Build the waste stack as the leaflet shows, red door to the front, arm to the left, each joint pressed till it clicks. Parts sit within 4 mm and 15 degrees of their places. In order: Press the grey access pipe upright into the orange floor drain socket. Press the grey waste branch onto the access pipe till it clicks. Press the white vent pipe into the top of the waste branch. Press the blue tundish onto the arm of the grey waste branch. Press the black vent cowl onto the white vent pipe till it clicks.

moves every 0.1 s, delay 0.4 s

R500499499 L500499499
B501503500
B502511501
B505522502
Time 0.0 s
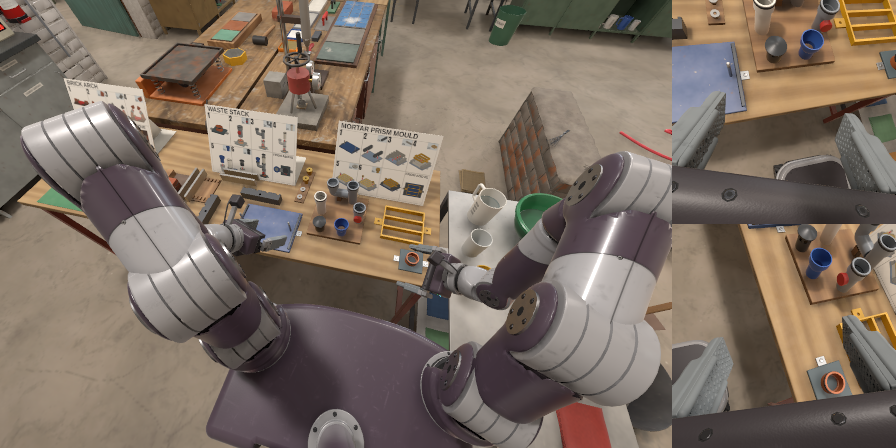C557 R546667319446568549537467587094e579559292 L454660343540573555584495446094e438550300

B507532503
B509542503
B511550504
B513557505
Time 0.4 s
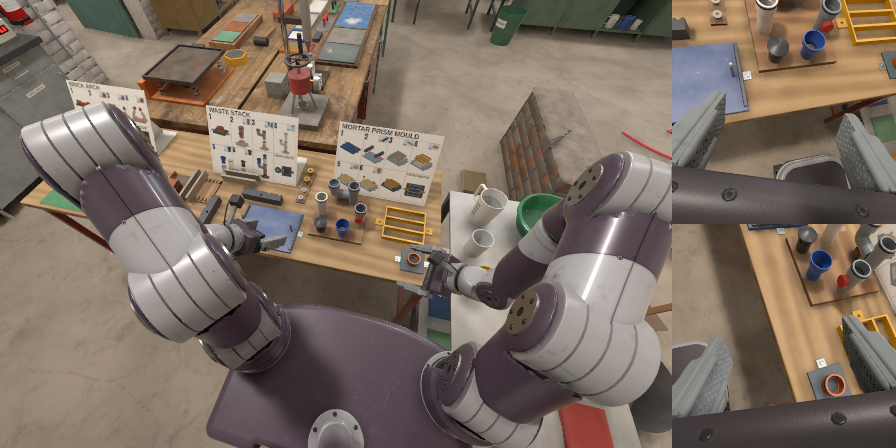C557 R545667320445568549537467587094e579559292 L453659344540573555584495446094e437550300

B513561505
R500500500 B513563505
B514564505
B514564506
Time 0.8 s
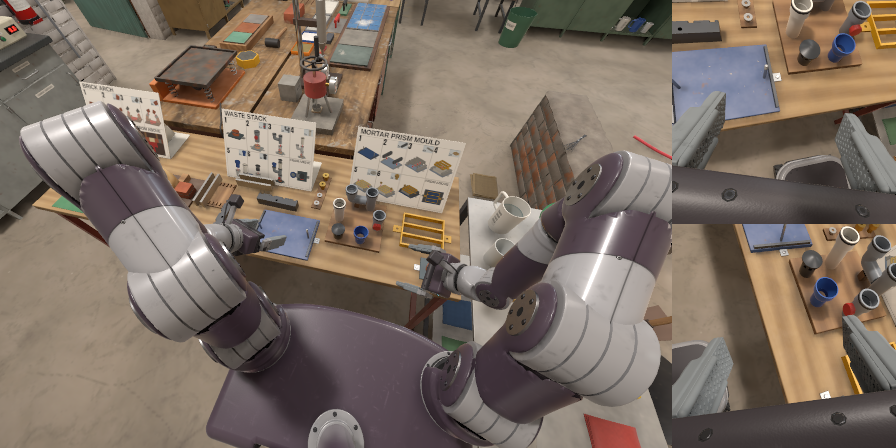C557 R546667319446568549537467587094e582559291 L453659344540573555584495446094e440550299

B513561505
B512556505
B511550504
B509542503
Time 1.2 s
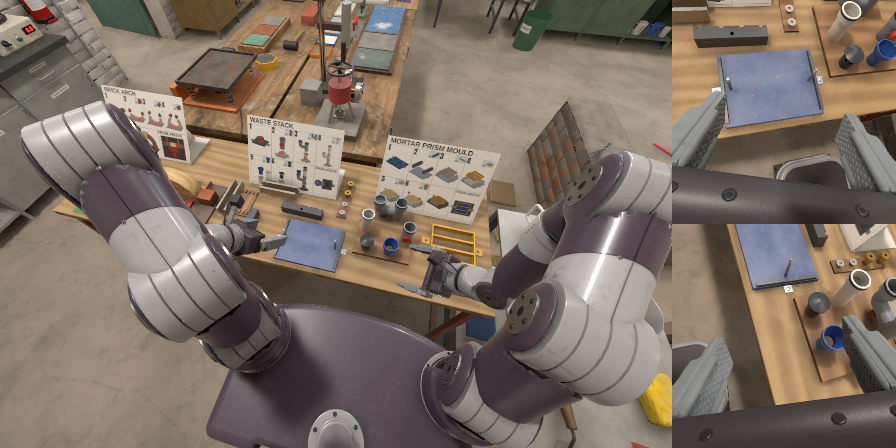C557 R546667319446568549537467587094e583559290 L454659343540573555584495446094e442550299

B507532502
B505522502
B503511501
hold
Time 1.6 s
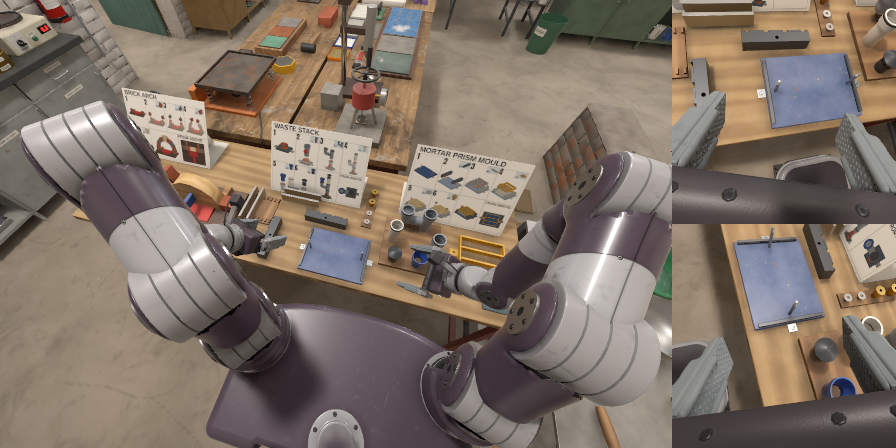C558 R547667319446568549537467587094e583559290 L454660343541573555584495446094e442550298

hold
hold
hold
hold
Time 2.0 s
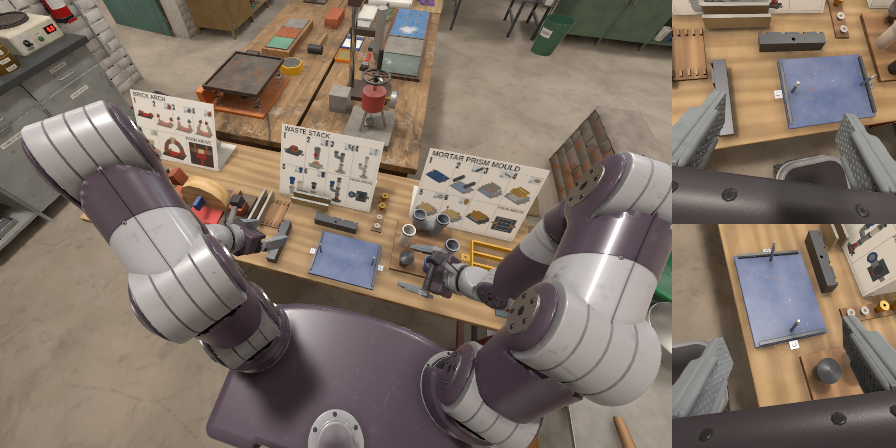C558 R547667319446568549537467587094e581559291 L455660343541573555584495446094e440550299

hold
hold
hold
R502500499500501500500
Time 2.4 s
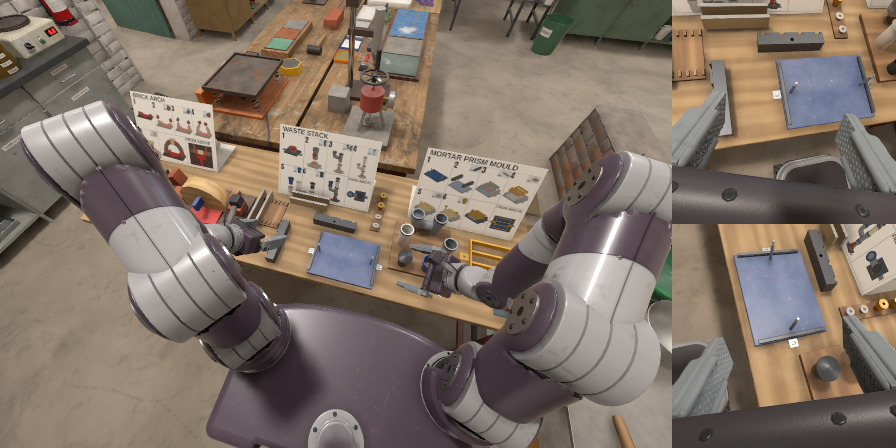C557 R546667319446568549537467587094e579559292 L453659343540573555584495446094e438550300

R506503503498504497500
R511507507496508494500
R516511510494511491500
R520512512493513489500
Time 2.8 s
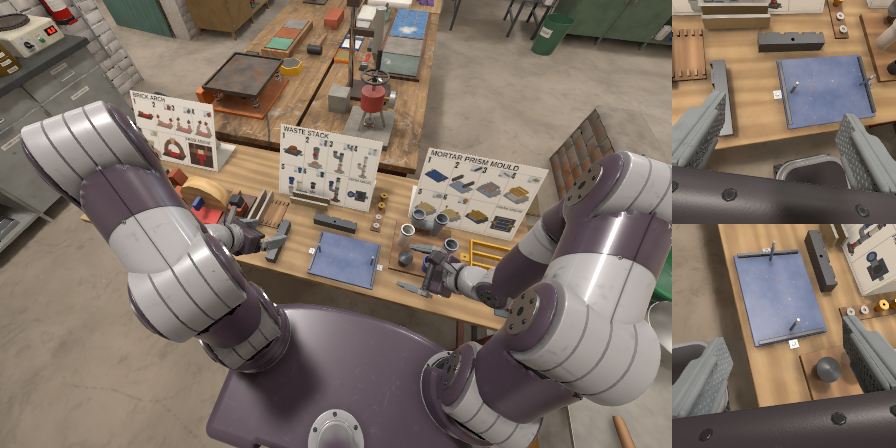C557 R546667319446568549537467587094e579559292 L453660343540573555584495446094e438550300

R521512512493514489500
R521511511493514489500
R522511510493514489500
R522511510493514489500
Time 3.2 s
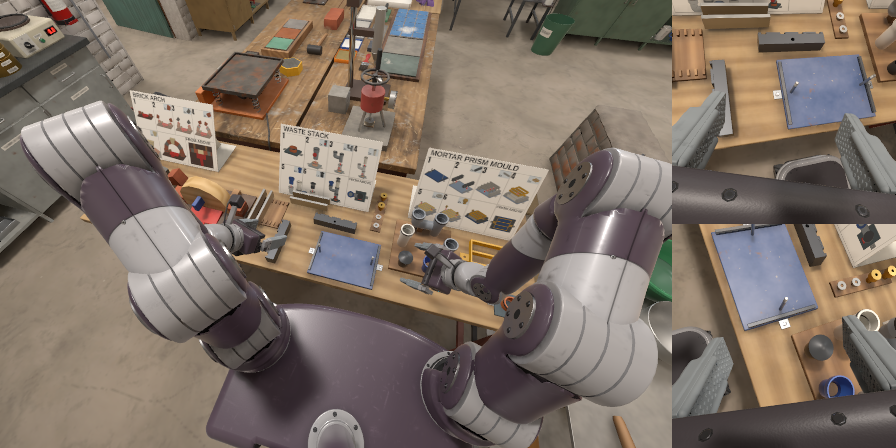C557 R552672323459576550545469584094e577559293 L454660343540573555584495446094e438550300

R522511510492515490500
R522510510492515490494
R523509510492515491500
R523509510491516493497
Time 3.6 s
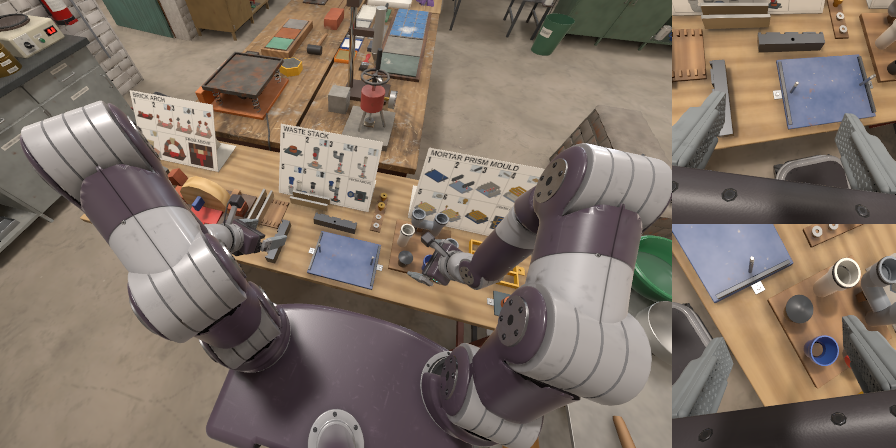C557 R561677328483586548557469577094e570558294 L454660343540573555584495446094e438550300

R522510510491516495500
R521510510492516498496
R521510511494516501500
R520510511495515504497
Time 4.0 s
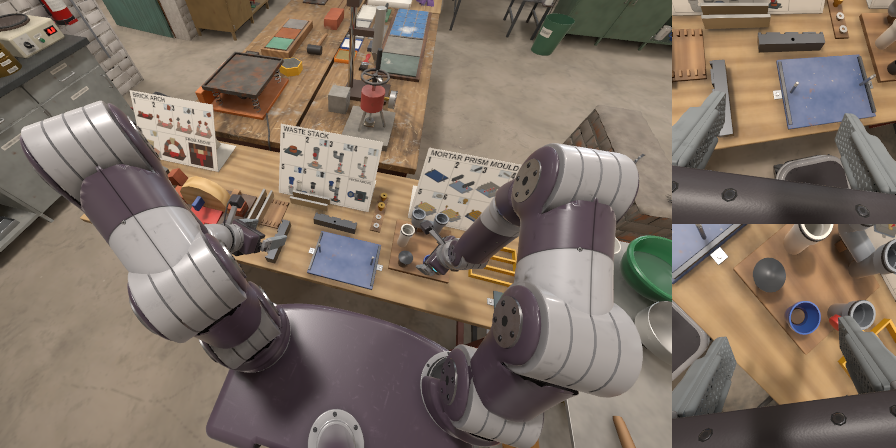C557 R571682333504592538569470566085e566560297 L454660343540573555584495446094e438550300

R519511511497514506500
R518511510500514507497
R517510511502514508500
R516509510503513509497
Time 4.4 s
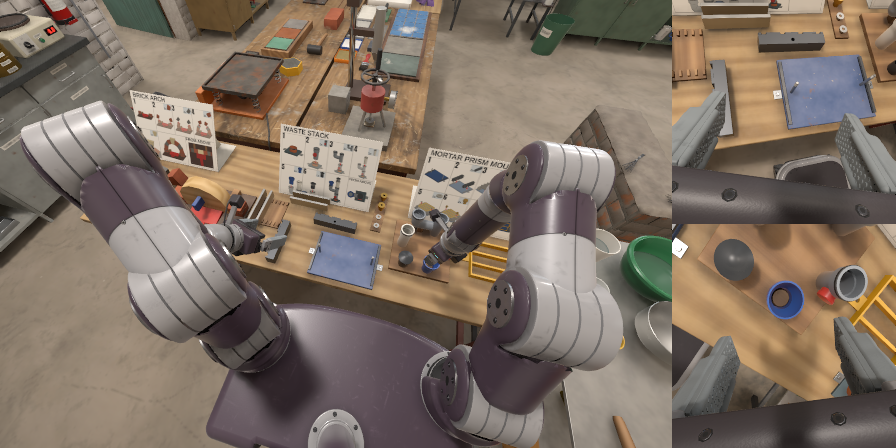C557 R580686338512596525583476551078e567564303 L454660343540573555584495446094e438550300

R516510511506512509500
R517511512508513508500
R517511512509513507500
R518511512510513506500
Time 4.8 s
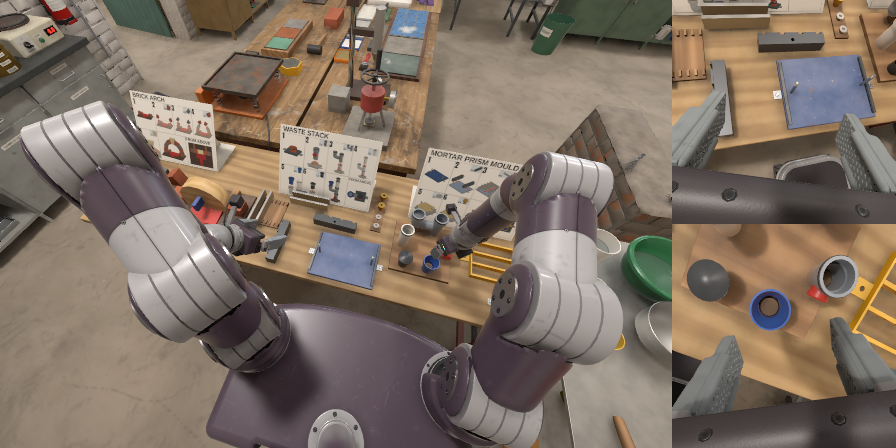C558 R587692343505597522594487533072e574570305 L453660343540573555584495446094e438550300

R518510513512513505500
R517510511513513503500
R514508508511511501500
R510505505508508500500
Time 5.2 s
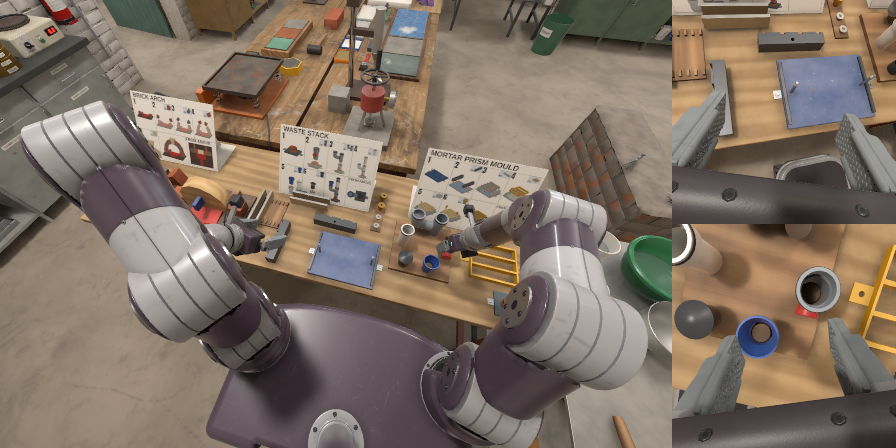C557 R594697349499594533599497513072e578582298 L453660343540573555584495446094e438550300

R506502503504504499500
hold
R500500499
hold
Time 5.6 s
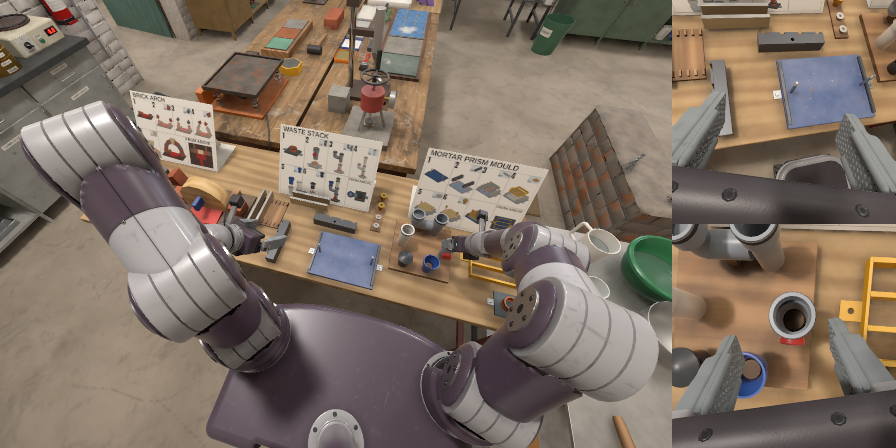C557 R601702354502588548600501495072e578594291 L453660343540573555584495446094e438550300

R500501499
R501512502
R503525506e505521511
R503531512
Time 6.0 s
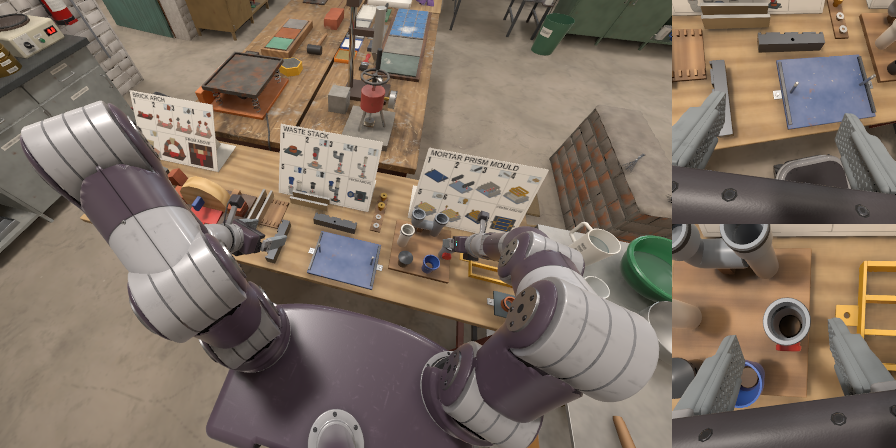C557 R602702354503587549600500493072e578597289 L453660343540573555584495446094e438550300

R502532517
R501525515
R500517510501501500492
R500509505
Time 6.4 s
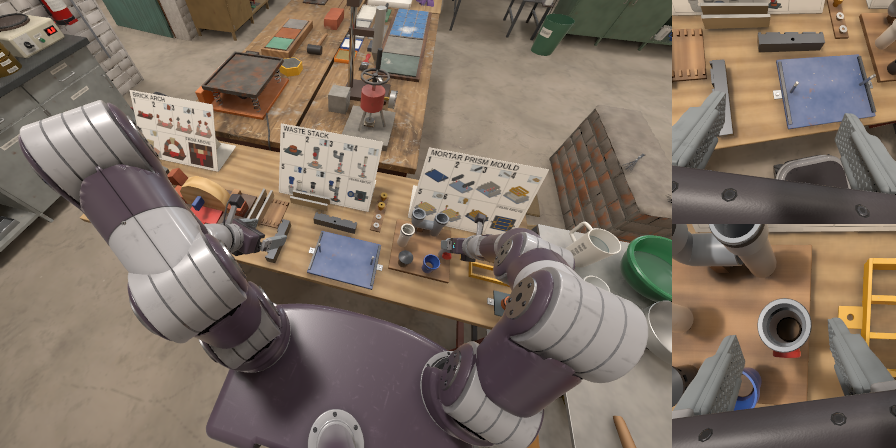C557 R603709357503587549600500493072e579601292 L454659343540573555584495446094e438549300

R500504502
hold
hold
hold
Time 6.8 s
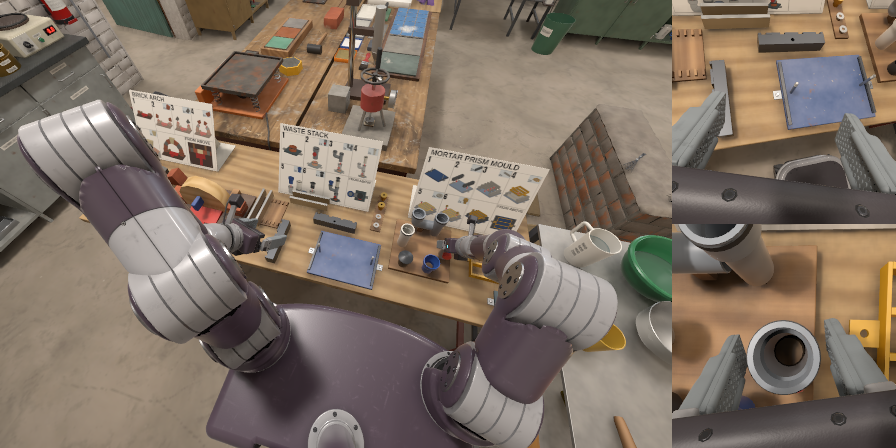C558 R603719362503587549600501492064e581613297 L453659343540573555584495446094e438549299

R500499500500500499473
hold
hold
hold
hold
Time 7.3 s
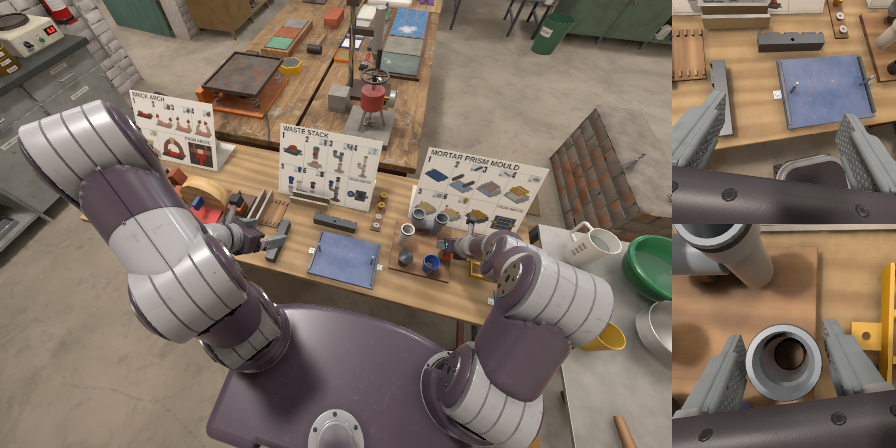C557 R603720363504587550600500492064e581614297 L453659343540573555584495446094e438549299

hold
hold
hold
R500499498
R500498498
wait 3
R500486499
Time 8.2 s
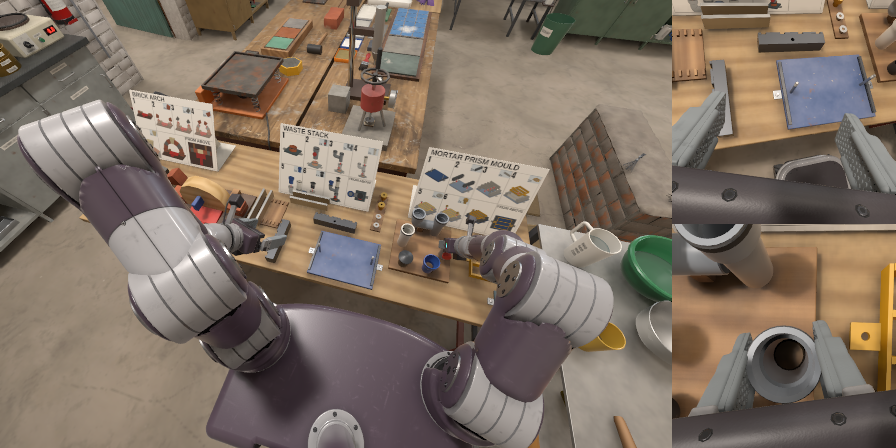C557 R603720363504587550600499492048e580614297 L453659343540573555584495446094e438549299

R501472497
R507466489
R515469478500499500500
R524478469
R529489462
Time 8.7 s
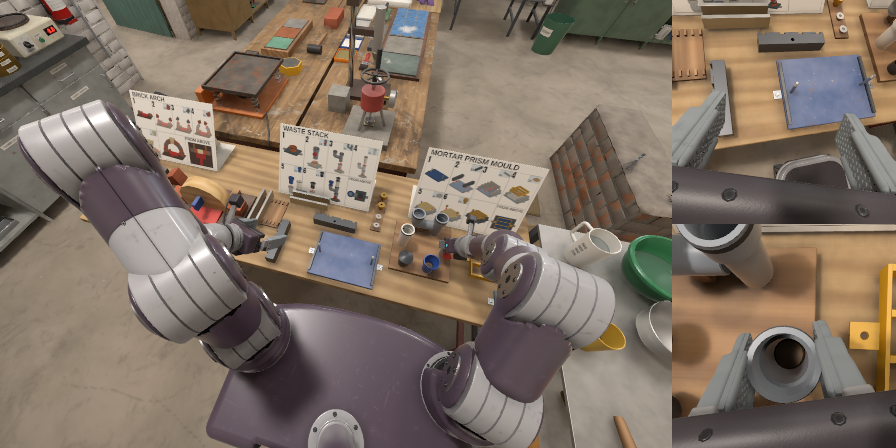C558 R603718362504587550600499492048e580612297 L453659343540573555584495446094e438549299

R531496459499499500500
R532499458
R532501458e521497480
R531503458
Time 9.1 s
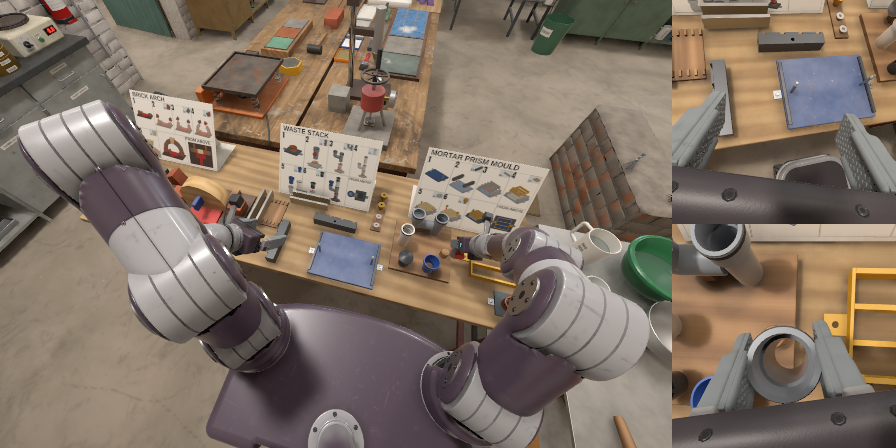C557 R609705355504586550600499493048e583600291 L454659343540573555584495446094e439549300

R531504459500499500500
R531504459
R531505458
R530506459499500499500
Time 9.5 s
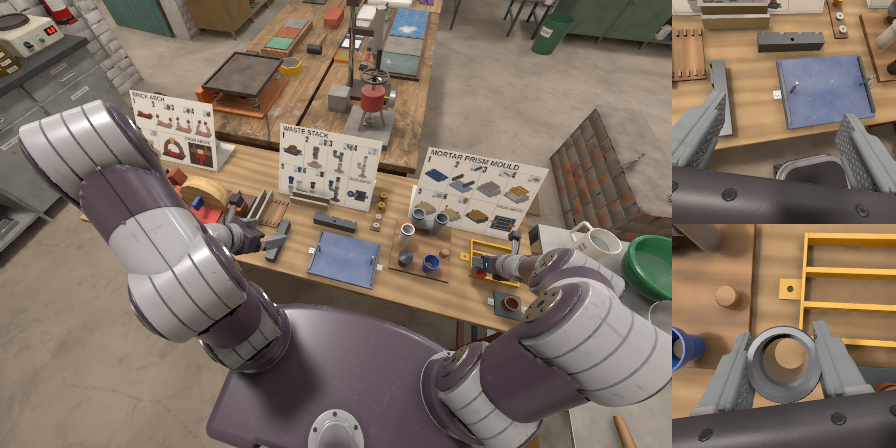C557 R622705337503587550600500494048e590599281 L453659343540573555584495446094e438550300

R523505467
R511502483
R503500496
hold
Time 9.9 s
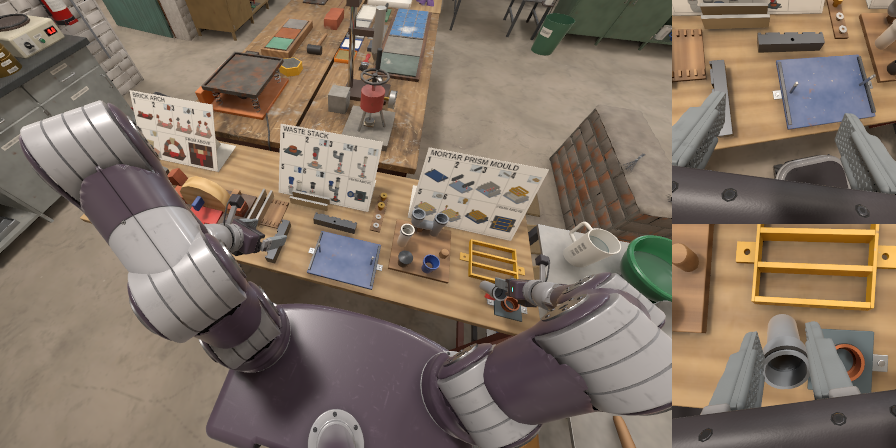C557 R636707320502586551600500495037e599601272 L453659343540573555584495446094e438550300

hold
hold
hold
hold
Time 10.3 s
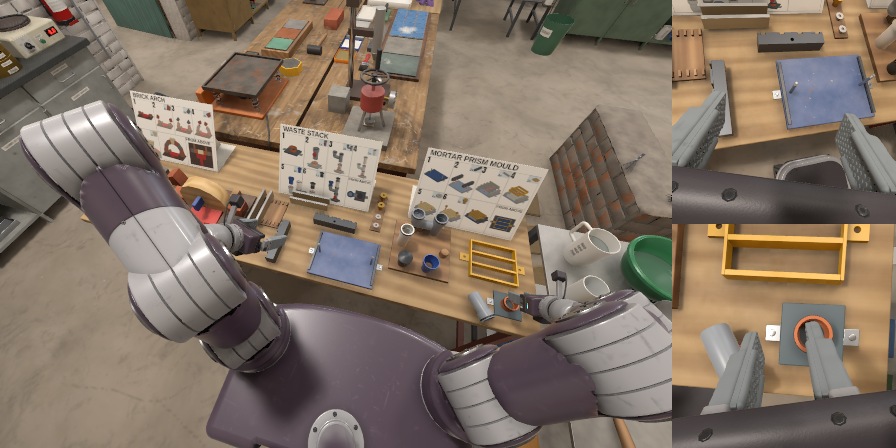C557 R642709312503587550600500495037e603602268 L453659343540573555584495446094e438550300

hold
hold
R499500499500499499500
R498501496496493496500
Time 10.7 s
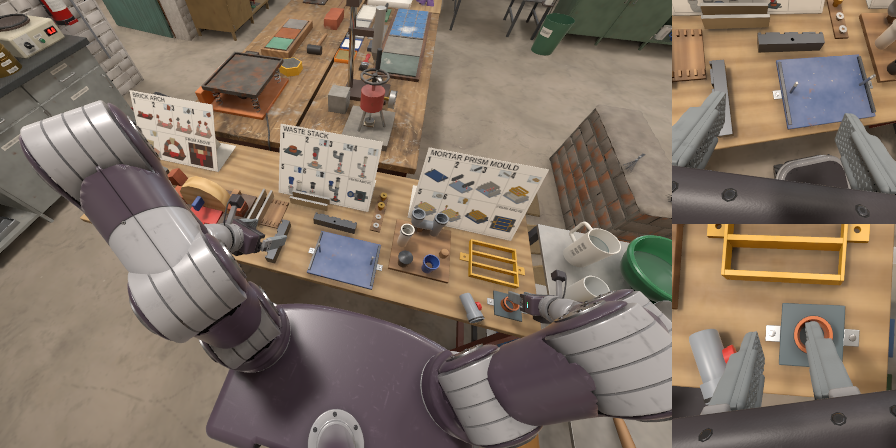C557 R642709312503587550600499495037e603602268 L453659343540573555584495446094e438550300

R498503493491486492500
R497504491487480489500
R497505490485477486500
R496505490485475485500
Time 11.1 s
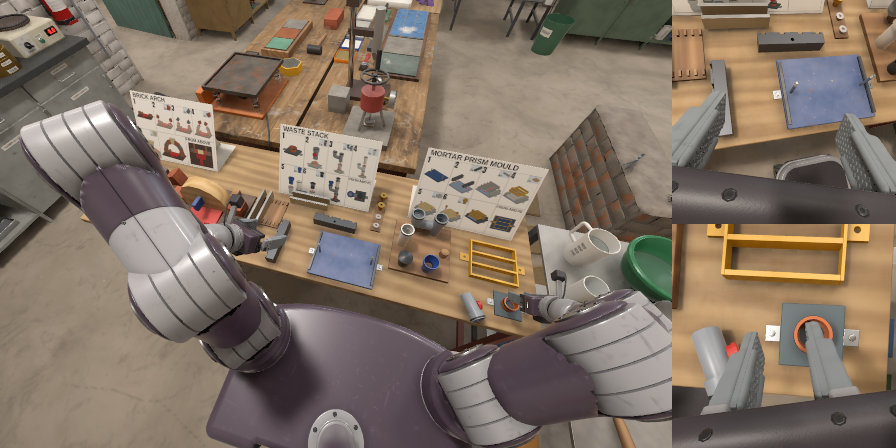C557 R642709312503587550600499496037e603602268 L453659343540573555584495446094e438550300

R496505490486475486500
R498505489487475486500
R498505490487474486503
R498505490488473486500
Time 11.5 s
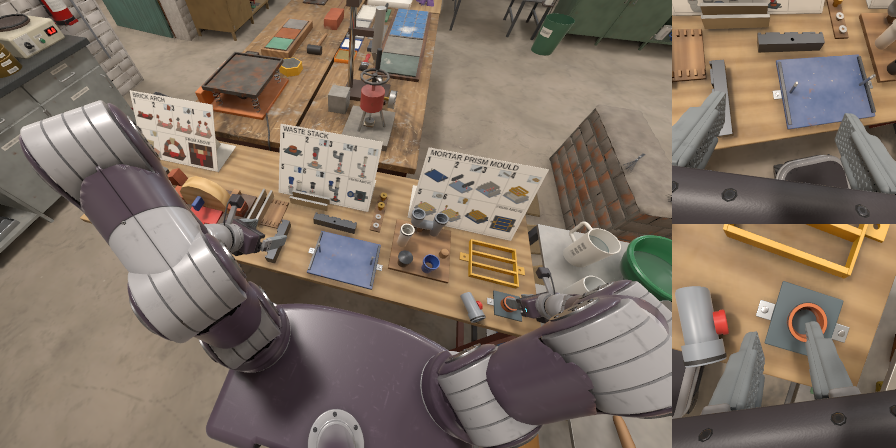C557 R641711308506593535596485525037e602600271 L453659343540573555584495446094e438550300

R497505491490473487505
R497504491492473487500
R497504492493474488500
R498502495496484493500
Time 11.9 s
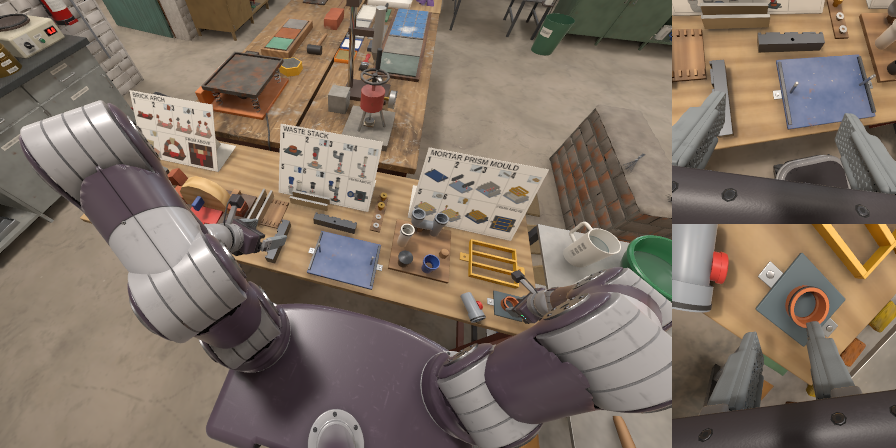C557 R640714304515597520573475563040e601598275 L453659343540573555584495446094e438550300

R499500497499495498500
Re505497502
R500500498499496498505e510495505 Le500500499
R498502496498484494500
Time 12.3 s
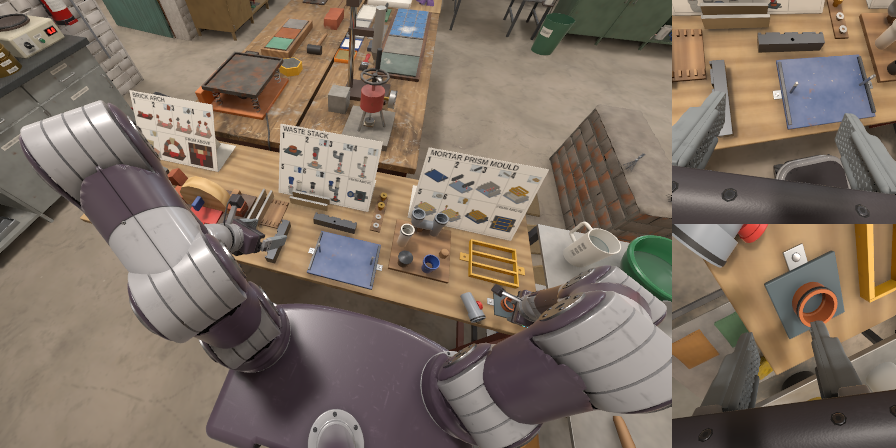C557 R639716300527595516536474590045e598599275 L453659343540573555584495446094e438550300

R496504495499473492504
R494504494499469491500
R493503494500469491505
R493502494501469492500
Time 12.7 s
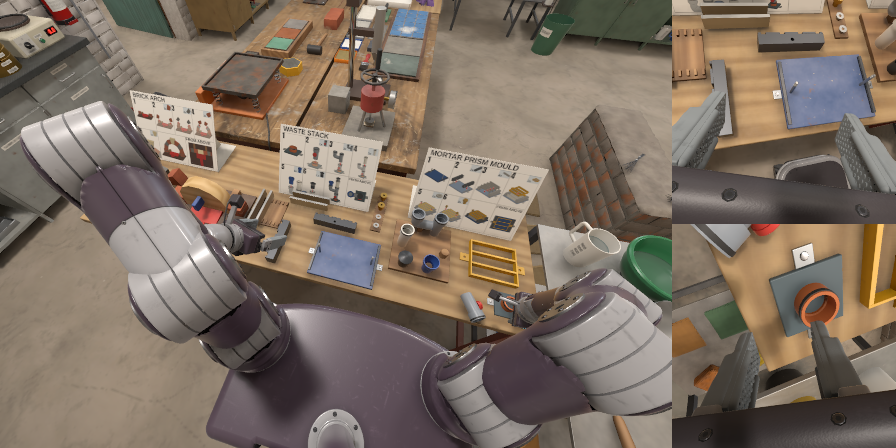C557 R639716299529594516529475593050e598599275 L453660343540573555584495446094e438550300

R492502494502468493505
R491502493503469493500
R491501493503469492505
R490501493504469492500
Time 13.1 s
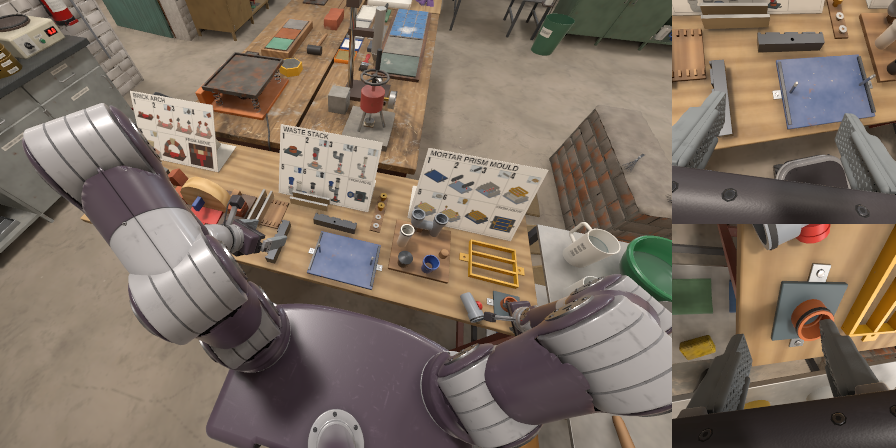C557 R637719297531591529484475596059e601600272 L453660343540573555584495446094e438551300

R489500493504469492503
R489500493504470491500
R489500492504470490500
R487500491505470491500
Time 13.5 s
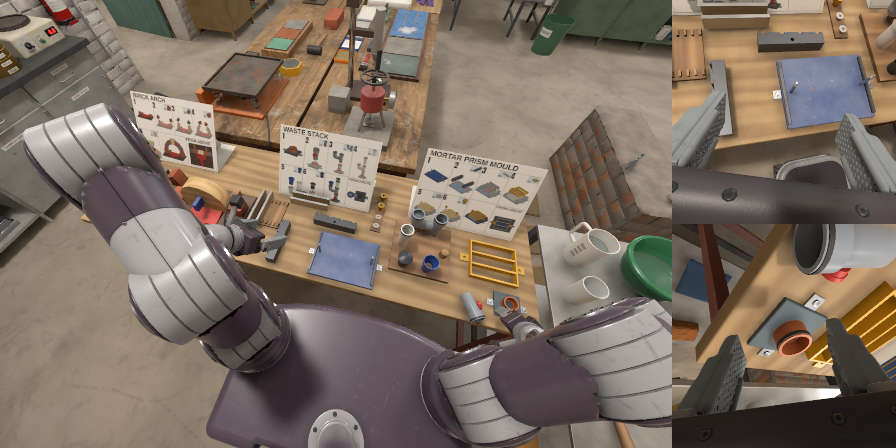C557 R633719295523586546439476576069e606602264 L453660343540573555584495446094e438551300

R487499491505470491500
R487500490505470490500
R488500491504472491500
R490499493503478493500
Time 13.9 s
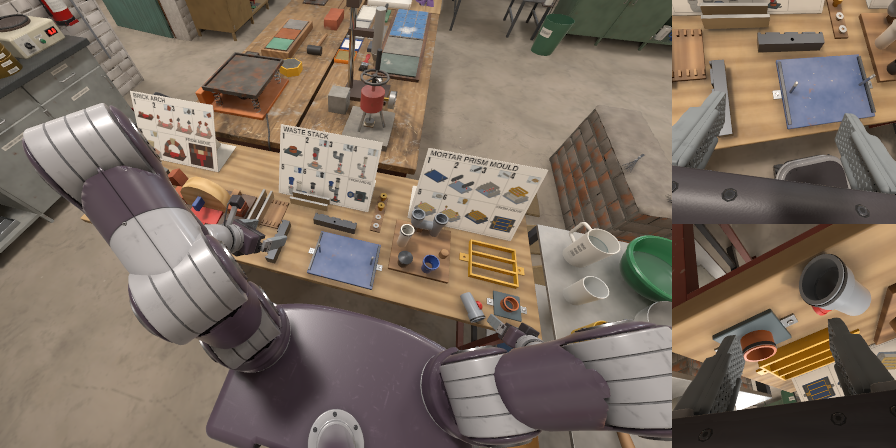C557 R629720292510580559409483538072e610605256 L453660343540573555584495446094e438551300

R493499495503485495500
hold
R499500499500499500500
hold
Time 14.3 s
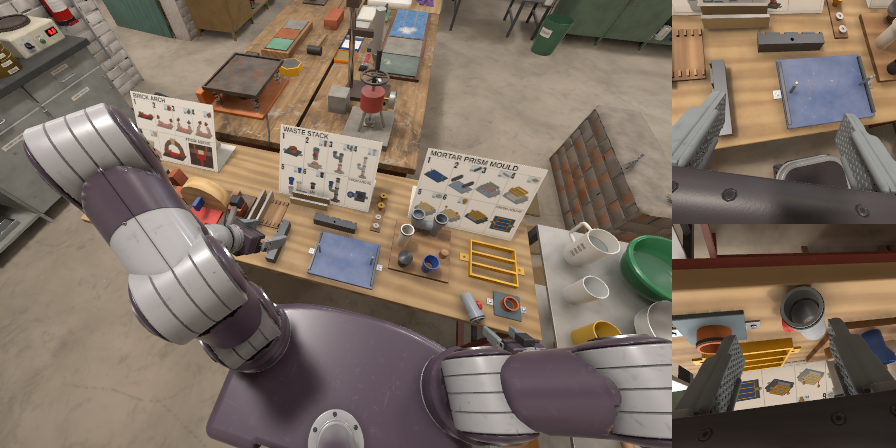C557 R623720288493575565400496494072e613609249 L453660344540573555584495446094e438551300

R499499500
R498501503
R496507509499500500500
R494514516
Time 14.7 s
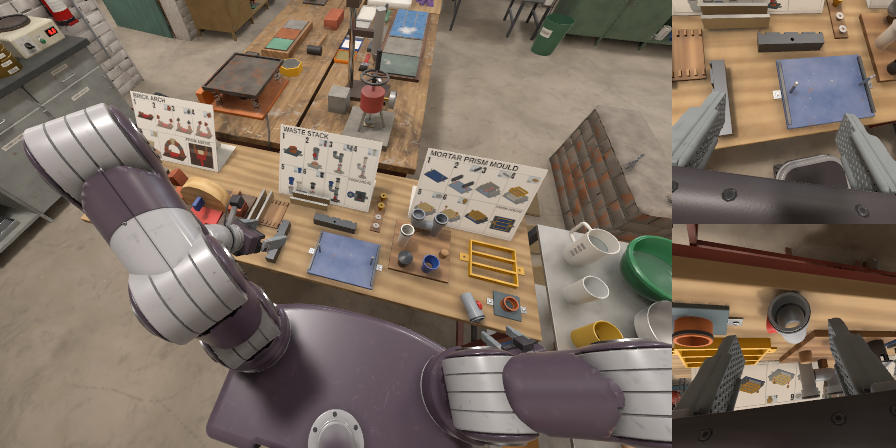C557 R622720287487574566402500480072e614610248 L453660343540573555584495446094e438550300

R492519522499501499500
R492522524499501499500
R493523522499501500500
R495521518
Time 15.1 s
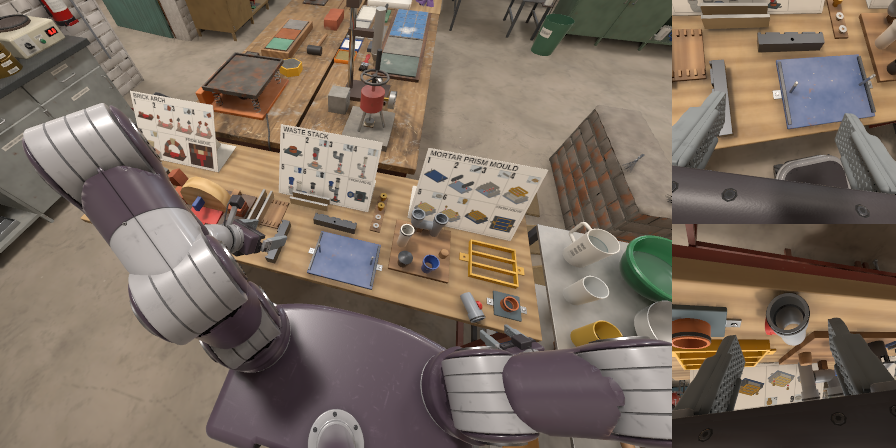C557 R621721289487575565402500480072e614611250 L453660344540573555584495446094e438550300

R496515513
R498509508
hold
R499500500
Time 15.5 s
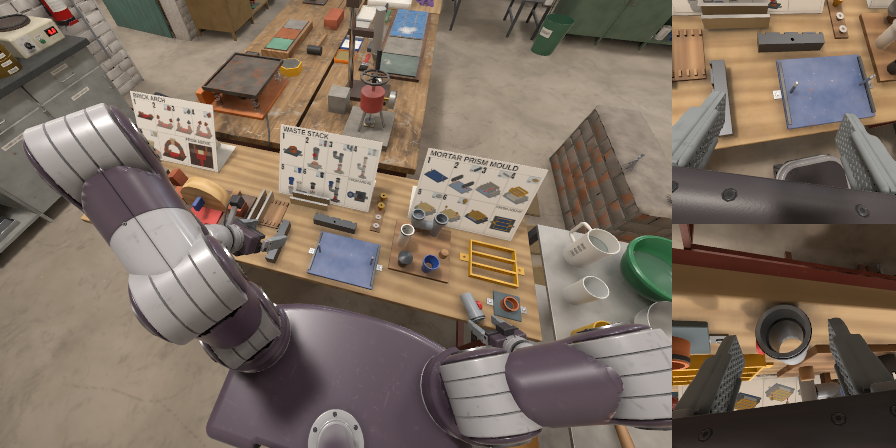C557 R618731298487576564402500481072e613619258 L453660343540573555584495446094e438550300

hold
R499499500500500500465
hold
hold
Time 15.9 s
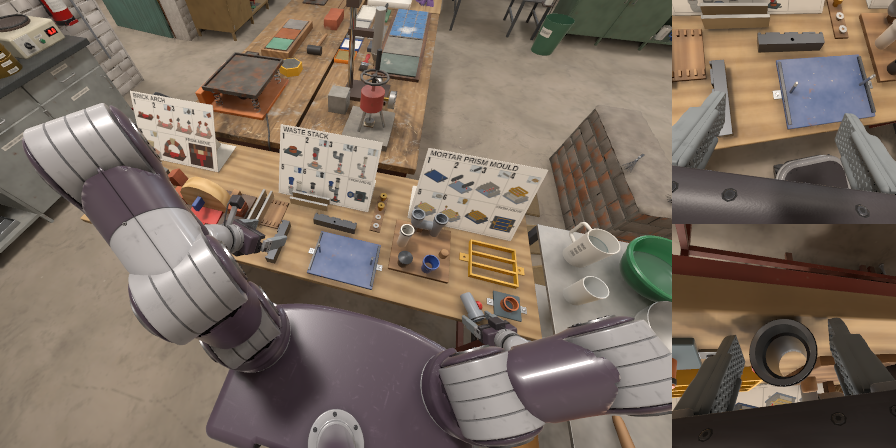C557 R617736302488576564402500481072e612624261 L453660343540573555584495446094e438550300

hold
R500496499
R500486499
R500476500e496478499 Le500500499
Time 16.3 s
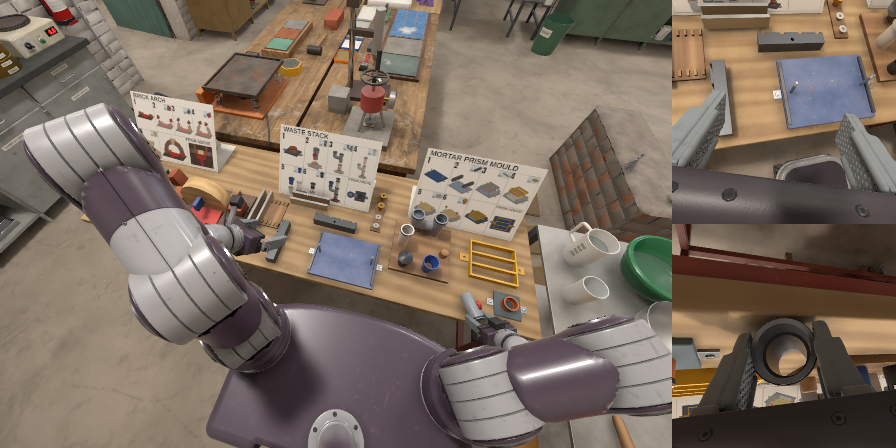C557 R617736302488576564402500481047e612624261 L453660343540573555584495446094e438550300

R499467500
R499465500
R499472500
R499482500
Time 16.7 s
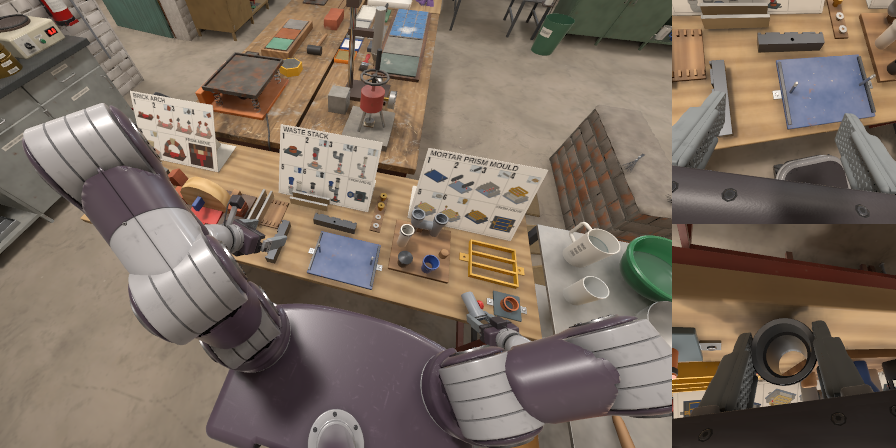C557 R617732302488576564402500482047e611621261 L453660343540573555584495446094e438551300

R499492500
hold
R500499500
hold
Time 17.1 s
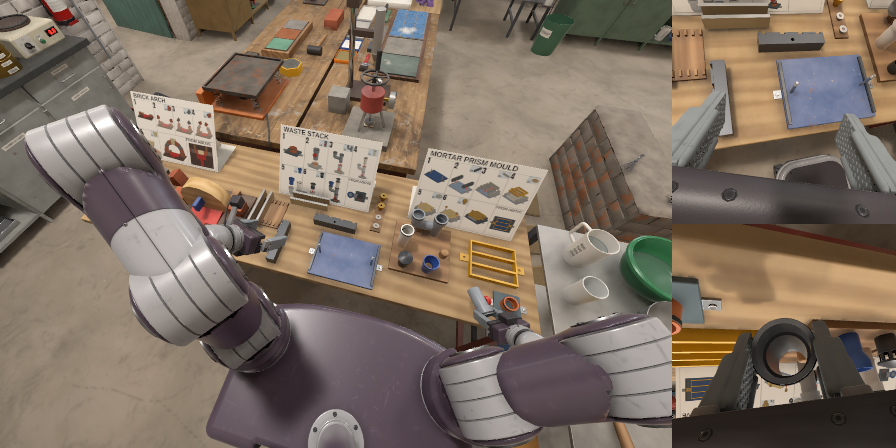C557 R617719302488576564402500482047e610609261 L453660343540573555584495446094e438551300

R500499498499502500500
R500499495496506501500
R499499493494510502500
R499499491492513502500
R499499489490514503500
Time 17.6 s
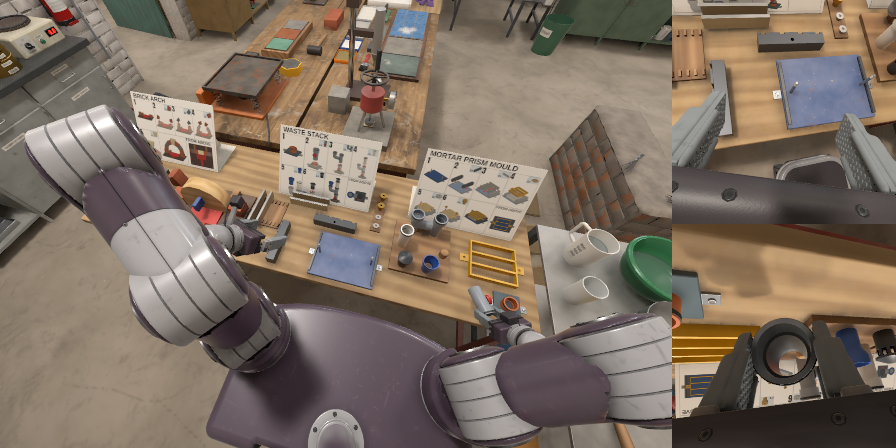C557 R617718302488576564402500481047e610607261 L453660343540573555584495446094e438551300

R499499487490514503500
R498498487490515503500
R498498487490515503500
R498498487490515503500
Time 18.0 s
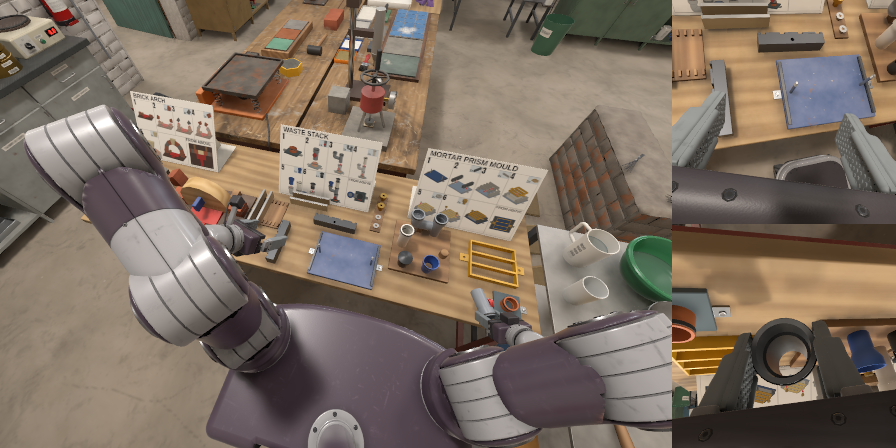C557 R617718299494581559400496495047e608604262 L453660343540573555584495446094e438551300

R499497487490515503500
R498497487489514503500
R497498487489514503500
R497498487490515503500
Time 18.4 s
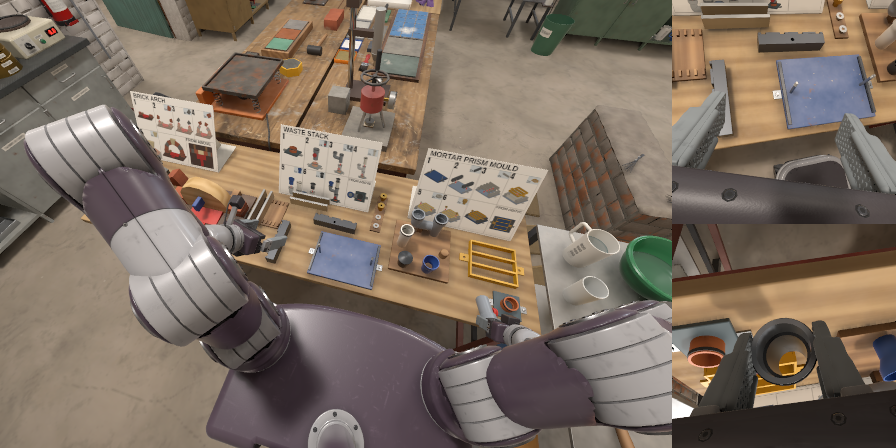C557 R617718294502589546402493519047e604598263 L453660343540573555584495446094e438551300

R497497487490515503500
R496497487490515503500
R496498487490515504500
R496498487490514504500
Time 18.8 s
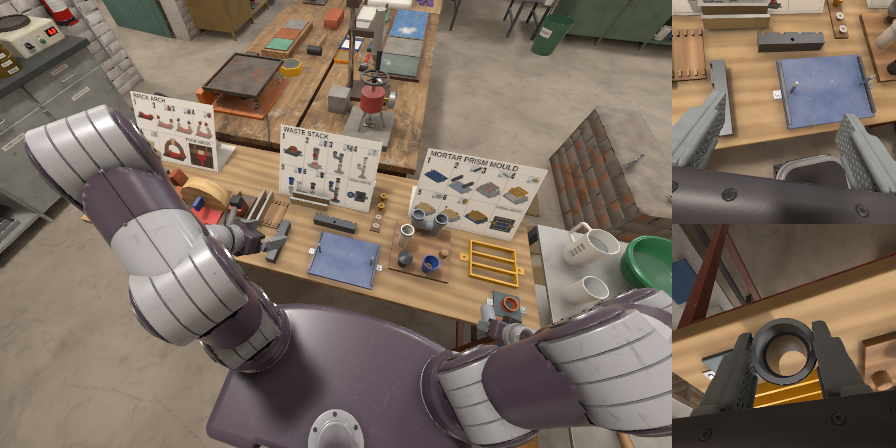C557 R616717288506595530409493541047e601594266 L453660343540573555584495446094e438551300

R496498487491514505500
R495498488491515506500
R495497488492515506500
R494497489493515507500
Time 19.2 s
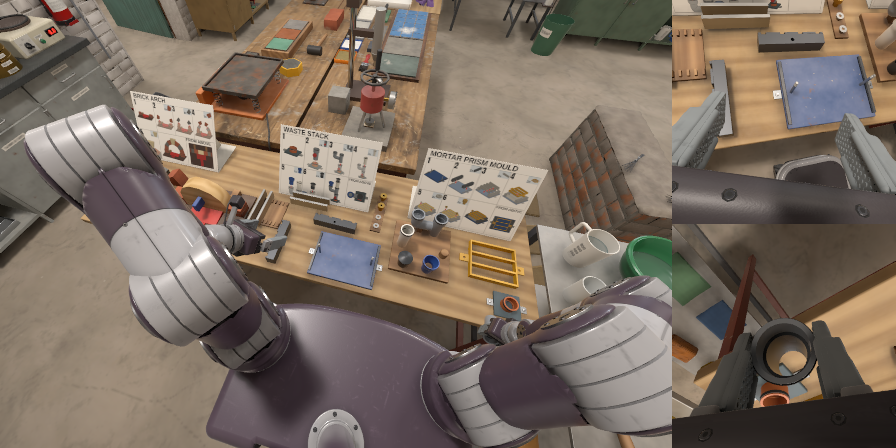C557 R615716282507599513422497562047e600591269 L453660343540573555584495446094e438551300

R494497489494515508500
R494497491495514508500
R496497494496510506500
R498497496498507504500
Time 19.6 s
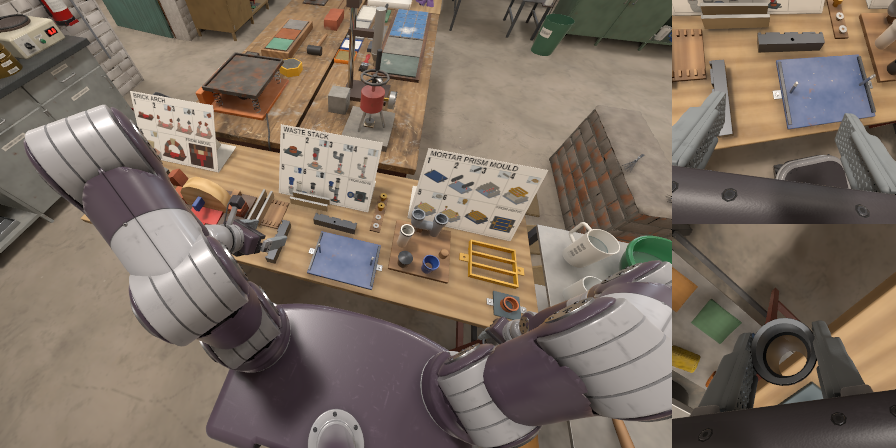C557 R613715277500600499437501578047e605589273 L453660343540573555584495446094e438551300

R501496497498506503500
R499497497498506504500
R496498494498508506500
R495496493499512509500
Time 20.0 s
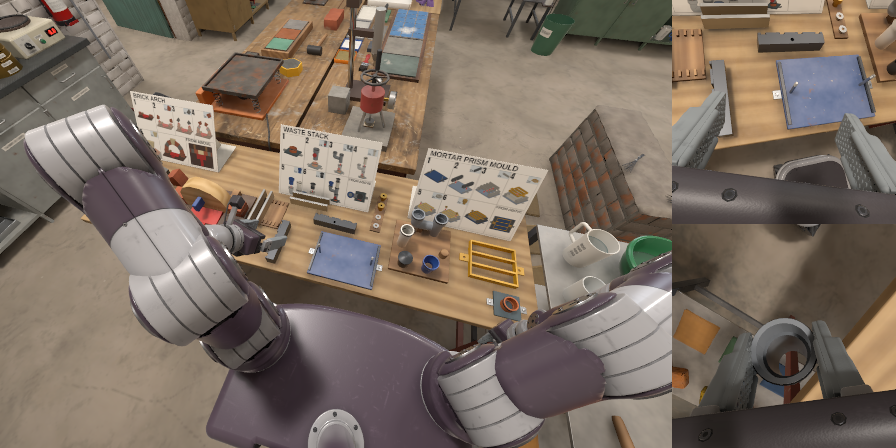C557 R610714273487599492454501589047e617588277 L453660343540573555584495446094e438551300

R494494495500514511500
R493494495500514511500
R494493495499514512500
R494492495499513513500
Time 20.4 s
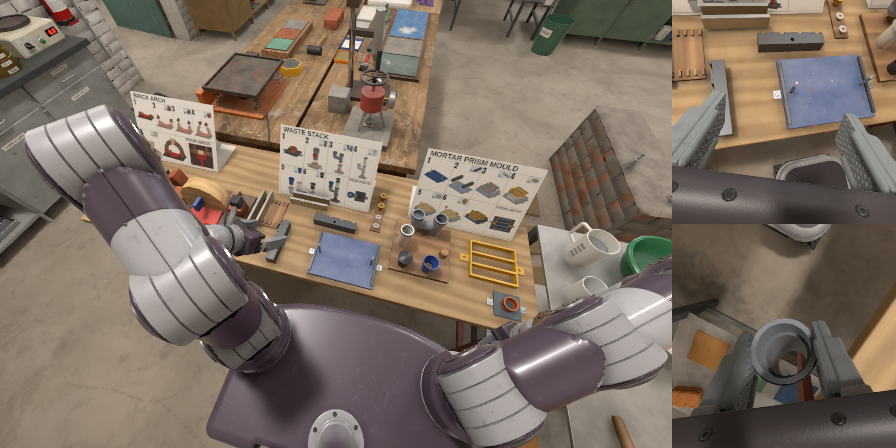C557 R609713271480597490463502593047e623588277 L453660343540573555584495446094e438551300

R494492496499513513500
R494492496500512513500
R494491496500511514500
R494491496500510515500
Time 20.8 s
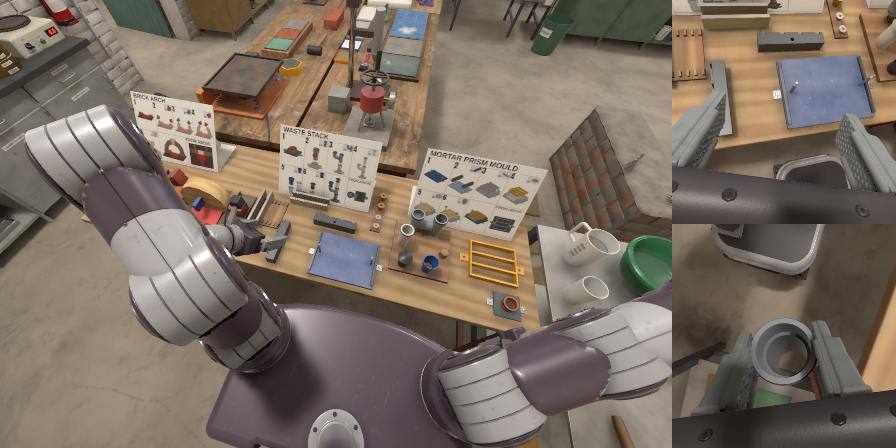C557 R606711269462592495484498599047e625588271 L453660343540573555584495446094e438551300

R495492497500509513500
R496493498500506510500
R497495498500503507500
hold
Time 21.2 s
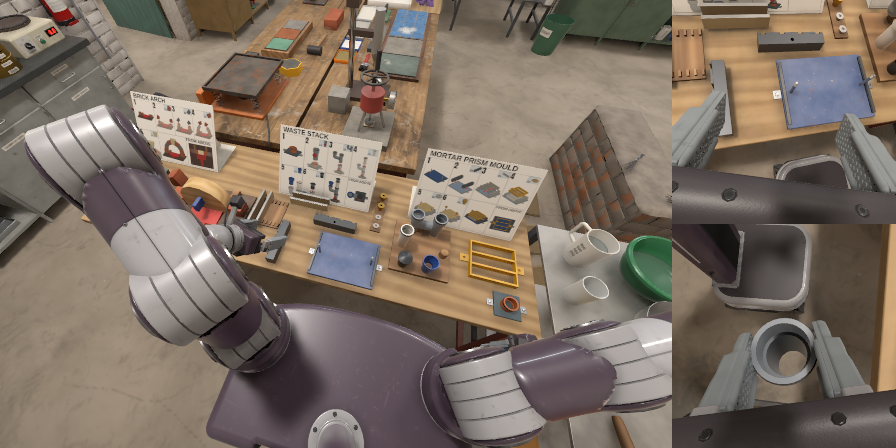C557 R603707267443582503503498600047e628591263 L453660343540573555584495446094e438551300

hold
hold
hold
hold
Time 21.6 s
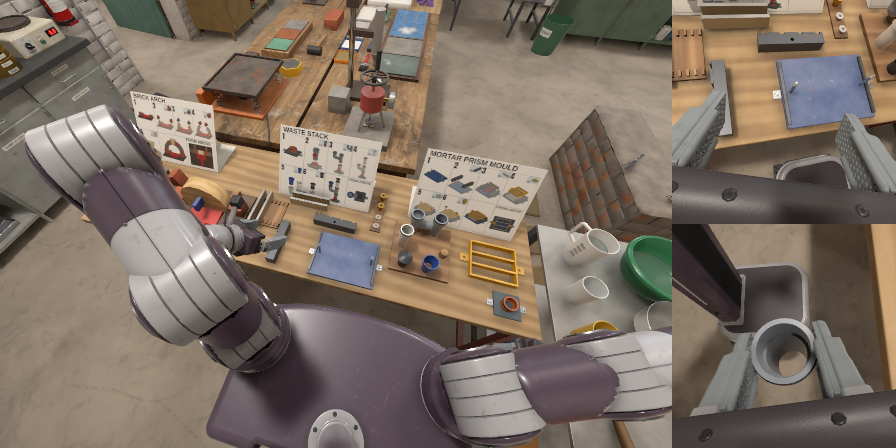C557 R602704267431572509513499599047e630595259 L453660343540573555584495446094e438551300

R498499500
hold
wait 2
B502497501
R499500500 B507491502
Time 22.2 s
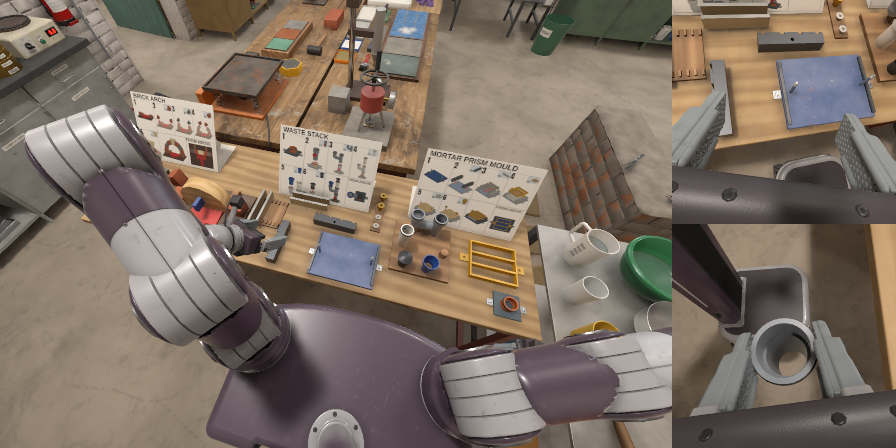C557 R601704267431572509513499599047e630595259 L453660343540573555584495446094e438551300

B514482504
B522473506
R504501502 B528465508
B533459509
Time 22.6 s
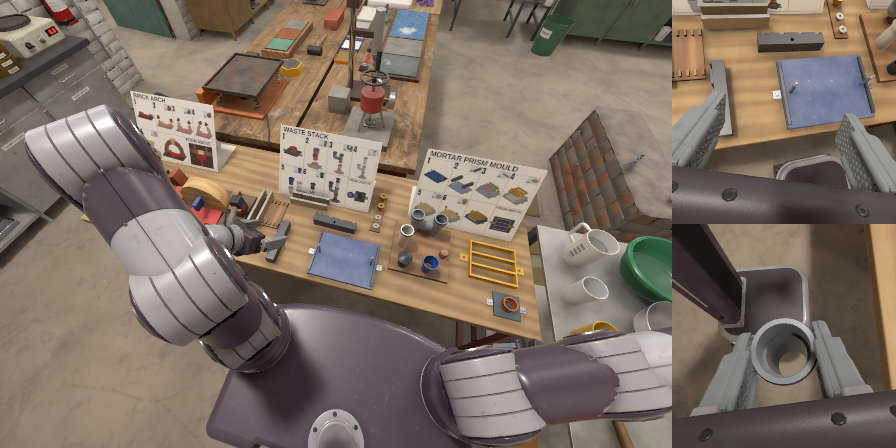C557 R602704267431572510513499599047e630595259 L454660344540573555584495446094e439551300

B536454510
B539451511
B540449512
B540449512
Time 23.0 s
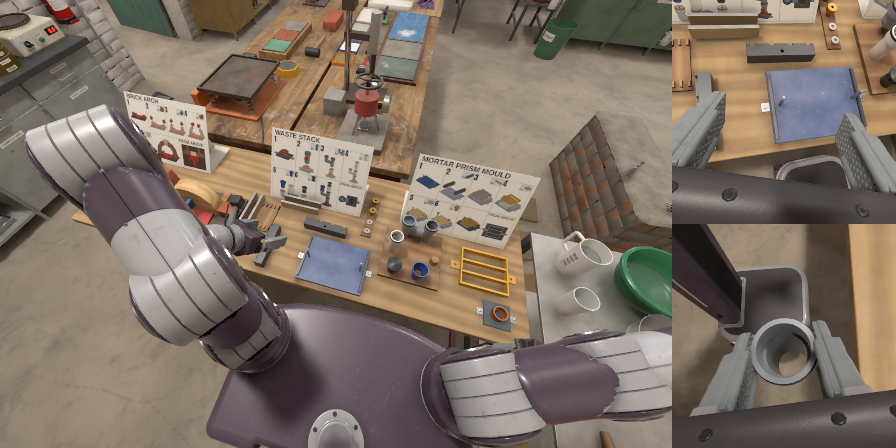C557 R602704267431572510513499599047e628595258 L454660344540573555584495446094e437551300

B539451511
B537455510
B532460509
B527466508
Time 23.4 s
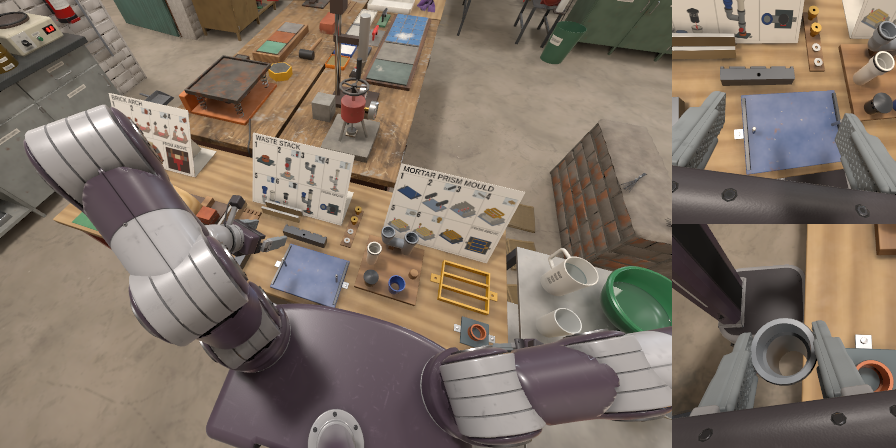C557 R601704267431572509513499599047e627595257 L453660343540573555584495446094e435551299

B521474506
B514483504
B506491502
hold
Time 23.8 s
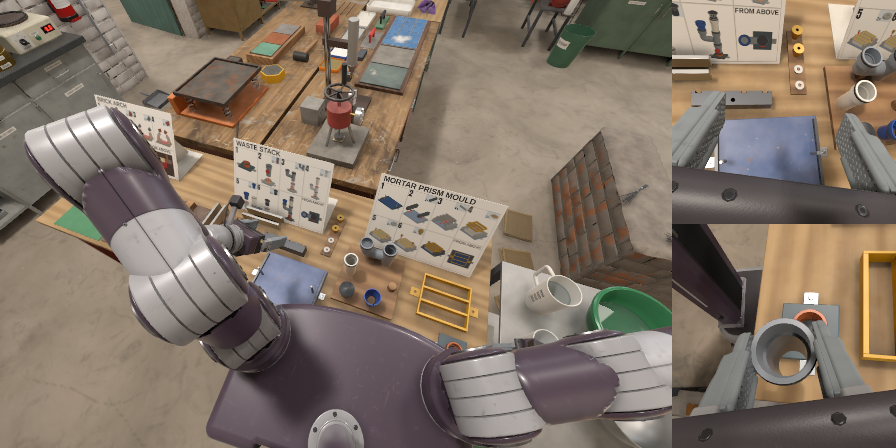C558 R600705266431572509513499599047e626595257 L453660343540573555584495446094e434551298

hold
hold
hold
hold
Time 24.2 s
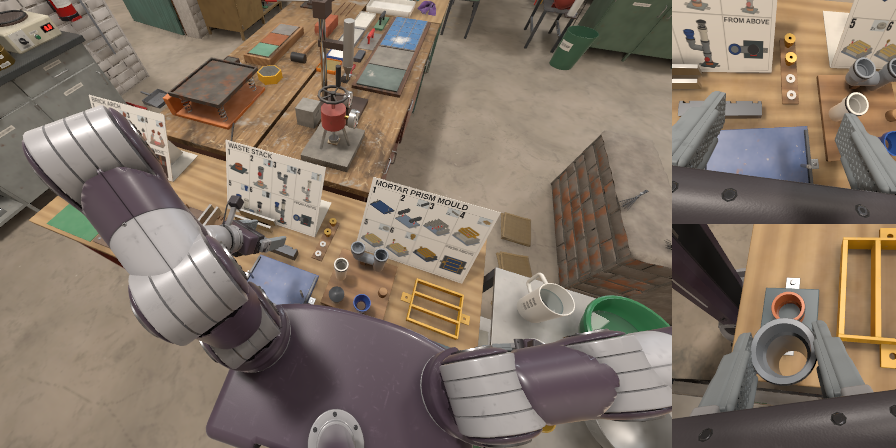C558 R600705266431572509513499599047e628595258 L452660343540573555584495446094e436551299

hold
hold
hold
R488499501
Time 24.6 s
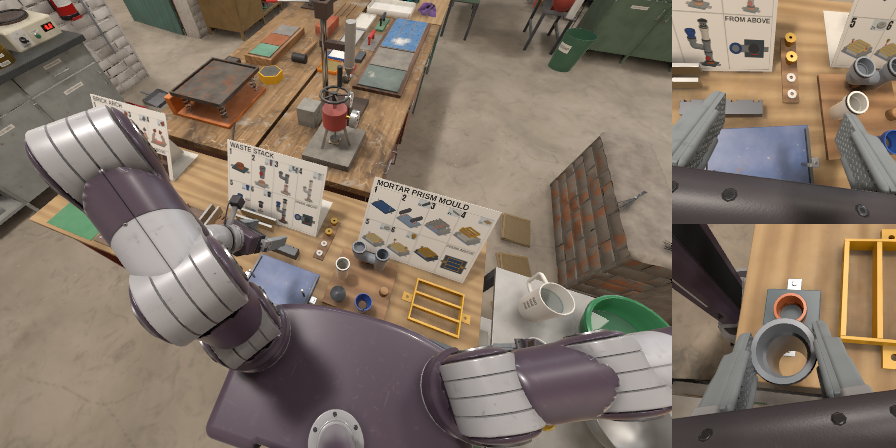C557 R602704267431572509513499599047e630595259 L453660344540573555584495446094e438551300

R478500504
R471501506500501501500
R467502506
R468503505
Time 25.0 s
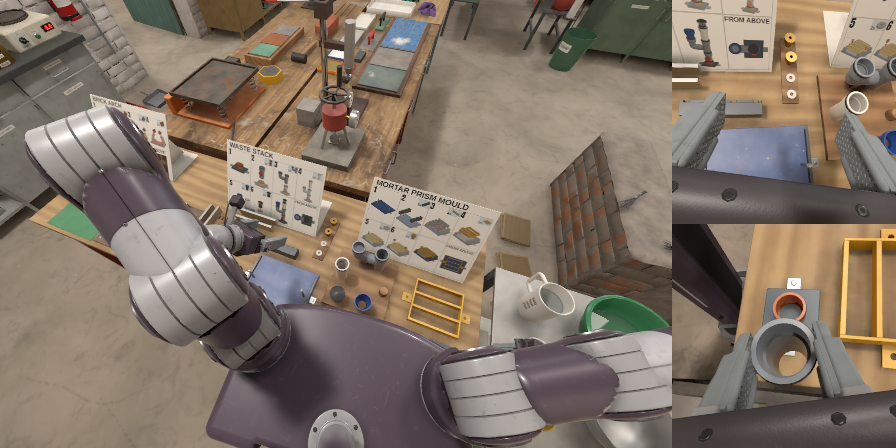C557 R601704267431572509513499599047e630595259 L453660343540573555584495446094e438551300

R472504504
R480506503500500501500
R487507501
R493507500
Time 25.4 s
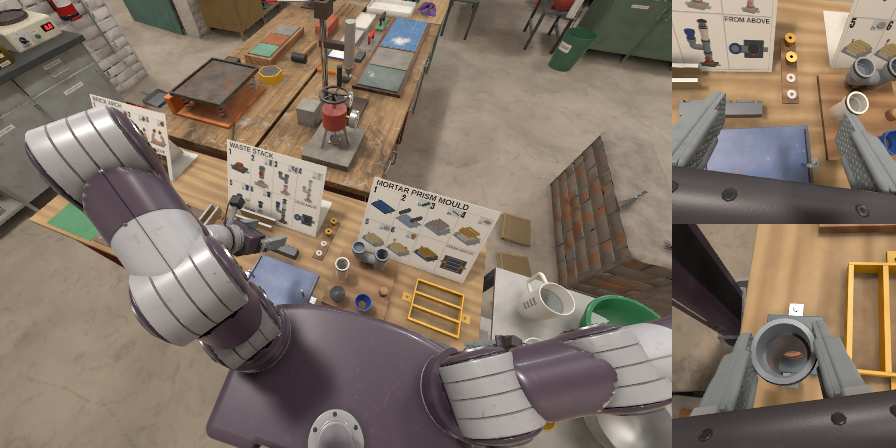C557 R588706269430571510513499599047e629595263 L453660343540573555584495446094e438551300

R498508500
R500510500
R500512500
R500513500
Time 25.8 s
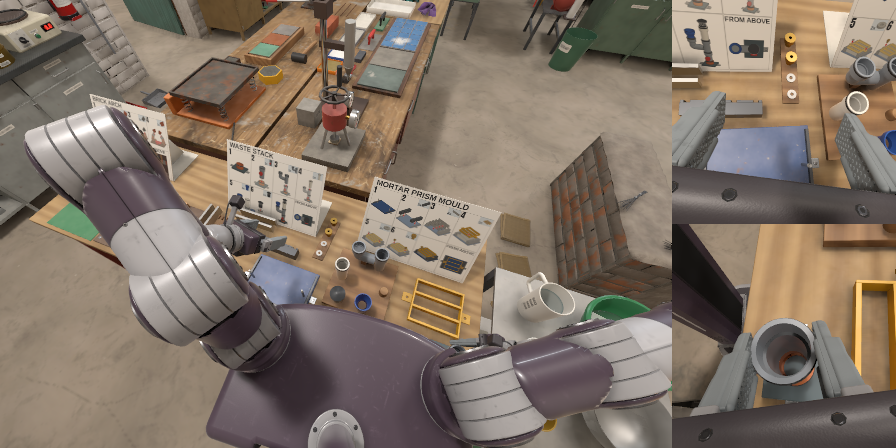C557 R580709270430570510513500599047e629599266 L453660343540573555584495446094e438551300

R499514499
R499512499
R499509500
R499509499
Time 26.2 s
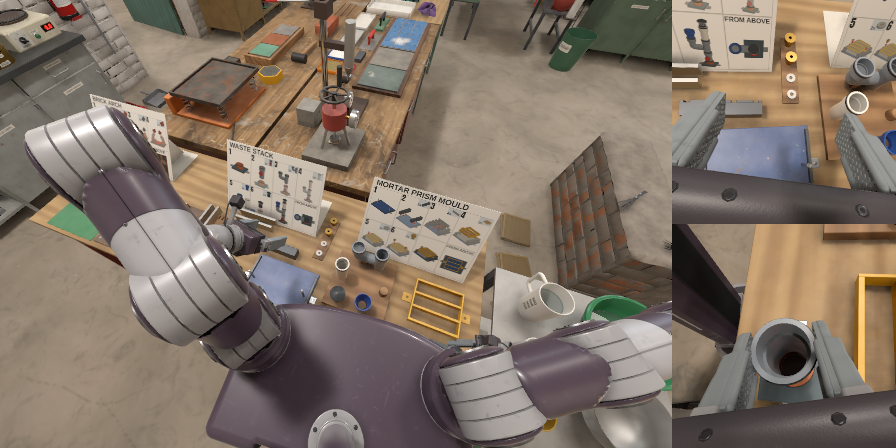C557 R580713271430570510513499599047e630603266 L453660343540573555584495446094e438551300

R498510499
hold
R498509499
R498504499
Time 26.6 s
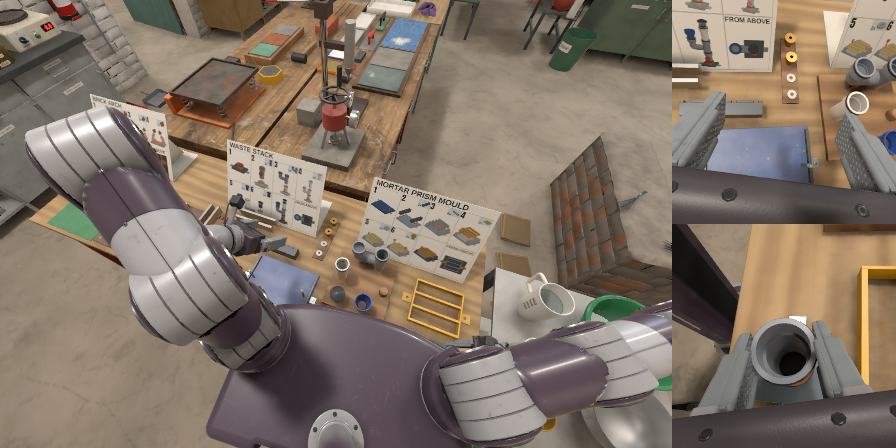C557 R581717271429570510514500599047e630608266 L453660343540573555584495446094e438551300

R498499499
R498498499
hold
hold
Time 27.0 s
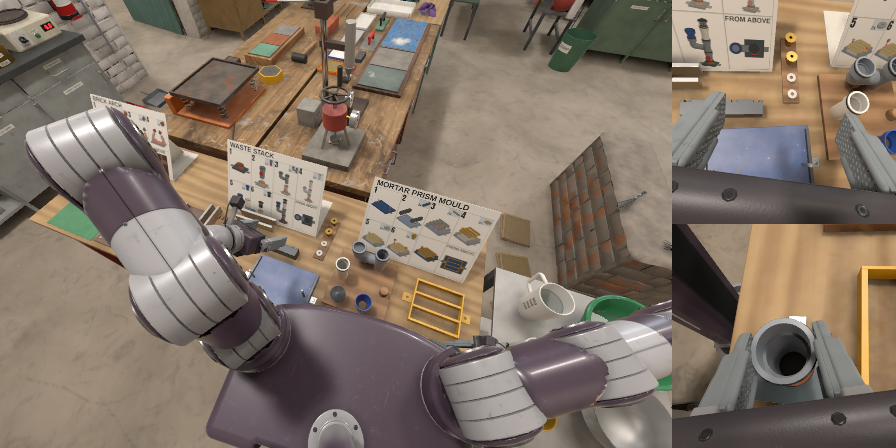C557 R581717271429570510514500599047e630608266 L454660343540573555584495446094e439551300

hold
R498499499500500500500
hold
hold
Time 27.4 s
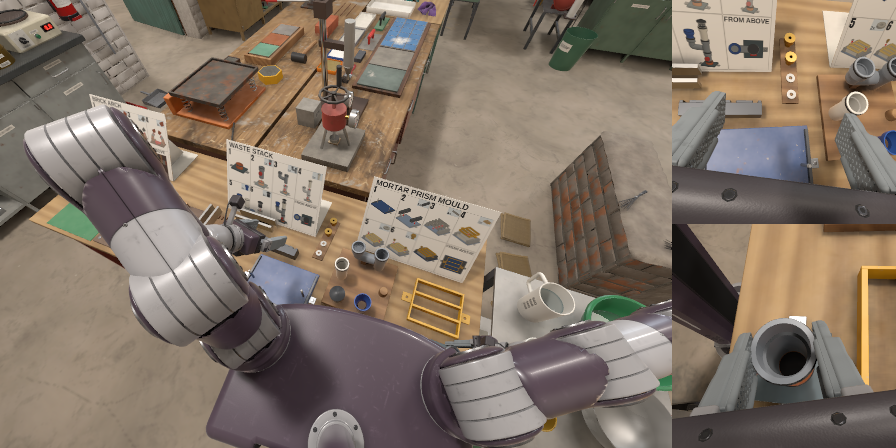C557 R580717271429570510514500599047e629608266 L453660343540573555584495446094e438551300

hold
R498499499500500500525
hold
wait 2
R504495499500500499500
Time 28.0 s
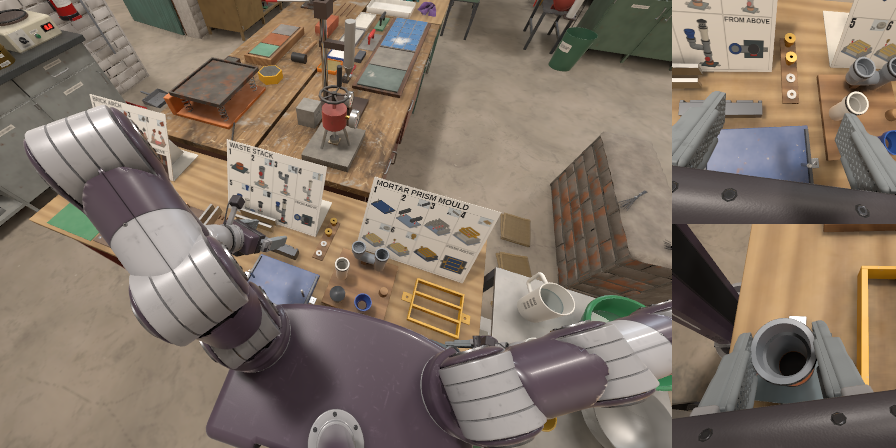C557 R580717271429570510514500599047e630608266 L453660343540573555584495446094e438551300

R515484498
R523471496
R525459495
R520454496
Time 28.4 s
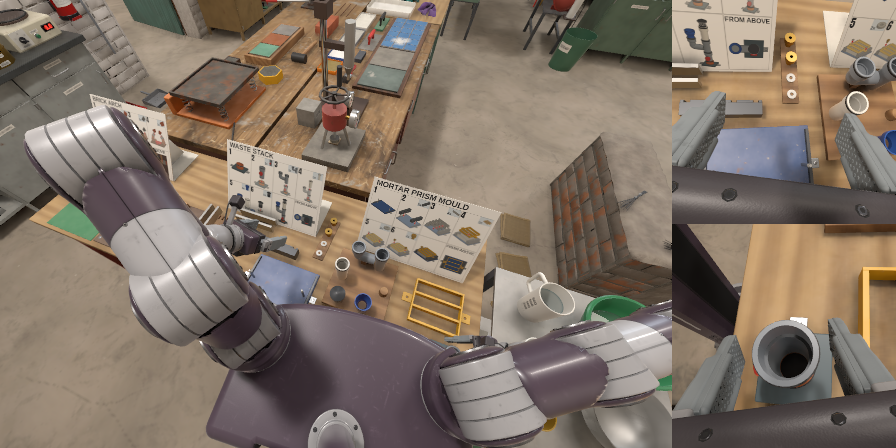C557 R580717271429570510514500599072e630608267 L453660343540573555584495446094e438551300

R512457498
R506466499
R502482500
hold
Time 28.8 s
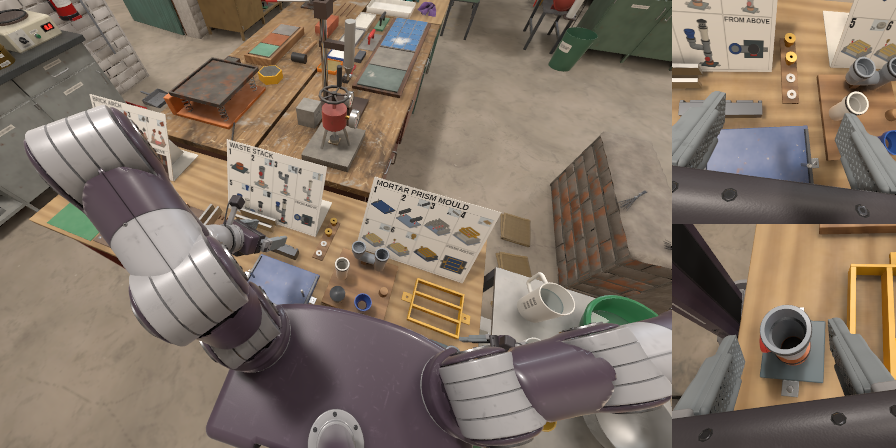C557 R589705269430571510514500599072e629595263 L453660343540573555584495446094e438551300

hold
hold
B499501500
B495507498
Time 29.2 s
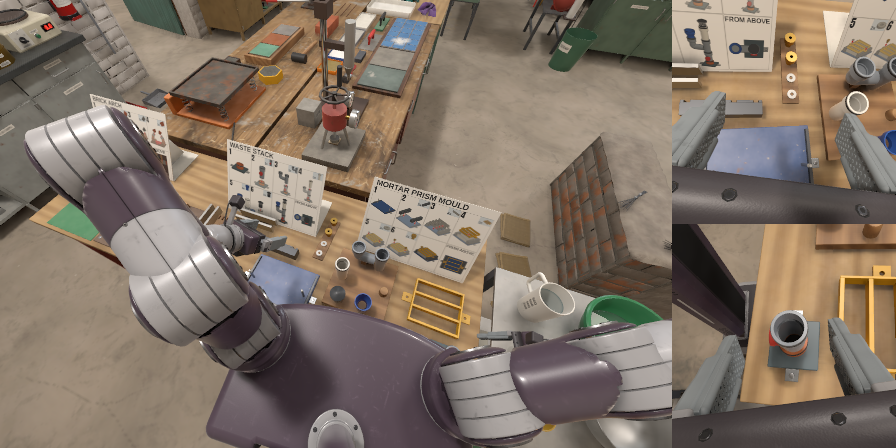C557 R593692269430571510514500599072e626582261 L453660343540573555584495446094e438551300

R498499499 B488516496
B480525494
R494497497501500499500 B474533492
B469540490
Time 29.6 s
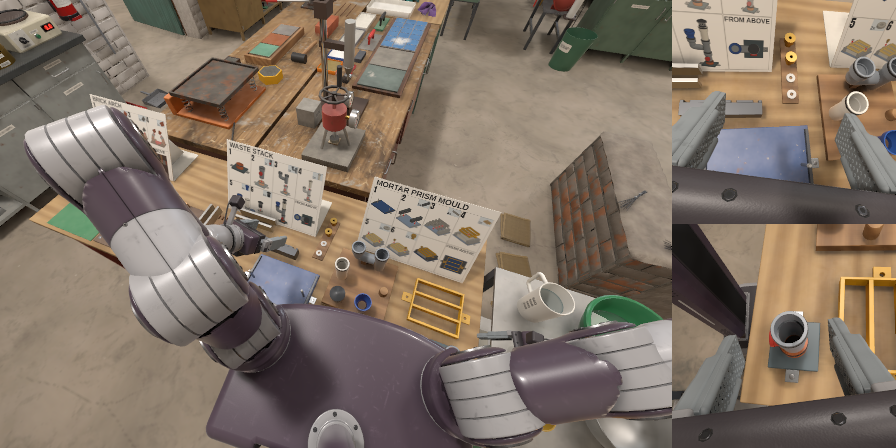C557 R593692269430570510514500599072e625582261 L453660343540573555584495446094e438551300

R498499499 B465546488
B462549488
B461551487
B461552487
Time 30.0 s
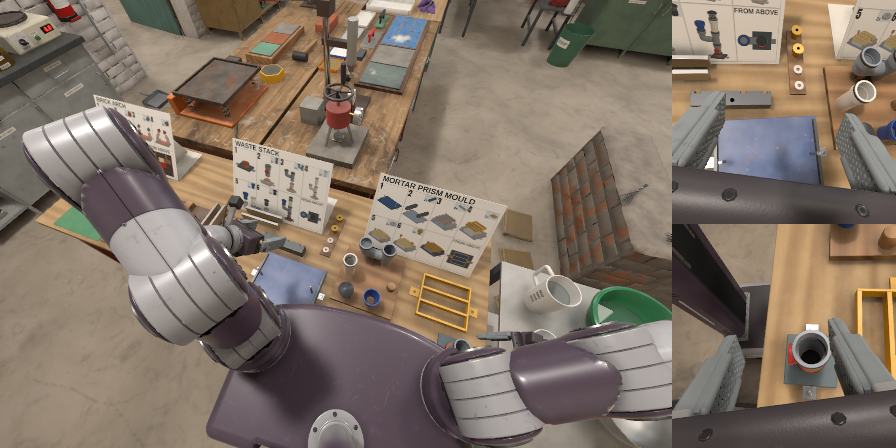C558 R591692268430570510514500599072e624582260 L452660343540573555584495446094e436551299

B462550487
B464547488
B467542490
B472536491
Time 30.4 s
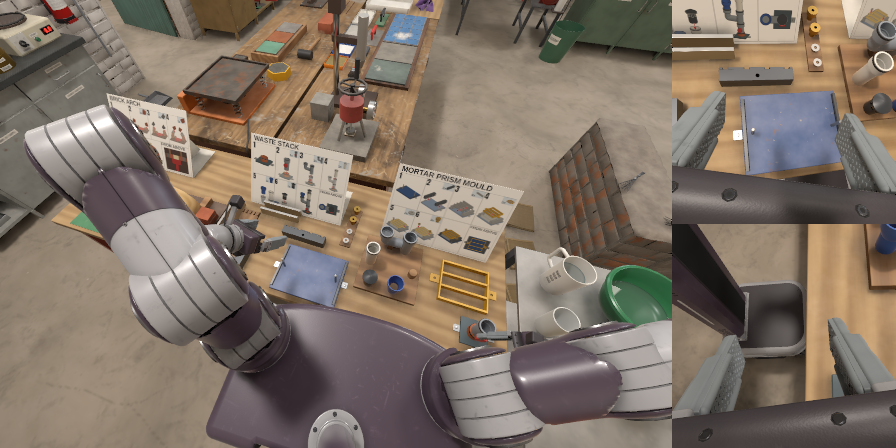C557 R592692269430570510514499599072e625582261 L453660344540573555584495446094e438551300

B479528493
B485519495
B492510497
hold
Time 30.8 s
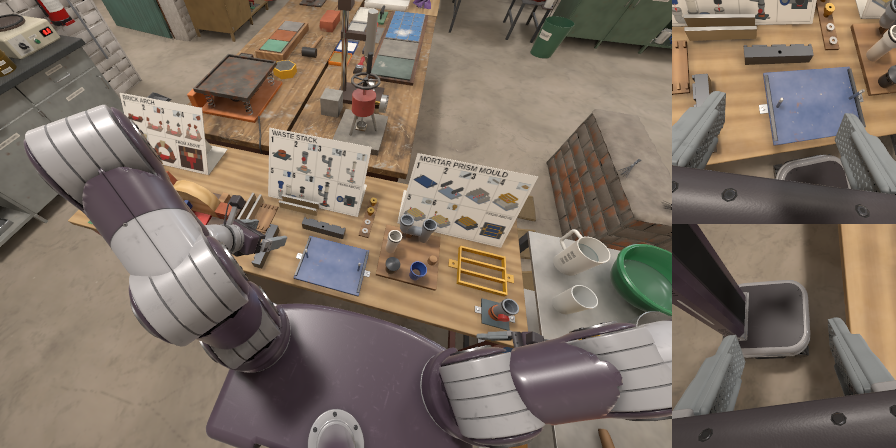C557 R593691269430571510514499599072e627582262 L454660344540573555584495446094e439551300

hold
hold
hold
hold
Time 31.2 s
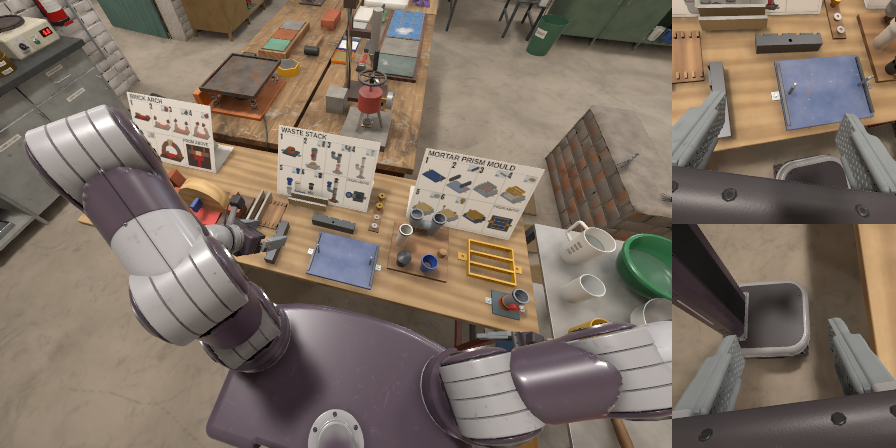C557 R593691269430571510514499599072e627582262 L454660344541573555584495446094e440551301

hold
hold
hold
hold
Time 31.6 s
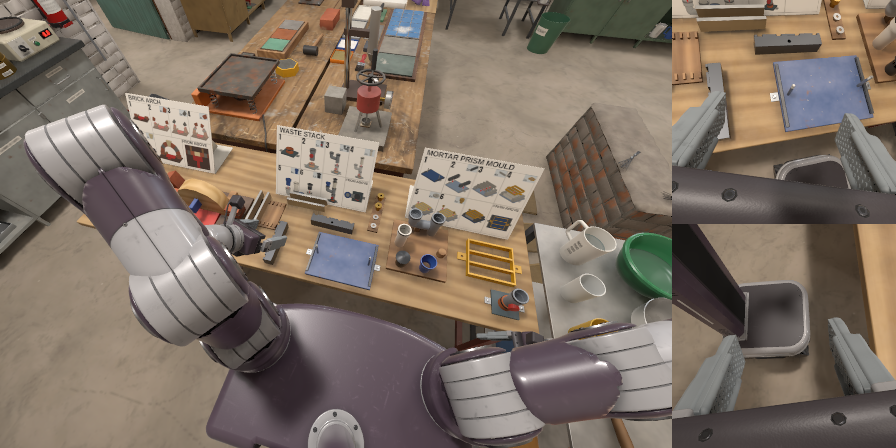C557 R592692269430570510514499599072e625582261 L453660343540573555584495446094e437551300

R500501516498505499500
R500502533496511499500
R500503545496515498500
R501504552495517498500
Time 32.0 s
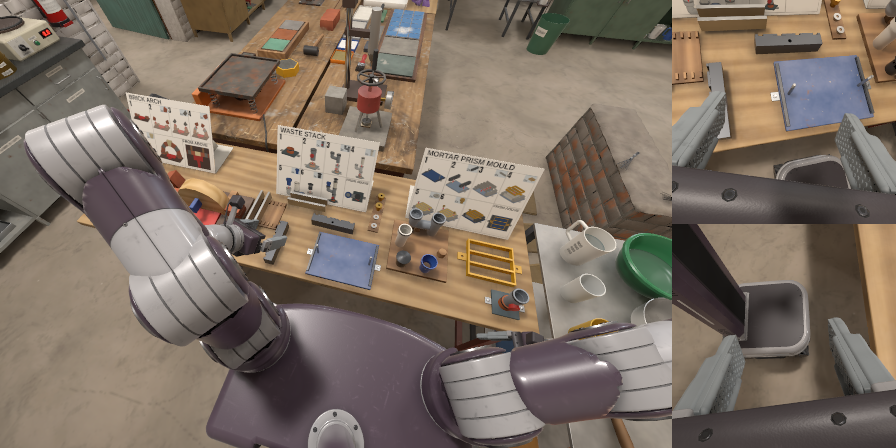C557 R593692269430570510514499599072e626582261 L453660343540573555584495446094e438551300

R502505555495518498500
R501504555496519497500
R502504554496519497500
R502504553497519497500
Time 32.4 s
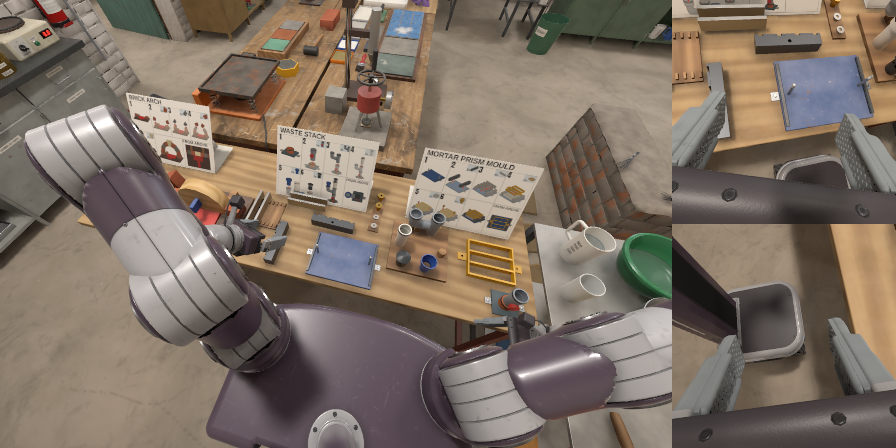C557 R593693281433572516527504596072e624583269 L453660344540573555584495446094e438551300

R501504553497519497500
R502503553497519497500
R502503552497519496500
R502503552498519496500
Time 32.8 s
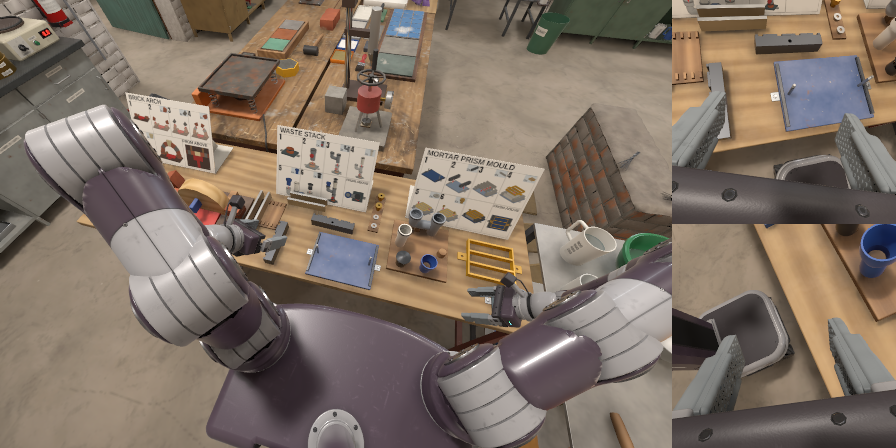C557 R594695304441576526551511585072e618583283 L453660343540573555584495446094e438551300

R501502551499519496500
R501502549499519496500
R502502549499519496500
R502502548500519496500
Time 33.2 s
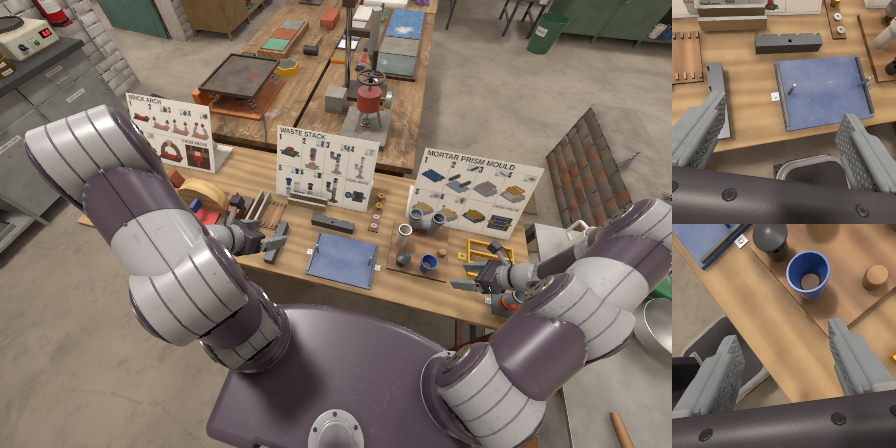C557 R594698327453581535573513568072e610583296 L453660343540573555584495446094e438551300

R501501547500519496500
R501501546500519495500
R501500545501519495500
R501500541502518495500
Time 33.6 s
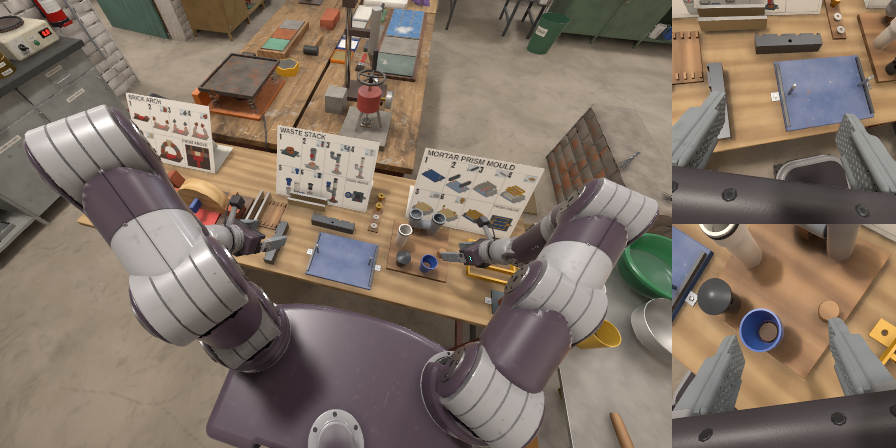C557 R595699349468584543589510545072e600585306 L453660343540573555584495446094e438551299

R500499533502515496500
R500499523502511497500
R500499512501506499500
hold
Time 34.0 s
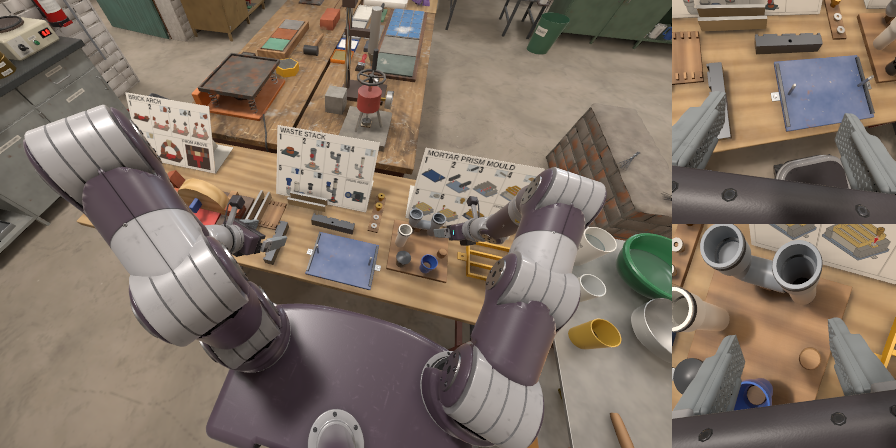C558 R595701369487586549598505519072e590588314 L453660343540573555584495446094e438551299

R501498500
hold
R501501500
R502510506501500499500
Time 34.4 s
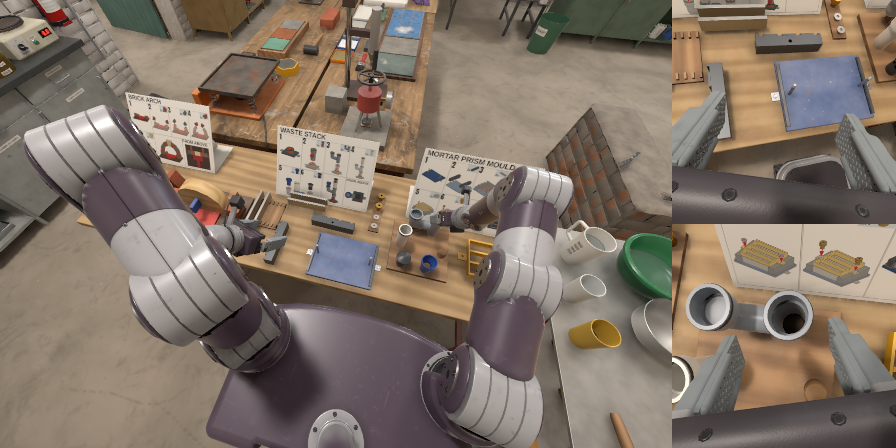C558 R596701379498586551600501502072e584591318 L453660343540573555584495446094e439551299

R503520513
R503525516
R502526517
R501521513501501499500
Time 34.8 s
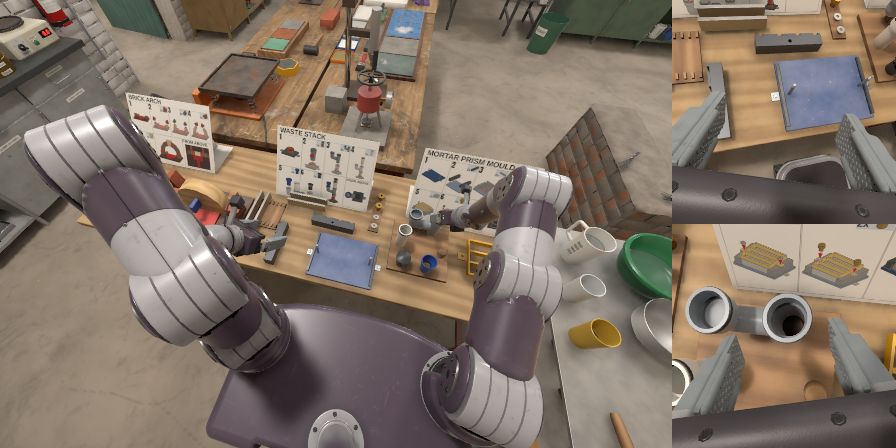C557 R596701380498586552600501502072e584591319 L453660343540573555584495446094e438551299

R501514509501501499492
R501507506
R500503503
R500501500
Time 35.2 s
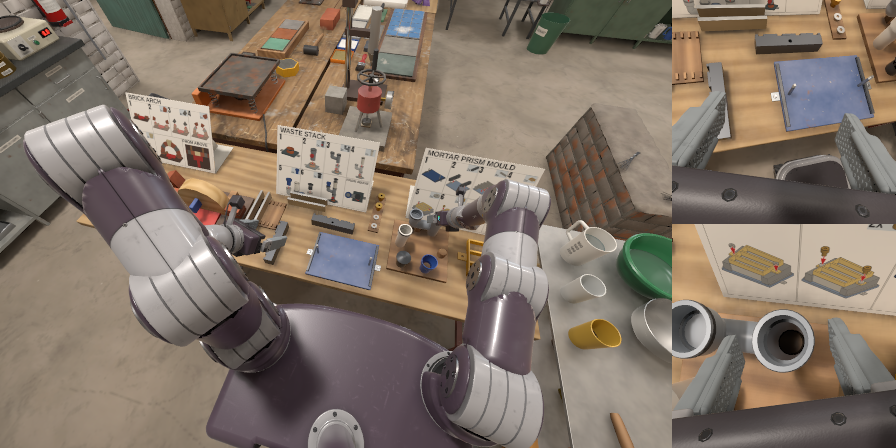C558 R597712386499586552600500502072e583604321 L453660343540573555584495446094e438551299

hold
hold
R500499499500500500473
hold
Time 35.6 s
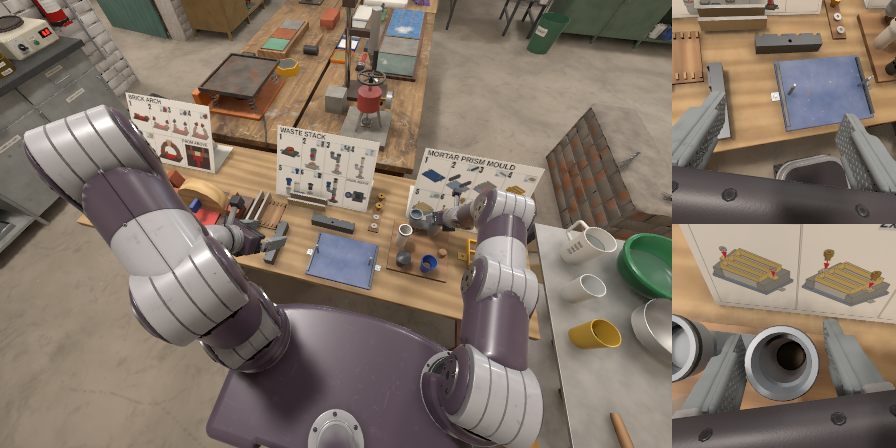C558 R597716389500585552600499502064e583610322 L453660343540573555584495446094e438551299

hold
hold
hold
hold
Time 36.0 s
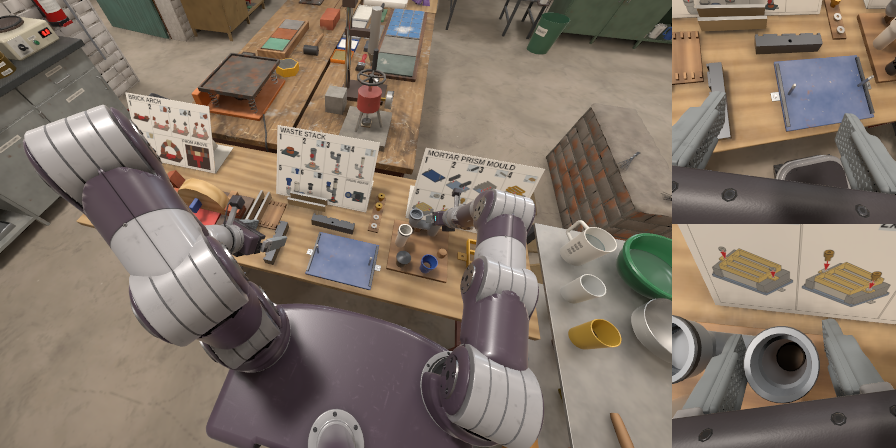C558 R597716389500585552600499502049e582610322 L453660343540573555584495446094e438551299

hold
hold
R500499498
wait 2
R500484498
R501470496
R506461488
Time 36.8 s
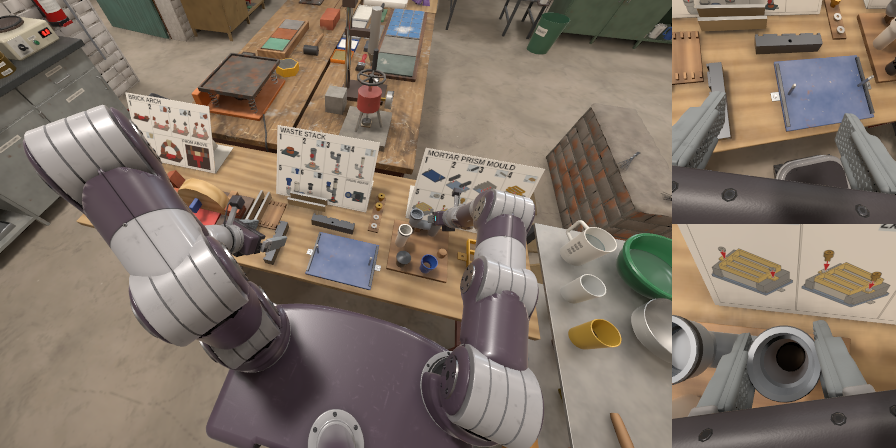C558 R597716389500585552600499502049e582610322 L453660343540573555584495446094e438551299

R512460478
R518467467
R522477459
R525483455
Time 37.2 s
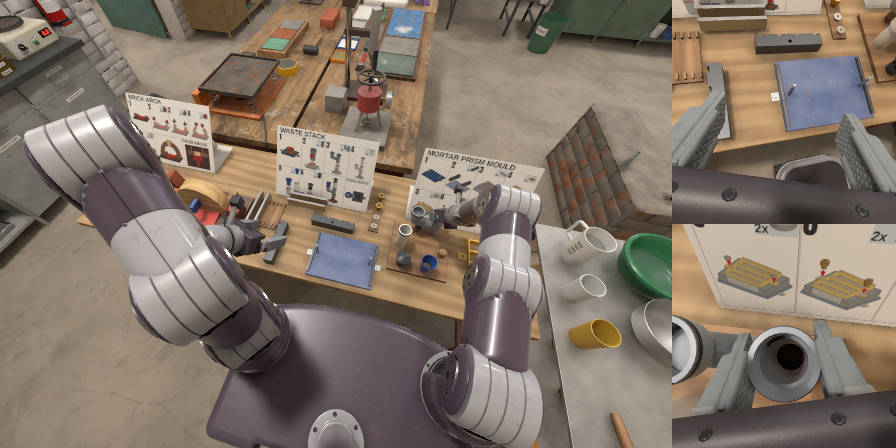C558 R597711389500585552600499502049e582604321 L453660343540573555584495446094e438551299

R526487454
R526489454
R526490454
R527491454
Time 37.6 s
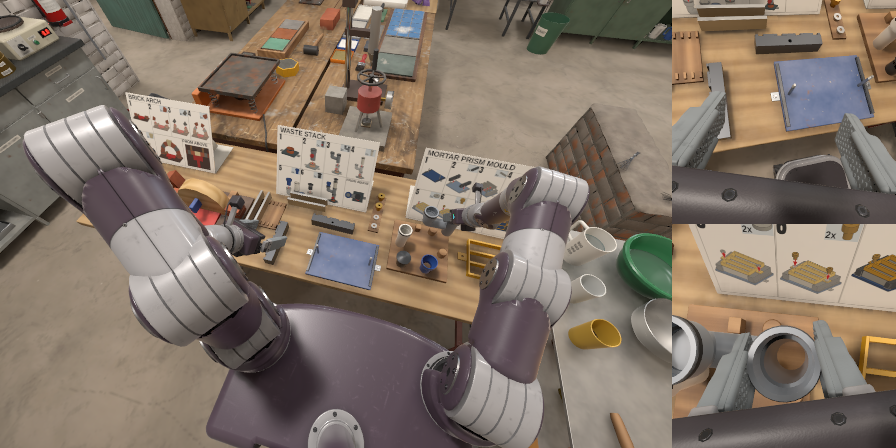C558 R605697377500585553600499502049e589588315 L453660343540573555584495446094e438551299

R527493454
R527494454501501500500
R527494454
R527495454
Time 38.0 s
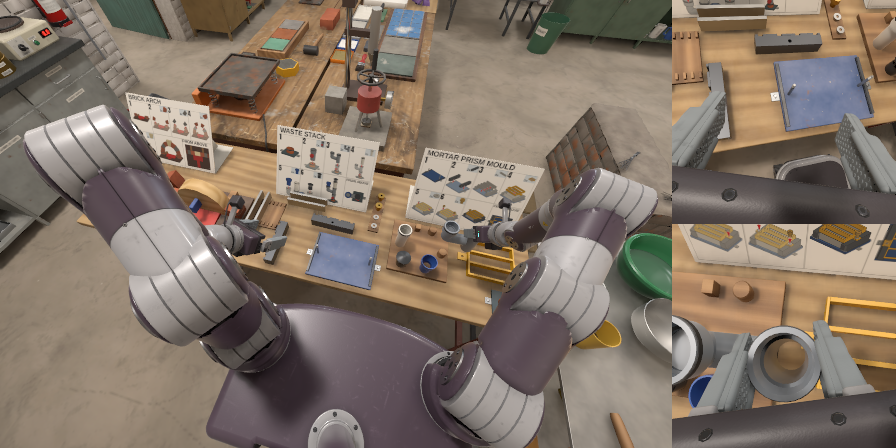C558 R616692357500585553600499502049e598579304 L453660343540573555584495446094e438551299

R526496453
R526496454
R527496454
R527497454
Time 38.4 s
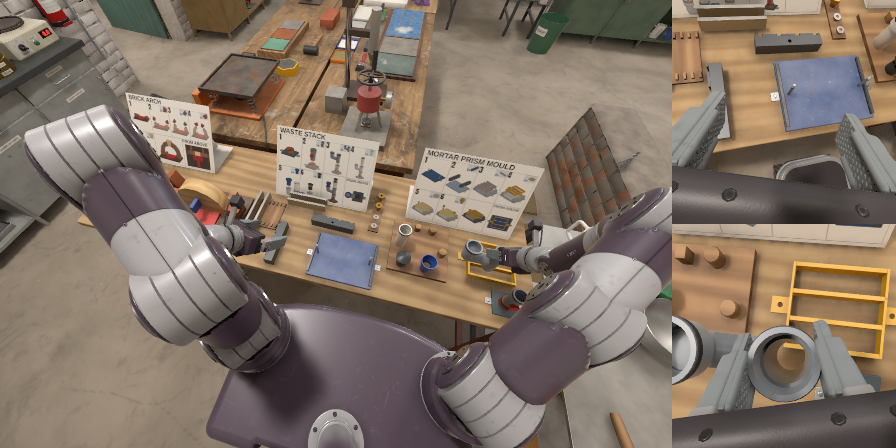C557 R627689338500584554600499501048e608576291 L453660343540573555584495446094e438551300

R525498456
R520499464
R514500475
R507500487
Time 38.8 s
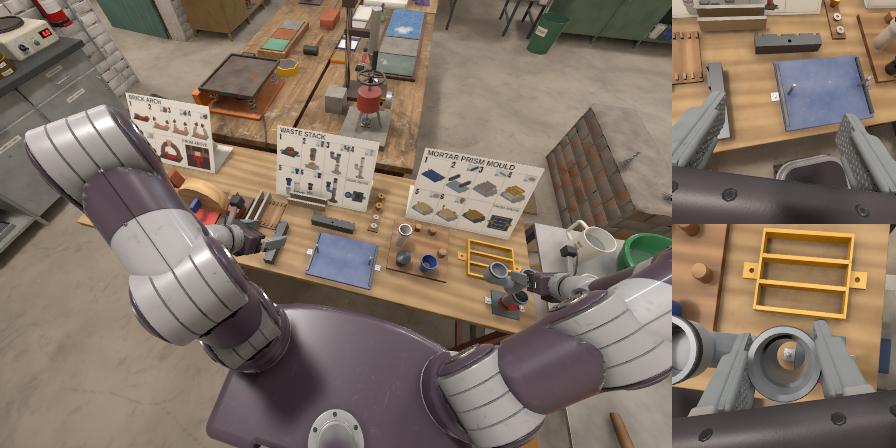C557 R639688319500584554600499501048e617575277 L453660343540573555584495446094e438551300

hold
hold
hold
R499498499
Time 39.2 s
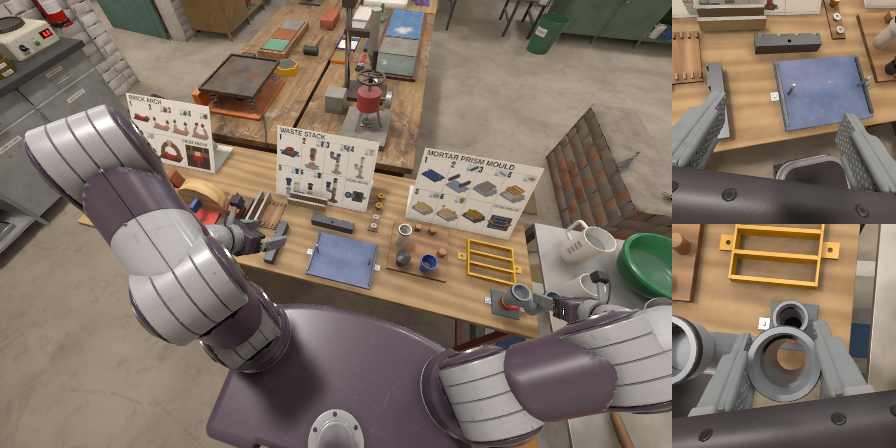C557 R648688304500584554600499501048e621576266 L453660344540573555584495446094e438551300

hold
R499498505
R498499515
R498501523
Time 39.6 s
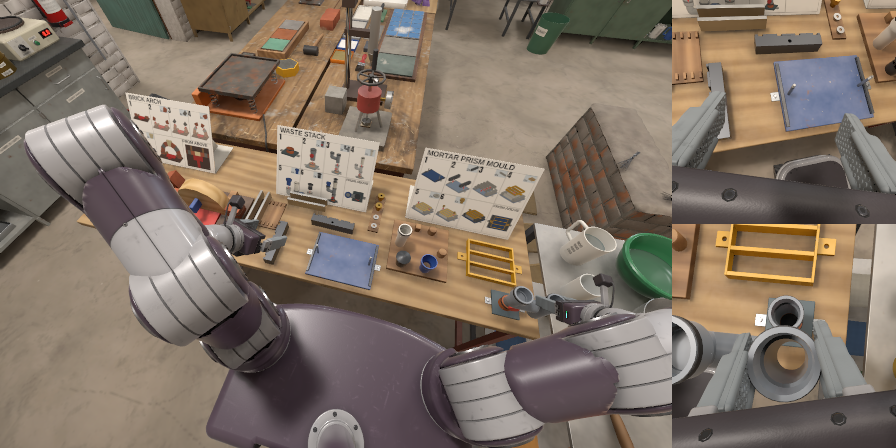C557 R648689303500584554600499501048e622576265 L453660343540573555584495446094e438551300

R499502528
R499503525500501499500
R499504518
R498506509
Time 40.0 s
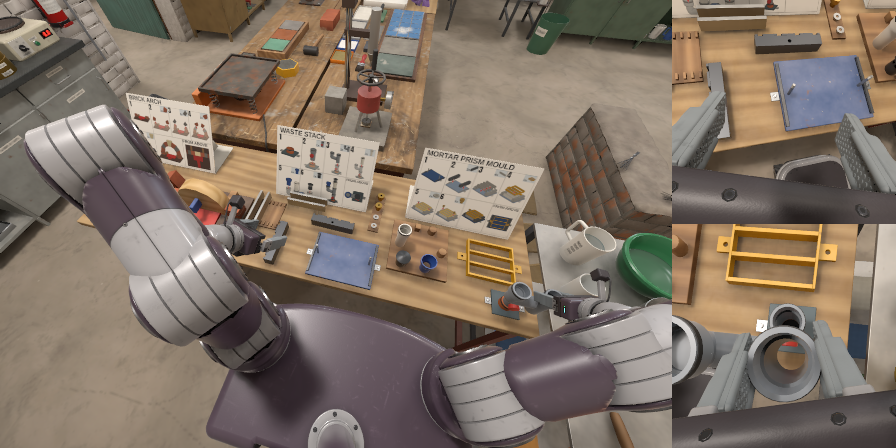C557 R648689307500584554600499501048e621576267 L453660344540573555584495446094e438551300

R499507502
R499509499
R499512499
R499513499
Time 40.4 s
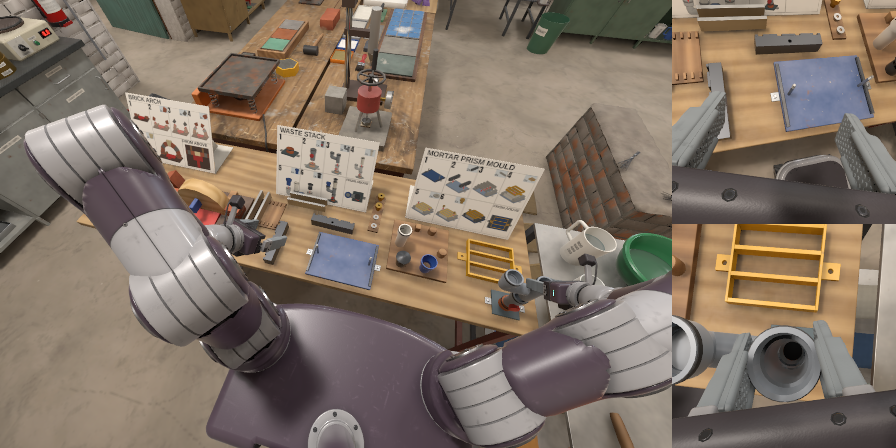C557 R648691317501585553600498500048e620579274 L453660343540573555584495446094e438551299

R499513499
R498513499
R499511499
R498512499
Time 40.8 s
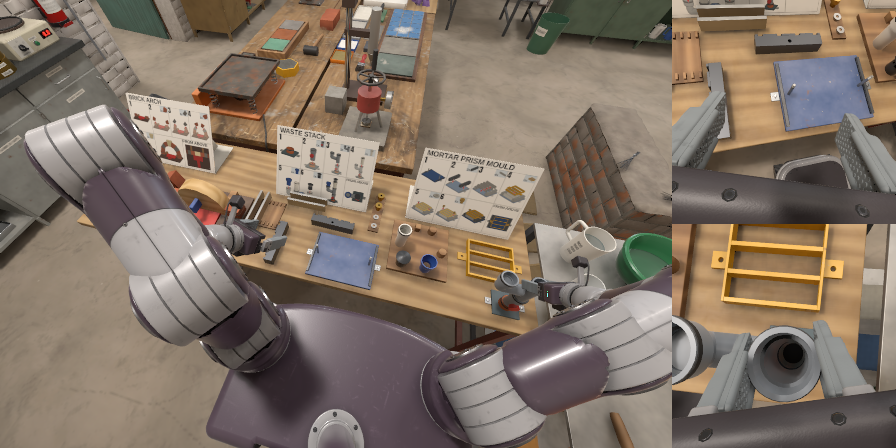C557 R648696317502585553600498500048e621583275 L453660343540573555584495446094e438551300

R499514499
R499515500
hold
R498510499
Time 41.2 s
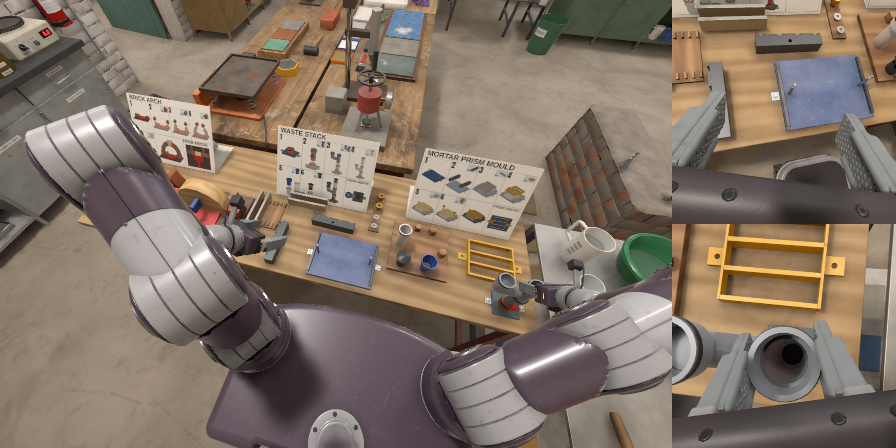C557 R650700318502584554600498500048e624588276 L454660344540573555584495446094e439551300

R498502499
R498498499
hold
hold
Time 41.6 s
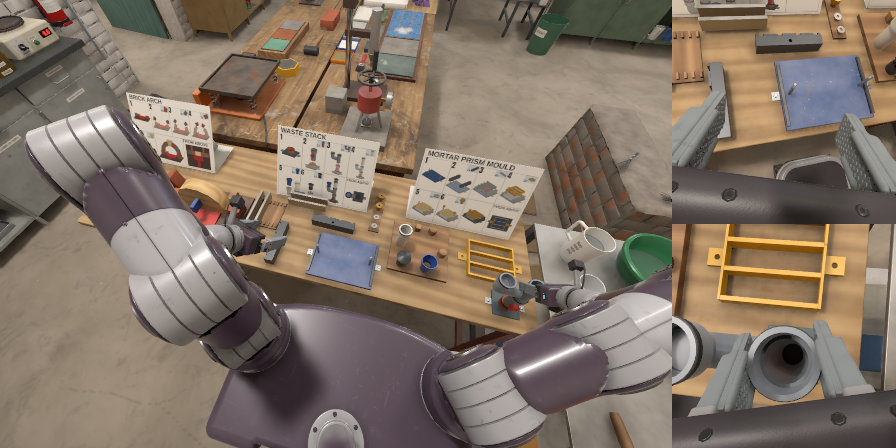C557 R650700317501584554600499500049e624588276 L454660344540573555584495446094e439551300

hold
hold
R498498499500500500500
hold
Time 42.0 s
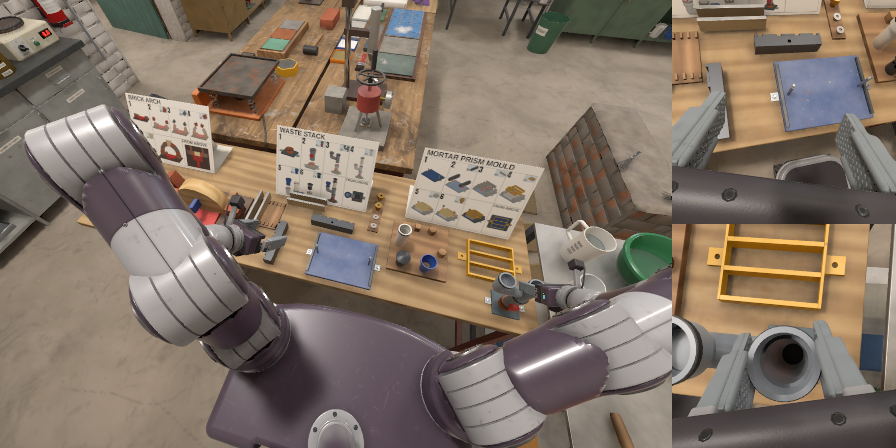C557 R648699317501584554600499500048e622587275 L453660343540573555584495446094e438551299

hold
hold
R499498499
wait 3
R498498499500500500523
hold
R499499499
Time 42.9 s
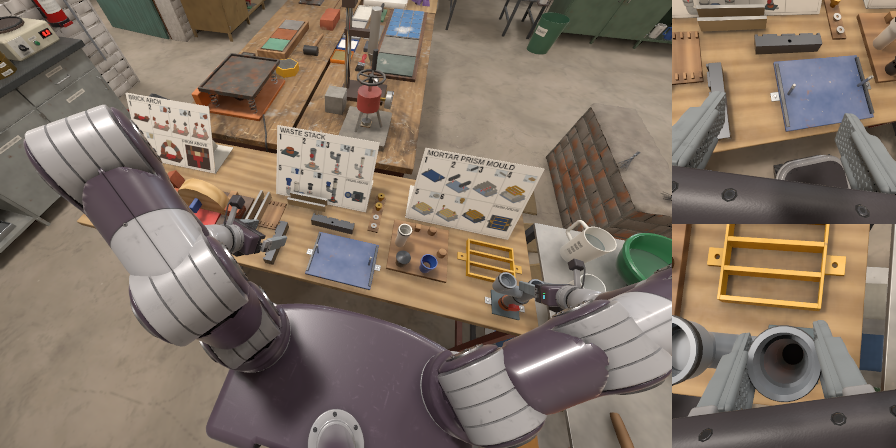C557 R649700317501584554600499500048e623587275 L453660343540573555584495446094e438551300

hold
R499496498
R498484490500500499500
R495473484500499499500
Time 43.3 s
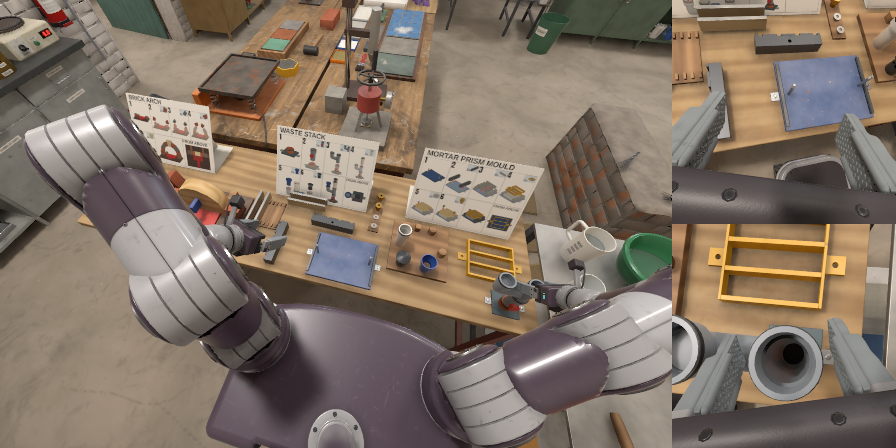C557 R648699317501584554600499500071e623587275 L453660343540573555584495446094e438551300

R482468490499496500500
R468471501499493500500
R459481514499491500500
R454491523499491500500
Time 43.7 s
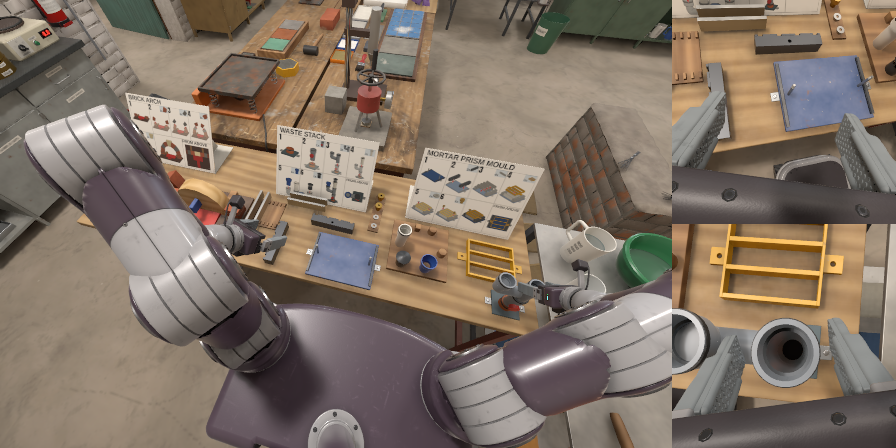C557 R648695314502584554600498500071e622584274 L453660343540573555584495446094e438551299

R453497528499492501500
R454500529500492501500
R454502529500491501500
R455503529500491500500
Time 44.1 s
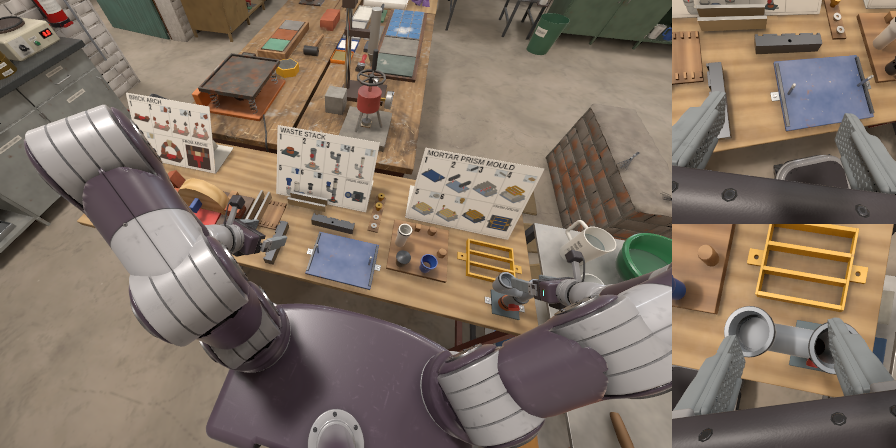C557 R635685317497585552599498510071e616572275 L453660344540573555584495446094e438551300

R456504529500491500500
R456505529500491500500
R456507530500492501500
R457508531500492501500
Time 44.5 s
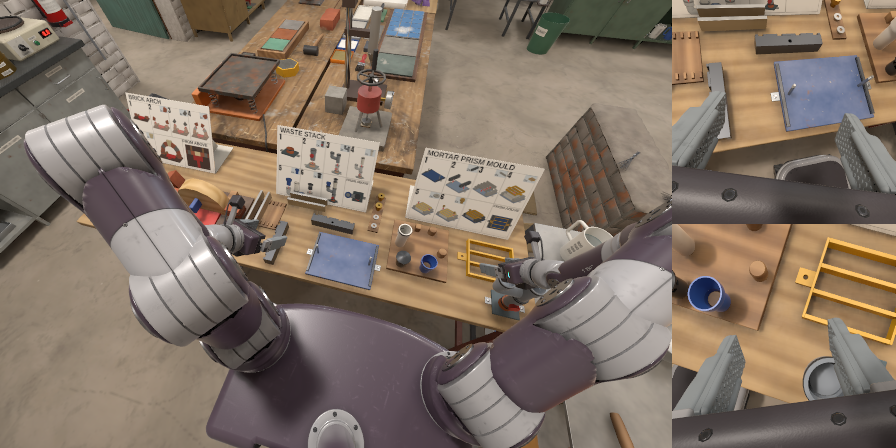C557 R615686330490586550598498522071e607570286 L453660343540573555584495446094e438551300

R458508531500492500500
R458509530500491500500
R458511530500491500500
R459512530500492501500
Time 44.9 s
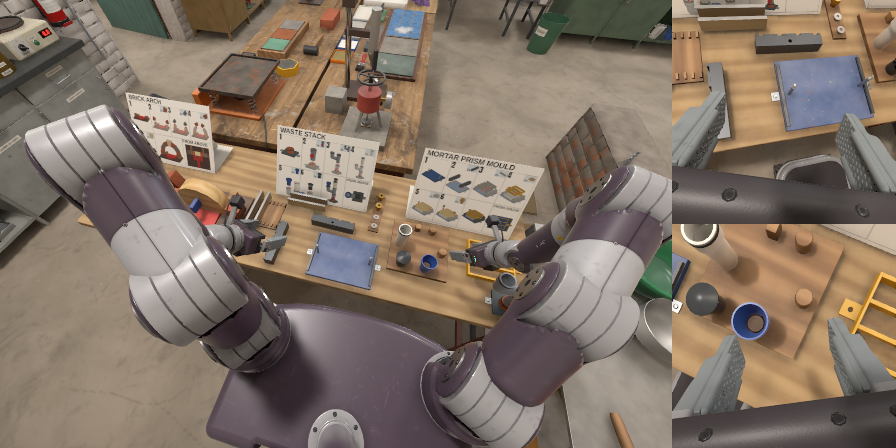C557 R596689343484586548594499534071e596572299 L453660343540573555584495446094e438551300

R461514531500493501500
R465516529500495500500
R475516522501497500500
R485513515
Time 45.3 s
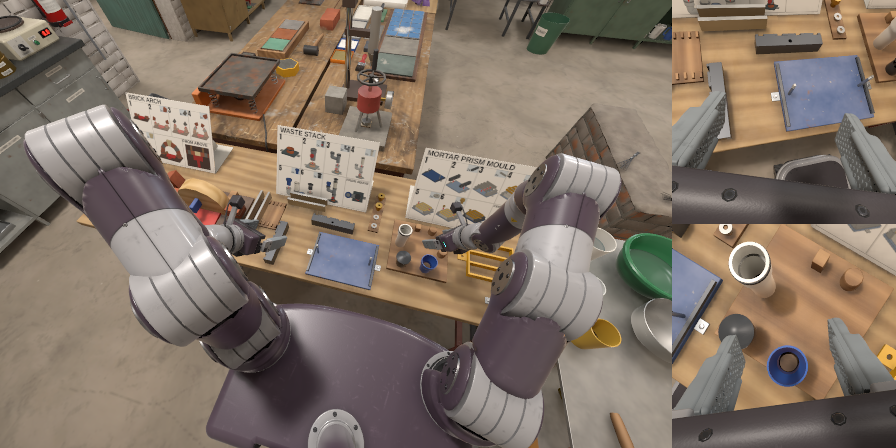C557 R579694356478587544589499546071e584577310 L453660343540573555584495446094e438551299

R493507507
hold
R501499499
hold
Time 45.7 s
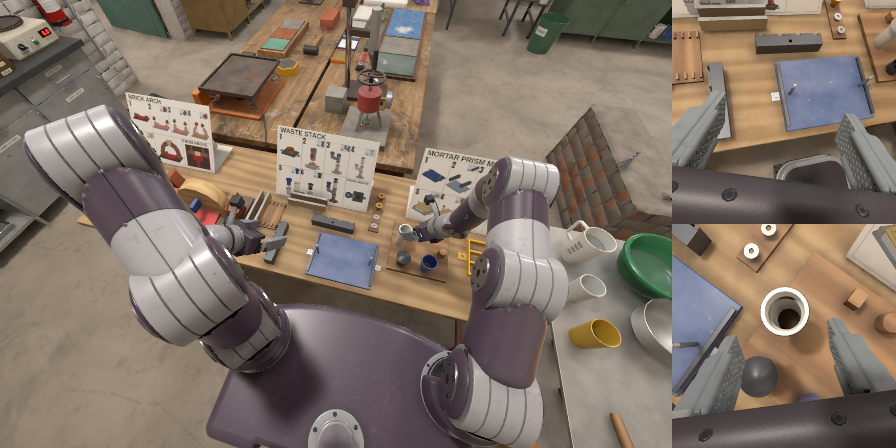C558 R566701367475587542586499552071e574585318 L454660343540573555584495446094e439551299

hold
hold
hold
R501499500
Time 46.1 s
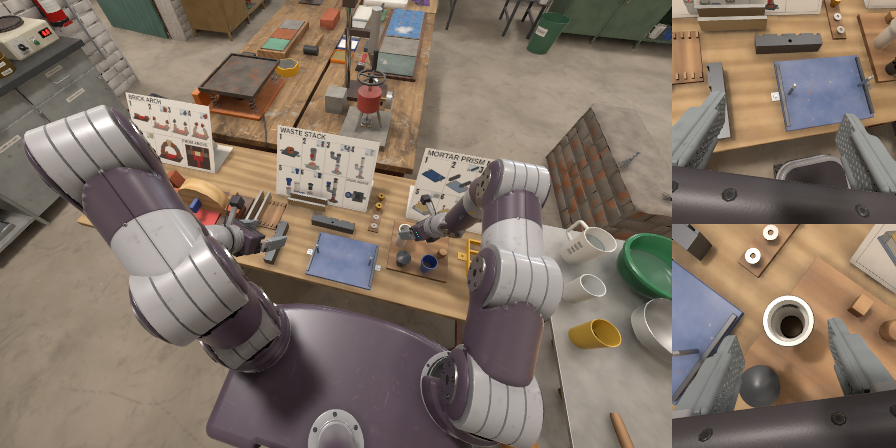C557 R565702368475587543586499552071e573587320 L453660343540573555584495446094e438551299

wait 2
R500501499
R498510504
R496520509499501501500
R494526511
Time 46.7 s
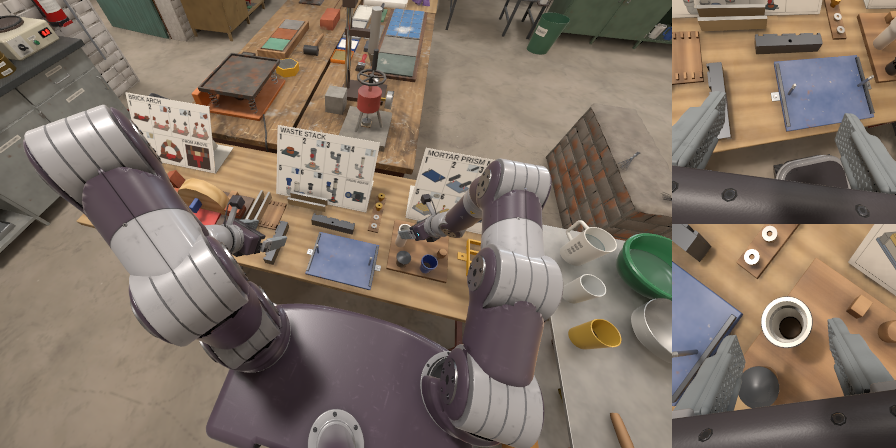C558 R565702369475587543586499552071e573587320 L453660343540573555584495446094e438551299

R493526512
R494520510501500500500
R496513506501500500492
R497507503
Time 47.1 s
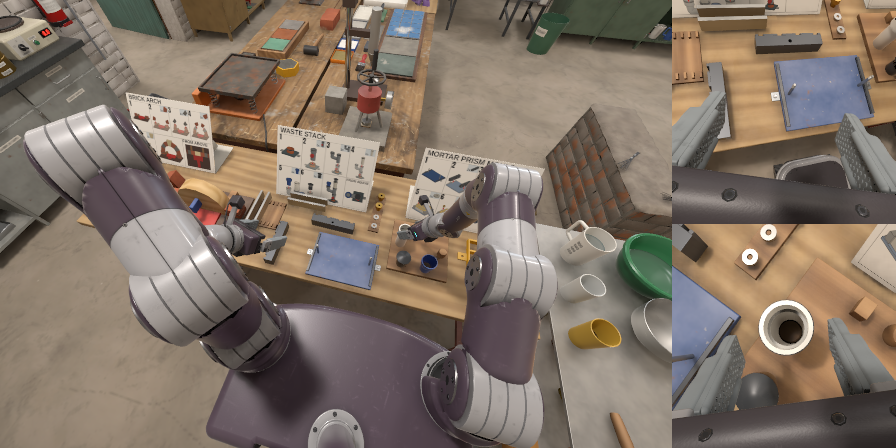C557 R564707371475587542586500551071e573592322 L453660343540573555584495446094e439551300

R498504501
hold
hold
hold
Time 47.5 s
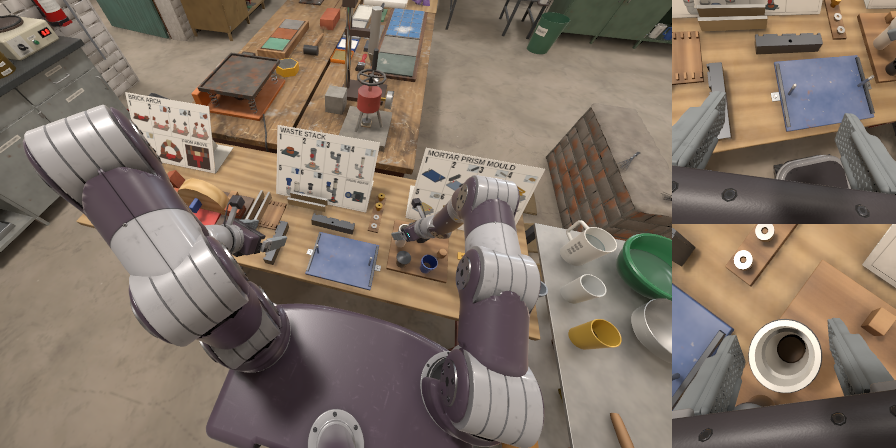C558 R561716375474587542586500551063e571602324 L453660343540573555584495446094e438551299

R501499500500500500473
hold
R500499499
hold
hold
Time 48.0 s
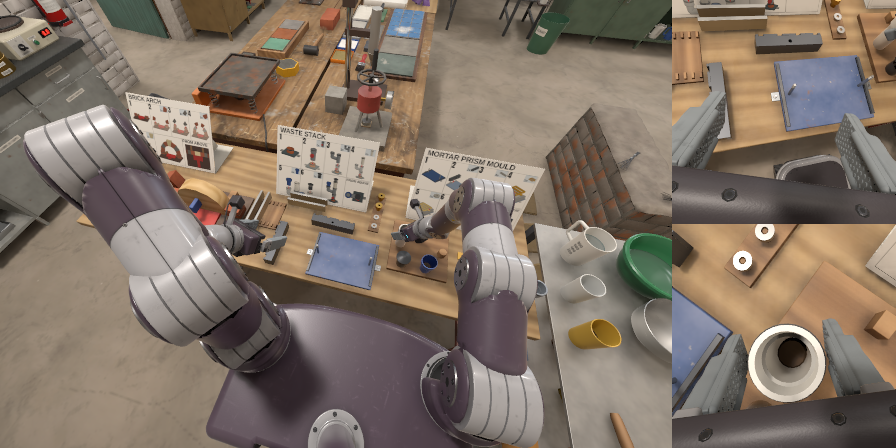C558 R561718376475587543586500551063e570604324 L453660343540573555584495446094e439551299

hold
hold
hold
hold
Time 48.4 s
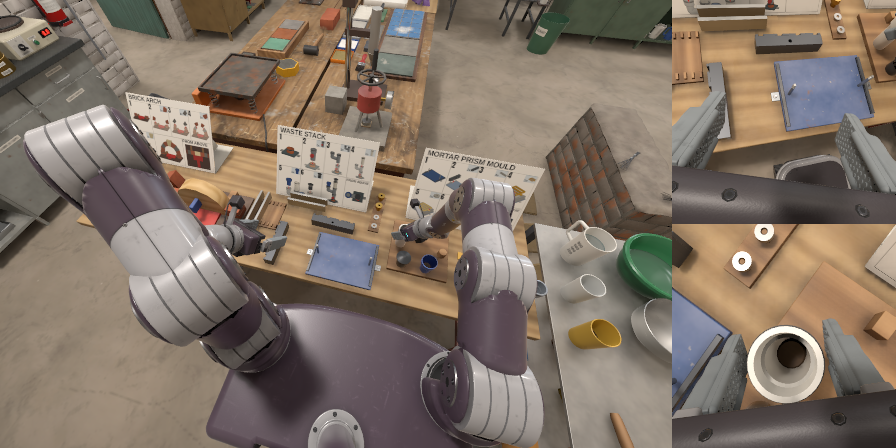C558 R561718376475587542586500551063e570604324 L453660343540573555584495446094e438551299

hold
R500484498
R501467498500501500500
R507456494500505500500
R514452487500510500500
R522455480500513501500
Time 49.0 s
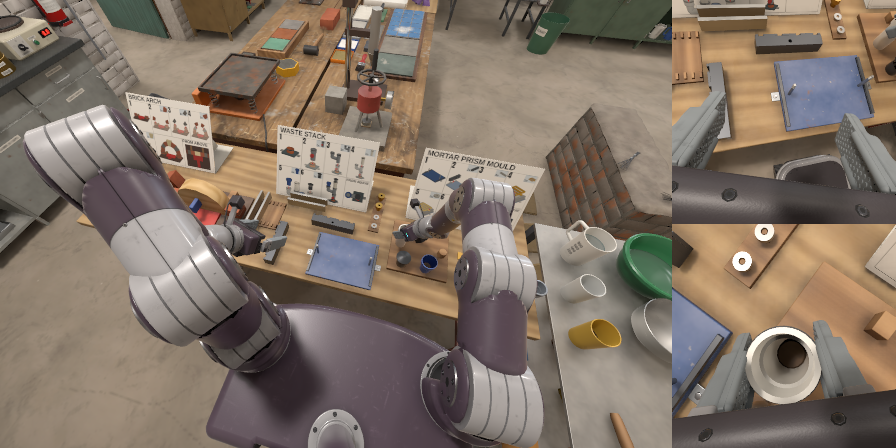C558 R561718376475587542586500551049e570604324 L453660343540573555584495446094e438551299

R530460474500513501500
R534465470500513500500
R537470468499514500500
R538474467499514500500
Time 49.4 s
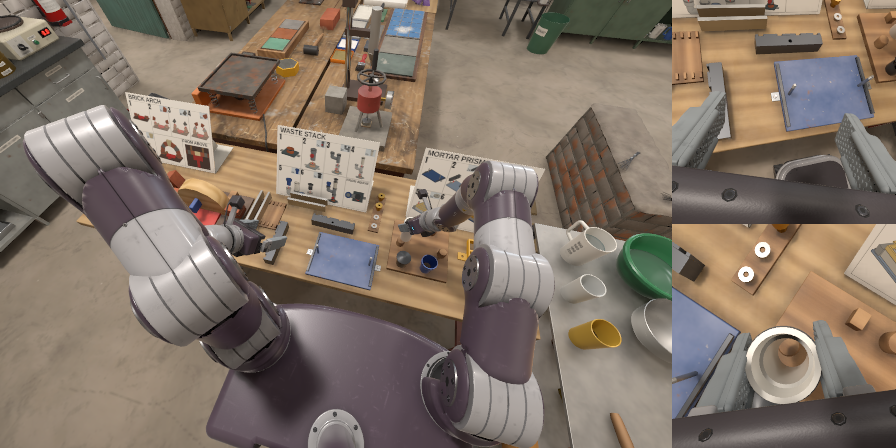C558 R564701373478587545590500544049e571587320 L453660343540573555584495446094e439551299

R539476465499514500500
R541478464500515500500
R541480464500515500500
R542483463499514500500
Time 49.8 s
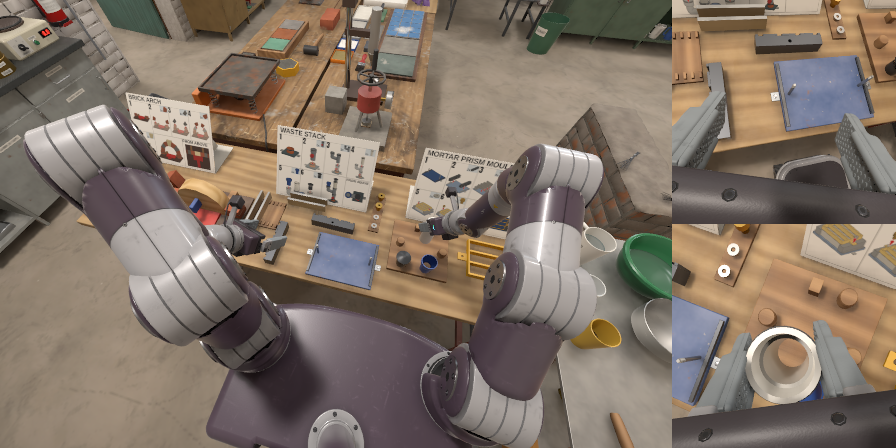C557 R578685362487586549597500525049e577571310 L453660343540573555584495446094e438551299

R543485463499514500500
R543487463500515500500
R543488462500515499500
R543490461499514499500
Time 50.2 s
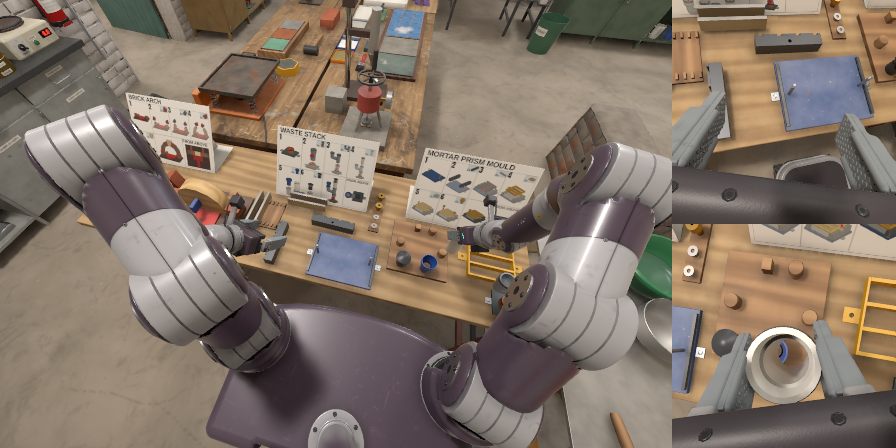C557 R595676347497586551600501504049e584561297 L453660343540573555584495446094e438551300

R543492461499514500500
R543495460499515500500
R544497461500514499500
R542499462500511499500
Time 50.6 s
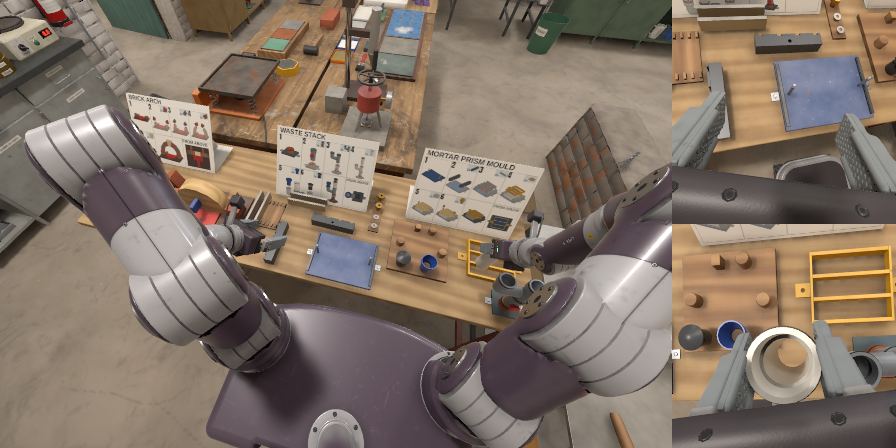C557 R613670332508586550599501483049e591556285 L453660343540573555584495446094e438551300

R539500464499508500500
R529501473499505500500
R519501483
R509500491
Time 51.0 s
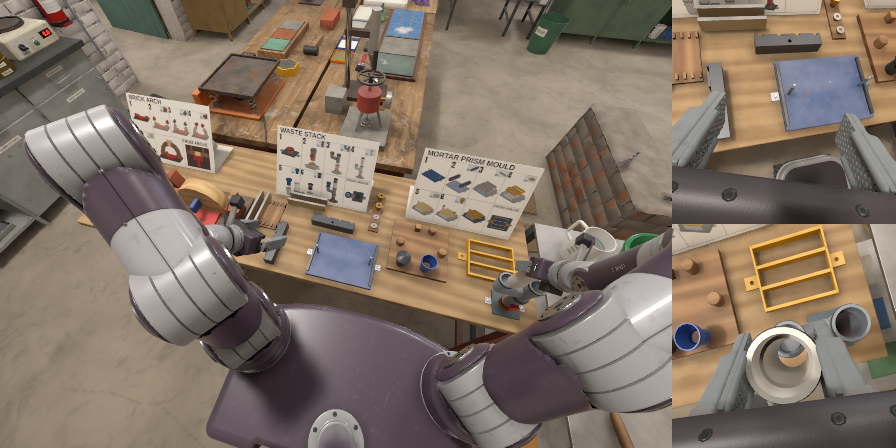C557 R631668316517586547593501463049e598555274 L453660343540573555584495446094e438551300

hold
hold
hold
hold
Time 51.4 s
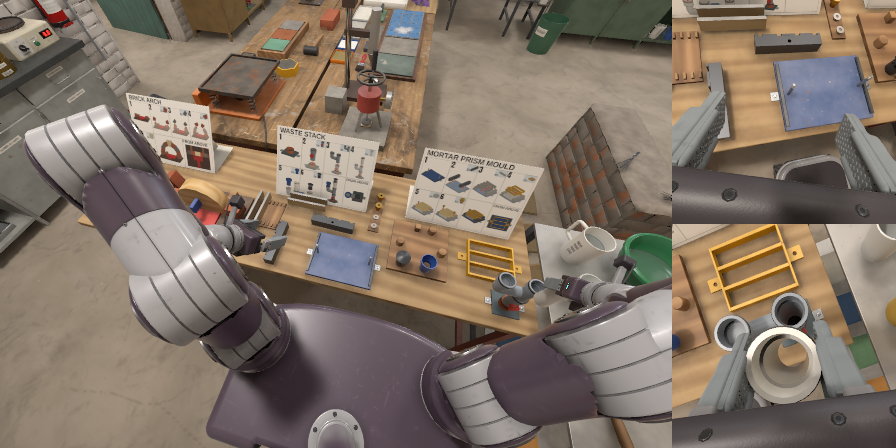C557 R644669305521587545590501456049e604556268 L453660343540573555584495446094e438551300

hold
hold
hold
R498498499
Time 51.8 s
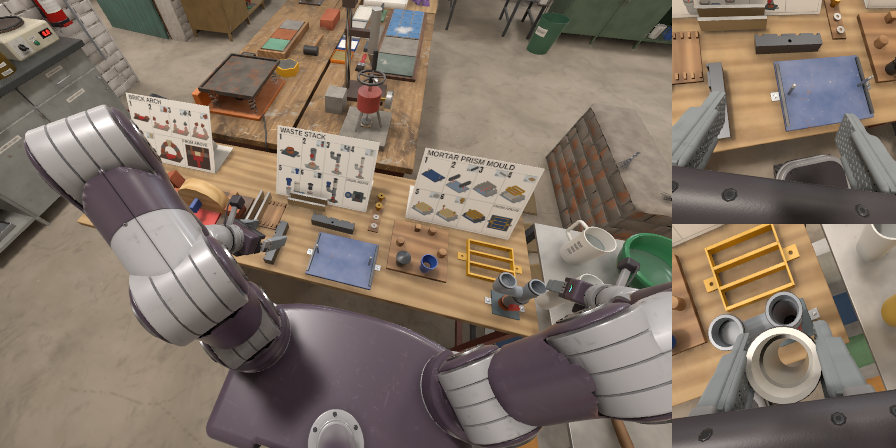C557 R645669304521587545590501456049e605556267 L453660343540573555584495446094e438551300

hold
R499499500
hold
R502500504
R505500513
R508500521
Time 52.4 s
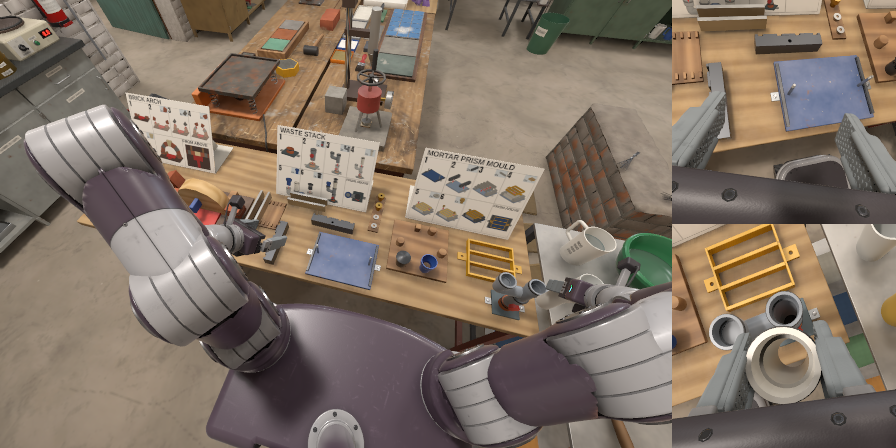C557 R644669304521587545590501456049e605556267 L453660343540573555584495446094e438551300

R509502525
R509503523
R506504517
R503505509
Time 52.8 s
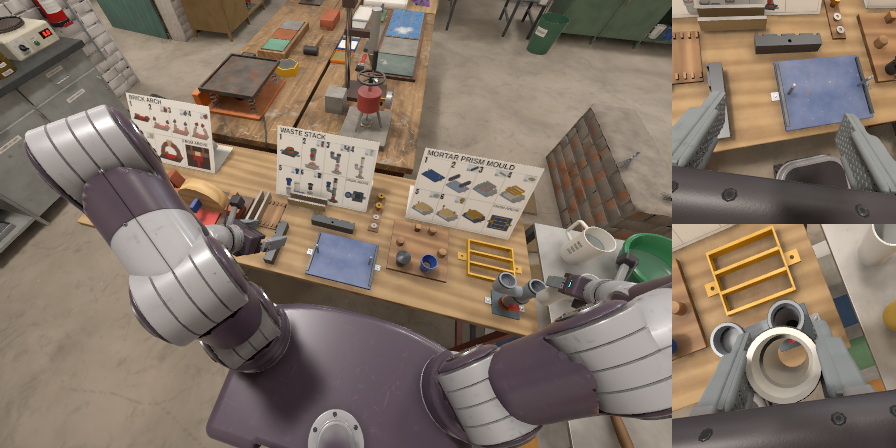C557 R646669308521587545590501456049e605557269 L453660343540573555584495446094e438551300

R501507502
R500509499
R500512499
R499514499
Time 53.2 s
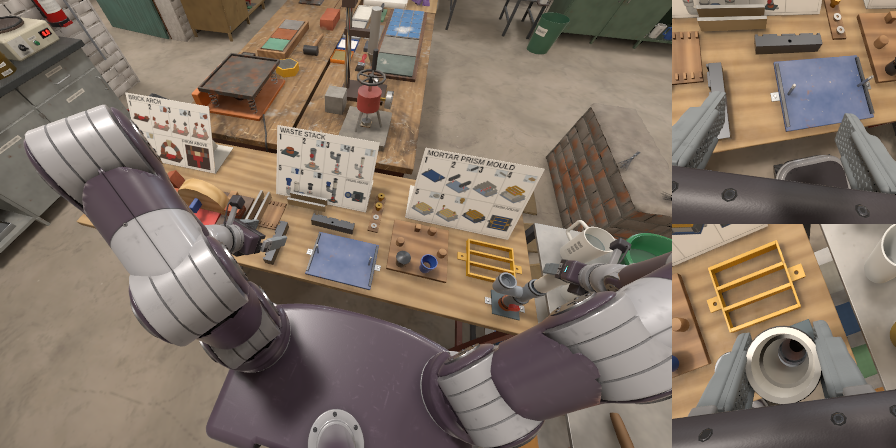C557 R650672316521587545590501456049e607561274 L453660343540573555584495446094e438551300

R499515500
R499513499
R499511499
R499513500
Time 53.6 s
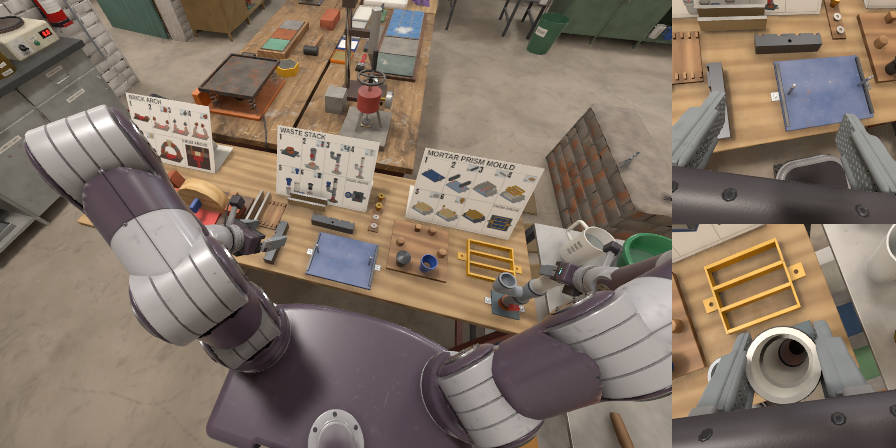C557 R650677317521587545590501456049e609564276 L453660343540573555584495446094e438551300

R499515500
R499516500
hold
R499512500
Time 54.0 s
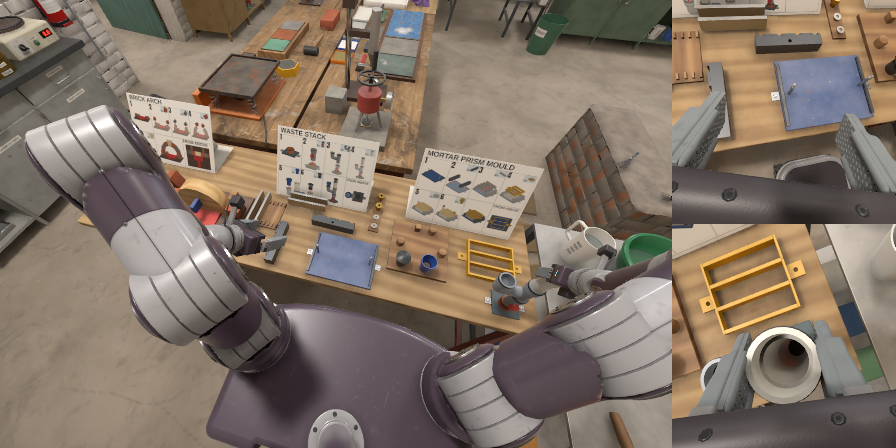C557 R651680317521587545590501456049e612568277 L454660344540573555584495446094e439551300

R499504500
R498500500
R498499500
hold
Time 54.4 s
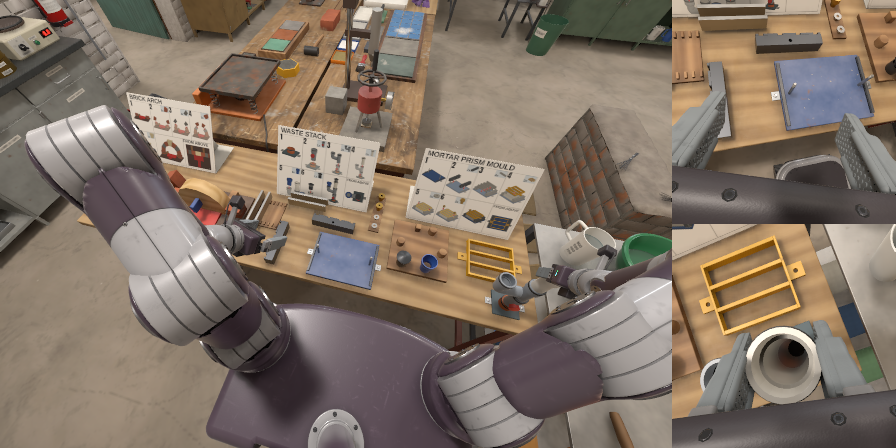C557 R651680317521586546590501456049e612568277 L454660344541573555584495446094e439551301

hold
hold
R498499499499500500523
hold
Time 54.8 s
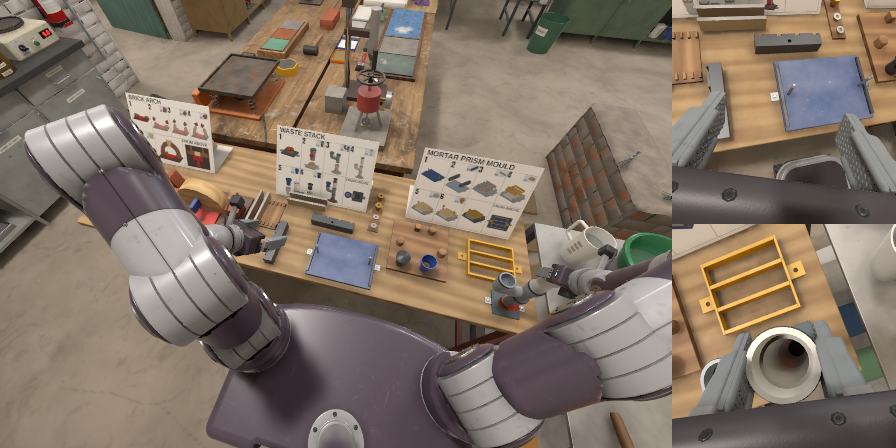C557 R650679317521586546590501456049e610567276 L453660343540573555584495446094e438551300

hold
hold
R498491495
R494477488
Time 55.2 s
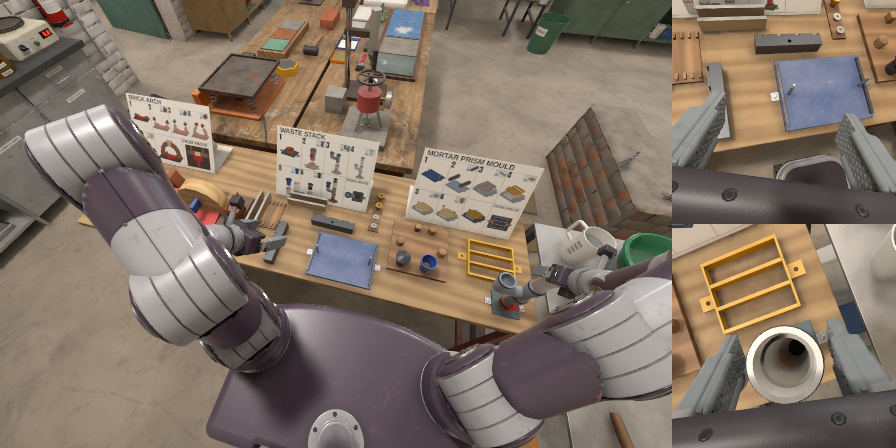C557 R650680317521587545590501456072e610567276 L453660343540573555584495446094e438551300

R484468484500496499500
R470468485500488499500
R459481494499483500503
R452502507499481500500
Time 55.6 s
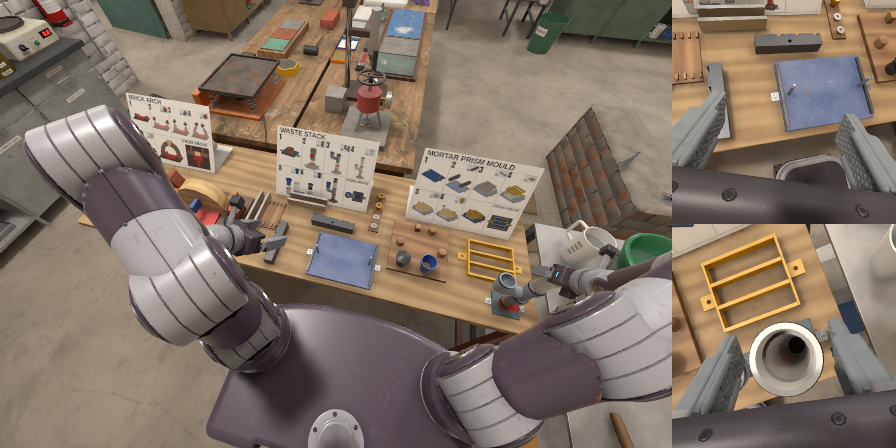C557 R649677315521587545590501456072e609566276 L453660343540573555584495446094e438551300

R450518517499481501500
R453526521499481501500
R455529522499481500504
R457531522499481500500
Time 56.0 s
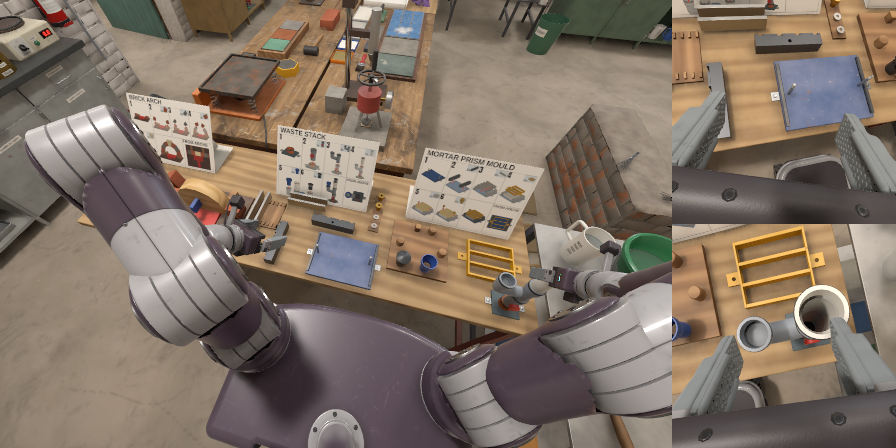C557 R636667312514587547596499473075e602555271 L454660344540573555584495446094e439551300

R458532522499481500500
R459534522500481500500e498529532
R461535523500482500500e497531534
R463536523500482500500
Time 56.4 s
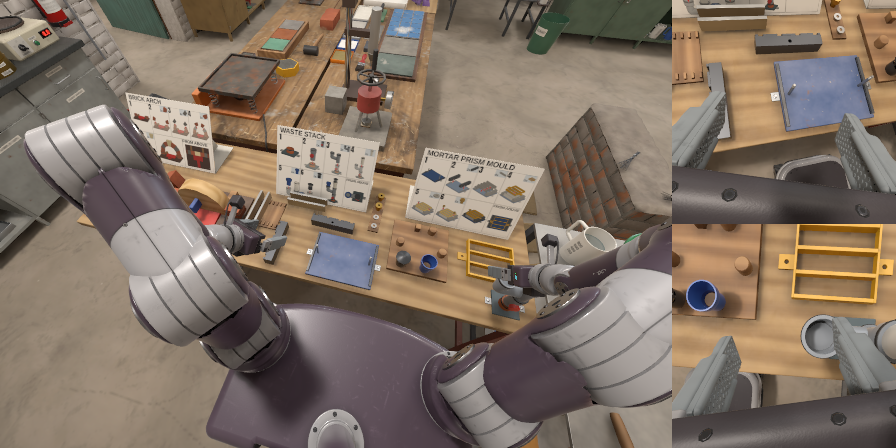C557 R616678321500588548600499501079e599560279 L453660343540573555584495446094e438551300

R464536523499482500500
R466537522499482500500
R471534519500487500500
R480527515501494500500
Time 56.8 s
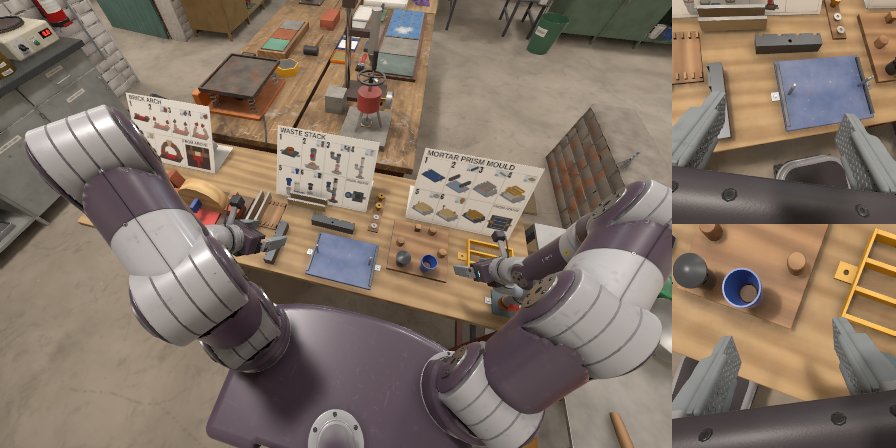C557 R599694331488589545596499528079e598572293 L453660343540573555584495446094e438551300

R489517509
R495507503
hold
R500499500
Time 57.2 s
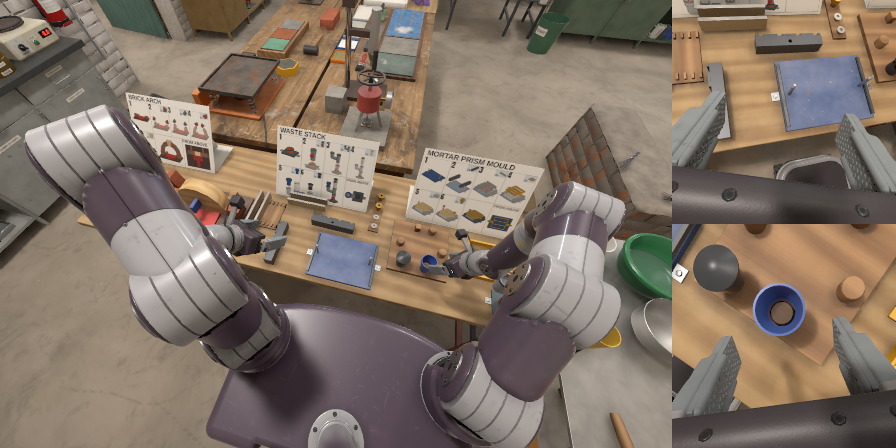C558 R586709340478589540588500548079e593587306 L453660343540573555584495446094e438551299

hold
hold
R497510504
R495520509500499501500
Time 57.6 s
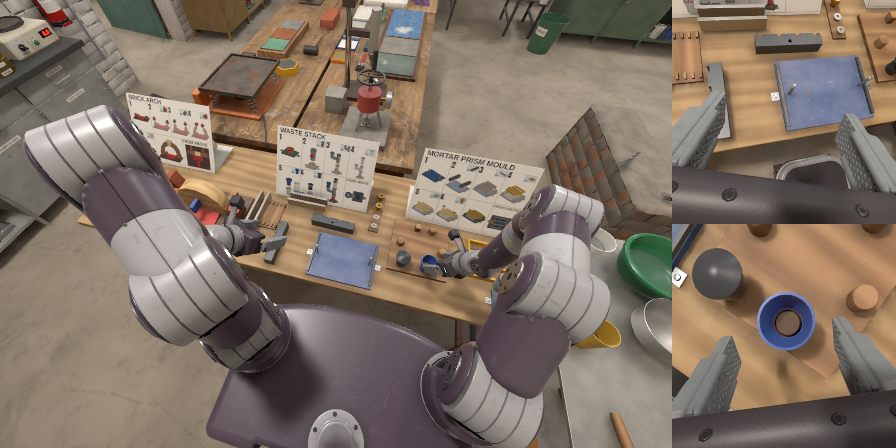C557 R584712341478589540587499549079e591592309 L453660343540573555584495446094e438551300

R494525511
R494525512
R494520509
R496513505500501500492
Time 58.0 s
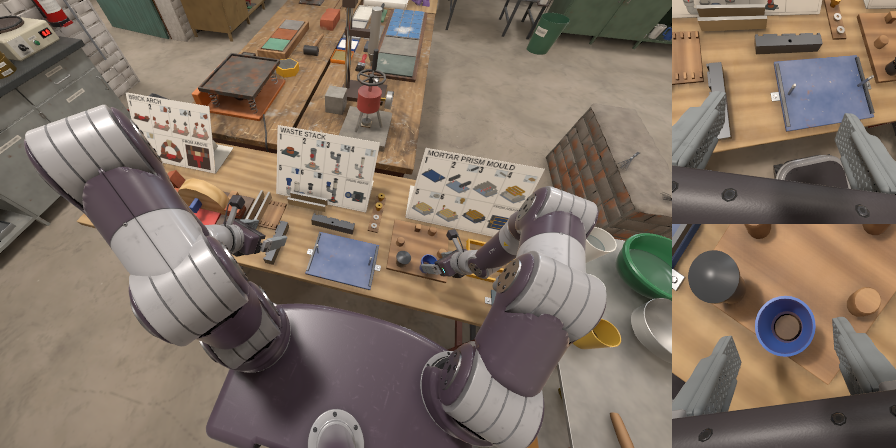C557 R583715343478589540587500549079e591594310 L453660343540573555584495446094e438551300

R498507503
R499504501
hold
hold
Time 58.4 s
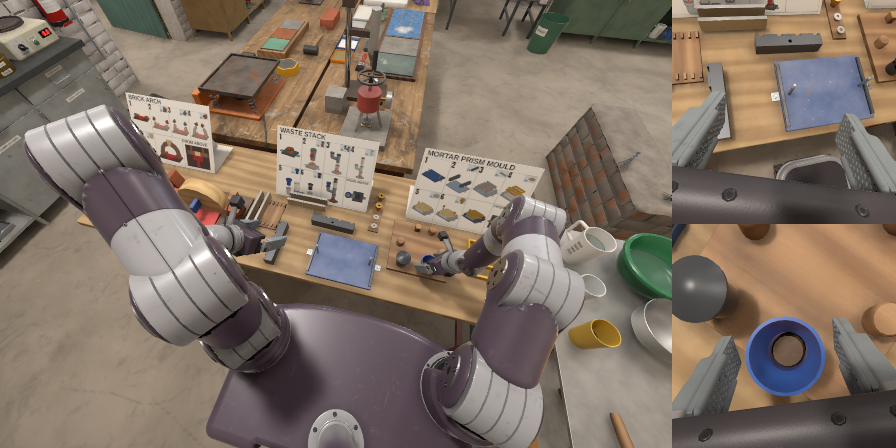C558 R581725348477589540587500549079e589605313 L453660343540573555584495446094e438551299

hold
R500499499500500500473
hold
hold
hold
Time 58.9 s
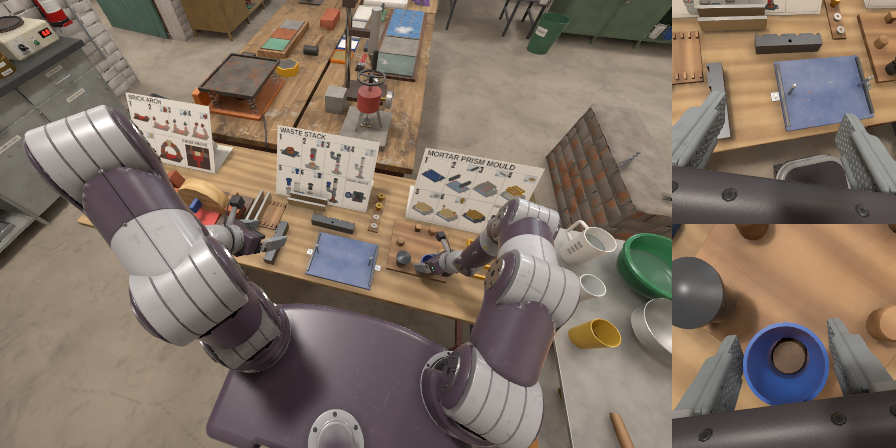C557 R581727349477589540587500549071e588607314 L453660343540573555584495446094e438551299

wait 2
R500486500
R501472499
R504462495500505500500
R509458491500511500500
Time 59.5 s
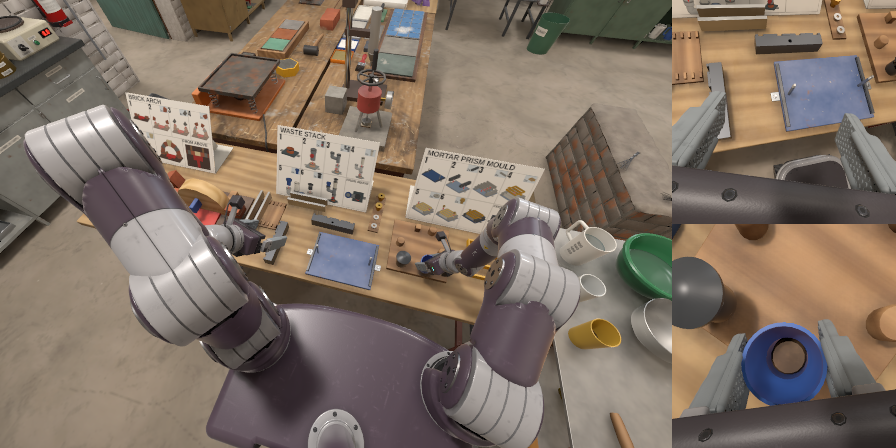C557 R581727349477589540587501549056e588607314 L453660343540573555584495446094e438551299

R515458486500515500500
R520461482500517500500
R524465479500517500500
R526467477500517500500
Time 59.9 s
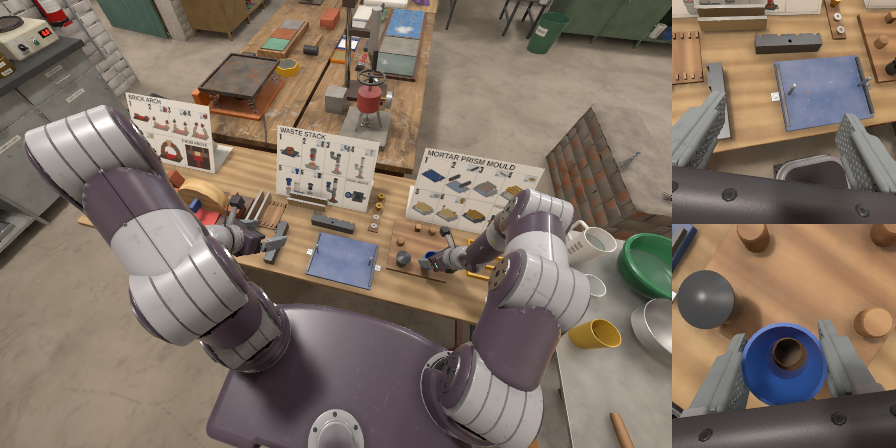C558 R582717348479589541589500546056e588597312 L453660343540573555584495446094e438551299

R528469476500517500500
R529471474500517500500e509472477 Le500500499
R530473472500518500500
R532475472500518500500
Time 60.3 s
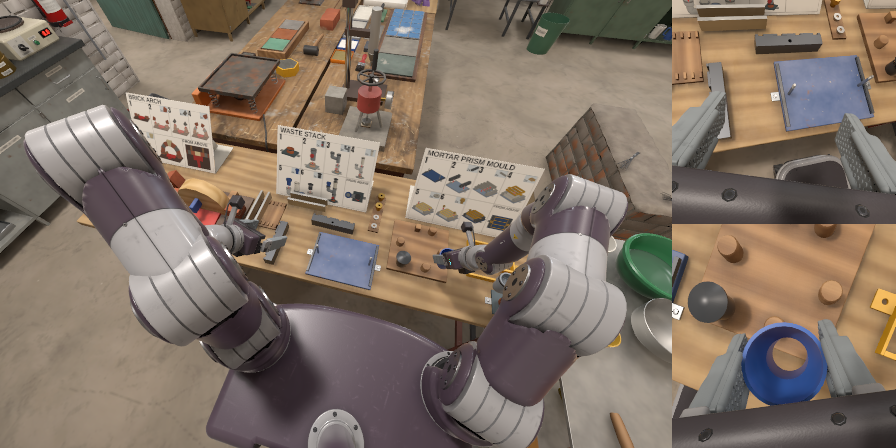C557 R590700341489589545597500524056e589581304 L453660343540573555584495446094e438551300

R533479471499517500500
R534481470499517500500
R534485468500517500500
R533490469500515499500
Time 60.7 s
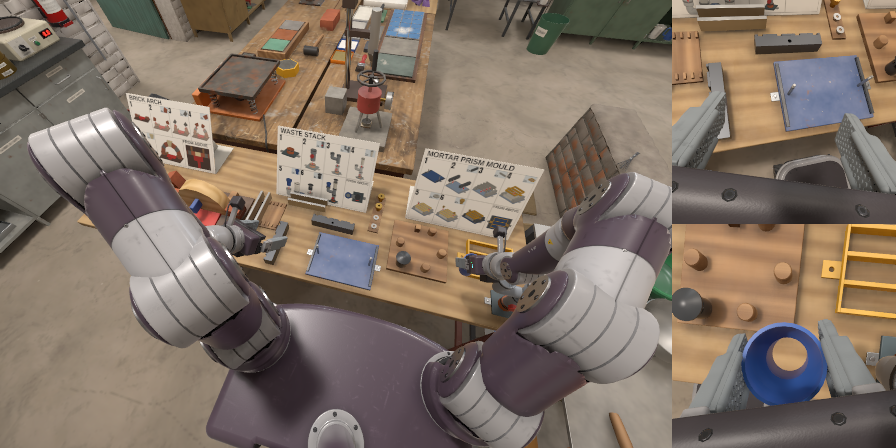C557 R602688331501588547600500498056e593569293 L453661343540573555584495446094e438552300

R527495475499509499500
R519498482
R510500490
hold
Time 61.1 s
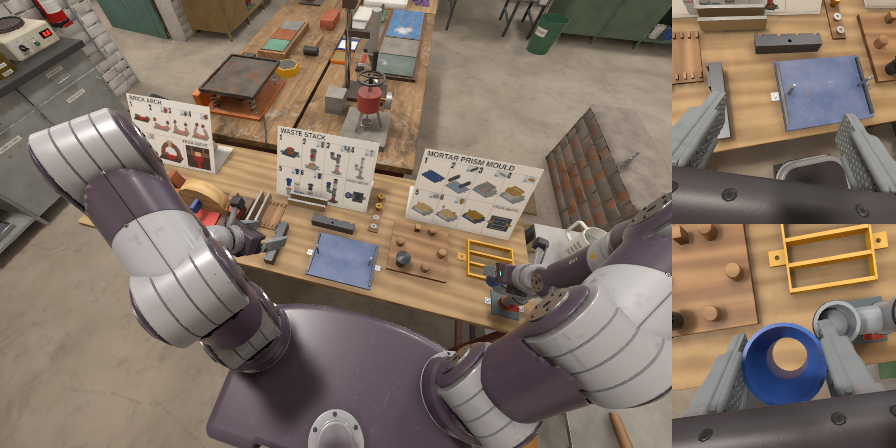C557 R617680318512588545596500473056e596562282 L453661343540573555584495446094e438552300

hold
hold
R502499508
R505500516501499501500
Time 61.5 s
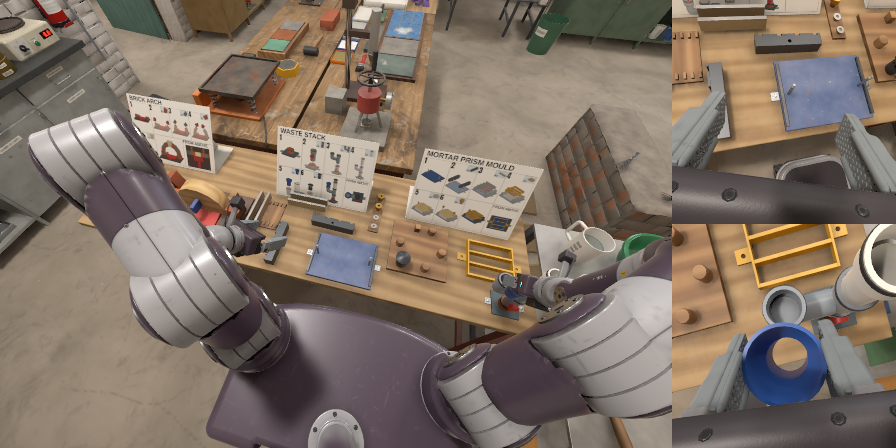C557 R625679311516589543594500465056e600561276 L453661343540573555584495446094e438552300

R507501522
R507502523501499500500
R506503518
R503504511
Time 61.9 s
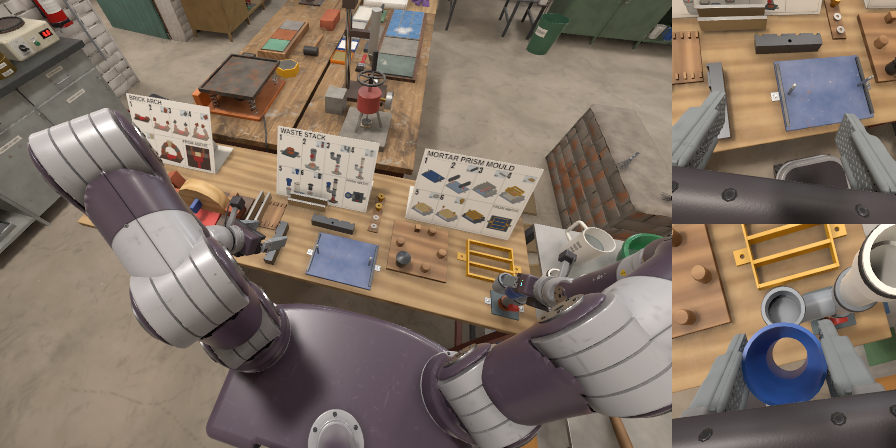C557 R626679312517589543594499465056e600561277 L453661343540573555584495446094e438552300

R501506504
R500508500
R500511499
R500514499
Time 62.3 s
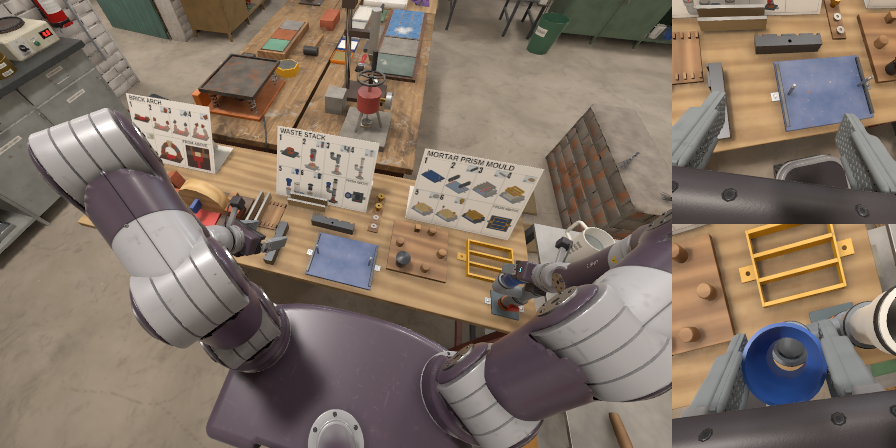C557 R628681321515589544594500467056e601564282 L453661343540573555584495446094e438552299

R499515499
R499515500
R499513500
R499511499
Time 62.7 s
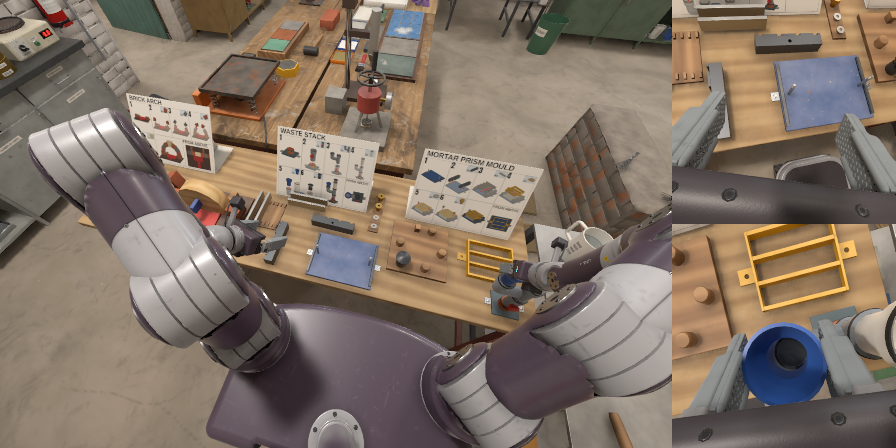C557 R629685322515588544594500467056e603568284 L453661343540573555584495446094e438552300

R498513500
R498515500
hold
R498514500
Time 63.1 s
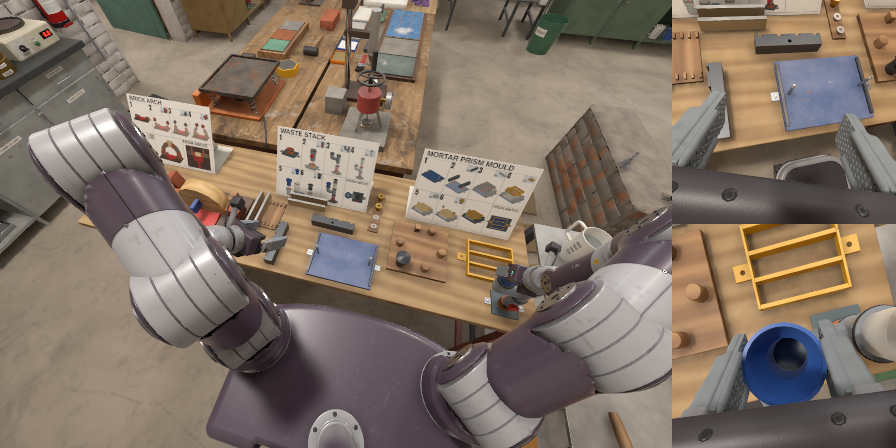C557 R630690323515588544594501467056e605572285 L453661344540573555584495446094e438552300

R498507500
R498500500
R498498500
hold
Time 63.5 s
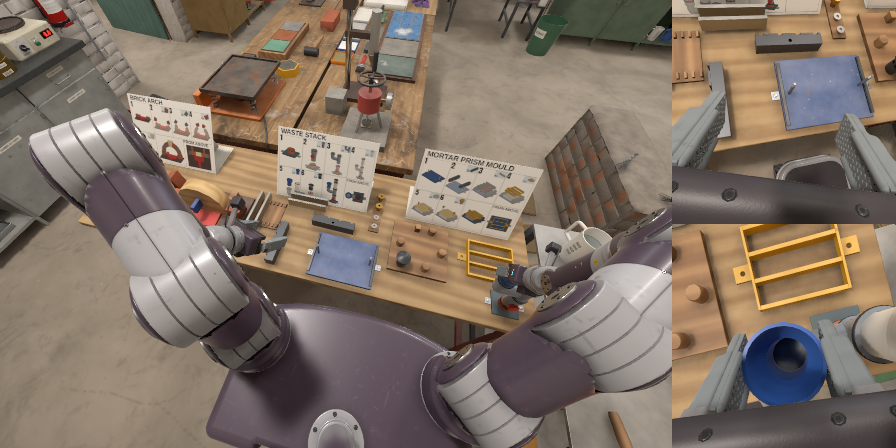C557 R630690323516588545594500467056e606573286 L454661344540573555584495446094e439552301

hold
hold
R499499500500500500500
hold
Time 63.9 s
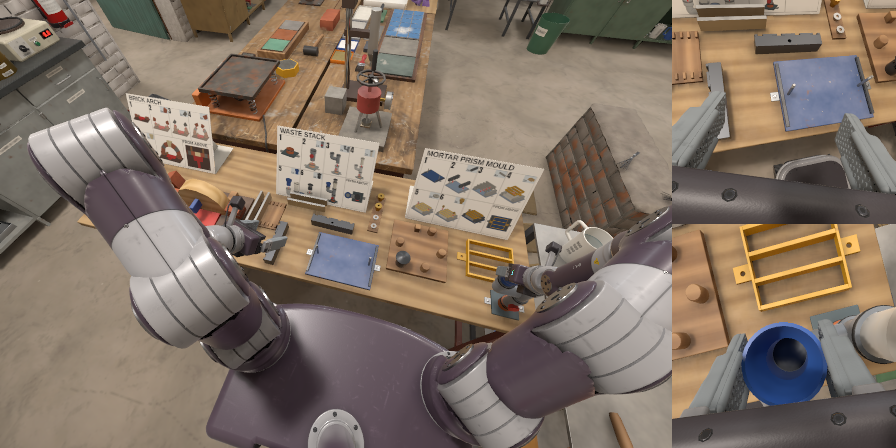C557 R629689322515588545594501467056e604572284 L453661343540573555584495446094e438552299

hold
hold
hold
hold
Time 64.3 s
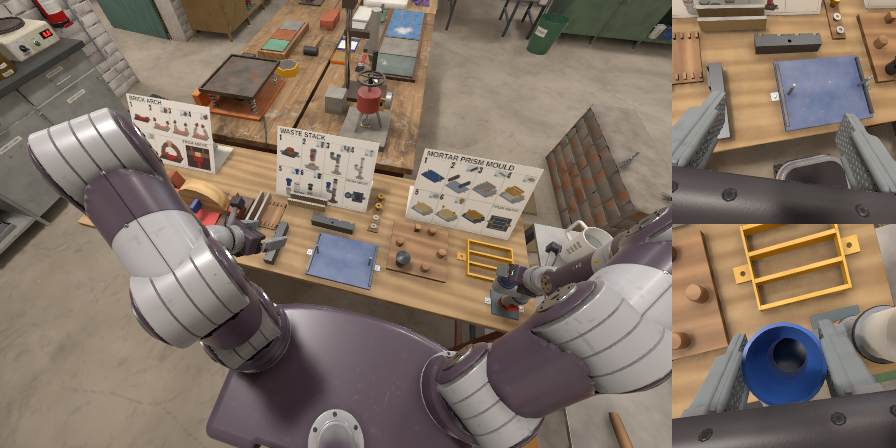C557 R629690322515588545594501467056e604572285 L453661343540573555584495446094e438552300

hold
hold
R499499500500500500511
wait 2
R500499499
hold
R498490494
R494475487
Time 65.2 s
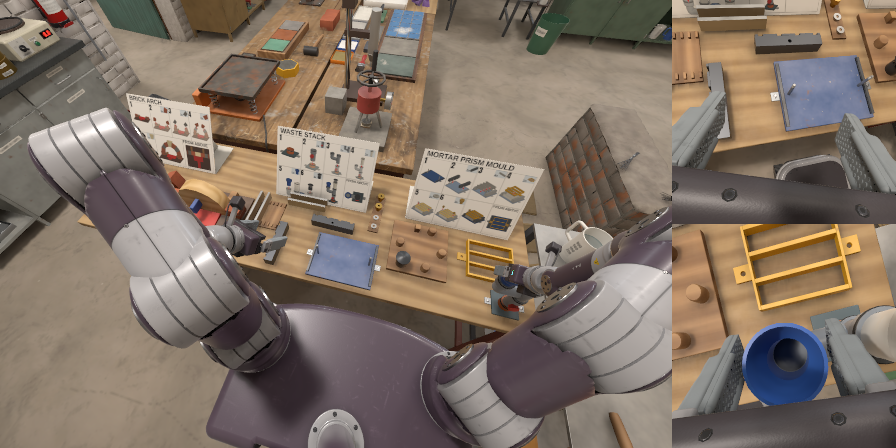C557 R629690322515588545594501467067e604572285 L453661343540573555584495446094e438552300

R484469486500495500500
R470471490499488500503
R459483499500485500500
R453501510500483500503
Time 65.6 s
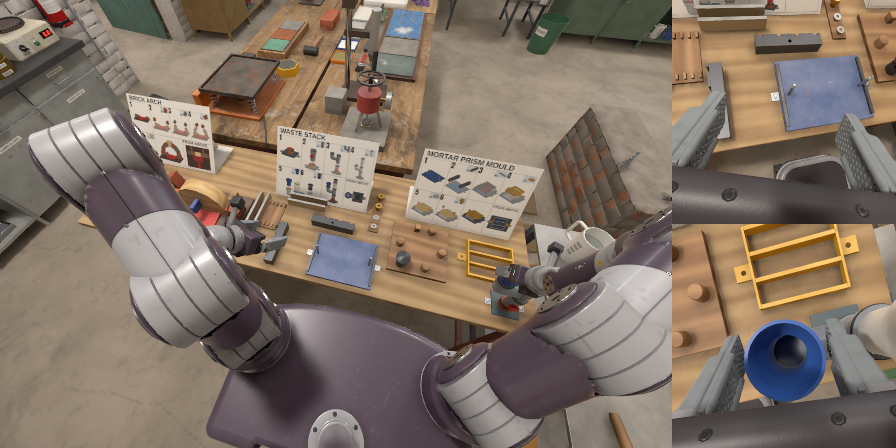C557 R629687321515588545594501467067e604571283 L453661343540573555584495446094e438552299

R451514518500483501500
R453520522500483501503
R455524522500482500500
R456525521500482500500
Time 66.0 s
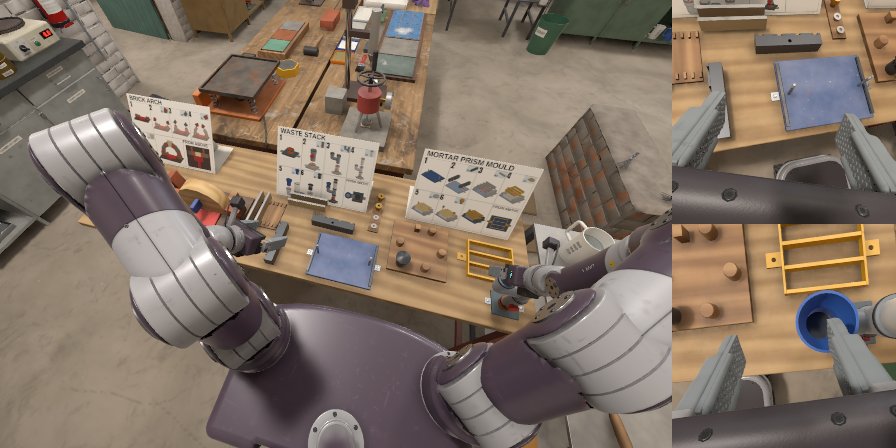C557 R616677319508588547599500483073e597560280 L453661344540573555584495446094e439552300

R456526521501483501500
R457528522501483501500
R459529522501483500500
R461529522501483500500
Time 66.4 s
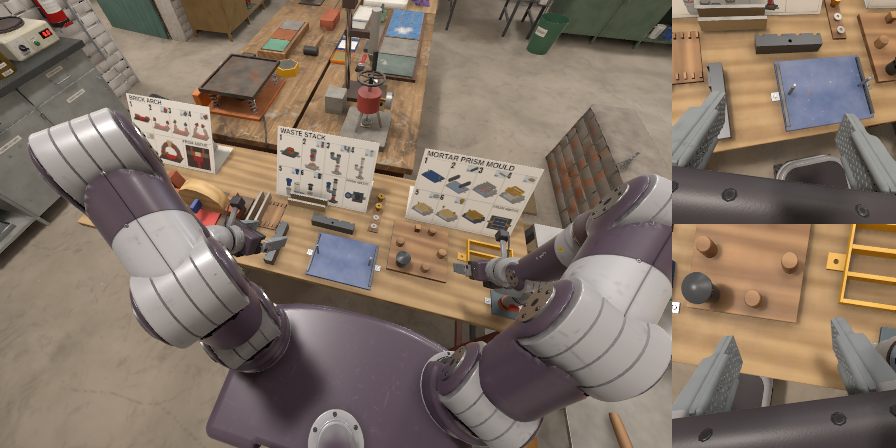C557 R596687328496589546600500509076e591566289 L453661343540573555584495446094e438552299

R462531522500483500500
R464532522500484500500
R470529518501489500500
R480523514
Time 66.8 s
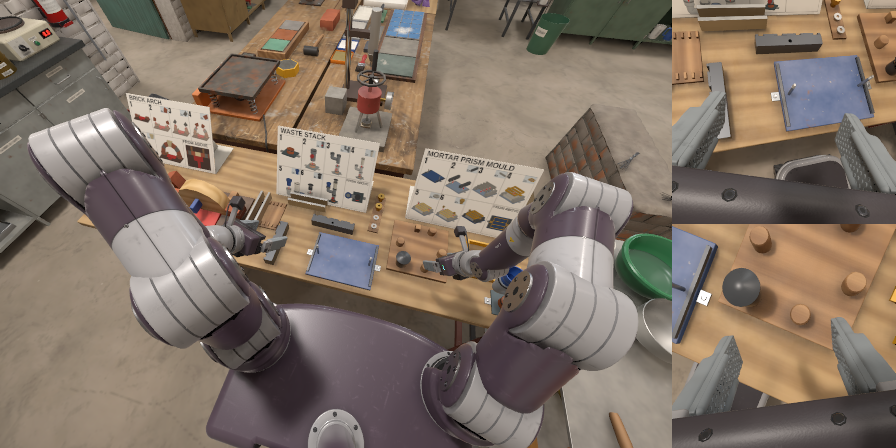C557 R578699338485588544594500533076e584578302 L453661343540573555584495446094e439552299

R489514508
R496505503
hold
R500499499
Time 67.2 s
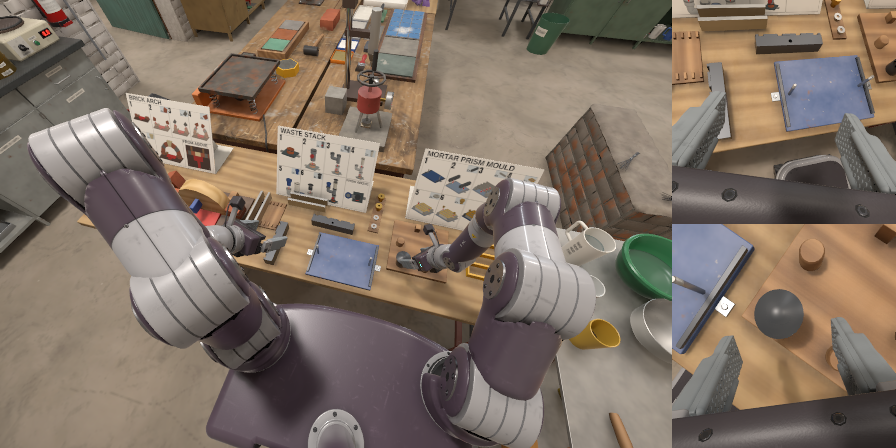C558 R565712346477588540586500551076e576591312 L453661343540573555584495446094e439552299

hold
R498506502500500501500e500507505
R495516507e499517510
R494523510
R493524511
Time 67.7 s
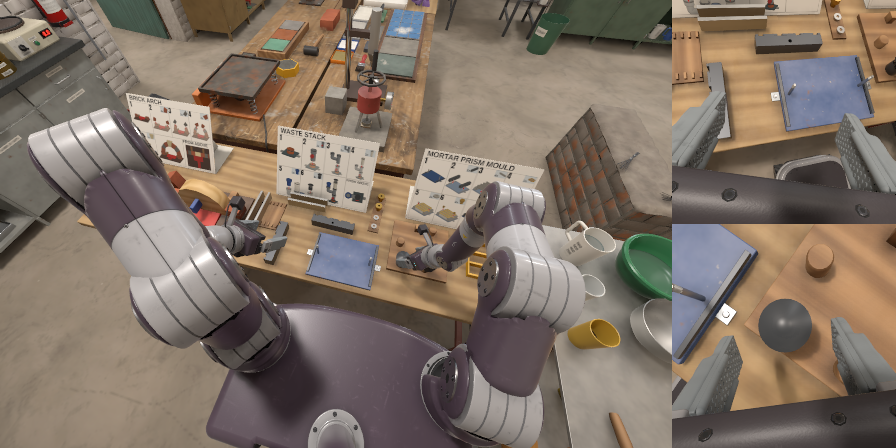C557 R563715348477588541586500551076e574595314 L453661343540573555584495446094e439552299

R494521509501500500500
R496515506501500500492
R497509503
R498505502
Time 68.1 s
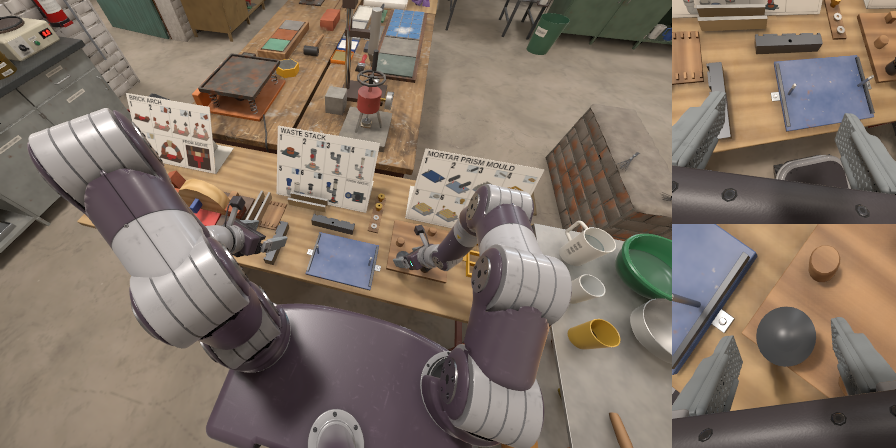C557 R561721351476588541586501551076e573601317 L453661343540573555584495446094e439552299

hold
hold
R500499499500500500473
hold
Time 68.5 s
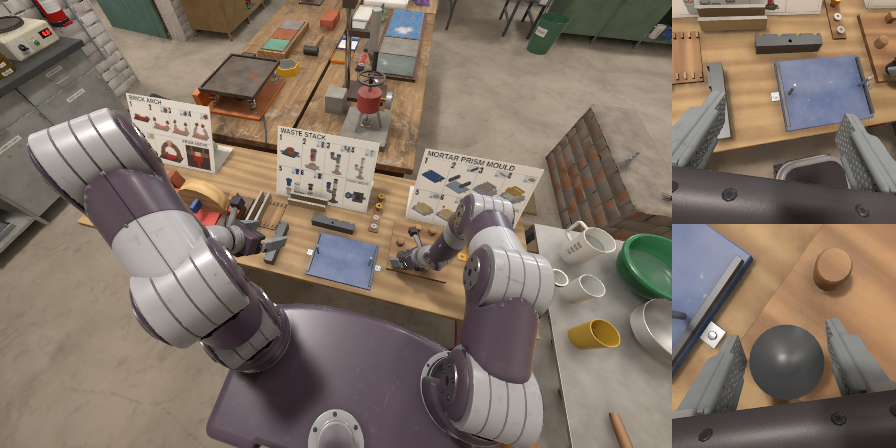C558 R559728354476588541586500551068e571609319 L453661343540573555584495446094e439552299

hold
hold
hold
hold
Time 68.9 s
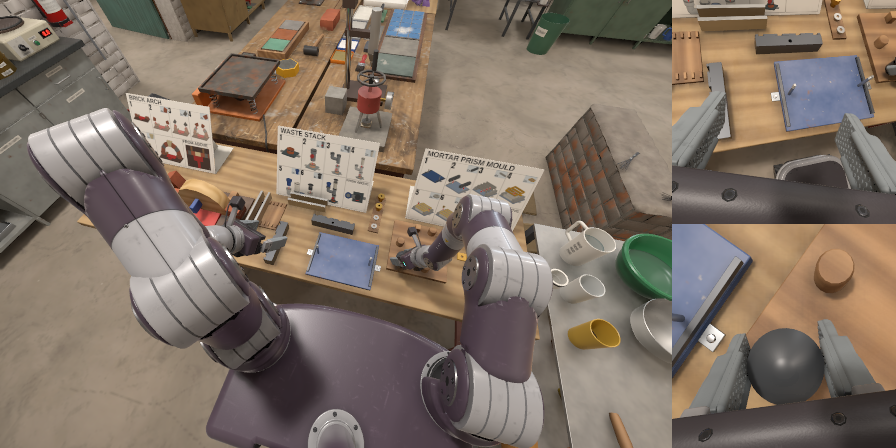C558 R559729355476588541586500551054e571610319 L453661343540573555584495446094e439552299

R501500498
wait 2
R500498499
R500486499
R501470498
R507459495500505500500
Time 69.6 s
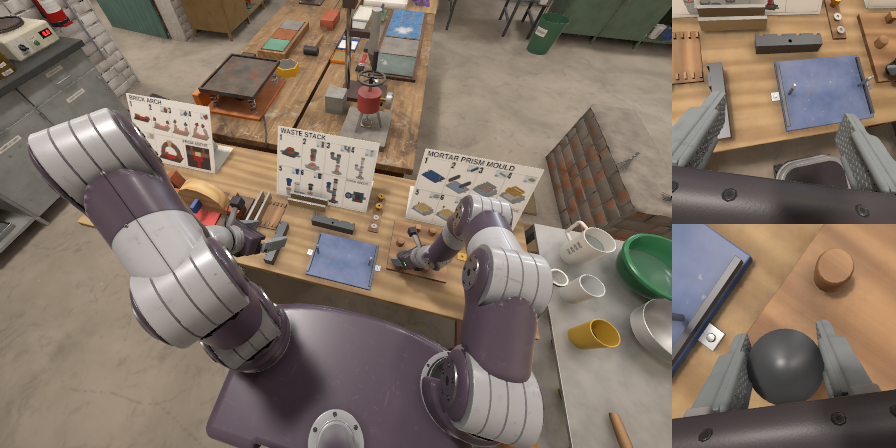C557 R559729355475588541586500551053e571610319 L453661343540573555584495446094e439552299

R515454491500509501500
R523455488500512501500
R530459484500513500500
R535463481500513500500
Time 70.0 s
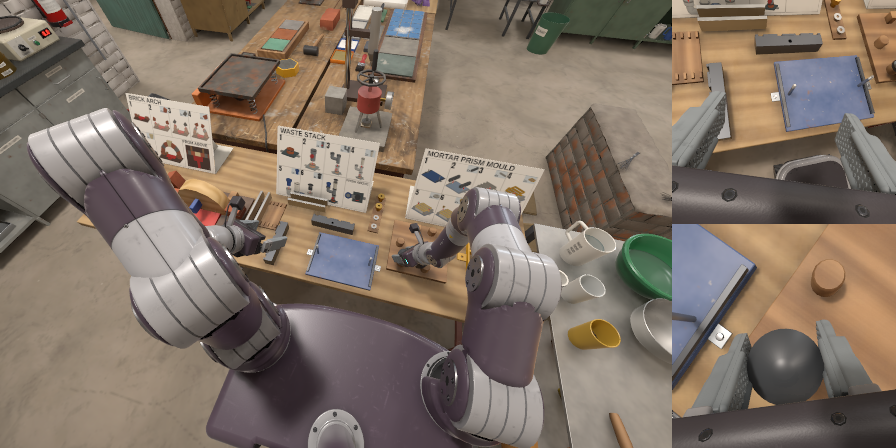C558 R559721354476588541587500550053e571604318 L453661343540573555584495446094e438552299

R537466480500513500500
R539467479500514500500
R540468478499514500500
R540469477499514500500
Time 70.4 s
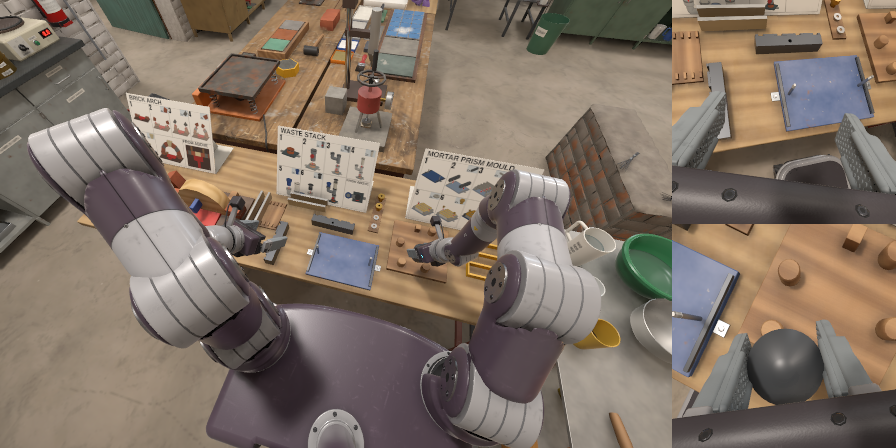C557 R570702348484588545594500533053e575585311 L454661343540573555584495446094e439552299

R541471477500513499500
R542472477500513499500
R542473476499514500500
R543473476499514500500
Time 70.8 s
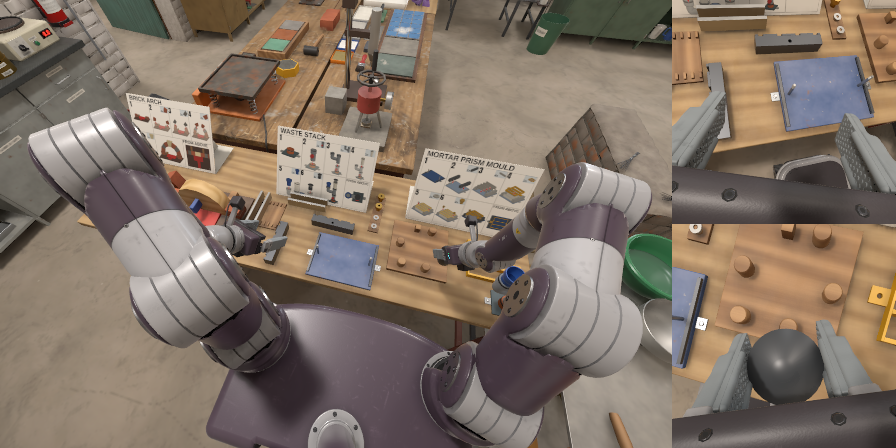C557 R587688340493588547599501514053e582571300 L453661343540573555584495446094e438552300

R544474475500514499500
R544475475500514499500
R544477475500514500500
R545479474499514500500
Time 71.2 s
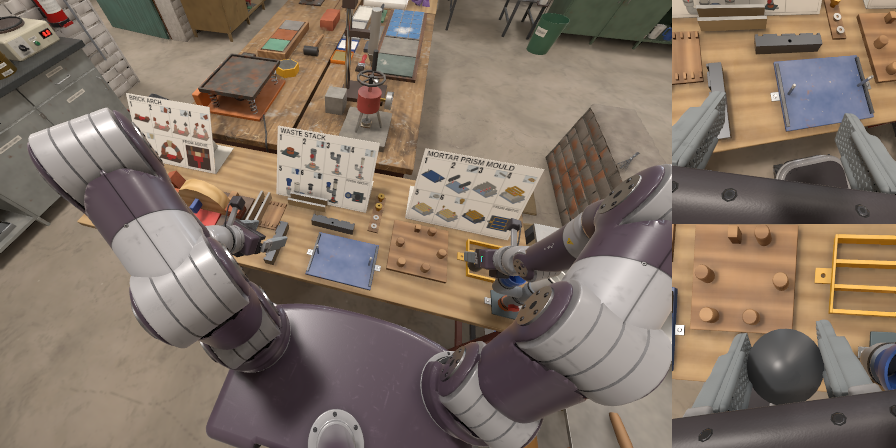C557 R604676330502588548600501494053e588561288 L453661343540573555584495446094e438552300

R546480474499513499500
R546482474500512499500
R544486474500509499500
R535491479500505499500
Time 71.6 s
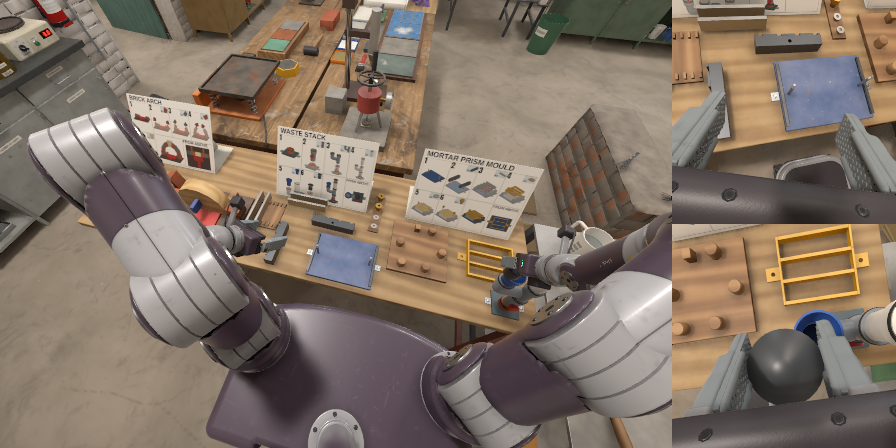C557 R623666319512588547596501474053e593553277 L453661343540573555584495446094e438552300

R525496485
R513498492
hold
hold
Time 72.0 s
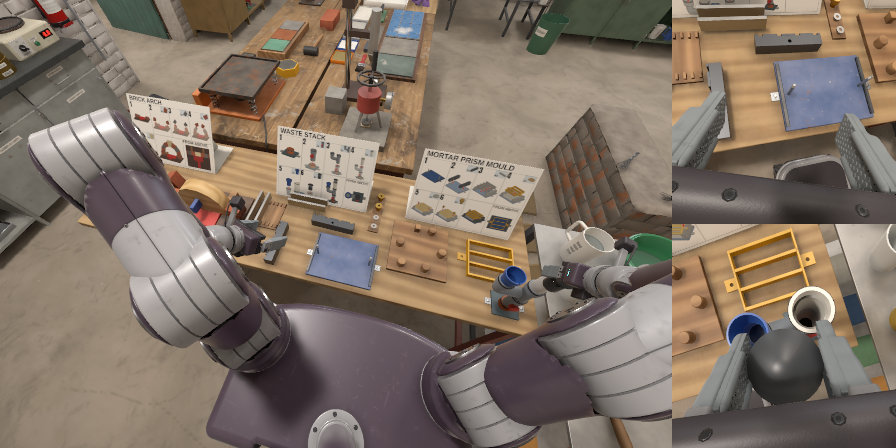C557 R641660309519588544592501460053e597550269 L453661343540573555584495446094e438552300

hold
hold
hold
R499498500
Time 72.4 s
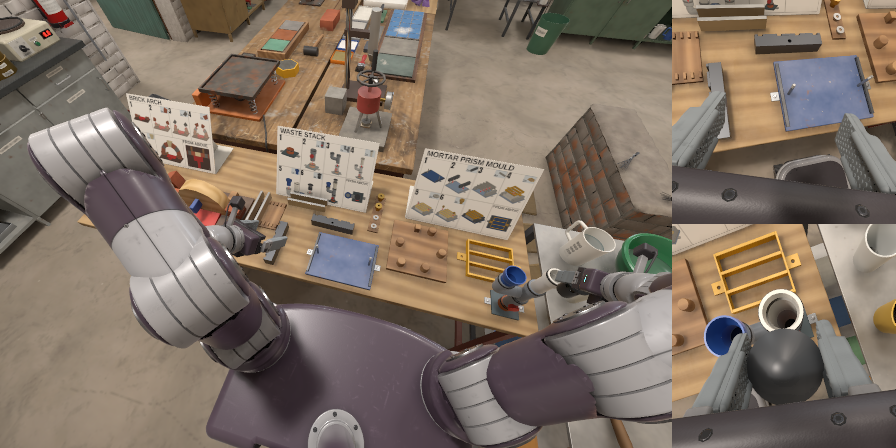C557 R646660306520588544591500459053e600551267 L453661343540573555584495446094e438552300

R499498501
hold
hold
hold
R503500507
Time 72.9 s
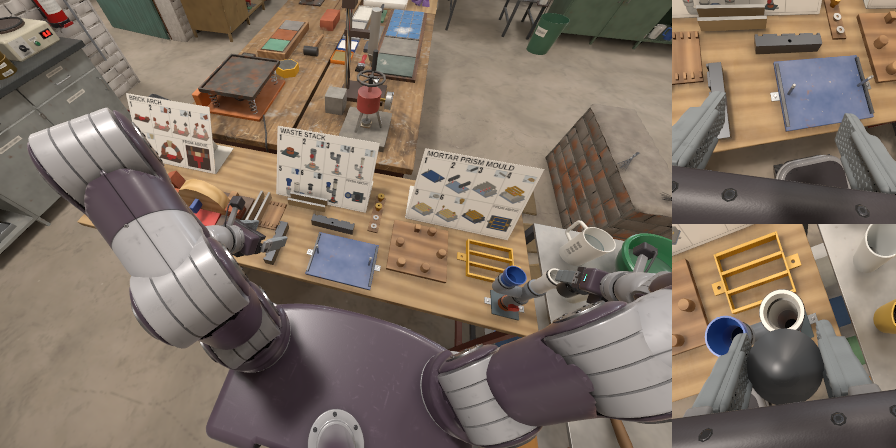C557 R646659306520588544591500459053e600550267 L453661343540573555584495446094e438552300

R506500515
R508501520499501500500
R508502521
R506504516
R504504510
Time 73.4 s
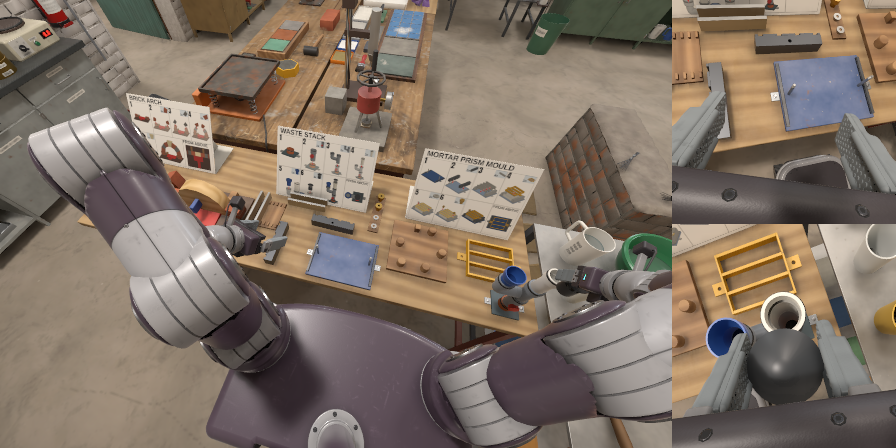C557 R646659308520588544591500459053e600551268 L453661343540573555584495446094e438552300

R502506504
R500508500
R499510499
R499513499
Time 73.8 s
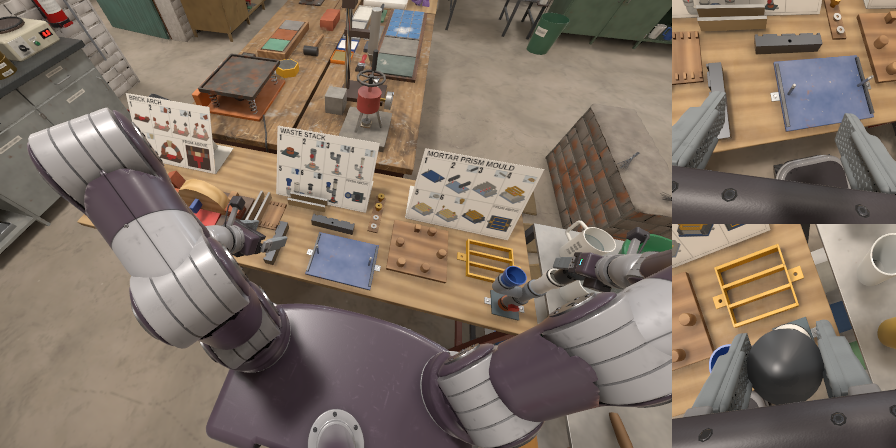C557 R650661316520588542591500458053e602554272 L453661343540573555584495446094e438552299

R499515499
R500514499
R500512499
R499513499
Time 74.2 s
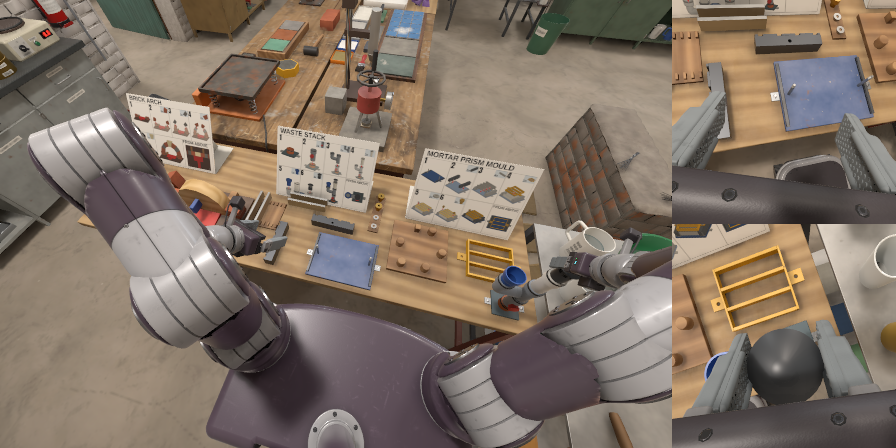C557 R650665317520588543591500458053e604557274 L453661343540573555584495446094e438552300

R499515500
R500516501
hold
R500512501
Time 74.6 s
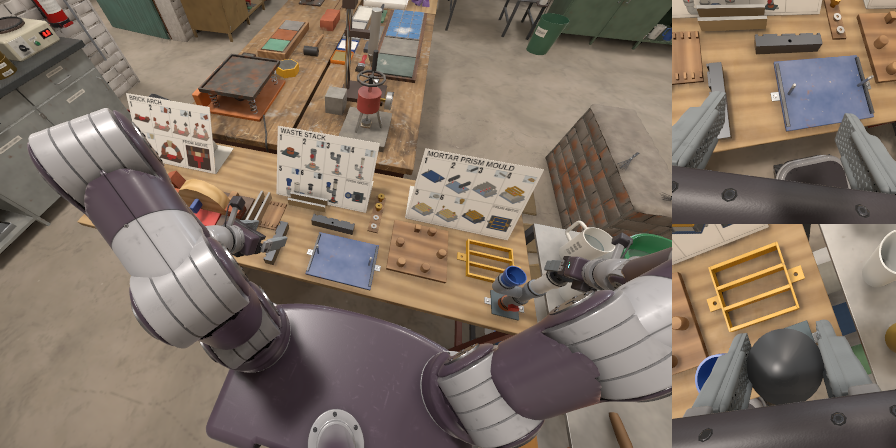C557 R651670317520588543591500458053e607560275 L454661344540573555584495446094e439552300

R500505501
R500498501
R499497501
hold
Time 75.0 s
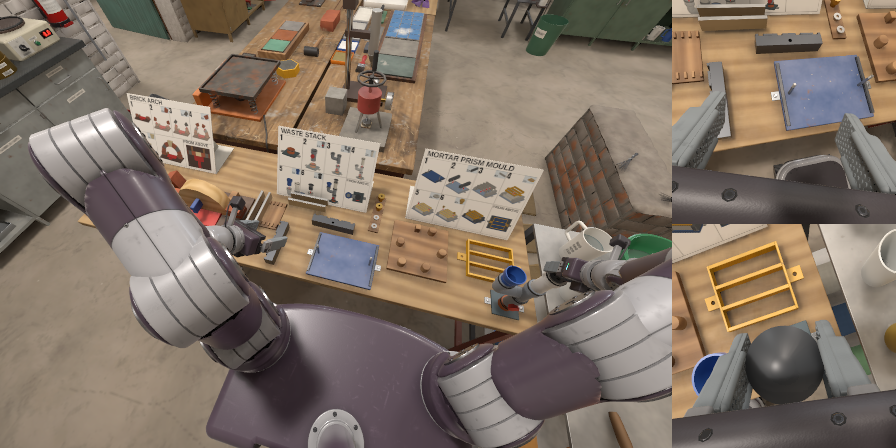C557 R651671318521588543591499458052e608561276 L454661344540573555584495446094e439552300

hold
hold
R499499500500500500500
hold
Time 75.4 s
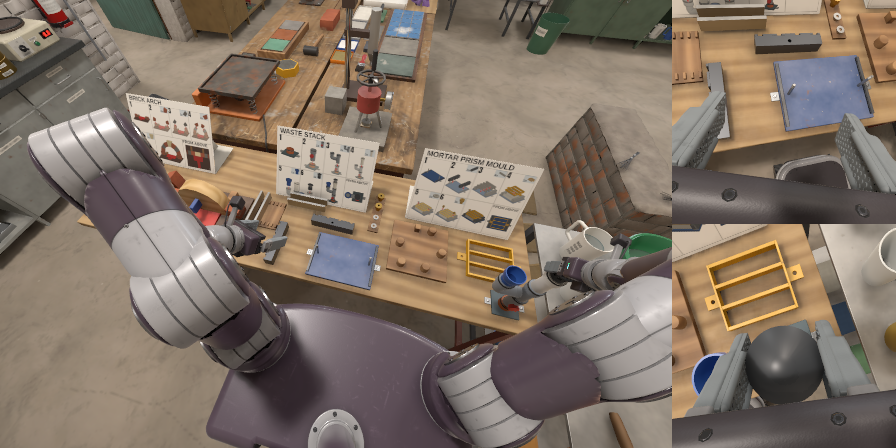C557 R650670317520588543591499458052e606560275 L453661343540573555584495446094e438551300

hold
hold
hold
hold
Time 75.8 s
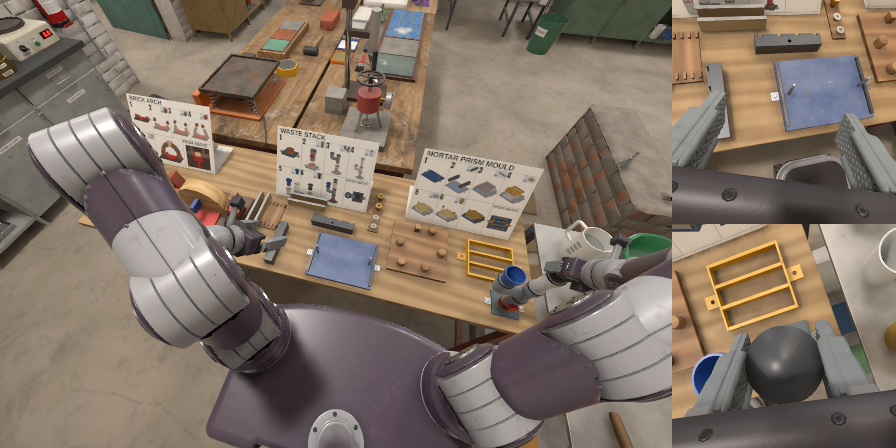C557 R650671317520588543591499458052e606561276 L453661343540573555584495446094e438551300

hold
hold
R499499500500500500528
hold
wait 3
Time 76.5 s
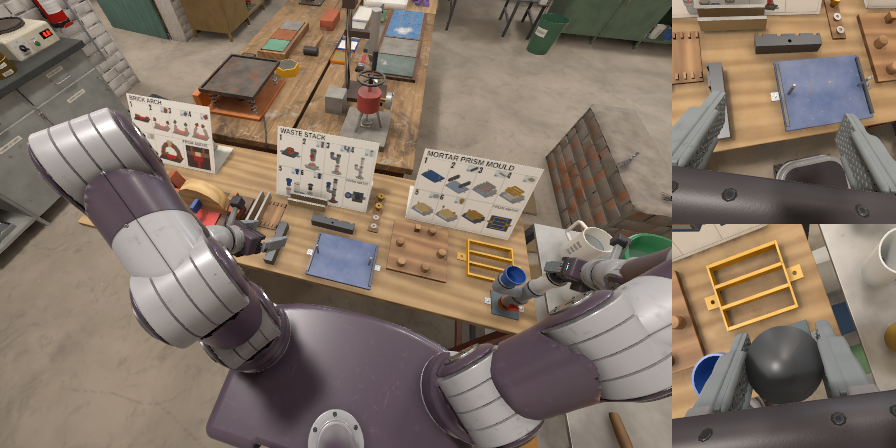C557 R650671317520588543591499458055e606561275 L453661343540573555584495446094e438552300

R497490495
R494477488500500500512
R489469479
R484468469
R482471464
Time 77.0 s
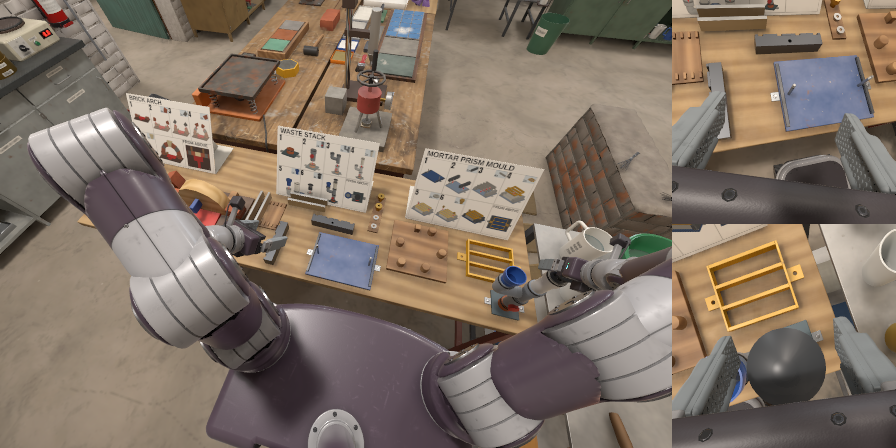C557 R650671317520588543591499458080e606561275 L453661343540573555584495446094e438552300

R482476462500500501500
R485482469
R490487479
R494493489
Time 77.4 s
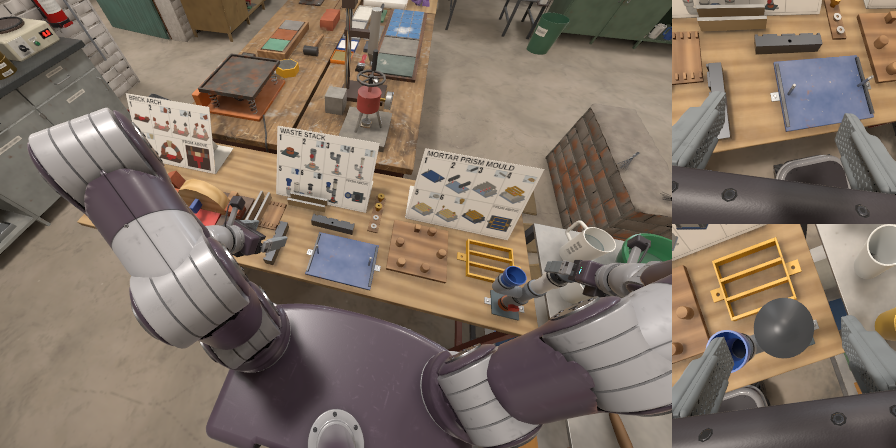C557 R646659309521588543591499458092e599551268 L453661343540573555584495446094e438552299

hold
hold
hold
hold
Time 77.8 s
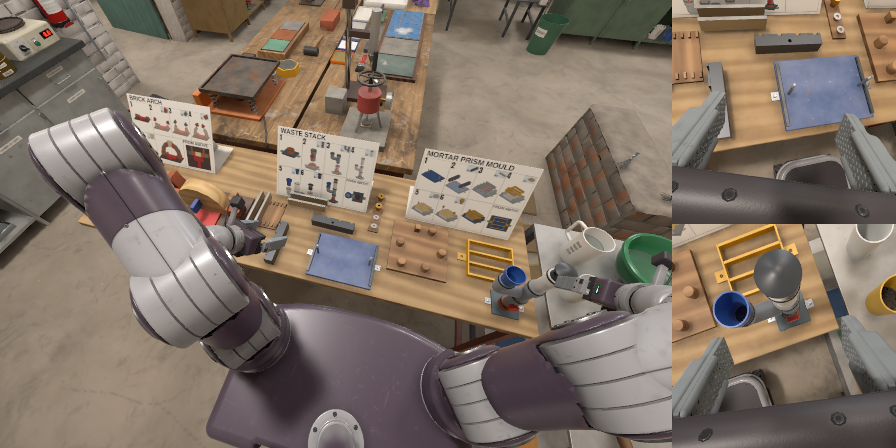C557 R640650296520588543591500458092e591543260 L453661344540573555584495446094e439552300

hold
hold
hold
hold
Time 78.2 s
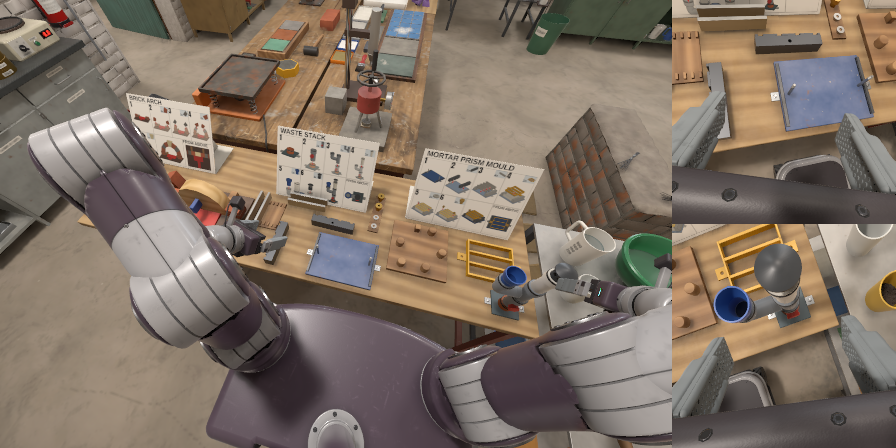C557 R640650295520588543591500458092e590542259 L453661343540573555584495446094e438552300

hold
hold
hold
hold
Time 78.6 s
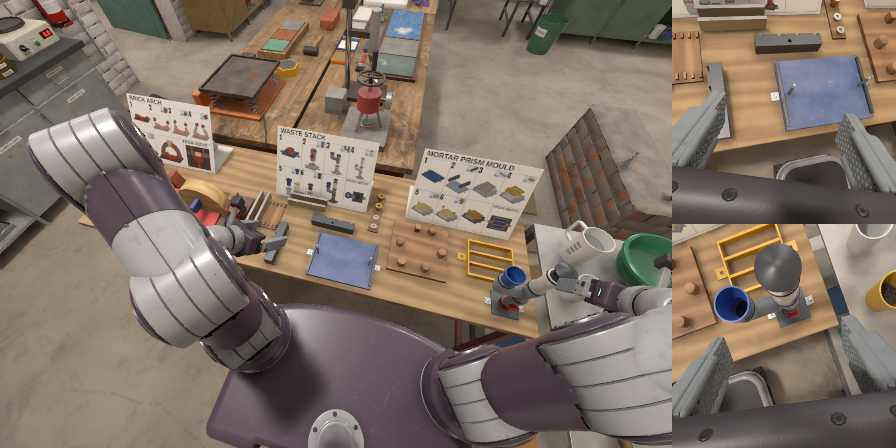C557 R640650295520588543591500458092e590542259 L453661343540573555584495446094e438552300

hold
hold
hold
hold
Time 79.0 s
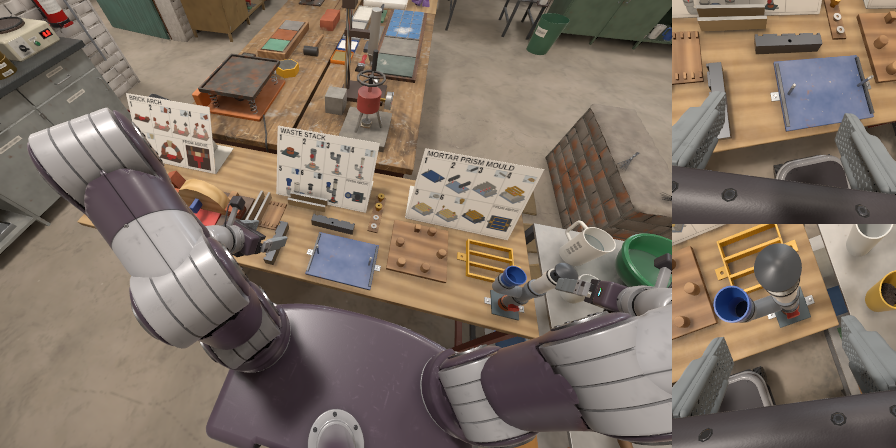C557 R640650295520588543591500458092e590542259 L453661343540573555584495446094e438552300

done
